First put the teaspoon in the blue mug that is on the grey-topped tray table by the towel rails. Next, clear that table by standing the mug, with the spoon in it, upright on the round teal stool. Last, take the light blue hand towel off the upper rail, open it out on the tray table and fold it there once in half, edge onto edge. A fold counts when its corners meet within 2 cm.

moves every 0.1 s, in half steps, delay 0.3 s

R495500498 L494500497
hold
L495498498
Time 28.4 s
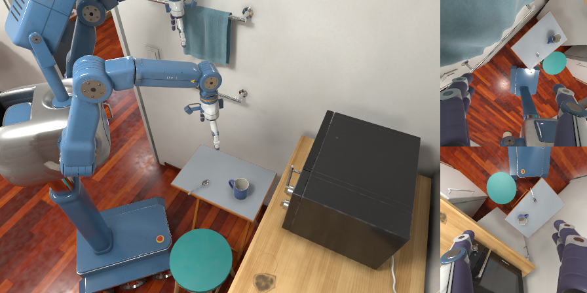C549 R489694437500600500470500595126t500425646i512574647m488574647e408619411 L455660544500600500530500405126t500575645i512426647m488426647e375619519

hold
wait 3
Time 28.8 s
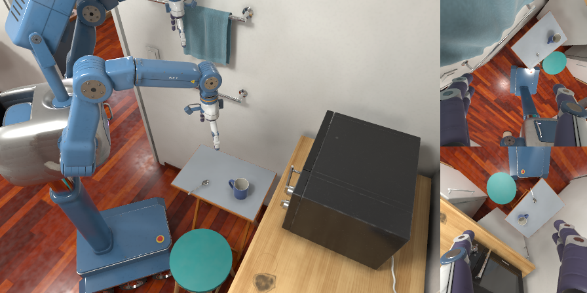C549 R489694437500600500470500595126t500425646i512574647m488574647e408619411 L456659544499600500530500405126t500575645i512426647m488426647e375620519

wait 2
Rt500501500i500499500m500499500
R496506500t500512500i500488500m500488500
R493520504
R490540507497498499500t500510499i500490499m500490499
R489560513496496500500t500507499i500490499m500490499
R484580517496494502500t500506500i500489500m500489500
R481596519497492504500t500506500i500488500m500488500
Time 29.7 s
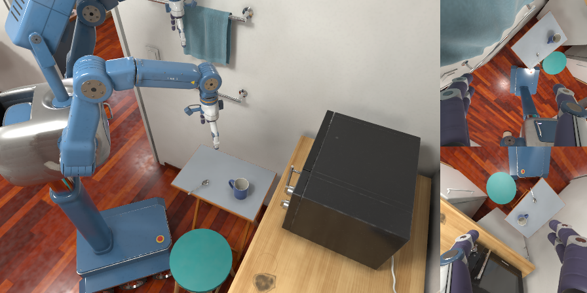C549 R489696437500600500470500595111t500435646i512564647m488564647e408619412 L456659544499600500530500405126t500575645i512426647m488426647e375620519

R478608519499492507500t500506500i500488498m500488498
R476610519501492506500t500507500i500488494m500488494
R475610518504492507500t500508500i500487487m500487487
R475610518504492507500t500509499i500488487m500488487
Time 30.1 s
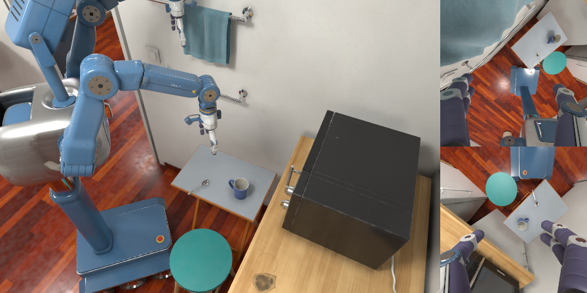C549 R486712441498600497466502594091t500443646i512551647m488551647e411622418 L456659544500600500530500405126t500575645i512426647m488426647e375620519

R477610517504492507500t500509495i500489491m500489491
R477610517503492505500t500509491i500490496m500490496
R479612516504494503500t500510488i500491499m500491499
R480612518504494503500t500512488i500494499m500494499
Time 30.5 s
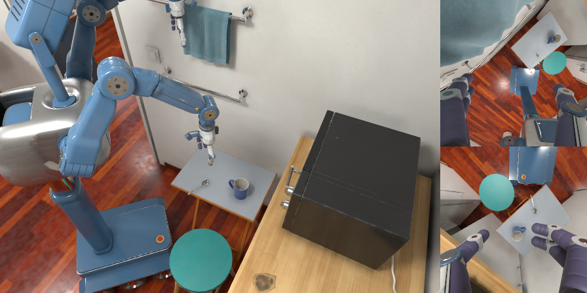C549 R482736445493600498461499592064t500452645i512533635m488533635e419628425 L456659544500600500530500405126t500575645i512426647m488426647e375619519

R479612516501494502500t500510493
R479612516499492498500t500507497
R478610519500492496500t500505500i500499500m500499500
R475608518500492496500t500505500
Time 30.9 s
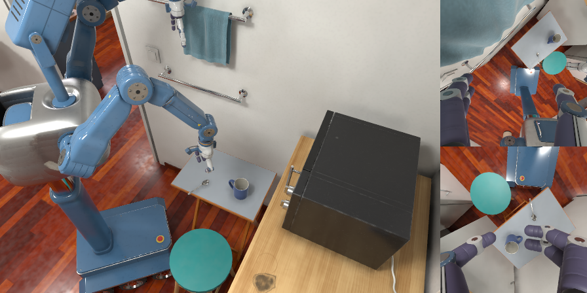C549 R479760448489599499456496590039t500466633i512523631m488523631e428640432 L456659544500600500530500405126t500575645i512426647m488426647e375619519

R472610520500492496500t500506499
R471608522499492494500t500508497i500496498m500496498
R468606524499490494500t500501499i500498499m500498499
R462606527501490493500t500499501i500501500m500501500
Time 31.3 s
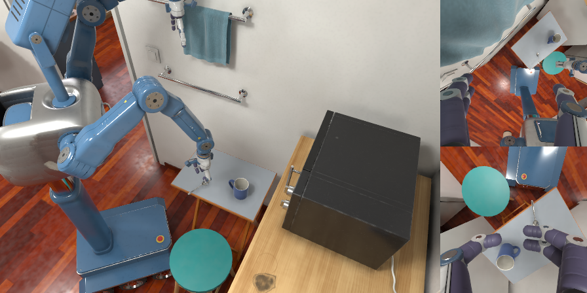C549 R475784451490599497451498587030t500475630i512521631m488521631e436655440 L456659544500600500530500405126t500575645i512426647m488426647e375619519

R460600531502490492500i500502501m500502501
R455602535505490493500
R456598537506490494500
R457592534506490494500
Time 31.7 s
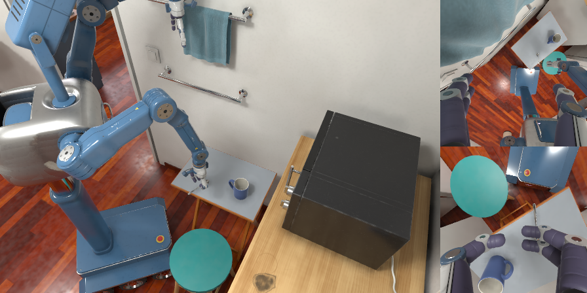C549 R469807456494600495446502584023t500479628i512520630m488520630e439673447 L456659544500600500530500405126t500575645i512426647m488426647e375619519

R463578529507492496500
R469562523505494497500
R479542516505498497500
R489524508
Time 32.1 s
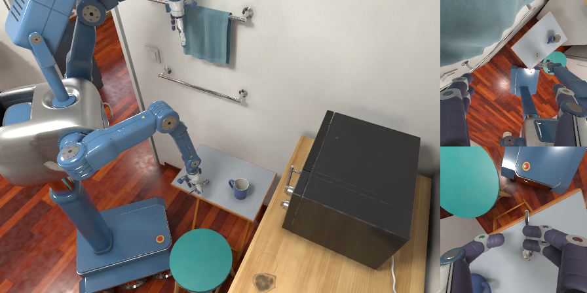C549 R461829463499600497440502580026t500478630i512521630m488521630e438692452 L456659544500600500530500405126t500575645i512426647m488426647e375619519

R493510504502500499500
R496502500
hold
hold
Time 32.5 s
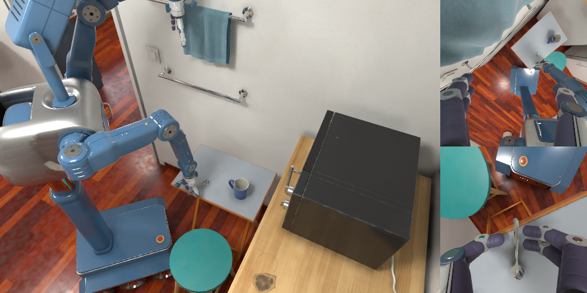C549 R457839467500600500438500579026t500478630i512521630m488521630e438702452 L456659544500600500530500405126t500575645i512426647m488426647e375619519

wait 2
R496496500
R494496501
R494496501
hold
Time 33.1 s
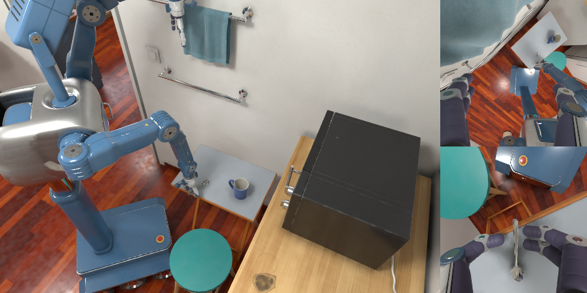C549 R457840467500600500438500579026t500478630i512521630m488521630e438702452 L456659544499600500530500405126t500575645i512426647m488426647e375620519

hold
hold
R496500500
R498504501
R499508503
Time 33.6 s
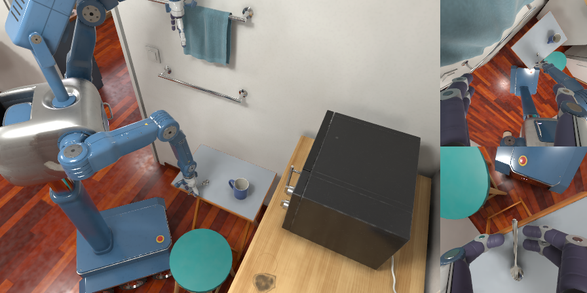C549 R457839467500600500438500579026t500478630i512521630m488521630e437702452 L456659544499600500530500405126t500575645i512426647m488426647e375620519

R500508504
R500508504500502500500
R500508504
R496510502
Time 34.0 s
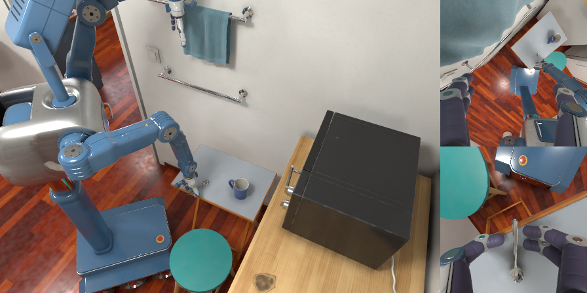C549 R457841468500600500438500579026t500478630i512521630m488521630e438703452 L456659544500600500530500405126t500575645i512426647m488426647e375620519

R496508500
R496510497
R496510497
R495498498
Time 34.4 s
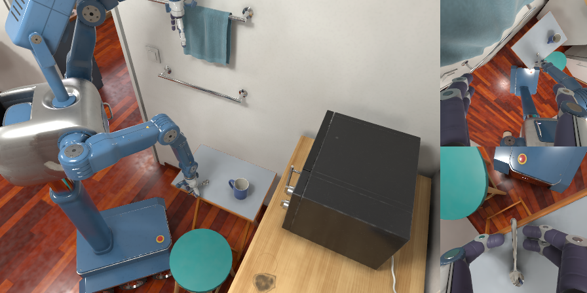C549 R458843469500600500439500579026t500478630i512521630m488521630e438706451 L456659544500600500530500405126t500575645i512426647m488426647e375620519

hold
R498498501
hold
hold
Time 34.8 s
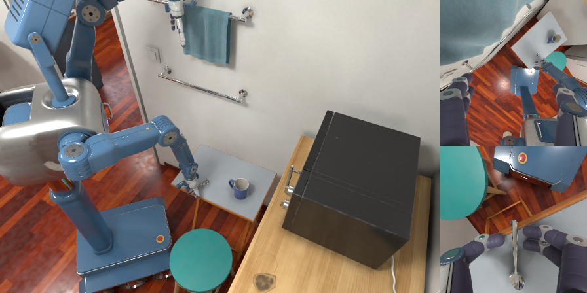C549 R458844468500600500439500579026t500478629i512521630m488521630e438707451 L455659544500600500530500405126t500575645i512426647m488426647e375619519

hold
Rt500503500i500498500m500498500
Rt500506500i500495500m500495500
hold
R496500500i500495500m500495500
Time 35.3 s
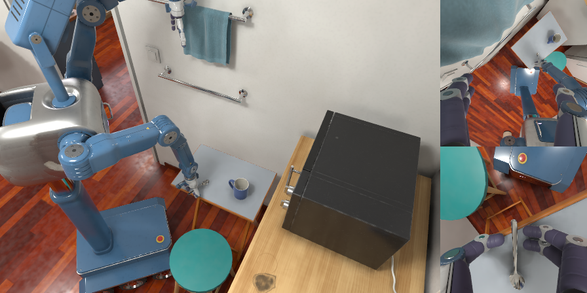C549 R458844468500600500439500579026t500478629i512521630m488521630e438707451 L455659544500600500530500405126t500575645i512426647m488426647e375620519

Rt500502500i500495500m500495500
Rt500502500
Rt500503500i500496500m500496500
Rt500503500i500496500m500496500
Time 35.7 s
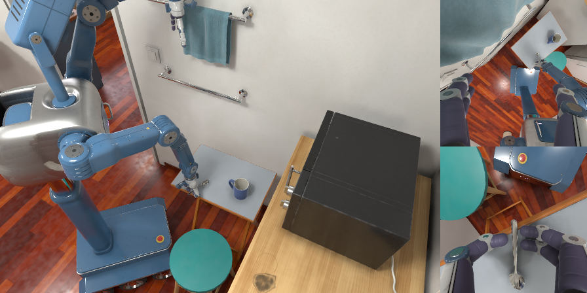C549 R458844468500600500439500579016t500483629i512516630m488516630e438707451 L456659544499600500530500405126t500575645i512426647m488426647e375620519

Rt500503501i500496501m500496501
Rt500503501i500496501m500496501
Rt500504500i500496500m500495500
Rt500504500i500495500m500495500
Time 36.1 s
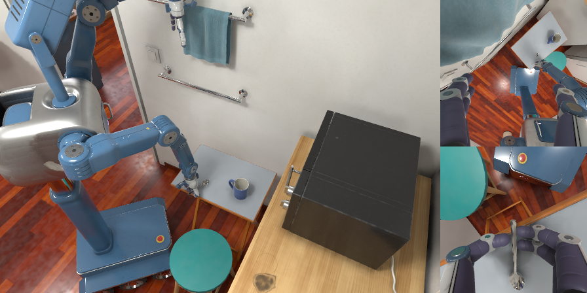C549 R458844469500600500439500579008t500486629i512511630m488511630e438707451 L456659544500600500530500405126t500575645i512426647m488426647e375620519

Rt500501499i500499499m500499499
R496500500t500503497i500498498m500498498
hold
Rt500505498i500497499m500497499
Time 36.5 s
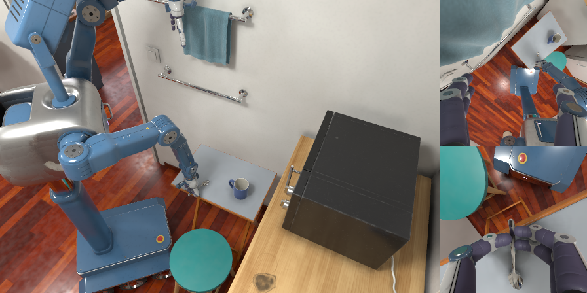C549 R458844469500600500439500579002t500488630i512508631m488508631e438707451 L455659544500600500530500405126t500575645i512426647m488426647e375619519

Rt500504498
Rm500498499
hold
R495498498
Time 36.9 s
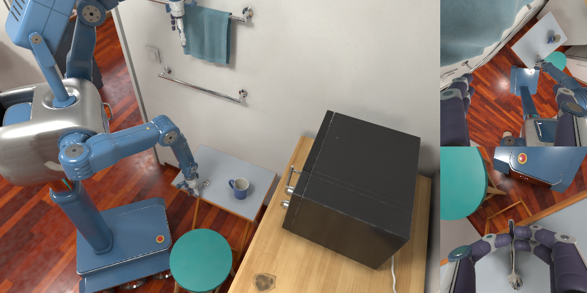C549 R458844469500600500439500579002t500488629i512508630m488507630e438707451 L456659544499600500530500405126t500575645i512426647m488426647e375620519

R495496498
R497494499
R500484500500498500500
R502472499499496498500
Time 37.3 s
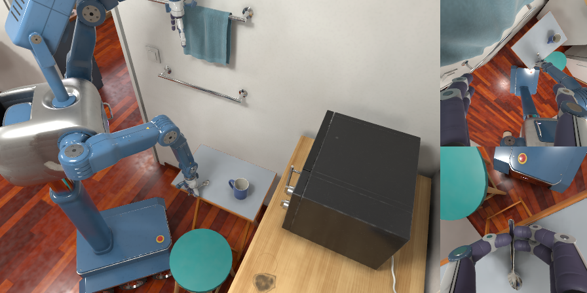C549 R458844468500600500439500579002t500488630i512508630m488507630e438707451 L456659544499600500530500405126t500575645i512426647m488426647e375620519

R512460496498486496500
R526450493496476497500
R543446488494464494500
R556450486494454492500
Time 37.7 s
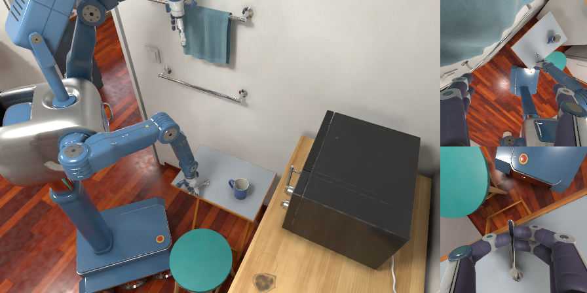C549 R459840468500600500437500578002t500488630i512508630m488507630e438704452 L456659544499600500530500405126t500575645i512426647m488426647e375620519

R564456484488448491500t500505497m500499500
R567464482485446490500
R567468482483446486500
R569468481480446484500
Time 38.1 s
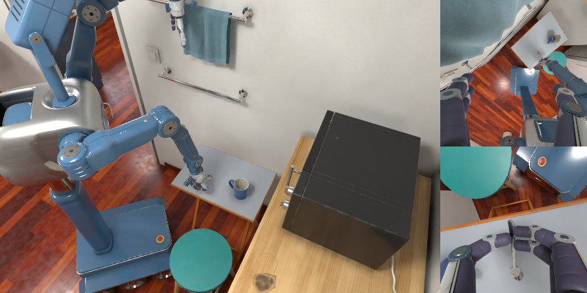C549 R470830466505600496418507556002t500488630i512508630m488507630e439695451 L456659544499600500530500405126t500575645i512426647m488426647e375620519

R564466484477448483500
R562466485476450481500
R561462490475450479500
R553462492474452478500
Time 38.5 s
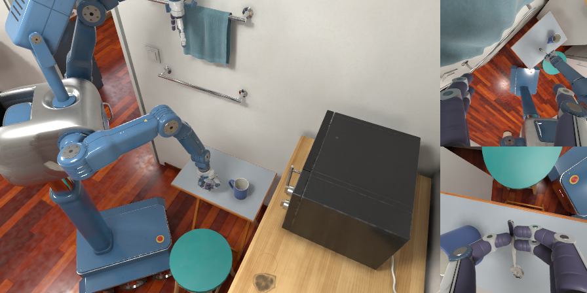C549 R485824462517598488404519520002t500488630i512508630m488507631e441692449 L456659544499600500530500405126t500575645i512426647m488426647e375620519

R550458496472452477500
R544460497471452475500
R540458499469452476500
R536458499469454476500
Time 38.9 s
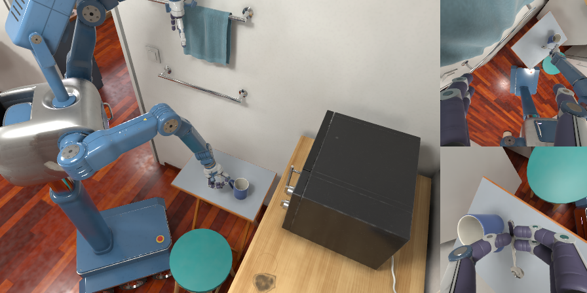C549 R498816460536591480407533481002t500488630i512508630m488507631e440691449 L456659544499600500530500405126t500575645i512426647m488426647e375619519

R535458497470456478500
R537458496470454478500
R538460498468454479500
R538460500467454477500
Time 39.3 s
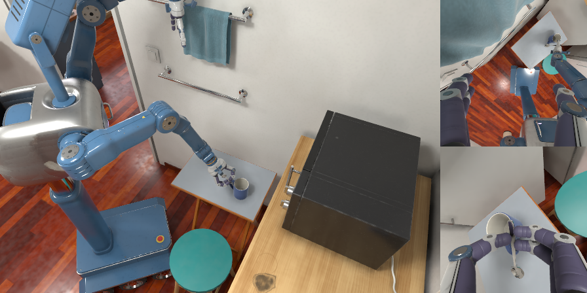C549 R509808460557579477426538444002t500488630i512508630m488507631e439689451 L456659544499600500530500405126t500575645i512426647m488426647e375620519

R537460501467456477500
R538460502467456477500
R539462504467458477500t500505496
R539464504467458477500
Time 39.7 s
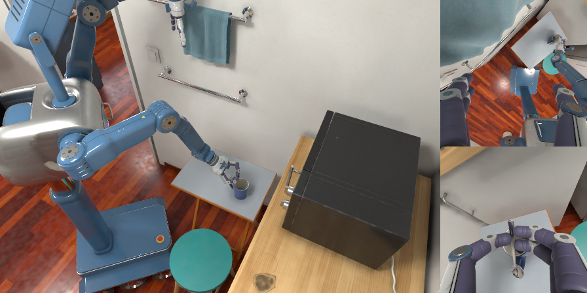C549 R519799461575564483455531416002t500488630i512508630m488507631e439688451 L456659544499600500530500405126t500575645i512426647m488426647e375620519

R536470503470462478500
R531476504471466479500
R522484502477474483500
R512492501487484489500
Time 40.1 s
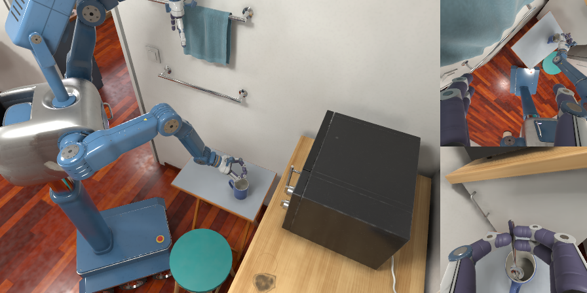C549 R528792462588548495487514402002t500488630i512508630m488507631e442689448 L456659544500600500530500405126t500575645i512426647m488426647e375620519

R502496499494492494500
hold
hold
hold
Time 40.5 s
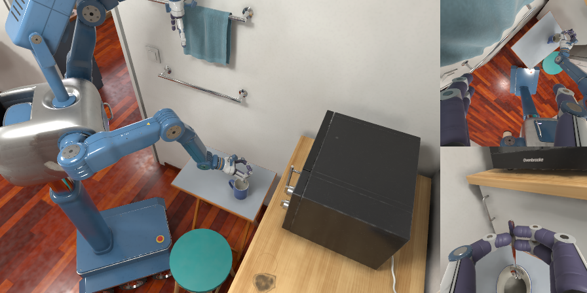C549 R533789463592538503504500400002t500488630i512508630m488507631e444692444 L456659544499600500530500405126t500575645i512426647m488426647e375619519

R496500500502500504500
R499504503502502508500
R500510504504502512500
R498520505505502513500
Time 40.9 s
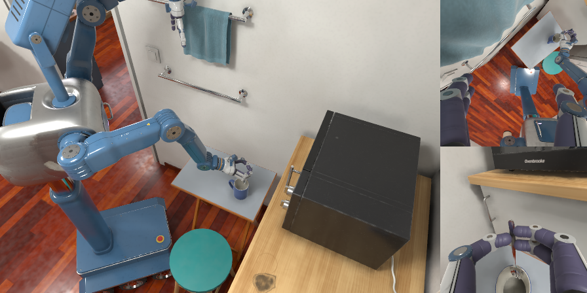C549 R533789463593538504504500400002t500488630i512508630m488507631e444693443 L456659544500600500530500405126t500575645i512426647m488426647e375619519

R496532502504502512500
R496540500503502510500
R492546498
R489548497
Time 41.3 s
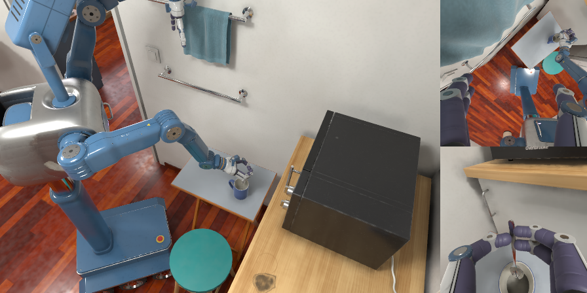C549 R534793465589545504503503400002t500488630i512508630m488507631e445693443 L456659544500600500530500405126t500575645i512426647m488426647e375619519

R488550495
R488546495
R488542495
R488536495
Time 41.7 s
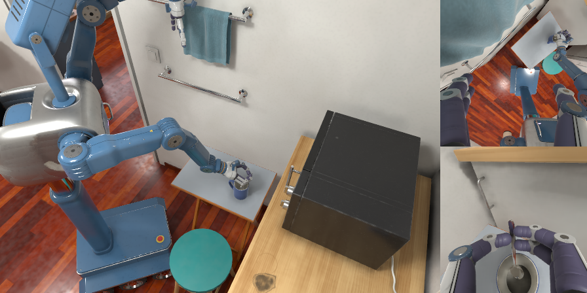C549 R533804465588548504502504400002t500488630i512508630m488507631e445702442 L456659544500600500530500405126t500575645i512426647m488426647e375619519

R490524494
R491512496
R493502495
hold
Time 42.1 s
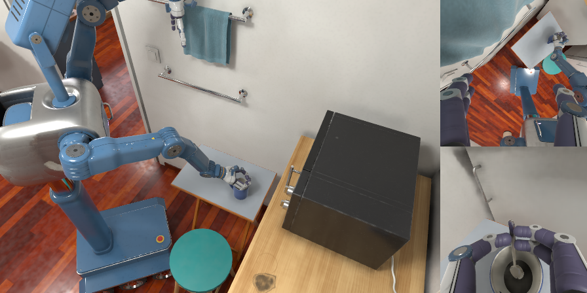C549 R532813465588548504502504400002t500488630i512508630m488507631e444713440 L456659544500600500530500405126t500575645i512426647m488426647e375619519

R493494495
Ri500498500
Rm500499500
Rt500499503i500504506m500505506
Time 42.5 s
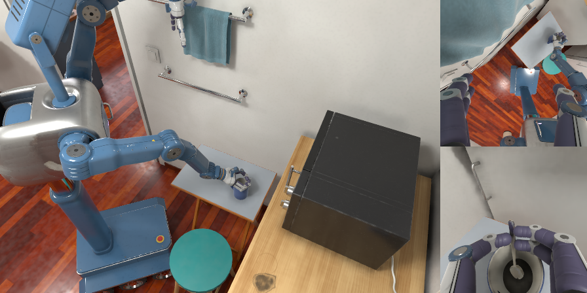C549 R532815465588548504503504400002t500488630i512508631m488507631e443715439 L456659544500600500530500405126t500575645i512426647m488426647e375619519

Rt500480515i500526516m500526517
Rt500452519i500550517m500545517
Rt500446511i500549510m500553509
Rt500459501i500540499m500538500
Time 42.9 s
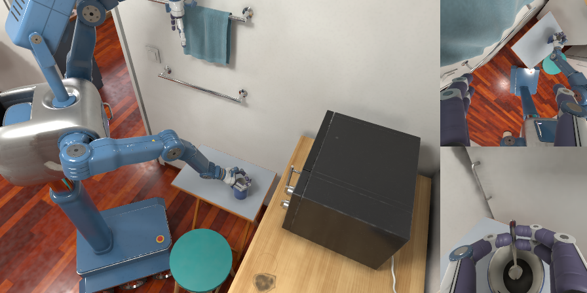C549 R532815465588548504503504400006t500488632i512511635m488511635e443716439 L456659544499600500530500405126t500575645i512426647m488426647e375620519

Rt500478496
Rt500491498i500511497m500511497
hold
Rt500498499
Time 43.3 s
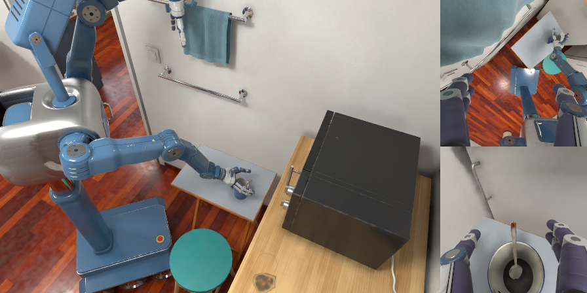C549 R532815465588548504503504400118t500431647i512567649m488566649e443715439 L456659544499600500530500405126t500575645i512426647m488426647e375620519

Rt500505500i500494500m500494500
R488498495497502504500t500512500i500488500m500488500
R484502495499502510500t500512500i500489500m500489500
R477508494497500520500t500502500i500501500m500500501
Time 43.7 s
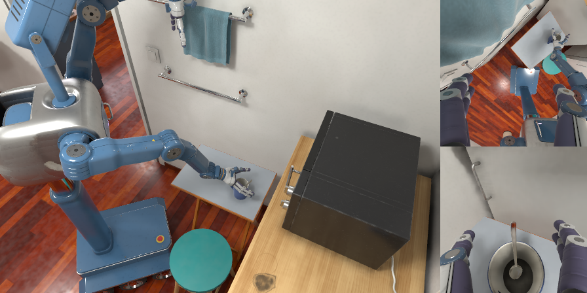C549 R532815465588548504503504400126t500426646i512573647m488573647e443715439 L456659544499600500530500405126t500575645i512426647m488426647e375620519

R468514492496498527500t500504501i500499501m500498501
R463520490495498532500t500500499i500497499m500497499
R460524490493498533500t500502499i500497499m500498499
R465522489496500530500t500501499i500498499m500499499
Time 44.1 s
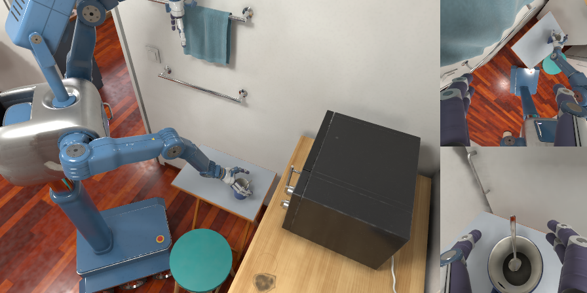C549 R530817465583556503502502400111t500436646i512565647m488564647e443714440 L456659544499600500530500405126t500575645i512426647m488426647e375620519

R469518489497500524500t500503500i500499500m500499500
R474512489498500517500t500501500i500499500m500499500
R478504489499500510500t500502500i500497500m500497500
R480498488t500499500i500499500m500501500
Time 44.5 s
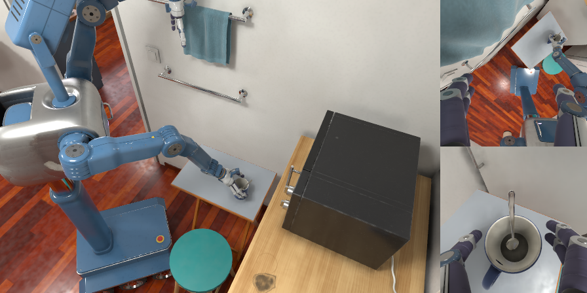C549 R524823465568573502503500400105t500439646i512560647m488560647e444710440 L456659544500600500530500405126t500575645i512426647m488426647e375620519

Ri500501500m500501500
Ri500501500
hold
hold
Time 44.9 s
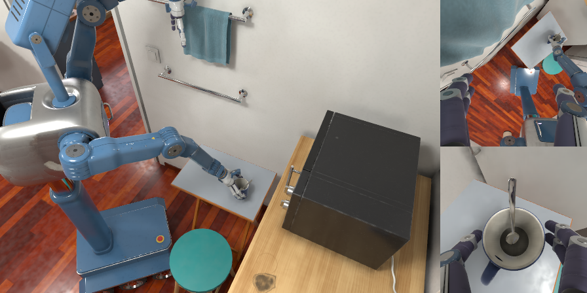C549 R523826465563577501503499400102t500440646i512559647m488559647e444712440 L456659544499600500530500405126t500575645i512426647m488426647e375620519

hold
R483492486
R483490484
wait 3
Rt500513500i500488500m500489500
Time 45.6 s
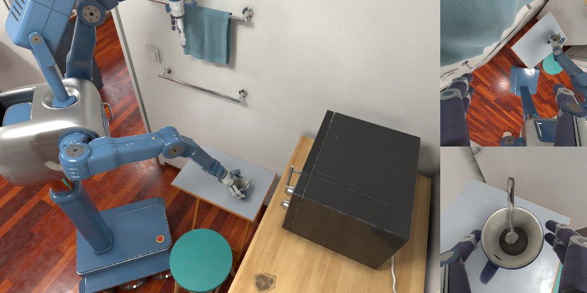C549 R523826464563577501503499400104t500439646i512560647m488560647e444711439 L456659544499600500530500405126t500575645i512426647m488426647e375620519

hold
Ri500488500m500489500
Rt500505500i500488500m500489500
Rt500503500i500488500m500488500
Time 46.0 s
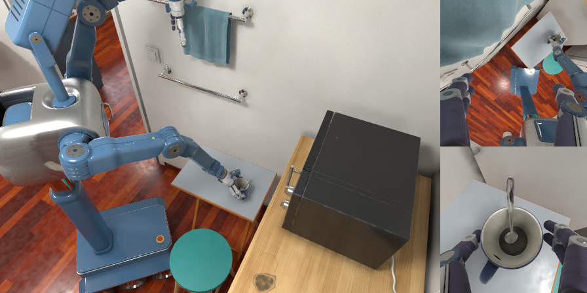C549 R523826464563577501503499400091t500445646i512554647m488554647e444711439 L456659544499600500530500405126t500575645i512426647m488426647e375620519

Rt500496500i500499500m500494500
Rt500498500i500499500m500500499
Rt500507500i500496499m500496499
Rt500514500i500489499m500490499
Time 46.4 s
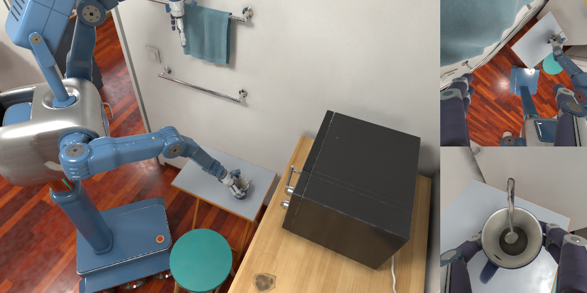C549 R523826464563577501503499400073t500451646i512541647m488543647e444711439 L456659544499600500530500405126t500575645i512426647m488426647e375620519

hold
Rt500517498i500484498m500484498
Rt500517498
Rm500484498
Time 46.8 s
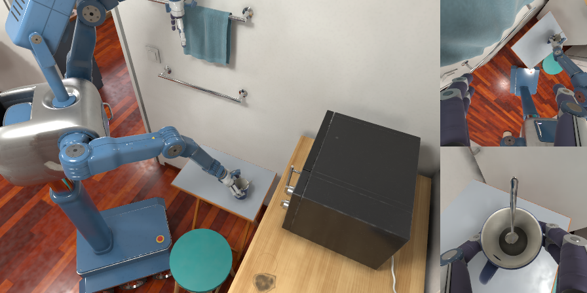C549 R523826464563577501503499400071t500452646i512540646m488542646e444711439 L456659544499600500530500405126t500575645i512426647m488426647e375620519

Rt500518498
hold
hold
R484488488
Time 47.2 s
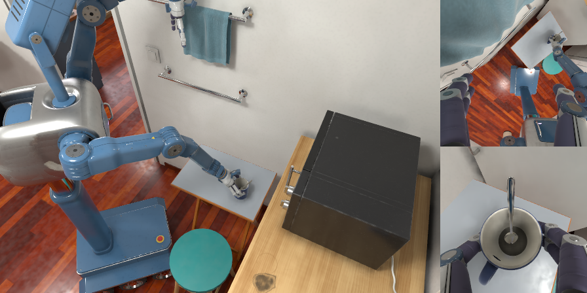C549 R523826464563577501503499400070t500452645i512539646m488541646e444711439 L456659544499600500530500405126t500575645i512426647m488426647e375620519

R483484484
R480478479500504500500
R475472470499508498500
R467470459502514499500
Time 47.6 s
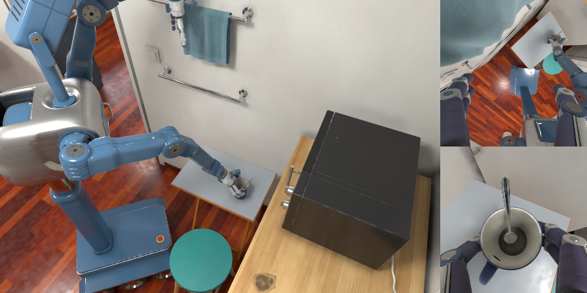C549 R523826464563577501503499400070t500453645i512539646m488541646e444711439 L456659544499600500530500405126t500575645i512426647m488426647e375620519

R458468443502522499500
R449470430500528500500
R439478421500532500500
R433486418499536498500
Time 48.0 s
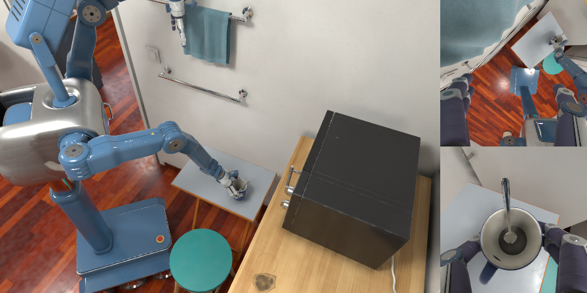C549 R520822459564577497497499400070t500453645i512539646m488541646e445705440 L456659544499600500530500405126t500575645i512426647m488426647e375620519

R427496415497538499500
R423502416497538499500
R423510416498540501500
R425516420500538500500
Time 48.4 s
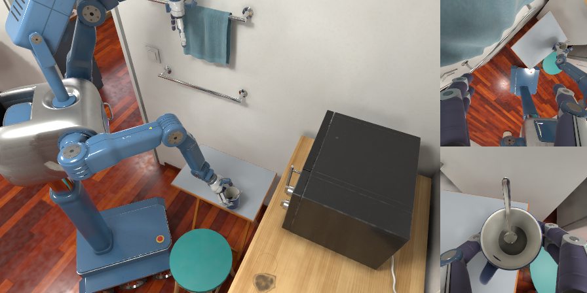C549 R509818443562577483474500404070t500453645i512539646m488541646e446696440 L456659544499600500530500405126t500575645i512426647m488426647e375620519

R425522420500538500500
R427522419497536499500
R430522420498536501500
R429524418498536501500
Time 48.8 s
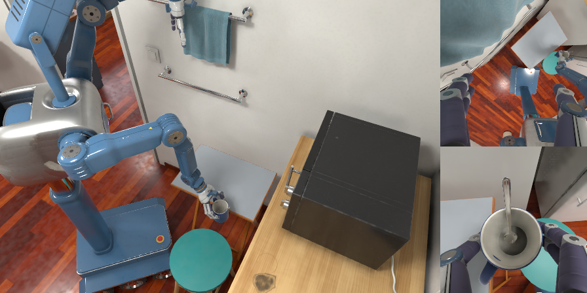C549 R494821427555577468449500414070t500453645i512539646m488541646e446695440 L456659544499600500530500405126t500575645i512426647m488426647e375620519

R432522421500534500500
R436518423499532498500
R447512435499526498500
R455510447497522499500
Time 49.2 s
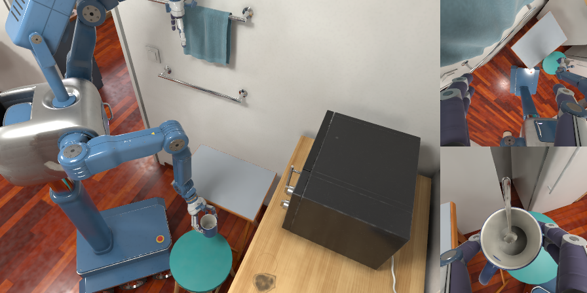C549 R480827410545577454429500430070t500453645i512539646m488541646e448700436 L456659544499600500530500405126t500575645i512426647m488426647e375620519

R466506462498516501500
R477502474500510500500
R485500485
R492498493
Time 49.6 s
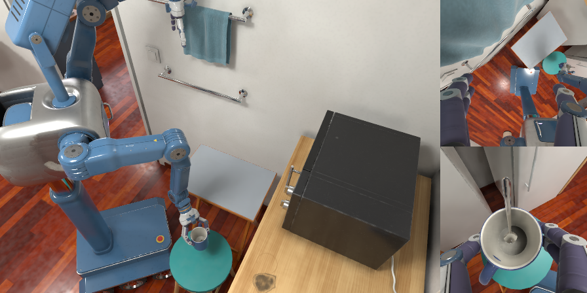C549 R470831397536576447417500444070t500453645i512539646m488541646e450704430 L456659544499600500530500405126t500575645i512426647m488426647e375620519

hold
hold
hold
R496498500 L492502498
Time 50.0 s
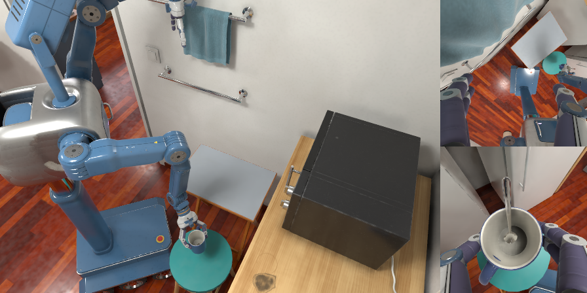C549 R468831395534577446416500446070t500453645i512539646m488541646e451705428 L456659544499600500530500405126t500575645i512426647m488426647e375620519

R496508497e497522499 L492512498e554544516
R496522497e499536498 L493524499e555558518
R496534497e499548498 L495538498e555570518
R496542500e497556499 L495548498e552570517
R495548498e497562499 L495552498e551572515
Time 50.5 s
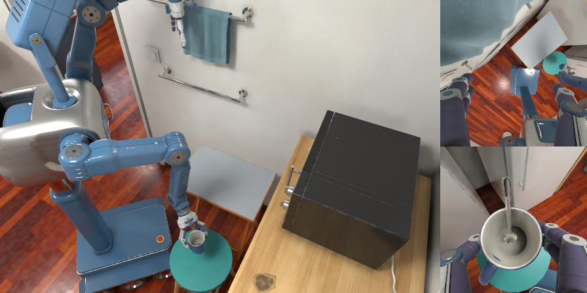C549 R468833395534577446416500446070t500453645i512539646m488541646e451706428 L455661544500600500530500405126t500575645i512426647m488426647e375620519

R495542498e499556498 L493544499e552572517
R496536497e499552498 L492540498e552572517
R496536497e499550498 L492540498e552572517
R496536497e499552498 L493540499e552572517
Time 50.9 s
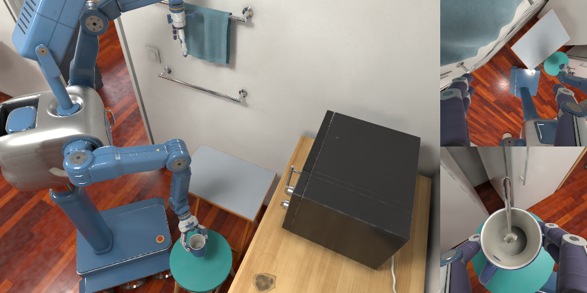C549 R468843395534577446416500446070t500453645i512539646m488541646e451716428 L456671544499600500530500405126t500575645i512426647m488426647e375628519

R495538498e499552498 L493542499e552572517
R495540498e497556499 L495546498e551574515
R495538498e499552498 L495542498e551572515
R496538497e499552498 L495540498e551570515
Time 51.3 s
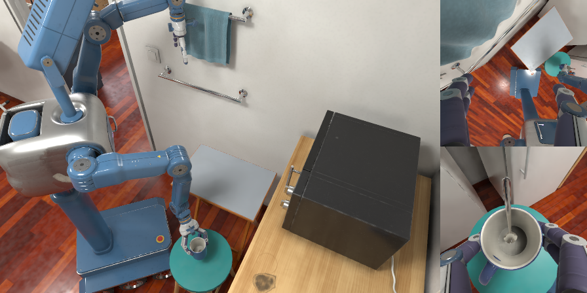C549 R468852395534577446416500446070t500453645i512539646m488541646e451725427 L456680544500600500530500405126t500575645i512426647m488426647e375637519

R496538497e499552498 L493540499e551570515
R496534497e499548498 L493538499e550570516
R496534497e500548500 L493538499e551572515
R495528498e500542500 L495532498e554574516
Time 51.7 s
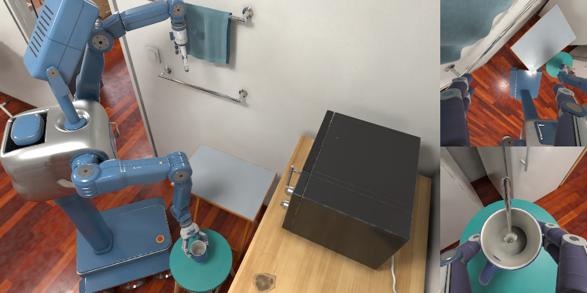C549 R468861395534577446416500446070t500453645i512539646m488541646e450734427 L456689544500600500530500405126t500575645i512426647m488426647e375647519

R495516498e500530500 L495520498e554564516
hold
R497496499 L492500498
hold
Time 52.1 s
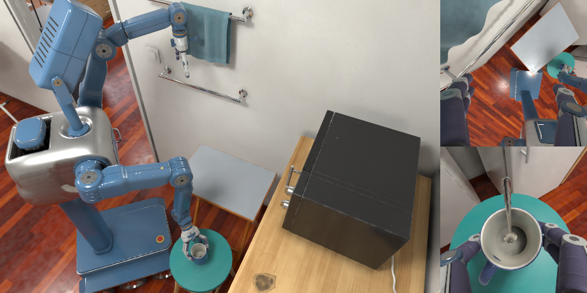C549 R468869395534577446416500446070t500453645i512539646m488541646e451742427 L456697544499600500530500405126t500575645i512426647m488426647e376656519

hold
hold
R496498497
R496500497500502500500
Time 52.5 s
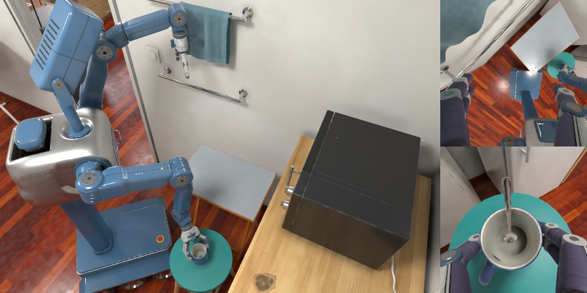C549 R468869395534577446416500446070t500453645i512539646m488541646e451743428 L455697544500600500530500405126t500575645i512426647m488426647e376658519

R496504497501504502500
R496506497
R496506497
R496506497
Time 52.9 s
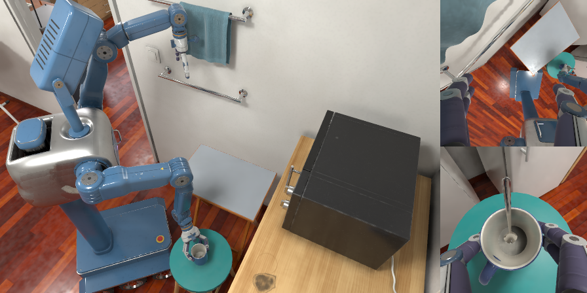C549 R468870395534577446415500447070t500453645i512539646m488541646e451743428 L456697544499600500530500405126t500575645i512426647m488426647e376658519

R495504498
R495504498
R497506499
R497496499
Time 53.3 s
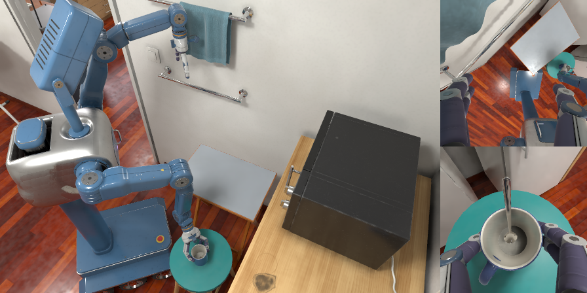C549 R468872395533577445415499448070t500453645i512539646m488541646e451745427 L456697544499600500530500405126t500575645i512426647m488426647e376658519

hold
hold
R496496497
hold
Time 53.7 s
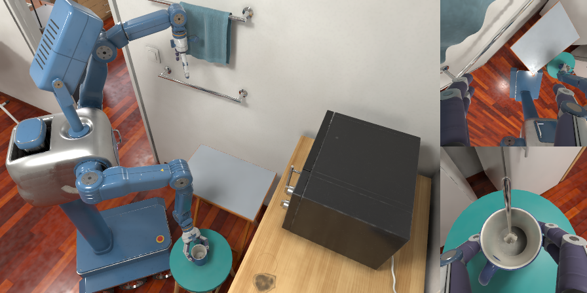C549 R468872395532577445415499448070t500453645i512539646m488540646e450746427 L455697544500600500530500405126t500575645i512426647m488426647e376657519

hold
Rt500517499i500486498m500486498 Lt500499500i500501500m500501500
R496498497t500508500i500493500m500493500 L497506495499500498500t500488500i500512500m500512500
Rt500499500i500501500m500501500 L502514492499502494500i500512500m500512500
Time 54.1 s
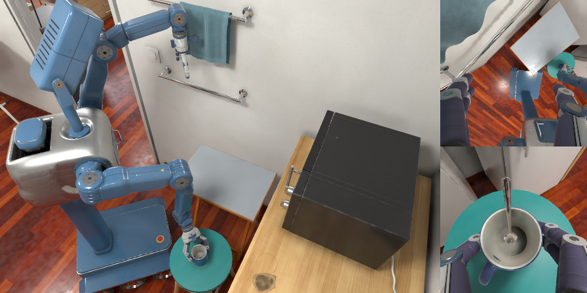C549 R468872395533577446415499448070t500453645i512539646m488540646e450746427 L456697544499600500530500405126t500575645i512426647m488426647e376658519

Rt500498500i500502500m500502500 L511524487495504487500t500490500i500511500m500511500
Rt500496500i500504500m500504500 L519532481490506478500t500493500i500511500m500511500
Rt500490500i500516500m500514500 L529538473486510469500t500494500i500511500m500511500
Rt500485500i500520500m500518500 L534542470482514462500t500494500i500511500m500511500
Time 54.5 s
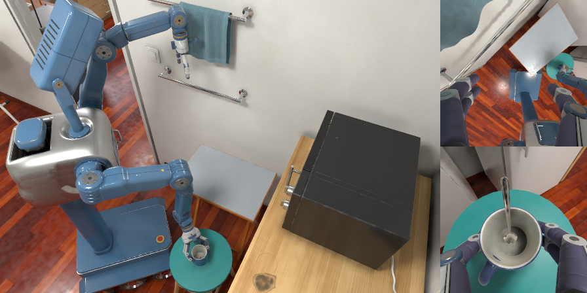C549 R468872395533577445415499448073t500450645i512540647m488542646e450746427 L457699543502600499529498404110t500564646i512437647m488437647e375657519

Rt500490500i500515500m500513500 L538540468475518454500t500494500i500511500m500511500
R496496497t500498500 L539534468472520447500t500493500i500511500m500511500
R494492501m500502500 L533524473471522443500t500492500i500511500m500511500
R492486506 L527516479470522439500t500491500i500512500m500512500
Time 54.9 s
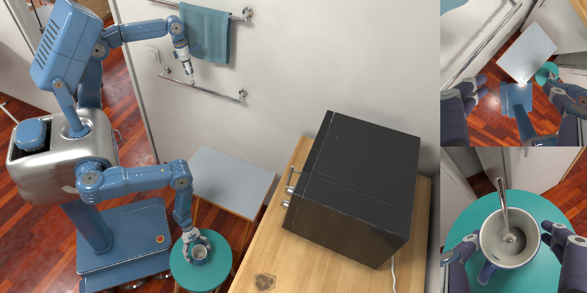C549 R468872395533577446415499448101t500438646i512556647m488556647e450746427 L465708537524596487519482403089t500556646i512450647m488450647e369655518

R489476513498500501500 L518508488472520440500t500491500i500512500m500512500
R484464517 L511508494472518440500t500491500i500512500m500512500
R483444518500504500500 L502510499473516437500t500491500i500506500m500506500
R483426514500508500500 L495512503474512439500t500489499i500505499m500505499
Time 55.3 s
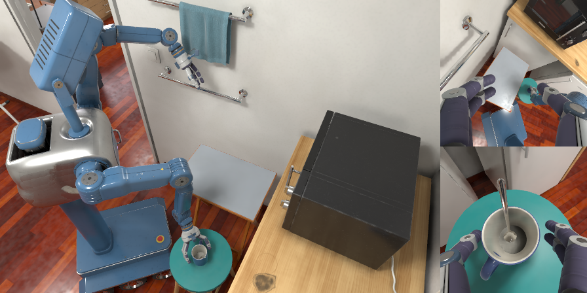C549 R468871396533577446415499448103t500439646i512560647m488560647e450745428 L473712531555574462492460409066t500547646i512464647m488464647e361653526

R488408504498518501500 L486516508475508436500t500488499
R494396492498528501500 L479516511475504436500t500496499i500505499m500505499
R499390482503540501500 L473516517476496438500t500487497i500512497m500512497
R501388477508550502500 L469512523476488438500t500495500i500502500m500502500
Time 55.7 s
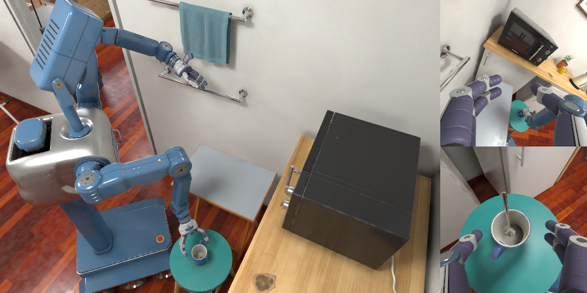C549 R465858400530577444413499451104t500439646i512560647m488560647e449734434 L474714530575536444463453420045t500534646i512473647m488473647e354658543

R502398483513560502500 L466508534478480442500t500485496i500508498m500508498
R502408492515566503500 L460506544479472443500t500503502i500493502m500493502
R501420506520568503500 L454504559479466448500t500505502
R501432518523568506500 L450504568481460451500t500507502
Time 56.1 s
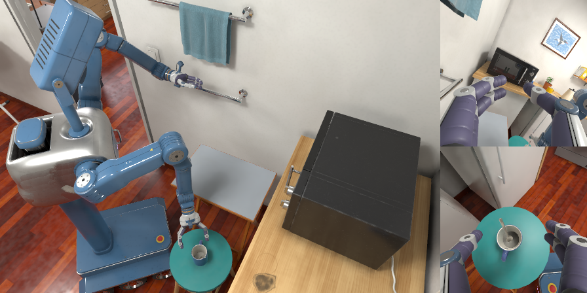C549 R465835397511580441402499480104t500439646i512560647m488560647e448711431 L470717534583490445446460426027t500524644i512480645m488480645e351672563

R500440530525570509500 L443506576481452456500i500497500m500497500
R499448537526568511500 L442506579481450460500
R500450546527566517500 L442504579484452466500
R500450550529564521500 L449500575487456471500
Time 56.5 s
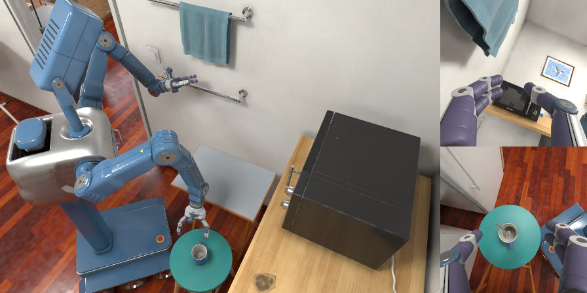C549 R465820400483588455404495528104t500439646i512560647m488560647e445693416 L461717546583452471453467418035t500526645i512474647m488474647e352686576

R500448555529564525500 L457496564489464476500
R500446555530562530500 L467494549492474481500
R501444552531558536500 L479492532495484487500
R500440550531554540500 L488490520496490493500
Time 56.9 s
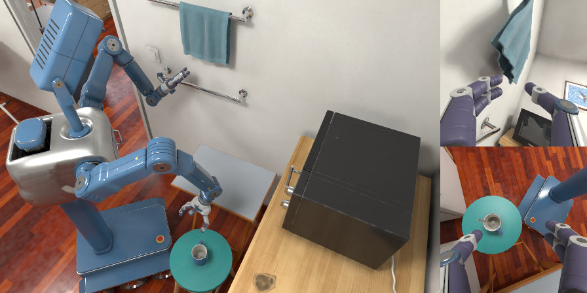C549 R465809411458590488428475565104t500439646i512560647m488560647e444688403 L451718563574433505474466410036t500527645i512474646m488474646e357693578

R499438548528552544500 L492494511
R498434542528550548500
R497432536526546552500
R497430529526540556500
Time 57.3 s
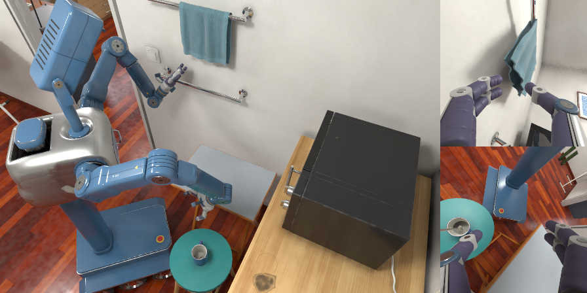C549 R465797424439574527469446578104t500439646i512560647m488560647e445690393 L449717569567427515482464408036t500527645i512474646m488474646e363693577

R497428524525538559500
R497428520524534562500
R497428515522532563500
R496426514523530565500 L491496505500500500500
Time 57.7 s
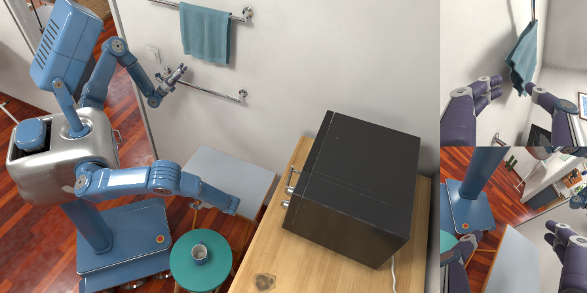C549 R466781432431540560517429568104t500439646i512560647m488560647e448696387 L449717569567427515482464408036t500527645i512474646m488474646e363692577

R499428514523530565500
R501430518525532564500
R503430523522534563500
R507432526522536561500
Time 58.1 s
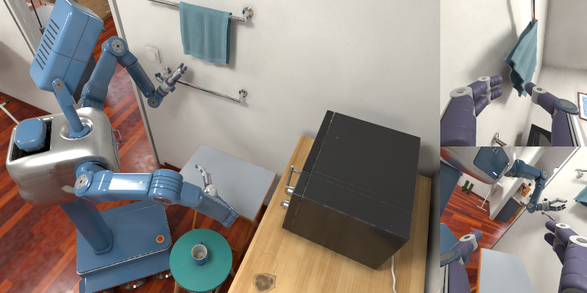C549 R466765437438499578561436547104t500439646i512560647m488560647e449701382 L449717569567427515481464408036t500527645i512474646m488474646e363692576

R507436530518540559500
R507442530513540554500
R508452528509536547500
R505462522506530537500
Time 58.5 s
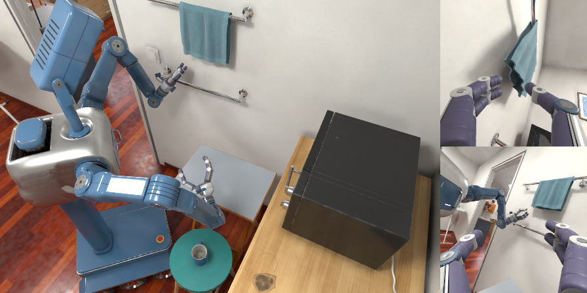C549 R469750443468463587592465519104t500439646i512560647m488560647e447701376 L449717569567427515481464408036t500527645i512474646m488474646e363692576

R501474515503522526500
R499484507501514515500
R498492501500506509500
R498498496499502503500
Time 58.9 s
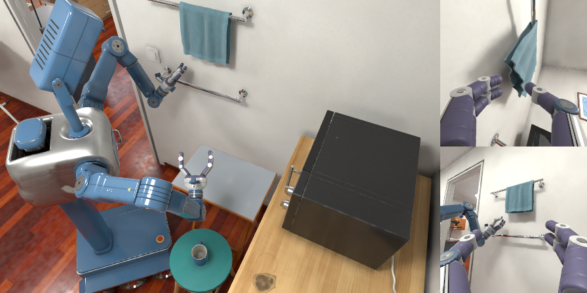C549 R472740449502453588600495495104t500439646i512560647m488560647e442695371 L449717569566427515481464408036t500527645i512474646m488474646e363692576

hold
hold
hold
hold
L490498503
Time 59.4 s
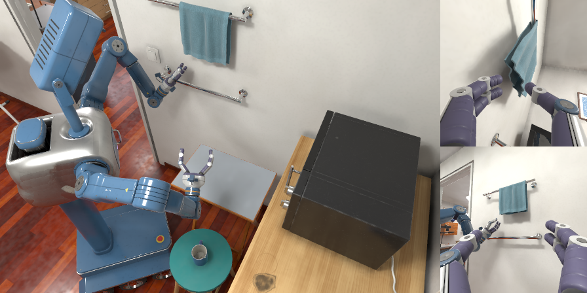C549 R472739450508453588600500490104t500439646i512560647m488560647e440694369 L449717569567427515481464408036t500527645i512474646m488474646e363692576

L490496503
L490496503
hold
hold
Rt500506500i500495500m500495500 L497492506
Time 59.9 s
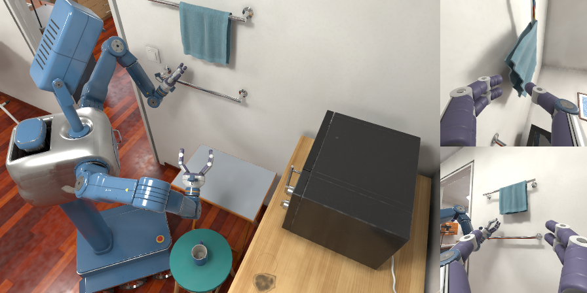C549 R472739450508453588600500490104t500439646i512560647m488560647e440694369 L448717569567427515481464408036t500527645i512474646m488474646e363692577

Rt500512500i500489500m500489500 L502484508500500500500
Rt500511500i500489500m500488500 L510470510
Rt500508500i500489500m500488500 L517460511499500498500
Ri500496500m500495500 L520454512
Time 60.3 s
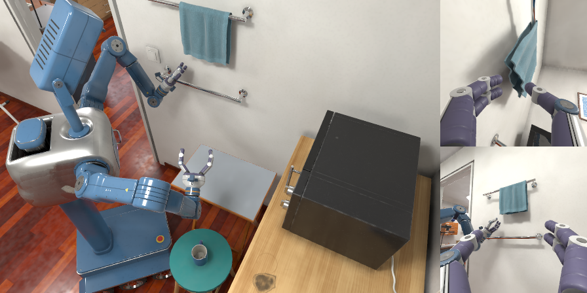C549 R472739450508453588600500490098t500442646i512557647m488557647e440694369 L449716569566427515481464408036t500527645i512474646m488474646e363692577

Rt500504500i500496500m500496500 L519454510499500498500
Rt500495500i500499500 L512454509
Rt500501500i500493499m500493499 L503460505
Rt500503500i500497500m500499500 L496462505
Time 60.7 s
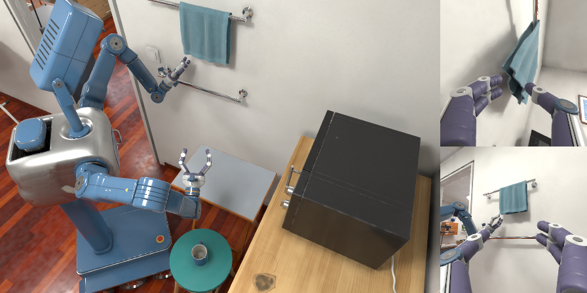C549 R472739450508453588600500490077t500452646i512546647m488545647e440694369 L454708571565426515480464409036t500527645i512474646m488474646e364687573

Rt500506500i500499500 L493464504
Rt500507500i500496500m500497500 L493468504
Rt500502500i500501500m500501500 L493470504
Ri500501500 L493476504
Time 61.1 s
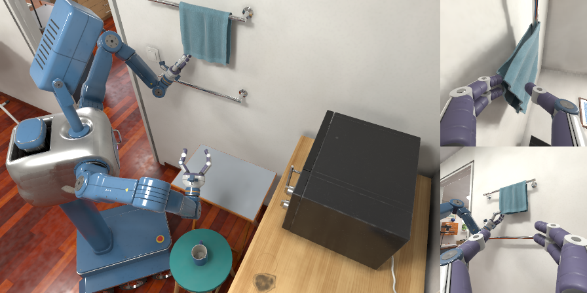C549 R472739450508453588600500490071t500453646i512542647m488542646e440694369 L456700571565426515480464409036t500527645i512474646m488474646e362682570

L493484504
hold
hold
hold
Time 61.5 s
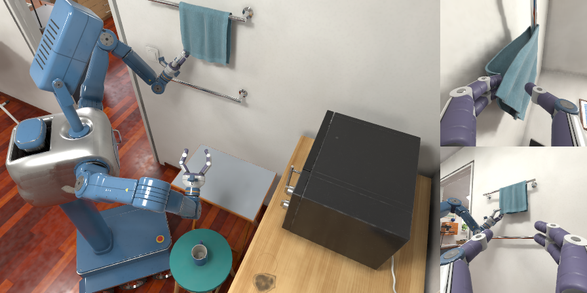C549 R472739450508453588600500490068t500457646i512542647m488542647e440694369 L456694571565426515480464409036t500527645i512474646m488474646e358680570

hold
hold
hold
hold
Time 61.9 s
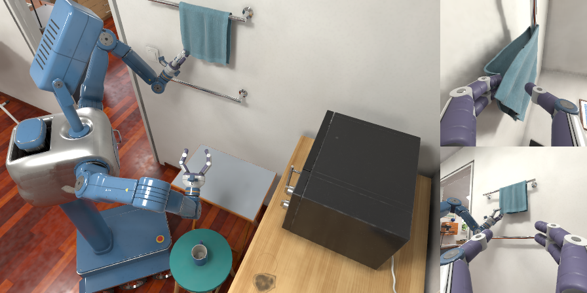C549 R472739450508453588600500490069t500457646i512542647m488543647e440694369 L456694572565426515480464409036t500527645i512474646m488474646e357679569

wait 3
Lt500495500i500504500m500504500
hold
L492500502t500495500i500504500m500504500
Lt500495500i500504500m500504500
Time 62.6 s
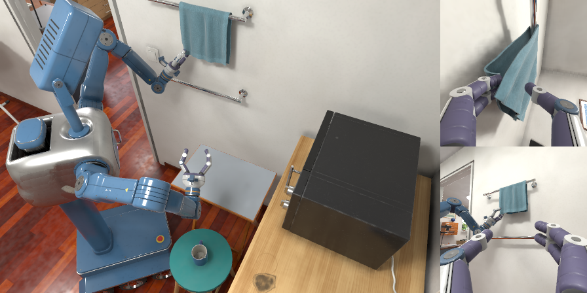C549 R472739450508453588600500490069t500457646i512542647m488543647e440694369 L456694572565426515480464409036t500527645i512474646m488474646e357679569

Lt500495500i500504500m500504500
Lt500495500i500504500m500504500
Lt500495500i500504500m500504500
Lt500495500i500504500m500504500
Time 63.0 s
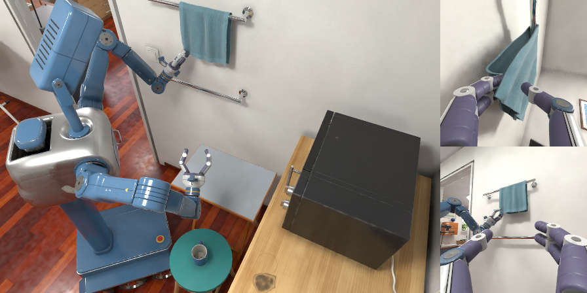C549 R472739450508453588600500490069t500457646i512542647m488543647e440694369 L456694571565426515480464409024t500520645i512479646m488479646e357679569

Lt500495500i500504500m500504500
Lt500495500i500504500m500504500
Lt500495500i500504500m500504500
Lt500495500i500504500m500504500
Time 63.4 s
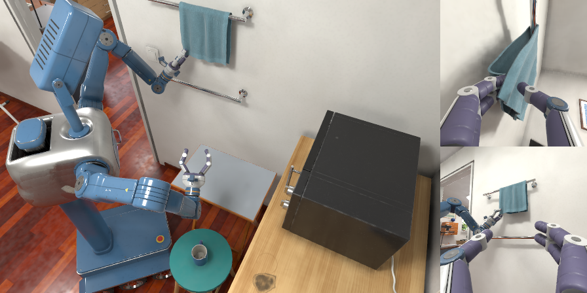C549 R472739450508453588600500490069t500457646i512542647m488543647e440694369 L456694571565426515480464409013t500514645i512484646m488484646e357679569

Lt500495500i500504500m500504500
Lt500495500i500505500m500505500
Lt500495500i500505500m500505500
Lt500495500i500505500m500505500
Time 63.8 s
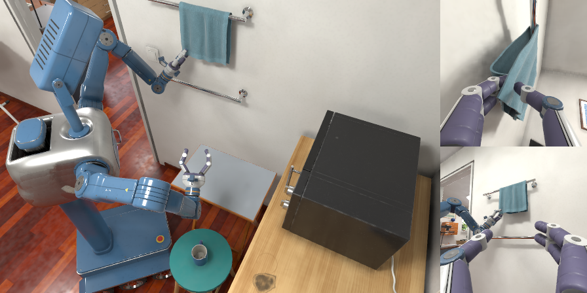C549 R472739450508453588600500490069t500457646i512542647m488543647e440694369 L456694571565426515480464409003t500508645i512488646m488488646e357679569

Lt500498499i500506499m500506499
Li500507499m500508499
Li500508499m500508499
Li500508499m500508499
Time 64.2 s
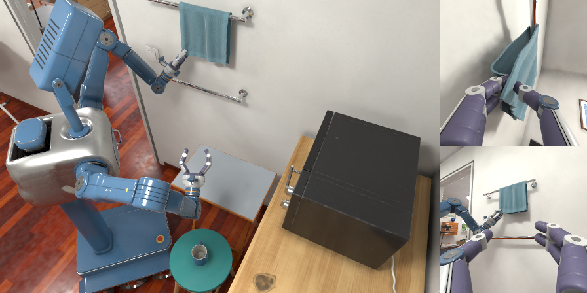C549 R472739450508453588600500490069t500457646i512542647m488543647e440694369 L456694571565426515480464409000t500506647i512490648m488490648e357679569

Lt500486493i500510495m500511495
Lt500472485i500519489m500520489
Lt500462475i500527483m500528483
Lt500463474i500528483m500529482
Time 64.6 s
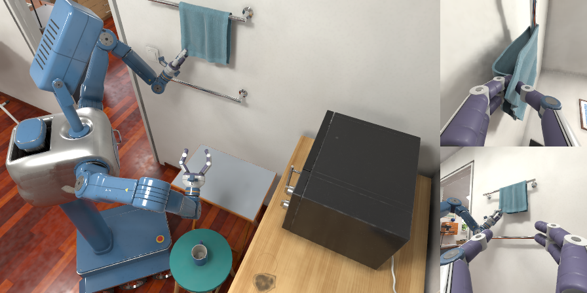C549 R472739450508453588600500490069t500457646i512542647m488543647e440694369 L456694571565426515480464409000t500509647i512494648m488494649e357679569

Lt500464475
Lm500528483
hold
L490500503
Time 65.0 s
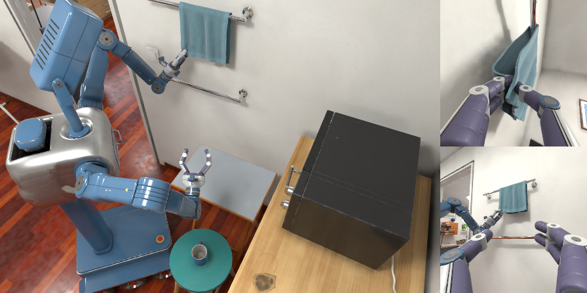C549 R472739450508453588600500490069t500457646i512542647m488543647e440694369 L456694571565426515480464409000t500506646i512495647m488494648e357679569

hold
L492500502
L492500502
L492502502
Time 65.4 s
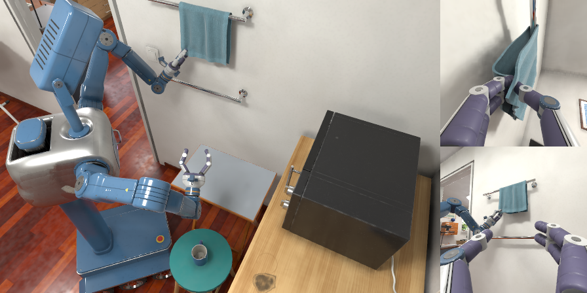C549 R472739450508453588600500490069t500457646i512542647m488543647e440694369 L456695571565426515480464409000t500506646i512495647m488494648e357680570

hold
L493500504
L493500504
L492500502
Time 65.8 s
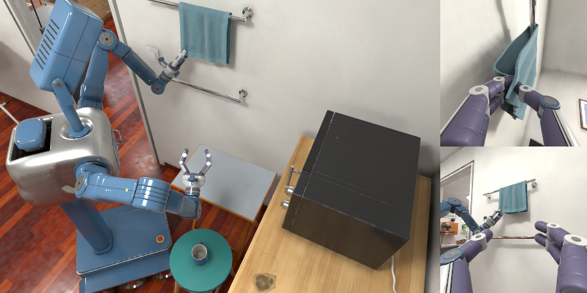C549 R472739450508453588600500490069t500457646i512542647m488543647e440694369 L456695571565426515480464409000t500506646i512495647m488494648e357680570

L492500502
hold
hold
hold
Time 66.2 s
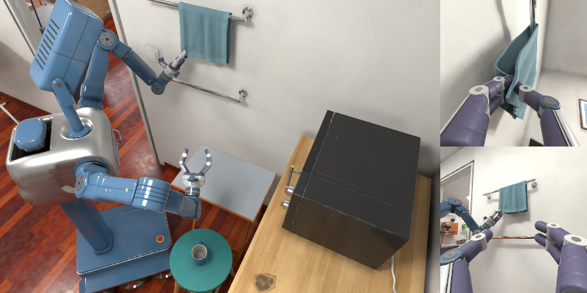C549 R472739450508453588600500490069t500457646i512542647m488543647e440694369 L456695571565426515480464409000t500506646i512495647m488494648e358680570

hold
L492500502
L489500501
L486502496498500501500
L483504493498502501500
L482508487496506502500
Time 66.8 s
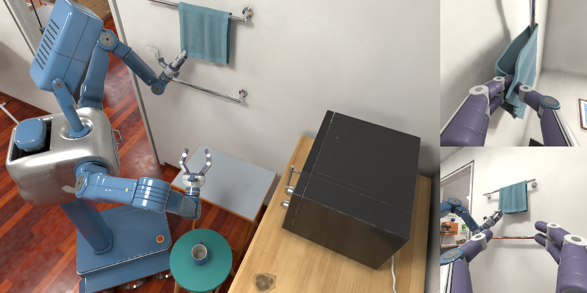C549 R472739450508453588600500490069t500457646i512542647m488543647e440694369 L456696571565426515480464409000t500506646i512495647m488494648e358680570

L481512481494510506500
L480516472490518507500
L480520463490524510500
L479526457486532512500
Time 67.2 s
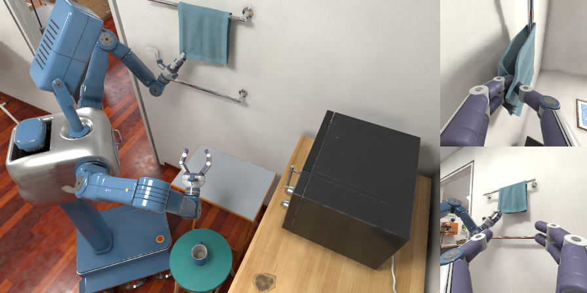C549 R472739450508453588600500490069t500457646i512542647m488543647e440694369 L454697568566426515478462410000t500506646i512495647m488494648e357680570

L481528451481540515500
L482530446478546519500
L484532441476552522500t500465475
L483534439475554525500
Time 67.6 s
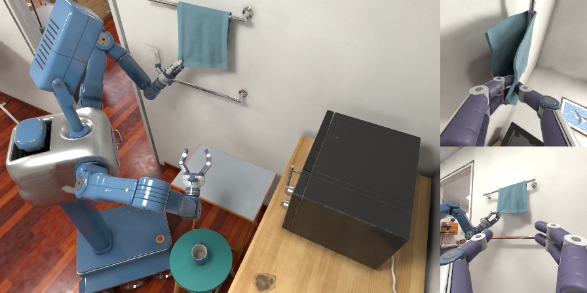C549 R472739450508453588600500490069t500457646i512542647m488543647e440694369 L452702558573433508464452420000t500506646i512495647m488495647e352683574

L480532438475554525500
L478534437475556525500
L477532440476556527500
L476532443476554531500
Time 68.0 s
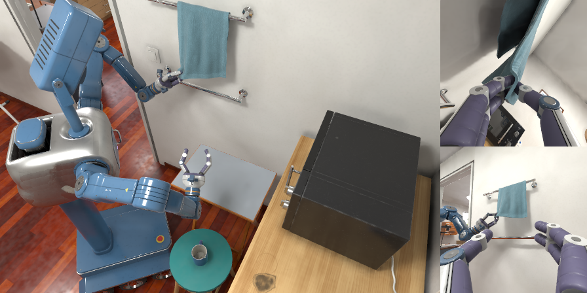C549 R472739450508453588600500490069t500457646i512542647m488543647e440694369 L451709544582444490448433447000t500506646i512495647m488495647e343692580

L473532442475554534500
L469530446478552535500
L468530449480552538500
L464528454481548540500
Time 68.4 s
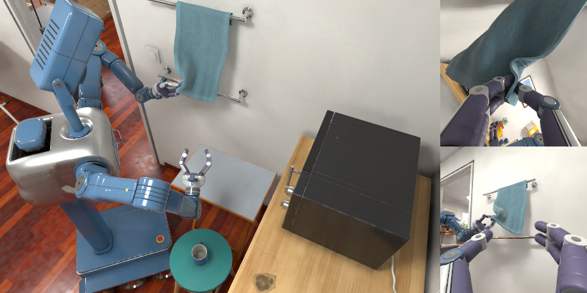C549 R472739450508453588600500490069t500457646i512542647m488543647e440694369 L448717529583456466449416483000t500506646i512495647m488496647e336701584

L462526455484548543500
L461520457485546544500
L468518461489542547500
L479514470493532549500
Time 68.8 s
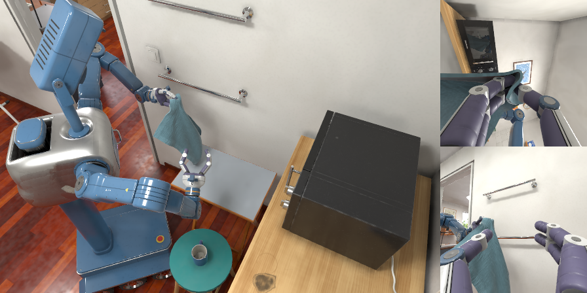C549 R472739450508453588600500490069t500457646i512542647m488543647e440694369 L444724516576470442472405512000t500505646i512495647m488497646e333705585

L494510480497524549500
L512502489501516549500
L529498496507510546500
R497498495 L548492501513502545500
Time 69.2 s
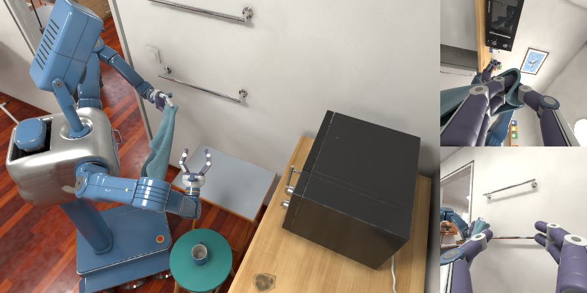C549 R472739450508453588600500490069t500457646i512542647m488543647e440694369 L441729507565490424509403521000t500505646i512495647m488498646e337694580

L565488506517494543500m500524486
L577482513521486543500
L584482516523482542500
R498502496496502502500 L591478517525478543500
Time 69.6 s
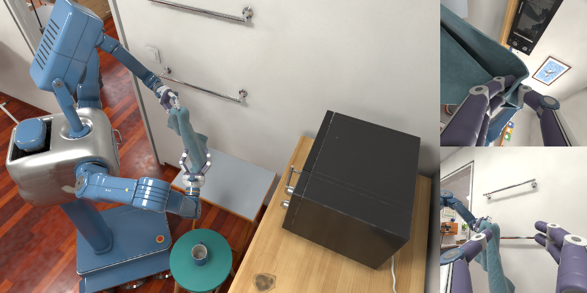C549 R472739450508453588600500490069t500457646i512542647m488543647e440694370 L450729506560516421542410514000t500505646i512495647m488498645e348669561

R499508498492504502500 L593480516525478541500
R503518501486508503500 L591480512525476539500
R505528504480512504500 L593480512524474537500
R506534506476514506500 L587480510525472534500
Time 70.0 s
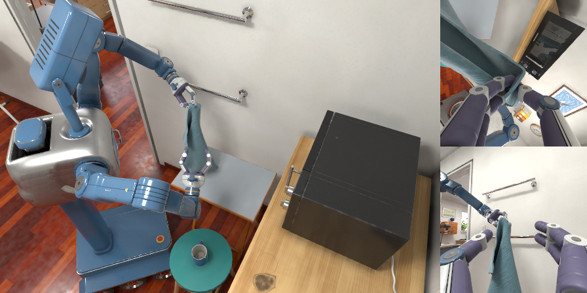C549 R472740450509454588599500490069t500457646i512542647m488543647e440694369 L469726509559547434566425506000t500505646i512495647m488498645e361655533

R506540508472516508500 L582482508523472531500
R507542510470518507500 L570484508520476525500
R506542511468518508500 L560486506519478522500
R505538509472516506500 L546490505516482517500
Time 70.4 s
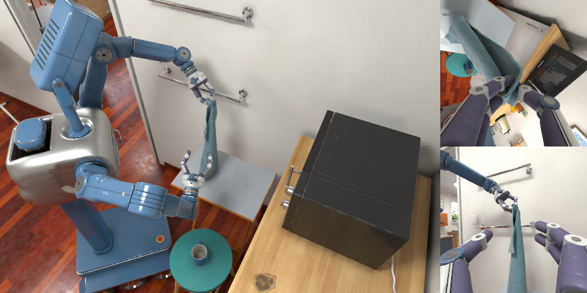C549 R474746452518467593598501481069t500457646i512542647m488543647e438694365 L488723512552572455583444507000t500505646i512495647m488498645e376657515

R505532504476514506500 L531492504510486510500
R501522502482510505500 L519494501508488507500
R500512500488506502500 L509496500505492504500
R498504496
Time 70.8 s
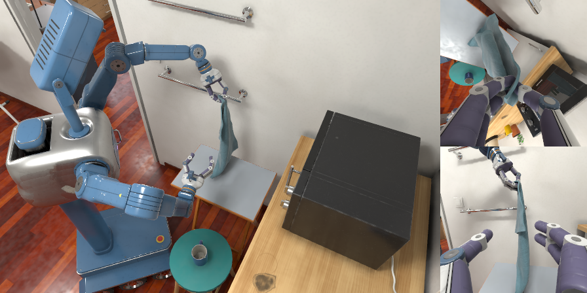C549 R476756455530487594595501470069t500457646i512542647m488543647e436692363 L501721514545585472589456512000t500505646i512495647m488498645e389665511

L495498498
hold
L495498498500500500500
hold
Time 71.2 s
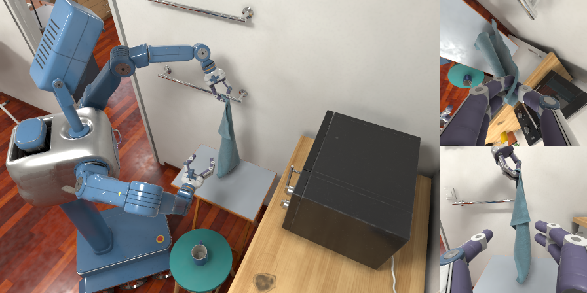C549 R477759456534495594594500466069t500457646i512542647m488543647e436691364 L504721515544587477590459515000t500505646i512495647m488498645e394668510

hold
hold
L492498498
hold
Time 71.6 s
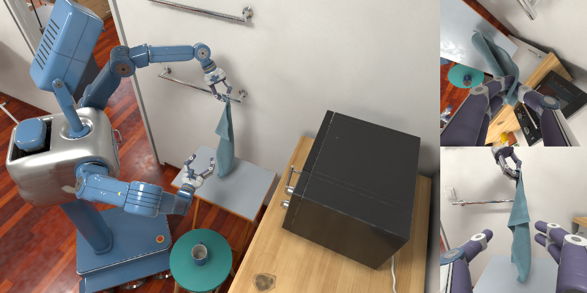C549 R477759456534495594594500466069t500457646i512542647m488543647e436691364 L504721515544587477590459515000t500505646i512495647m488498645e394668510

hold
hold
hold
hold
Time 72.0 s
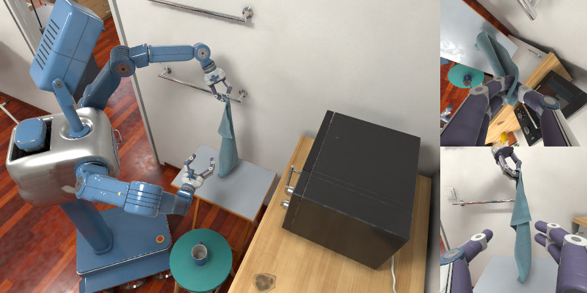C549 R477759456534495594594500466069t500457646i512542647m488543647e436691364 L504721515544587477590459515000t500505646i512495647m488498645e394668510

hold
hold
hold
hold
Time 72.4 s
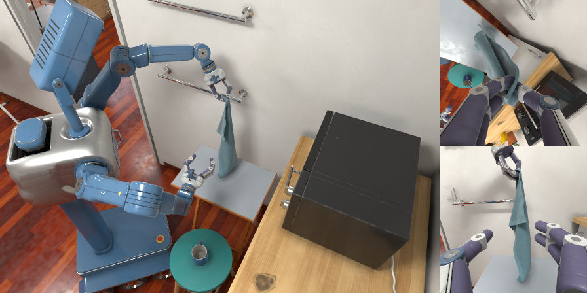C549 R477759456534495594594500466069t500457646i512542647m488543647e436691364 L504721515544587477590459515000t500505646i512495647m488498645e394668510

hold
hold
hold
hold
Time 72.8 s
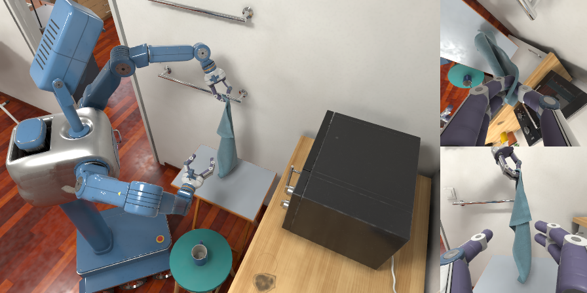C549 R477759456534495594594500466069t500457646i512542647m488543647e436691364 L504721515544587477590459515000t500505646i512495647m488498645e394668510

hold
hold
hold
hold
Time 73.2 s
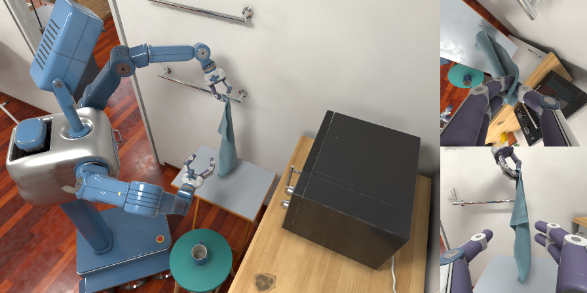C549 R477759456534495594594500466069t500457646i512542647m488543647e436691364 L504721515544587477590459515000t500505646i512495647m488498645e394668510

hold
hold
hold
hold
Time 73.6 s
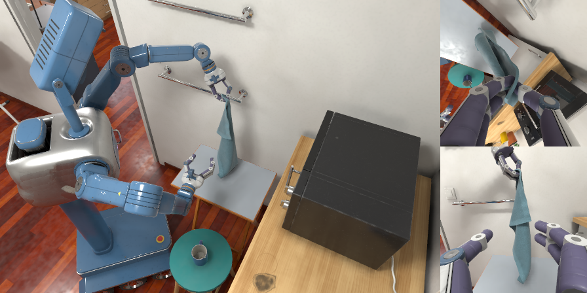C549 R477759456534495594594500466069t500457646i512542647m488543647e436691364 L504721515544587477590459515000t500505646i512495647m488498645e394668510

hold
hold
hold
hold
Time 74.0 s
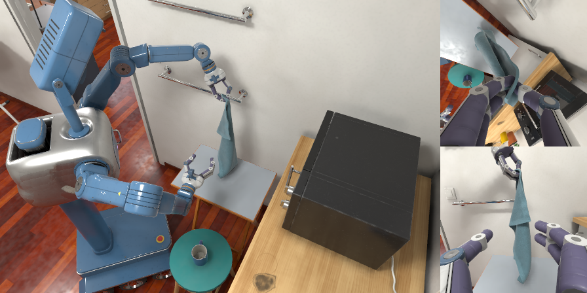C549 R477759456534495594594500466069t500457646i512542647m488543647e436691364 L504721515544587477590459515000t500505646i512495647m488498645e394668510

hold
R505500497500498500500t500512500i500488500m500488500
R516502505500492500500
R532506517500482500500t500511500i500489500m500488500
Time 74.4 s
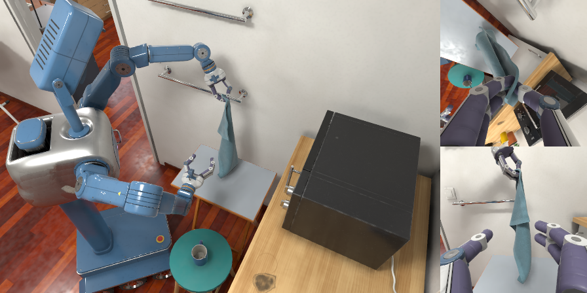C549 R477759456534495594594500466069t500457646i512542647m488543647e436691364 L504721515544587477590459515000t500505646i512495647m488498645e394668510

R545508528501474502500t500505499i500496499m500496499
R557512538504468500500t500502500i500497500m500497500
R565514545508464498500t500507498i500495499m500496499
R568514545509464500500t500501500i500500501m500500501
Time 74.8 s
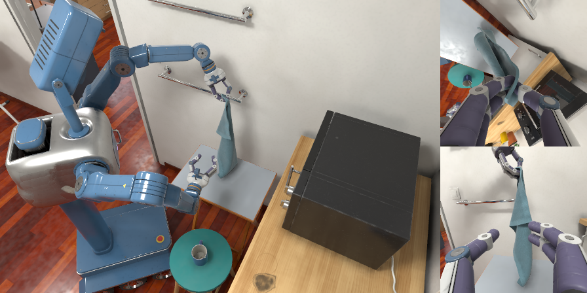C549 R482760459525494597597500475045t500468646i512531647m488531647e439690372 L504721515544587477590458515000t500505646i512495647m488498645e394668510

R567514544507466501500t500499500i500500501m500500501
R565514545504468500500i500501500m500501500
R560514545502472499500
R552510542497476499500
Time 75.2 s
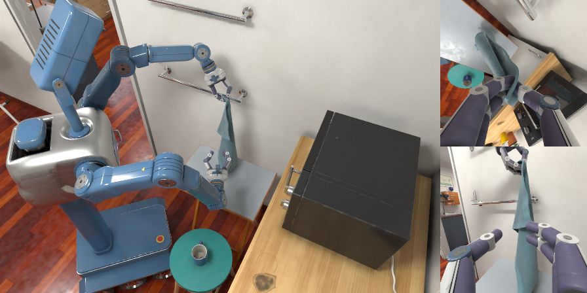C549 R496763469498489599600501502039t500472645i512529647m488529647e449697395 L504721515544587477590458515000t500505646i512495647m488498645e394668510

R539506538496482500500
R520504528496490502500
R502502517496496502500
R495498507498500501500
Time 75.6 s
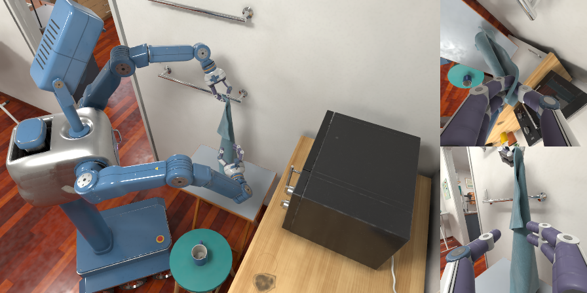C549 R508766479476490597597501524041t500470645i512529646m488529646e455717410 L504721515544587477590459515000t500505646i512495647m488498645e394668510

hold
hold
R487500493
hold
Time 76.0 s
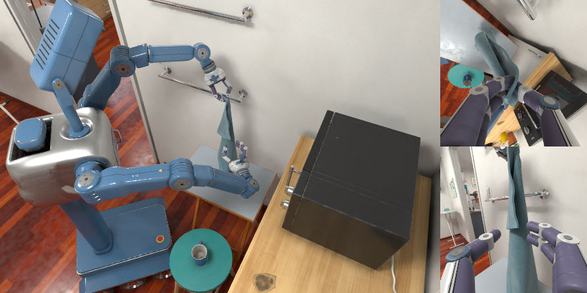C549 R510767483471491595596502529041t500470645i512529646m488529646e455728414 L504721515544587477590459515000t500505646i512495647m488498645e394668510

hold
hold
hold
hold
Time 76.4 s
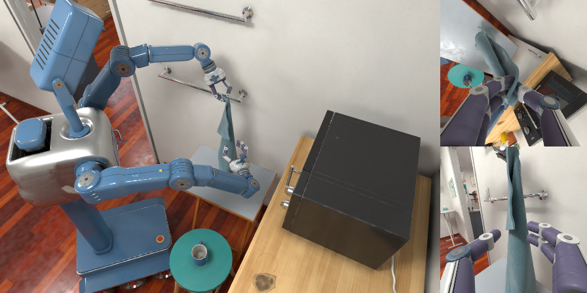C549 R511766483472491596596501528041t500470645i512529646m488529646e455728414 L504721515544587477590459515000t500505646i512495647m488498645e394668510

hold
hold
hold
hold
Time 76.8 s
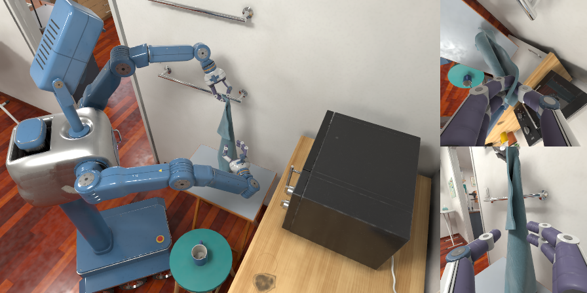C549 R511766483472491596596501528041t500470645i512529646m488529646e455728414 L504721515544587477590459515000t500505646i512495647m488498645e394668510

R481504499
R480504504
R475502513
R473502521
R470500530
R470500532498500501500
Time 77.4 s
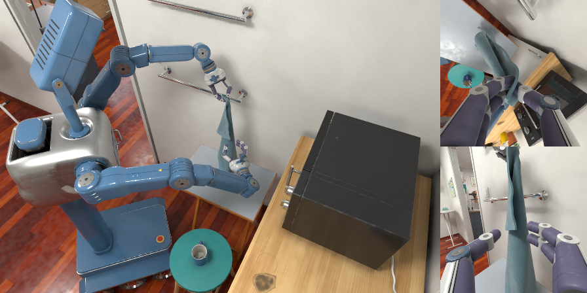C549 R511766484472491596596501528041t500470645i512529646m488529646e455727414 L504721515544587477590459515000t500505646i512495647m488498645e394668510

R469500535
R471500534
R473498530500502500500
R477496524
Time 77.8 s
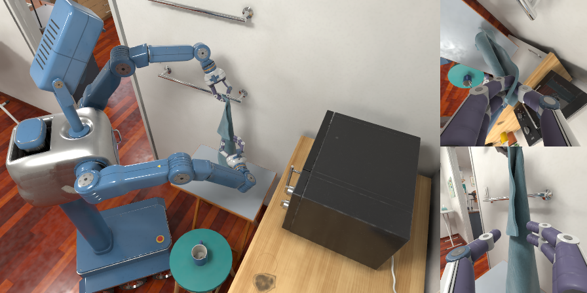C549 R507766491472492596596501528041t500470645i512529646m488529646e454724418 L504721515544587477590459515000t500505646i512495647m488498645e394668510

R479498516
R484498509
hold
hold
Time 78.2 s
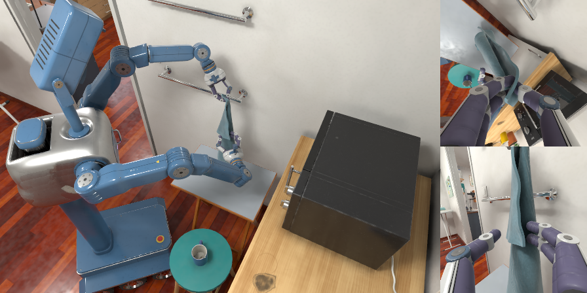C549 R504766497473491596596500527041t500470645i512529646m488529646e453721422 L504721515544587477590459515000t500505646i512495647m488498645e394668510

hold
hold
hold
hold
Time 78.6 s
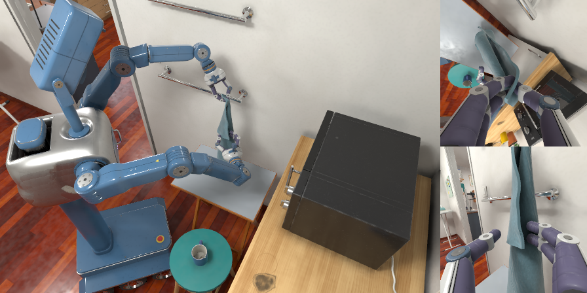C549 R503766498473491596596501527041t500470645i512529646m488529646e453720423 L504721515544587477590459515000t500505646i512495647m488498645e394668510

hold
hold
hold
hold
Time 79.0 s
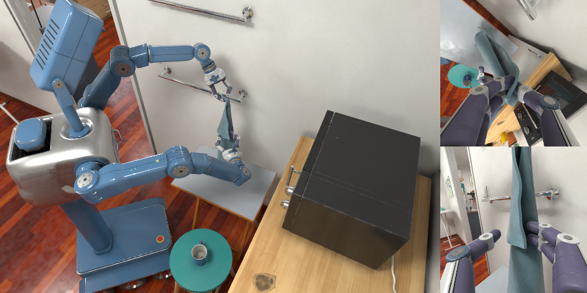C549 R503766498473491596596501527041t500470645i512529646m488529646e453720423 L504721515544587477590459515000t500505646i512495647m488498645e394668510

hold
hold
Rt500502500i500498500m500498500
Rt500504500i500495500m500496500
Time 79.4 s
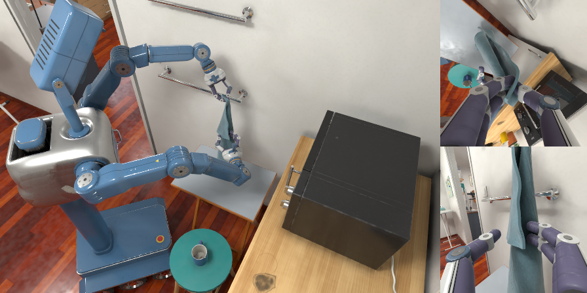C549 R503766498473491596596501527041t500470645i512529646m488529646e453720423 L504721515544587477590459515000t500505646i512495647m488498645e394668510

Rt500504500m500496500
Rt500504500i500496500m500496500
Rt500504500i500496500m500496500
Rt500504500i500496500m500496500
Rt500504500i500496500m500496500
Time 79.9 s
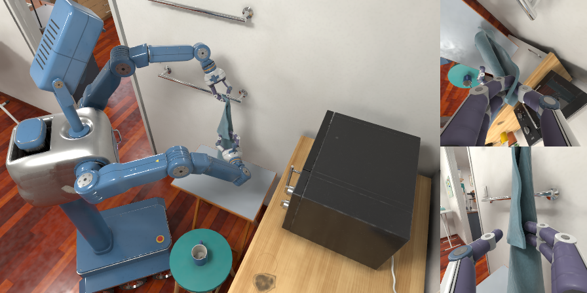C549 R503766498473491596596501527034t500474645i512525646m488526646e453720423 L504721515544587477590459515000t500505646i512495647m488498645e394668510

Rt500504500i500496500m500496500
Rt500504500i500496500m500496500
Rt500504500i500496500m500496500
Rt500504500i500496500m500496500
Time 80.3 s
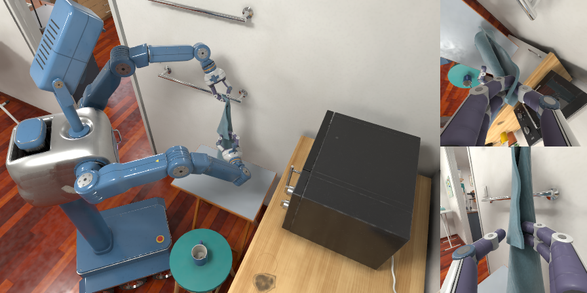C549 R503766498473491596596501527025t500479645i512520646m488521646e453720423 L504721515544587477590459515000t500505646i512495647m488498645e394668510

Rt500504500i500496500m500496500
Rt500504500i500496500m500496500
Rt500504500i500496500m500496500
Rt500504500i500496500m500496500
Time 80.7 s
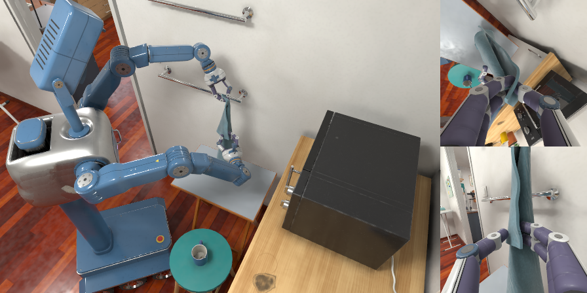C549 R503766498473491596596501527015t500484645i512516646m488517646e453720423 L504721515544587477590459515000t500505646i512495647m488498645e394668510

Rt500504500i500496500m500496500
Rt500504500i500495500m500496500
Rt500504500i500495500m500495500
Rt500505500i500495500m500495500
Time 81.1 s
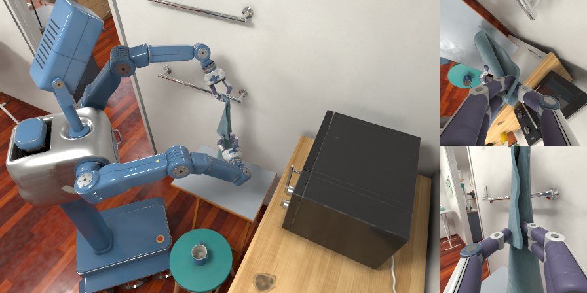C549 R503766498473491596596501527006t500489645i512511646m488512646e453720423 L504721515544587477590459515000t500505646i512495647m488498645e394668510

Rt500505500i500494500m500495500
Rt500506499i500493499m500494499
Rt500502499i500492499m500493499
Ri500495499m500492499
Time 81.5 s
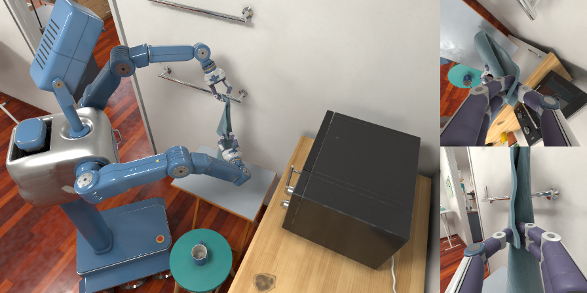C549 R503766498473491596596501527001t500491646i512508648m488509647e453720423 L504721515544587477590459515000t500505646i512495647m488498645e394668510

Rt500506497i500495497m500496498
Rt500520490i500485492m500487493
Rt500532481i500476486m500478487
Rt500537475i500471482m500473483
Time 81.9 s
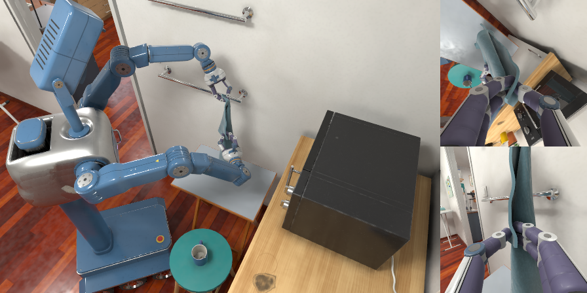C549 R503766498473491596596501527000t500489647i512506649m488506648e453720423 L504721515544587477590459515000t500505646i512495647m488498645e394668510

Rt500535476i500472483m500474484
Rm500475485
hold
hold
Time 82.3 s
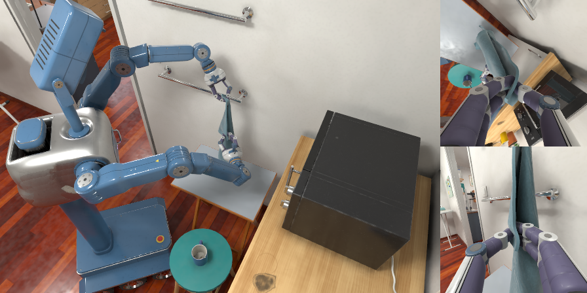C549 R503766498473491596596501527000t500493646i512504647m488504646e453720423 L504721515544587477590459515000t500505646i512495647m488498645e394668510

hold
hold
R493498499
hold
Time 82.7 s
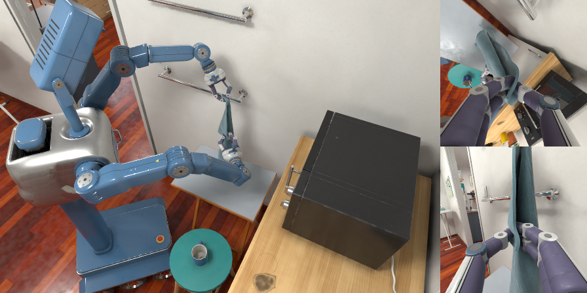C549 R503766498473491596596501527000t500493646i512504647m488504646e453720423 L504721515544587477590459515000t500505646i512495647m488498645e394668510

hold
hold
hold
hold
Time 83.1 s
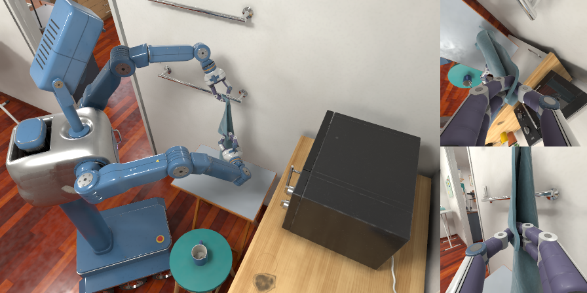C549 R503766498473491596596501527000t500493646i512504647m488504646e453721423 L504721515544587477590459515000t500505646i512495647m488498645e394668510

hold
hold
hold
hold
hold
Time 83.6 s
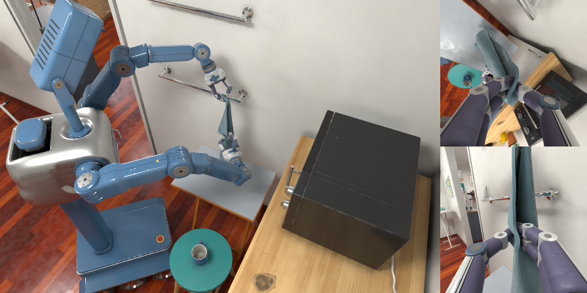C549 R503766498473491596596501527000t500493646i512504647m488504646e453721423 L504721515544587477590459515000t500505646i512495647m488498645e394668510

hold
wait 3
R490496494 L494498497501500497500
R488492491497502499500 L495498496500502496500
R487488484494504501500 L495498496500504491500
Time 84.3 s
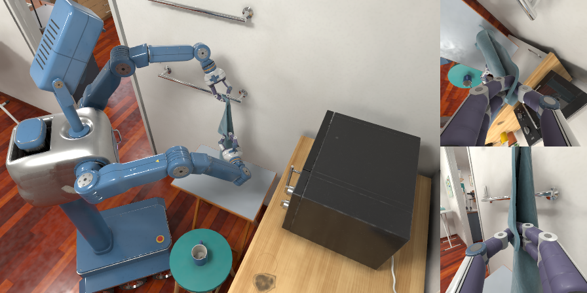C549 R503766498473491596596501527000t500493646i512504647m488504646e453721423 L504721515544587477590459515000t500505646i512495647m488498645e394668510

R486484478491504500500 L496498497500506487500
R484478470488506499500 L496496497499508480500
R483470464486508499500 L498496496499508478500
R479462457484510500500 L500496496499510473500
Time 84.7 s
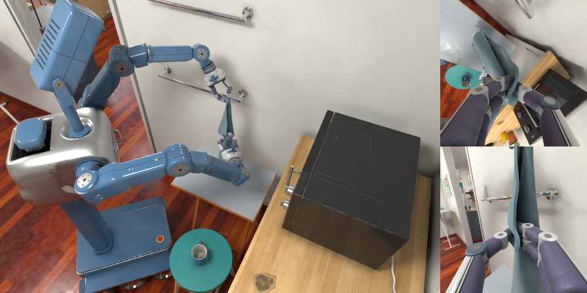C549 R502764496474494596597502526000t500493646i512504647m488504646e452717422 L504721515547585476588455513000t500505646i512495647m488498646e393667510

R477456453482510501500 L501496493498512471500
R473450451479510500500 L502496495499512469500
R473446451479510500500 L500496496499512469500
R473438453479510500500 L501496497499512469500
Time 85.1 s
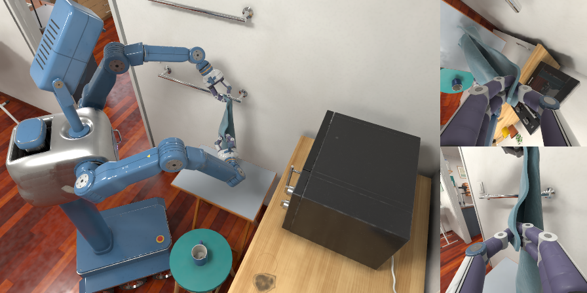C549 R499759489481504598598504519000t500493646i512504647m488504646e450702416 L506721514559575472580440508000t500505646i512495647m488498646e389664510

R475434457478510501500 L501496497502512470500
R477434462479510500500 L500496496502512470500
R479430466479512500500 L503498496502512470500m500525485
R481428469479512500500 L504498495502510470500
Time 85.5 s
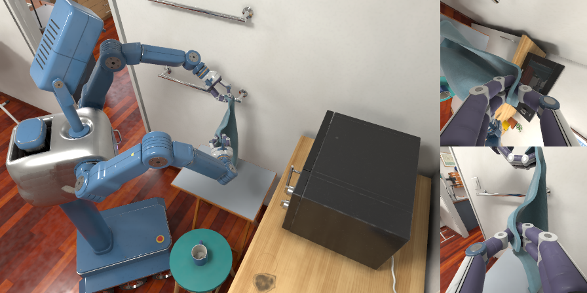C549 R495748479488518598599506511000t500493646i512504647m488504646e441683405 L507720514572561466565424502000t500505646i512495647m488497646e385662511

R483424473478512501500 L504498495501510468500
R485428476478510501500 L503498496501510468500
R486430483479510500500 L503498496501508468500
R488440486482510501500 L503498496502508470500t500467476
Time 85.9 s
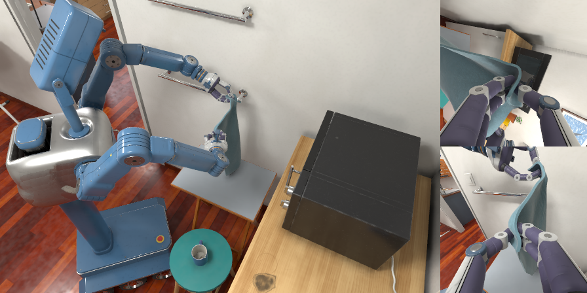C549 R491734472497533594600507501000t500494646i512504647m488504646e427668395 L509719513580545461547412496000t500505646i512495647m488497646e385662513

R492448489484510500500 L503498496502506474500
R493458490487508500500 L501498497502504478500
R494466494491506500500 L501496497502504483500
R494476494494504501500 L498498496501502488500
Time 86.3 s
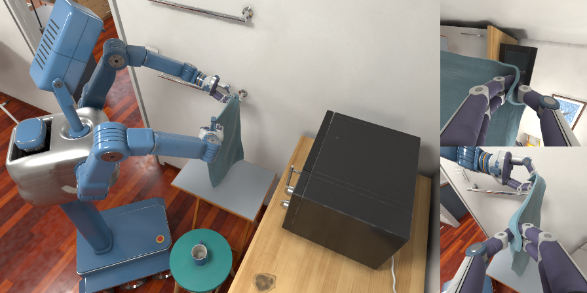C549 R489721469504546589599507493000t500494645i512504647m488504646e414660392 L511719513586527456527404493000t500505646i512495647m488496646e387663515

R495484496496502500500 L496498497500502491500
L496498497
hold
hold
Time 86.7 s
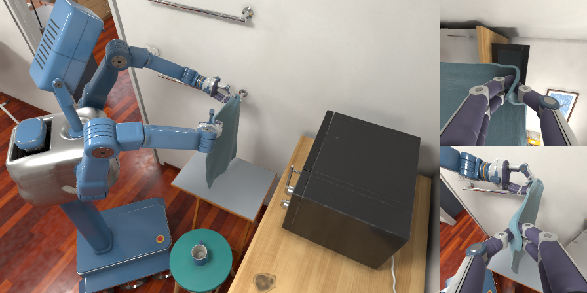C549 R489715468507552585599506488000t500494645i512504647m488504646e408656392 L512718512587518455516402492000t500505645i512495647m488496646e389665517

hold
hold
hold
hold
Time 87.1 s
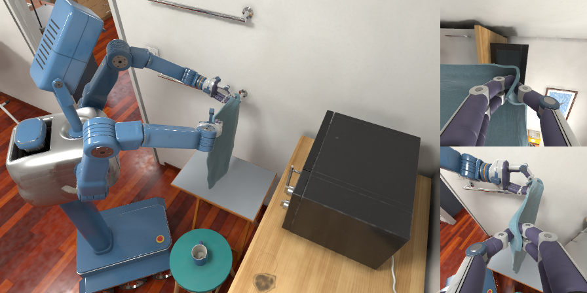C549 R489715468507552585599506488000t500494645i512504647m488504646e407656393 L512718512587517454515401492000t500505645i512495647m488496646e389665517

hold
hold
hold
hold
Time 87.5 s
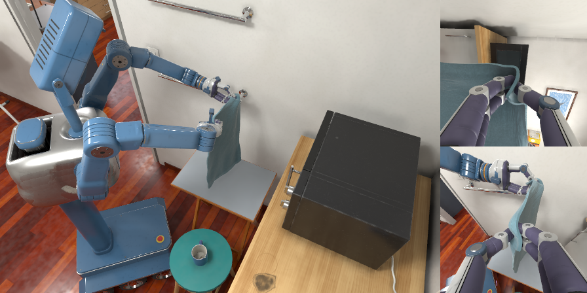C549 R489715468507552585599506488000t500494645i512504647m488504646e407656393 L512718512587517454515401492000t500504645i512495647m488496646e389665517

hold
hold
hold
hold
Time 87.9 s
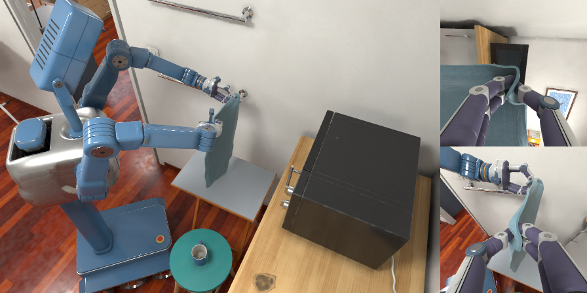C549 R489715468507552585599506488000t500494645i512504647m488504646e407656393 L512718512587517454515401492000t500504645i512495647m488496646e389665517

hold
hold
hold
hold
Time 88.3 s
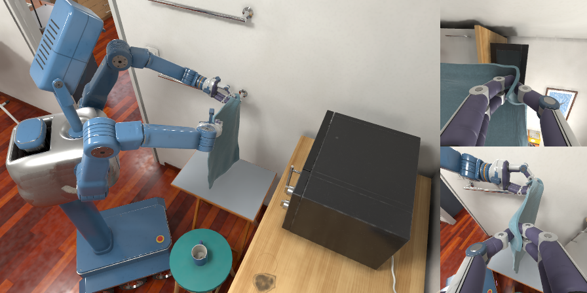C549 R489715468507552585599506488000t500494645i512504647m488504646e407656393 L512718512587517454515401492000t500504645i512495647m488496646e389665517

hold
hold
hold
hold
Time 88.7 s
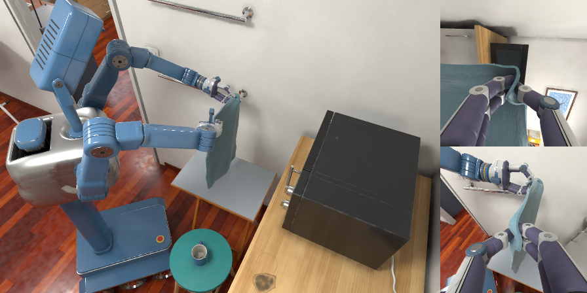C549 R489715468507552585599506488000t500494645i512504647m488504646e407656393 L512718512587517454515401492000t500505645i512495647m488496646e389665517

hold
hold
hold
hold
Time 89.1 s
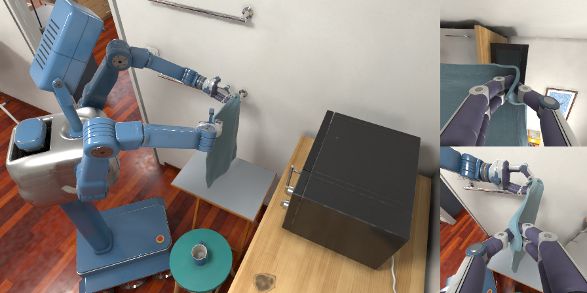C549 R489715468507552585599506488000t500494645i512504647m488504646e407656393 L512718512587517454515401492000t500504645i512495647m488496646e389665517

hold
hold
hold
hold
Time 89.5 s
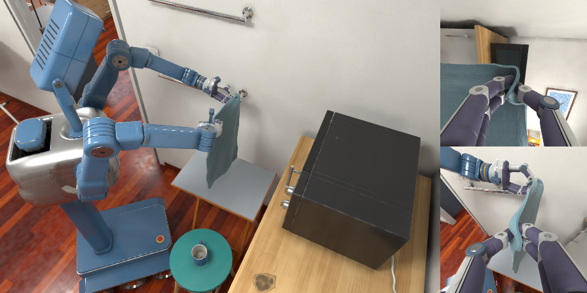C549 R489715468507552585599506488000t500494645i512504647m488504646e407656393 L512718512587517454515401492000t500505645i512495647m488496646e389665517

hold
hold
hold
hold
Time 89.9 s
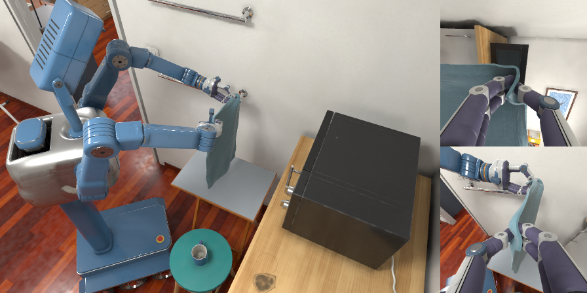C549 R489715468507552585599506488000t500494645i512504647m488504646e407656393 L512718512587517454515401492000t500504645i512495647m488496646e389665517

hold
hold
hold
hold
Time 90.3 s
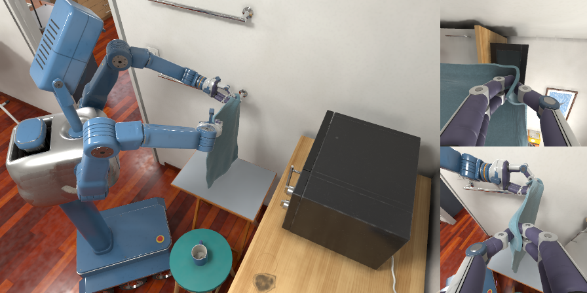C549 R489715468507552585599506488000t500494645i512504647m488504646e407656393 L512718512587517454515401492000t500505645i512495647m488496646e389665517

hold
hold
hold
hold
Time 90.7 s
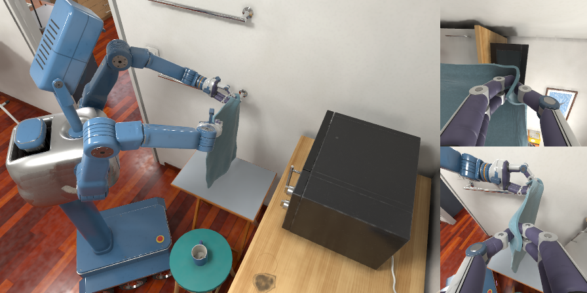C549 R489715468507552585599506488000t500494645i512504647m488504646e407656393 L512718512587517454515401492000t500505645i512495647m488496646e389665517

hold
hold
hold
hold
hold
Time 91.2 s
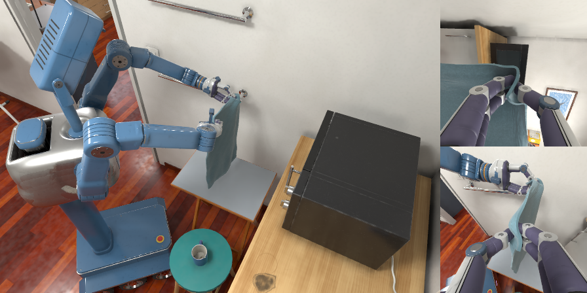C549 R489715468507552585599506488000t500494645i512504647m488504646e407656393 L512718512587517454515401492000t500505645i512495647m488496646e389665517

R524496481499508498500 L525498482
R554496462500514496500 L556498465
R586500445500514496500 L587500446501500502500
R605502437498510496500 L602502436
R607504438498510496500 L602502436
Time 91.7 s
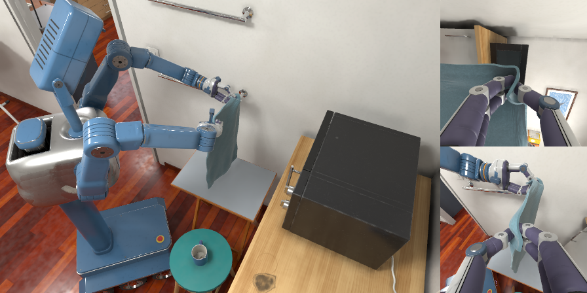C549 R491714467509553585599505486000t500494645i512504647m488504646e408657392 L513718512587517454515401492000t500504645i512495647m488496646e391666516

R602504441498512496500 L598504441
R583512448500512496500 L575512450
R568524457500510496500 L557524458500500500500
R545542469499508494500 L531542470
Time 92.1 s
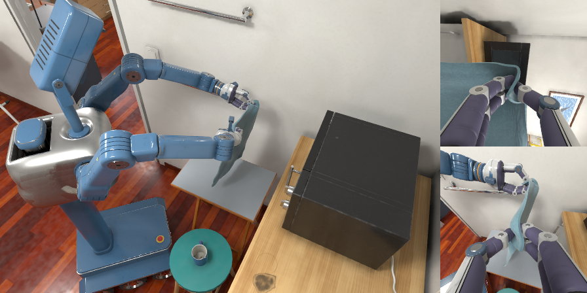C549 R512715455517553583598503479000t500494645i512504647m488504646e420664387 L535719500587518454516402492000t500505645i512495647m488496646e404679510

R523560483497506495500 L508562485
R503572494497504495500 L488576495
R492580498499500494500 L477584499
R483586502499498494500 L467588502503500505500
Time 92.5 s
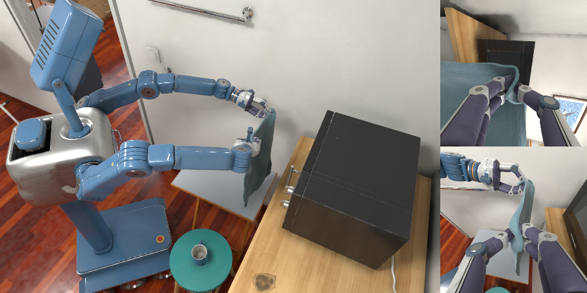C549 R528720447523553582596500473000t500494645i512504647m488504646e430673386 L551724491586519453517402492000t500505645i512495647m488496646e416698510

R474590507499498494500 L460588506509500518500
R460594515497498495500 L447588515516500525500
R444592523497496495500 L433586523518500529500
R431588532498496492500 L420584529511500521500
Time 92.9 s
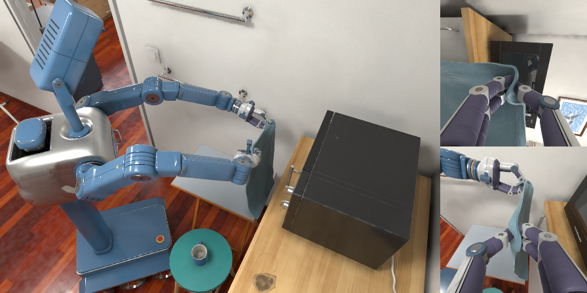C549 R528737447525553581596496473000t500494645i512504647m488504646e434676385 L551741492586520454518402491000t500505645i512495647m488496646e419705510

R419588539497494490500 L412584536506500511500
R414586542496494488500 L408584540
R408588545496492488500 L405586542
R405590547495492487500 L402586546
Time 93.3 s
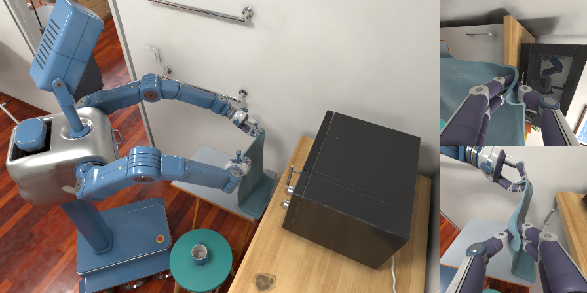C549 R518757452525553581597491475000t500494645i512504647m488504646e435678386 L541760497581539457535408482000t500505646i512495647m488496646e417700511

R404588549497490486500 L404584545
R404586549497490486500 L405584547
R402588550498490488500 L401586549
R402588550497492486500 L404586549500500500500
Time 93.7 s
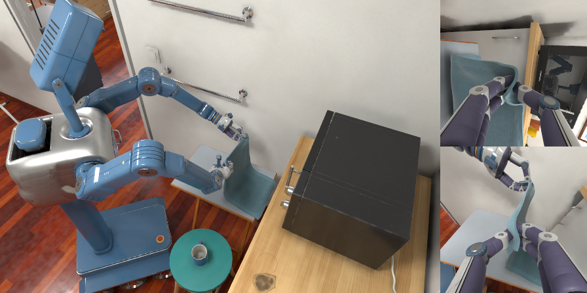C549 R500776462526553581597483481000t500494645i512504647m488504646e437678394 L523778506581541458536409481000t500505646i512495647m488496646e415696516

R405586551497490486500 L407584548
R404588549497490486500 L407586546
R410584548499488485500 L411582546
R409582547502486483500 L413580545
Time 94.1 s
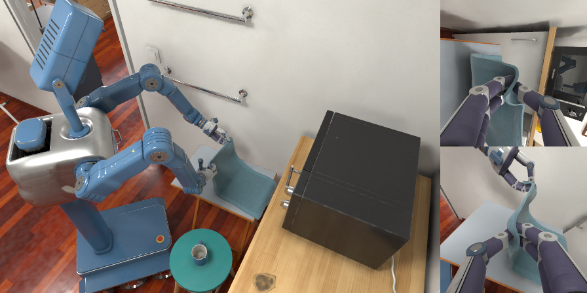C549 R481794472526553581595473487000t500494645i512504646m488504646e441685413 L504796516581541458536409481000t500505646i512495647m488496646e414700528

R413580545503484480500 L416576543
R419574544505482479500 L423570539
R424566541508480477500 L429564536
R432556534508480477500 L437554534
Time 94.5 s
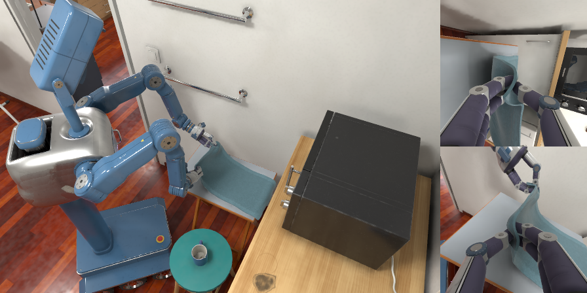C549 R463813481525552581593462495000t500494645i512503646m488504646e441701439 L486813526581541458536409481000t500505646i512495647m488496646e412711543

R441548530507480476500 L444548530
R450540525507480476500 L452540526
R459530520506482477500 L463532520
R467522515503482476500 L473522517
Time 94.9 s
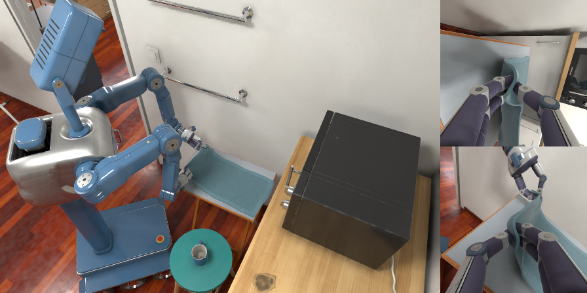C549 R449827489522546586585448505000t500494645i512503646m488504646e438720451 L471827533581541458536409481000t500505646i512495647m488496646e408722554

R474518512503482476500 L480518513
R481512508505482475500 L487512509
R487506505505482475500 L492506506
R490502503504486482500
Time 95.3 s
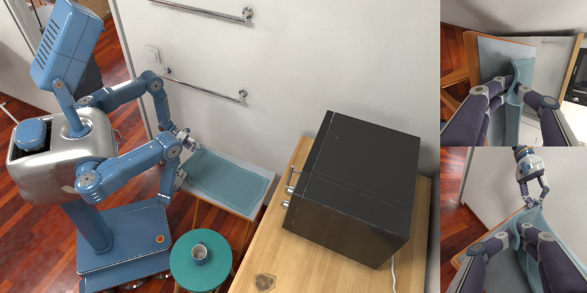C549 R441835493519540589574434514000t500495645i512503646m488504646e438732453 L463835537581541458536409481000t500505646i512495647m488496646e404729559

R494498501502492492500 L500498504
hold
hold
hold
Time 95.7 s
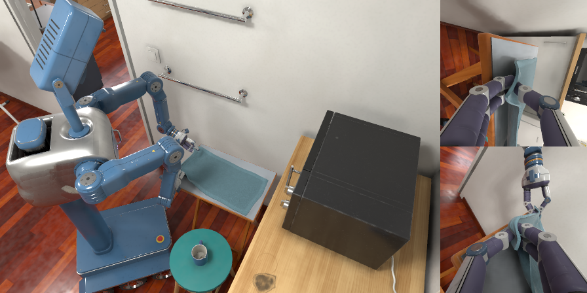C549 R439837495516536592560423520000t500495645i512503646m488504646e439737450 L461837538581541457536409481000t500505646i512495647m488496646e404731560

L497496504
R496496500 L494496506
L493496508
L493496508
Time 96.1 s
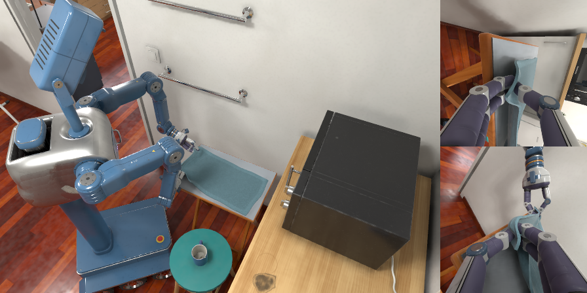C549 R439837495515536592560422521000t500495645i512503646m488504646e439736450 L460837538581541457536409481000t500505646i512495647m488496646e404732560

hold
hold
hold
Rt500527482i500479488m500479488 L501494502t500471480i500522486m500521487
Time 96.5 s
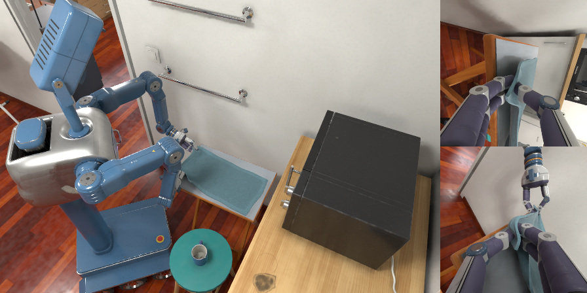C549 R439837494515536592560422521000t500495645i512503646m488504646e439736450 L459837539581541458536409481000t500505646i512495647m488496646e403732561

R496494500t500505494i500500497m500499497 Lt500493493i500502495m500501496
R496492500t500478500i500524500m500523500 L501492502t500521500i500478500m500478501
R496492500t500474501i500526500m500530501 L501492502t500529501i500471500m500473501
R494494501t500468501i500530499m500531501 L498492501t500532501i500471500m500471501
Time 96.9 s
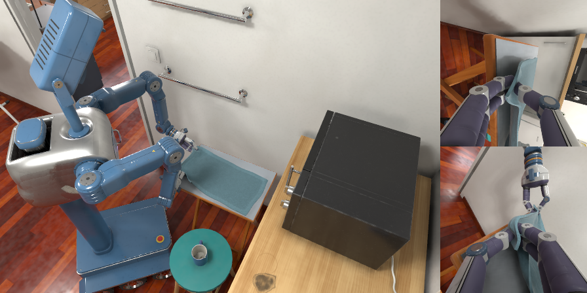C549 R439837494515536592560422521000t500495645i512503646m488504646e439736450 L459837539581541458536409481000t500505645i512495647m488495646e402732562

R492498502t500469500i500517500m500516500 L496494502t500517500i500483500m500483500
R488502499t500473498i500507500m500506500 L495500503t500506500i500486501m500485501
R486504499t500478498 L492504506i500488501m500487500
R476506493t500480498 L483504514t500499500i500487501m500486501
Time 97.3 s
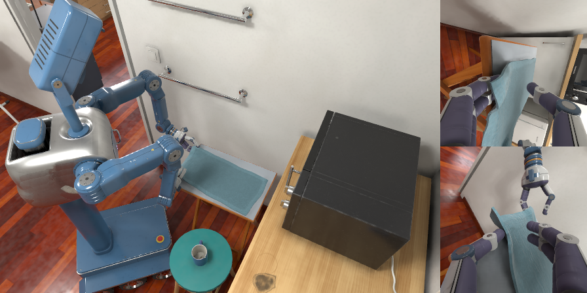C549 R439835494514537592560423522044t500472645i512533647m488534647e439734451 L459835540581540458536409481045t500534646i512473645m488473646e402730562

R466506491t500482499 L475502520i500487501m500486501
R458506489t500483500m500499500 L469502523i500489501
R455504488506500499500 L467502527i500500501m500500501
R454502486509502500500t500505502 L465504528501500502500i500506500m500506500
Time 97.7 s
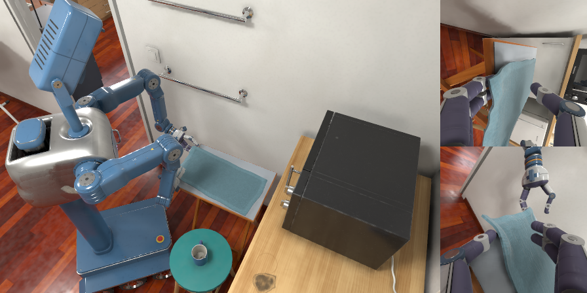C549 R436834493514537592560423522058t500461644i512536647m488537647e439734451 L457835541581541458536409481055t500537646i512464646m488464646e401730564

R457504487511504503500t500513502 L466506525i500507500m500507500
R462508489512504505500t500514501 L469510523502500504500
R467510488512504505500 L475514520
R476506493509502504500 L483512514502500504500
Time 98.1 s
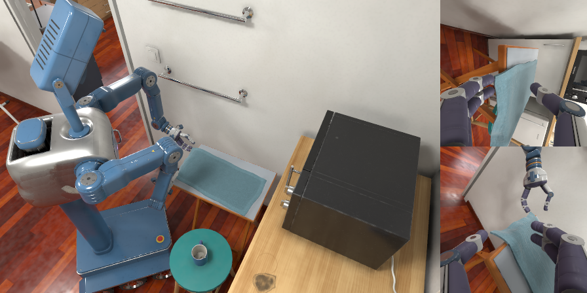C549 R427836490515534593560423519068t500451645i512536647m488536647e437739452 L451836547581541458537409481058t500536645i512462647m488461647e394730570

R484504495506500503500 L486506508
R492502498503500501500
R495500498
hold
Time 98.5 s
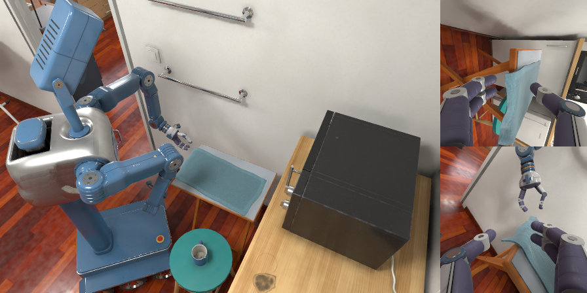C549 R422838488516528595564424512057t500462645i512536647m488536647e437747450 L446839550580543458539410480055t500536645i512464647m488464647e391732573

hold
hold
hold
hold
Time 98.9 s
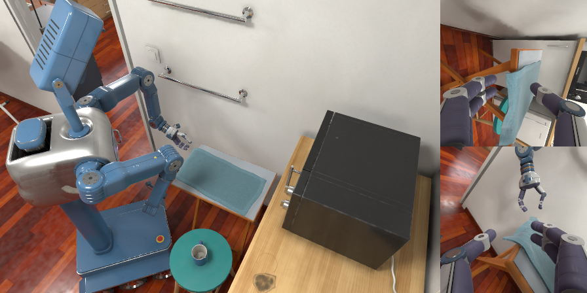C549 R421838488516528595564424511057t500462645i512536647m488536647e438749449 L446839551580544458539410480055t500536645i512465647m488464647e390732573

R502502499504502498500t500503500i500498500m500498500 L499500498
R505506497507504496500t500506499i500495499m500495499 L501502497t500494499i500505499m500505499
R512514493514506492500t500502500i500498500m500498500 L504506491499500498500t500499500i500501500m500501500
R520520491519510490500 L509510486t500490499i500508499m500508499
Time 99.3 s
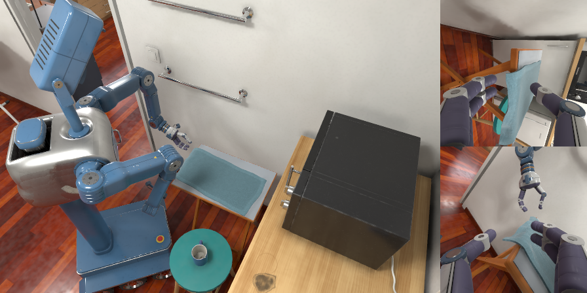C549 R421838488516528595564424511056t500462645i512536647m488536647e438748449 L446839551580544458539410480055t500536645i512465647m488464647e390732573

R525526491525512487500 L513512482501500497500t500501500i500500501m500501500
R528526492525512487500 L517512482500500496500i500499500m500499500
R526522497521510489500 L517510482
R523514508516508491500 L516506483
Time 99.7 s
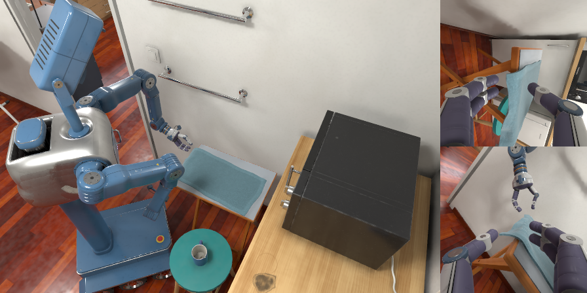C549 R425841487523516596559420499051t500465645i512534647m488534647e439756444 L448841549580543458538410480044t500530645i512469646m488469646e393734571

R518506520 L515502485
R514502526502502499500 L515500490
R514498526 L515498490
R511498524 L513498491
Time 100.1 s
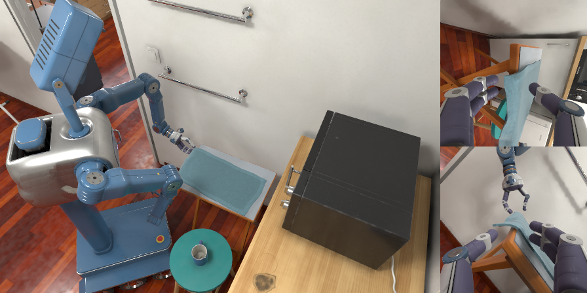C549 R431845488530500595553417484051t500465645i512534647m488534647e437768438 L452843545581541458536409481050t500534645i512467646m488467646e398737566

R507498517 L509498495
R503498510 L504498498
R500498504 L499498498
hold
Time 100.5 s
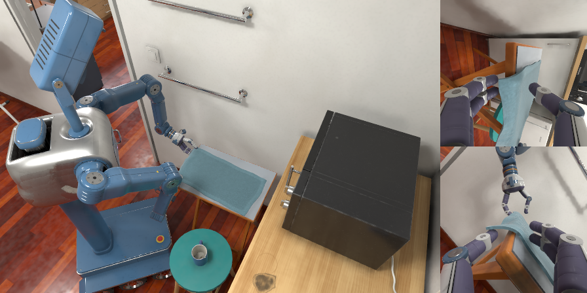C549 R434845493530500595553417483051t500465645i512534647m488534647e435768440 L456843543581541458536409481050t500534645i512467646m488467646e401738563

hold
hold
R492496502t500505500i500495500m500495500 L496498500499500498500t500496500i500505500m500505500
R488492504501500497500 L494496501497500499500
R488490504t500505500i500495500m500495500 L492496502t500496500i500505500m500505500
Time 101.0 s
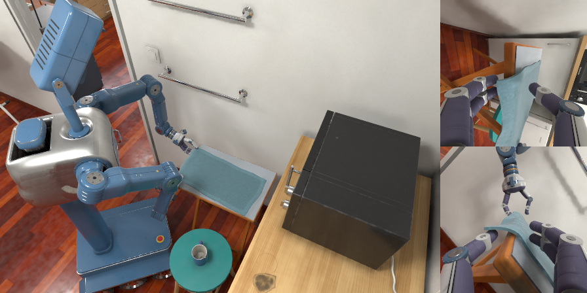C549 R435845494530500595553417483051t500465645i512534647m488534647e435767441 L456843543581541458536409481050t500534645i512467646m488467646e401738562

R488492504t500505500i500495500m500495500 L494494501t500496500i500505500m500505500
R488492504t500505500i500495500m500495500 L494496501t500496500i500505500m500505500
R488492504t500505500i500495500m500495500 L494496501t500496500i500505500m500505500
R487490505t500505500i500495500m500495500 L494496501t500496500i500505500m500505500
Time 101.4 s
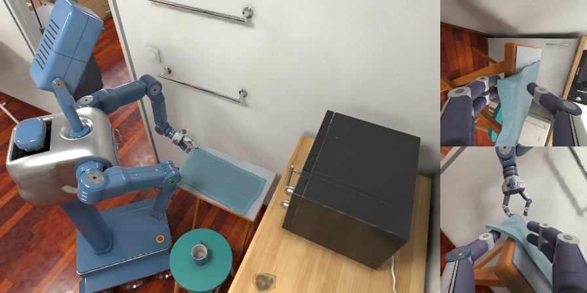C549 R433844495530500595552416483041t500470645i512529647m488529647e435767442 L456843543581540458536408482041t500530645i512472647m488472646e401738563

R487490505t500504500i500495500m500495500 L494494501t500496500i500505500m500505500
R488492504t500504500i500495500m500495500 Lt500496500i500505500m500504500
R488492504t500504500i500495500m500495500 L494496501t500496500i500505500m500504500
R487492505t500504500i500495500m500495500 L494496501t500496500i500505500m500504500
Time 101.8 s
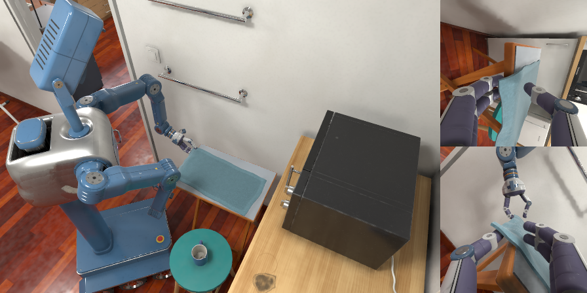C549 R431843496530500595552416483029t500477645i512523647m488523647e434766444 L455842543581540458536408482030t500525645i512478646m488478646e400737563

R487492505t500504500i500495500m500495500 L492496502t500496500i500505500m500504500
R490492503t500504500i500495500m500495500 L492496502t500496500i500505500m500505500
R496492502t500504500i500495500m500495500 L494496501t500496500i500505500m500505500
R498492501t500504500i500495500m500495500 L496496500t500496500i500505500m500505500
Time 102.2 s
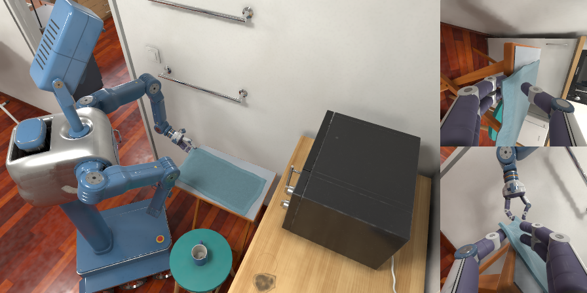C549 R429841497530500595552416483018t500481645i512517647m488517647e433765446 L455842544581540458536408482020t500520645i512484647m488483646e400737564

R497492499t500504500i500495500m500495500 L496496500t500496500i500505500m500505500
R497494499t500504500i500495500m500494500 Lt500496500i500505500m500505500
Rt500504500i500495500m500494500 Lt500496500i500505500m500505500
Rt500504501i500494500m500494500 Lt500496501i500505500m500505500
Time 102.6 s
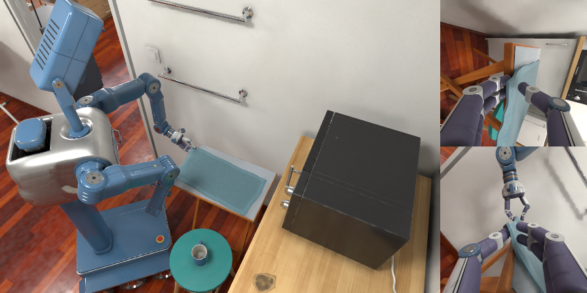C549 R428840497530500595552416483008t500486645i512511647m488511647e432764448 L454842544581540458536408482009t500515645i512489647m488488646e399736565

Rt500505500i500494499m500494499 Lt500496501i500505500m500505500
Rt500506499i500494499m500494499 Lt500495500i500506500m500506500
Rt500503499i500498499m500497499 Lt500493499m500507499
Rt500515493i500488495m500487494 Lt500485493i500513494m500512495
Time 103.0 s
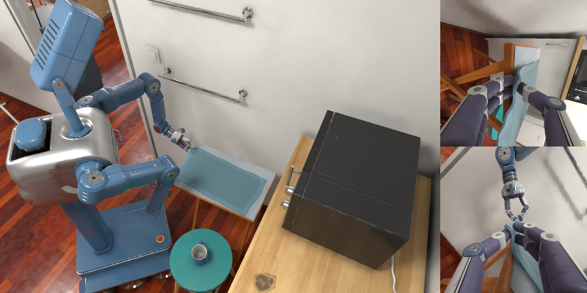C549 R428840497530500595552416483000t500490646i512506647m488506648e432763448 L454841544581540458536408482001t500512646i512494647m488493647e399736565

Rt500527484i500479489m500477488 Lt500472484i500523487m500522488
Rt500535476i500473483m500471482 Lt500463475i500531481m500529482
Ri500474484 Lt500465476
hold
Rt500532478i500476485 Lt500467477
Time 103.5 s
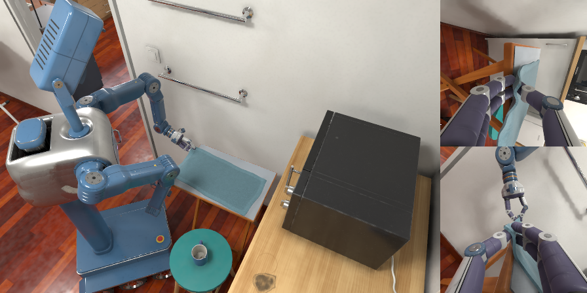C549 R428840497530500595552416483000t500492646i512503647m488505648e432763448 L454841544581540458536408482000t500510646i512495648m488496647e399736565

hold
hold
R497494499499498503500 L497494499
R499490498499496507500 L499490498501500502500
R503482496500494513500 L501480497502500504500
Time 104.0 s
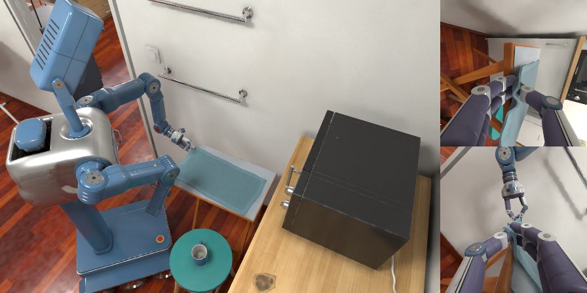C549 R428840497530500595552416483000t500493645i512502646m488504647e432763448 L454841544581540457536408482000t500508645i512497647m488497647e399736565

R508472494501490522500 L503470496505500504500
R511458492502484529500 L506456494505500504500
R516446491501482536500 L508444494504500507500
R518434491502480542500 L510432493503500510500
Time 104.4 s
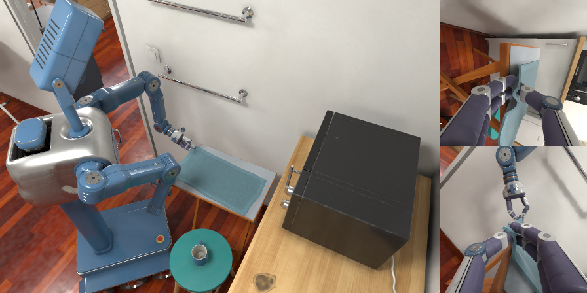C549 R429837497527502596558420485000t500493645i512502646m488504647e434760448 L455839544580542458537409481000t500508645i512497647m488497647e399734565

R517426489501478545500 L510424493505502509500
R515420490501476545500 L508416494505502509500
R512418493500478543500 L503414496505500509500
R509418495501478540500 L500412500505500509500
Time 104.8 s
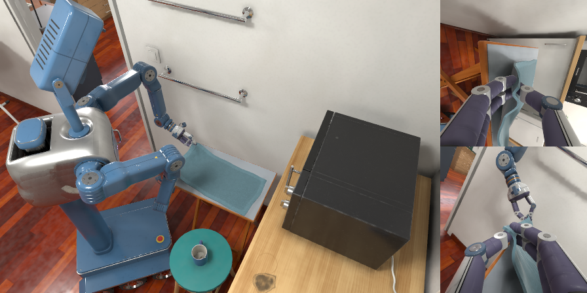C549 R432826495513507599579439494000t500493645i512501646m488504647e440746448 L457827542578547459542412479000t500508645i512497647m488497647e396721567

R504416498503480539500 L496410502504500507500
R497418499502482538500 L491414505504500507500
R494418501501482536500 L486416508504500507500
R493422504502482533500 L482420509504500507500
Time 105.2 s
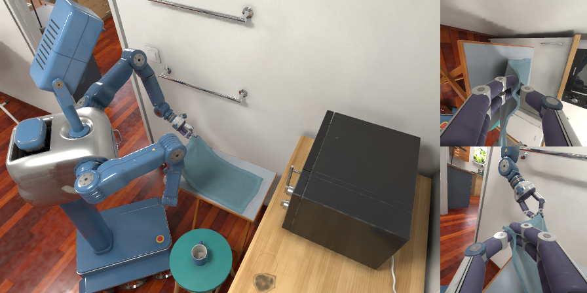C549 R435809494495508600594466508000t500493645i512501645m488504647e444726445 L459809541575554461548416475000t500508645i512497647m488497647e386703570

R491430505503484530500 L481426510504498507500
R491440505503488526500 L482436509
R490454503501490520500 L484452509504498503500
R492468502502492512500 L486468508
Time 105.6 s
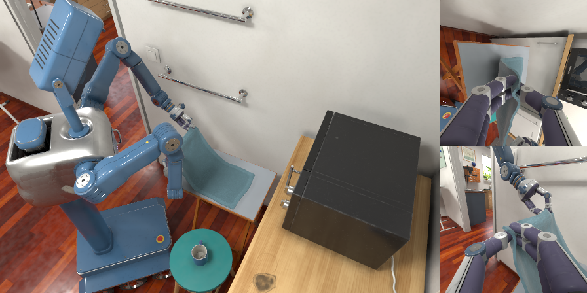C549 R434792494481505598598491520000t500494645i512501645m488504647e441710444 L457793542572558461552419473000t500508645i512497647m488497647e369691574

R494480501502496508500i500477486 L489480506501500502500
R494490501 L491490505
R496496500
hold
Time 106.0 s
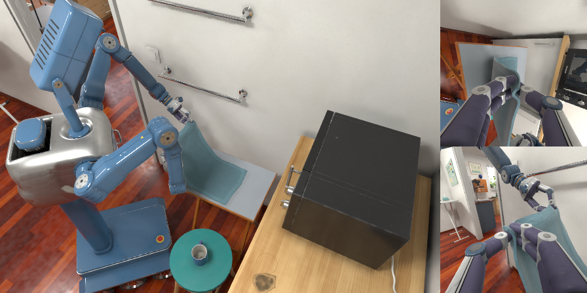C549 R433784495474501597597503526000t500494645i512501645m488504647e438702445 L455784543571560463553420472000t500508645i512498647m488497647e356689577

hold
hold
hold
R496498500
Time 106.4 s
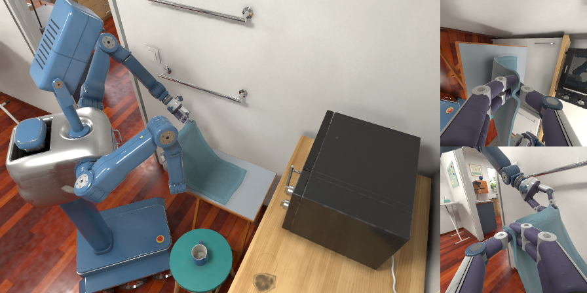C549 R433783495474501597596504526000t500494645i512501645m488504647e437702445 L455783543570560462554420472000t500508645i512498647m488497647e354689577

R494498501
hold
hold
hold
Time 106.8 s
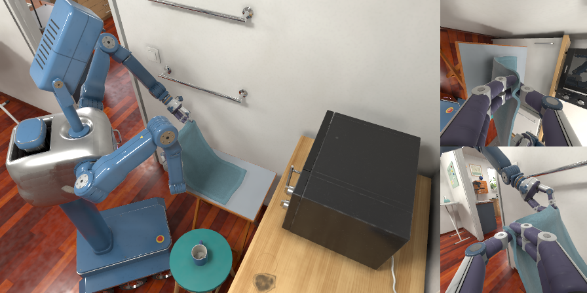C549 R433783495474501597597503526000t500494645i512501645m488504647e437702445 L455783543570560462554420472000t500508645i512498647m488497647e354689577

R498500496497502504500 L497500499501498502500
R503504494496506505500 L506504494
R511512487492510506500 L520512487
R518520483489516508500 L533518478504500503500
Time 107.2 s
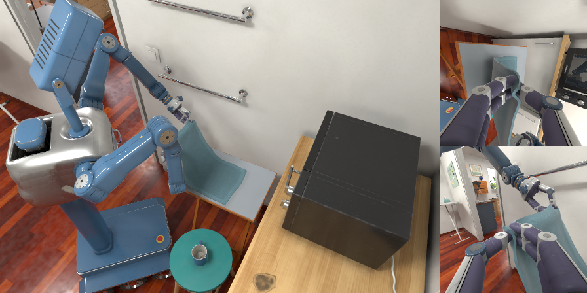C549 R433783495474501597597504526000t500494645i512501645m488504647e437702445 L455783543570560462554420472000t500508645i512498647m488497647e354689577

R528524476484524513500 L546526468505500504500
R537528471481530515500 L555530463503498505500i500527483
R543530466479534516500 L558532460503498505500
R548530463475538518500 L560532459505500504500
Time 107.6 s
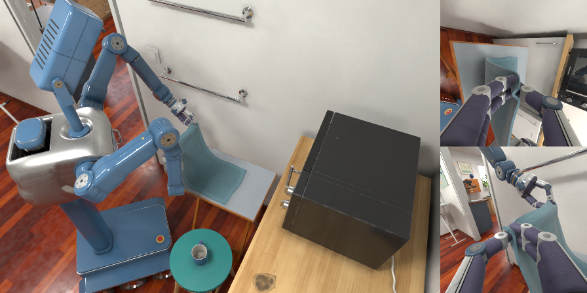C549 R436787492483506598598510516000t500494645i512501645m488504647e439702442 L461786540569563463555422471000t500507645i512498647m488497647e368683568

R553528460474538519500 L558530460505500504500
R557528458474538519500 L556530461503498505500
R560528459475538518500 L554528462503498505500
R563528457476538519500m500474484 L556530461503500505500
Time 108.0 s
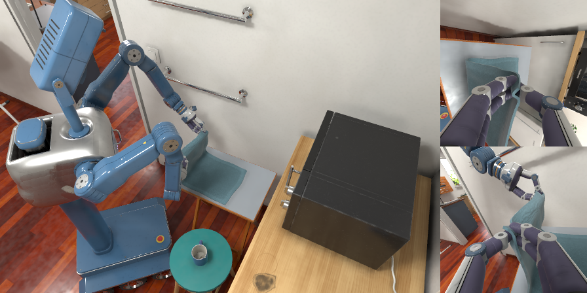C549 R447794485507521597597523488000t500494645i512501645m488503647e443701435 L474794532566566465559425469000t500507645i512498647m488497647e392681548

R565532456479534520500 L556534461505500504500
R564534459484528517500 L554536462
R562538460492524518500 L552538461501500502500
R561542461496520518500 L550542462501500502500
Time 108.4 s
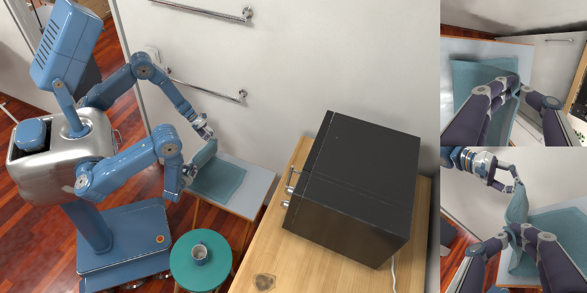C549 R461800476527539588586531459000t500494645i512501645m488503646e444697428 L487800524563570466562429468000t500507645i512498647m488497647e406687531

R561546461499516519500 L546546464501500502500
R559550462501516520500 L545550465501498502500
R555554463501516520500 L542552468
R551552468504516520500 L538552473501500502500
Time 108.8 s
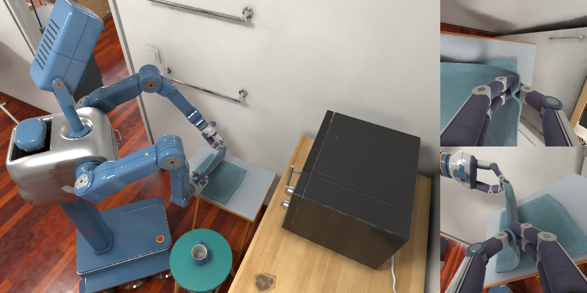C549 R475809468535548581574539445000t500494645i512501645m488503646e449699417 L499809516561572467564430467000t500507645i512498647m488497647e414697522

R547550473504518520500 L532548476
R541546475503518523500 L526544477501500502500
R533542480504520525500 L522540477
R527536483505522527500 L515534481503500501500
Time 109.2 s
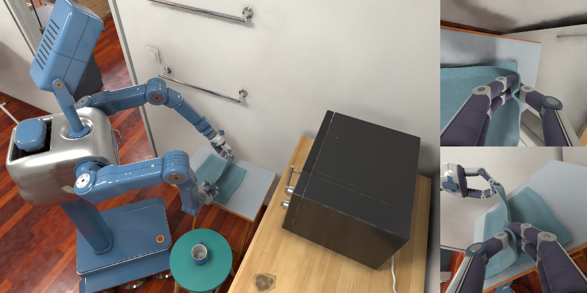C549 R488821461536551578561551439000t500494645i512501645m488502646e453709408 L510821510560573468565432466000t500507645i512498647m488497647e420712518

R518528488504520525500 L508524485
R511518492504516520500 L501516488500500500500
R505510493503512514500 L494508492500500500500
R502506495501510511500 L487502493
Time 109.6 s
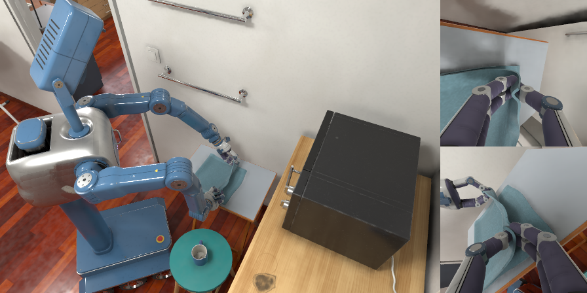C549 R495830457537555575541563434000t500494645i512501645m488502646e455717406 L517830506559575469566434465000t500507645i512498647m488497647e422725517

L486496494
hold
hold
hold
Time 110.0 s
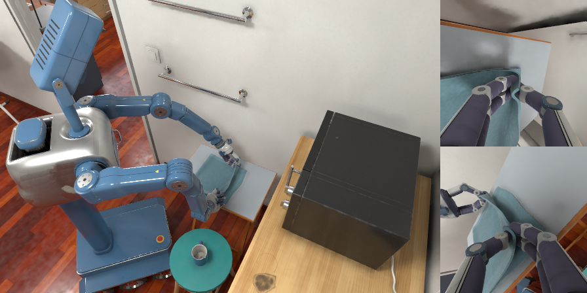C549 R497833456538557573529568432000t500494645i512501645m488502646e455719407 L519832506558575469567434465000t500507645i512498647m488497647e422731516

Rt500530479m500476485 Lt500468478m500526484
Rt500520487i500487492m500486491 Lt500478486i500516489m500516490
Rt500499497i500506499m500505498 Lt500499496i500495497m500496497
Rt500484501i500519501m500519501 Lt500515500i500481500m500482500
Rt500480502i500522502m500522502 Lt500518501i500479501m500480501
Rt500482502i500520501m500519501 Lt500517502i500481501m500483501
Rt500493500i500508500m500508500 Lt500507501i500492500m500493501
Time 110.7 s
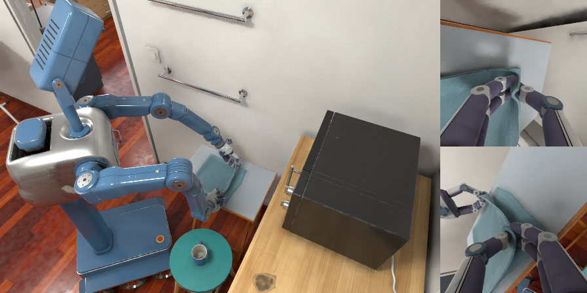C549 R497832456538557573529567432000t500494644i512502645m488503645e455719407 L519832506558575469567434465000t500507644i512497646m488496645e422731516

Rt500499500i500502500m500501500 Lt500501500i500498500
Li500501500m500501500
Ri500499500
hold
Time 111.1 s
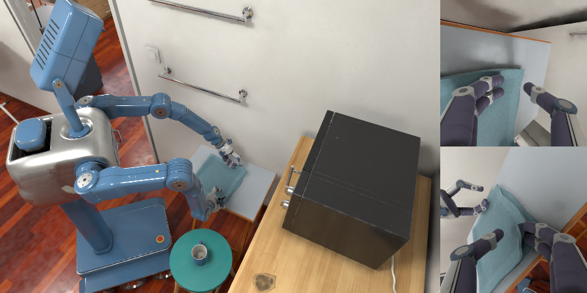C549 R497832456538557573529567432033t500475645i512524646m488525646e455719407 L519832506558575469567434465033t500525645i512476646m488476646e422731516

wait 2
R496498497 L486494494
R499498494 L489494492498500496500
R499496489 L494492489496500493500
R499496485 L499492485495500491500
R498496479 L500490484494502489500
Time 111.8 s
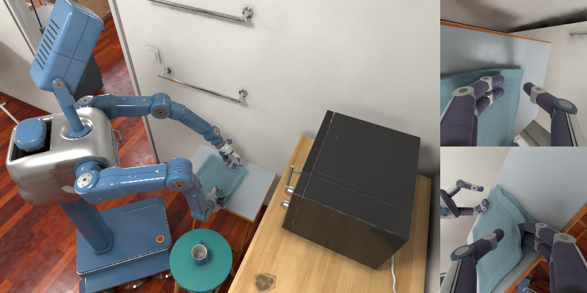C549 R497832456538557573529567432031t500476645i512524646m488523647e455719407 L519832506558575469567434465031t500525645i512477646m488477646e422732516

R493494474 L500486484494502489500
R487488468 L498478488495500491500
R482482467 L494470489
R473470467 L489456492501500502500
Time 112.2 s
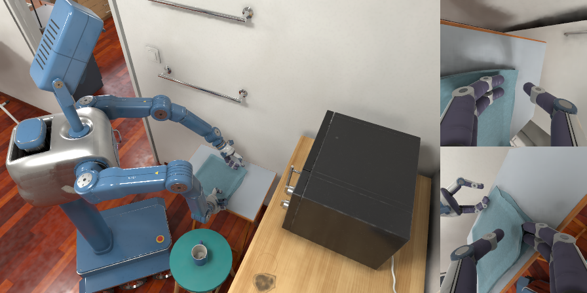C549 R498832453538557573529567432031t500476645i512524646m488523647e455719404 L522832504562571467563430467031t500525645i512477646m488477646e422735516

R468458470 L482444496503500505500
R463446481 L473434501503500505500
R462438493 L465432503503500505500
R461436498 L464430506502500504500
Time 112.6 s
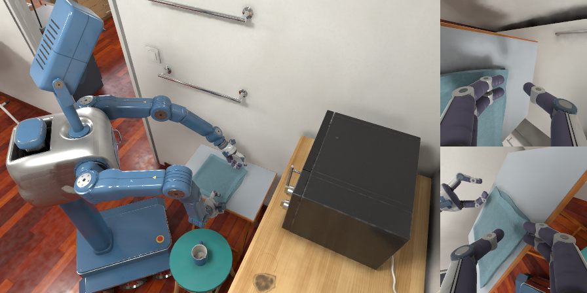C549 R495829447538557573528567432031t500476645i512524646m488523647e455715395 L525827502563569466562428468031t500525645i512477646m488477646e422734515

R462440500 L465434507502500504500
R470454500 L470452503502502504500
R481470499 L477468499
R492486498 L483486498
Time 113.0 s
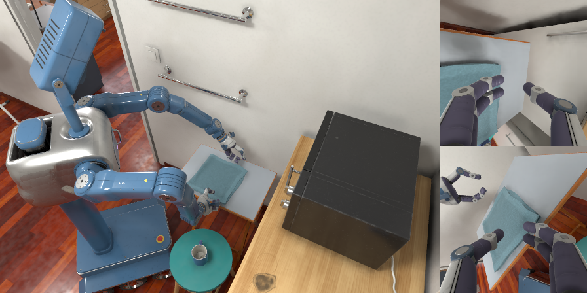C549 R487817445538557573528567432030t500476645i512524646m488523647e450704385 L522814504561573468565431467031t500525645i512477646m488477646e421718513

hold
R496498497
hold
hold
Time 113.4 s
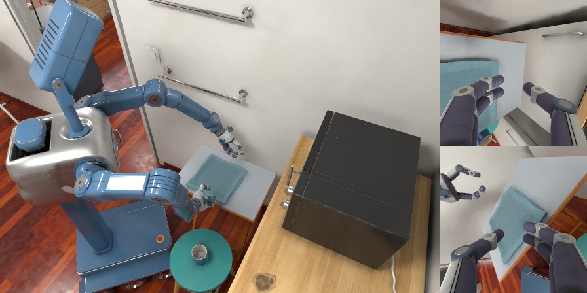C549 R483810445538557573528567432030t500476645i512524646m488523647e447698380 L520807505560574469566433465031t500525645i512477646m488477646e420710513

hold
hold
hold
hold
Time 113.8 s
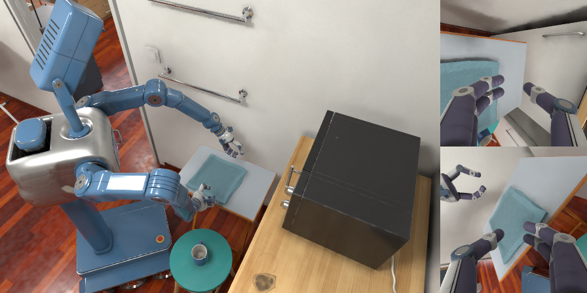C549 R483810445538557573529568432030t500476645i512524646m488523647e447698380 L520807505559574469566433465031t500525645i512477646m488477646e420710513

hold
hold
hold
hold
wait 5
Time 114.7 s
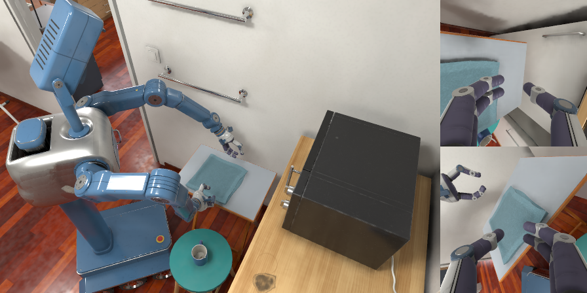C549 R483810445538557573529568432030t500476645i512524646m488523647e447698380 L520807505559574469566433465031t500525645i512477646m488477646e420710513

done
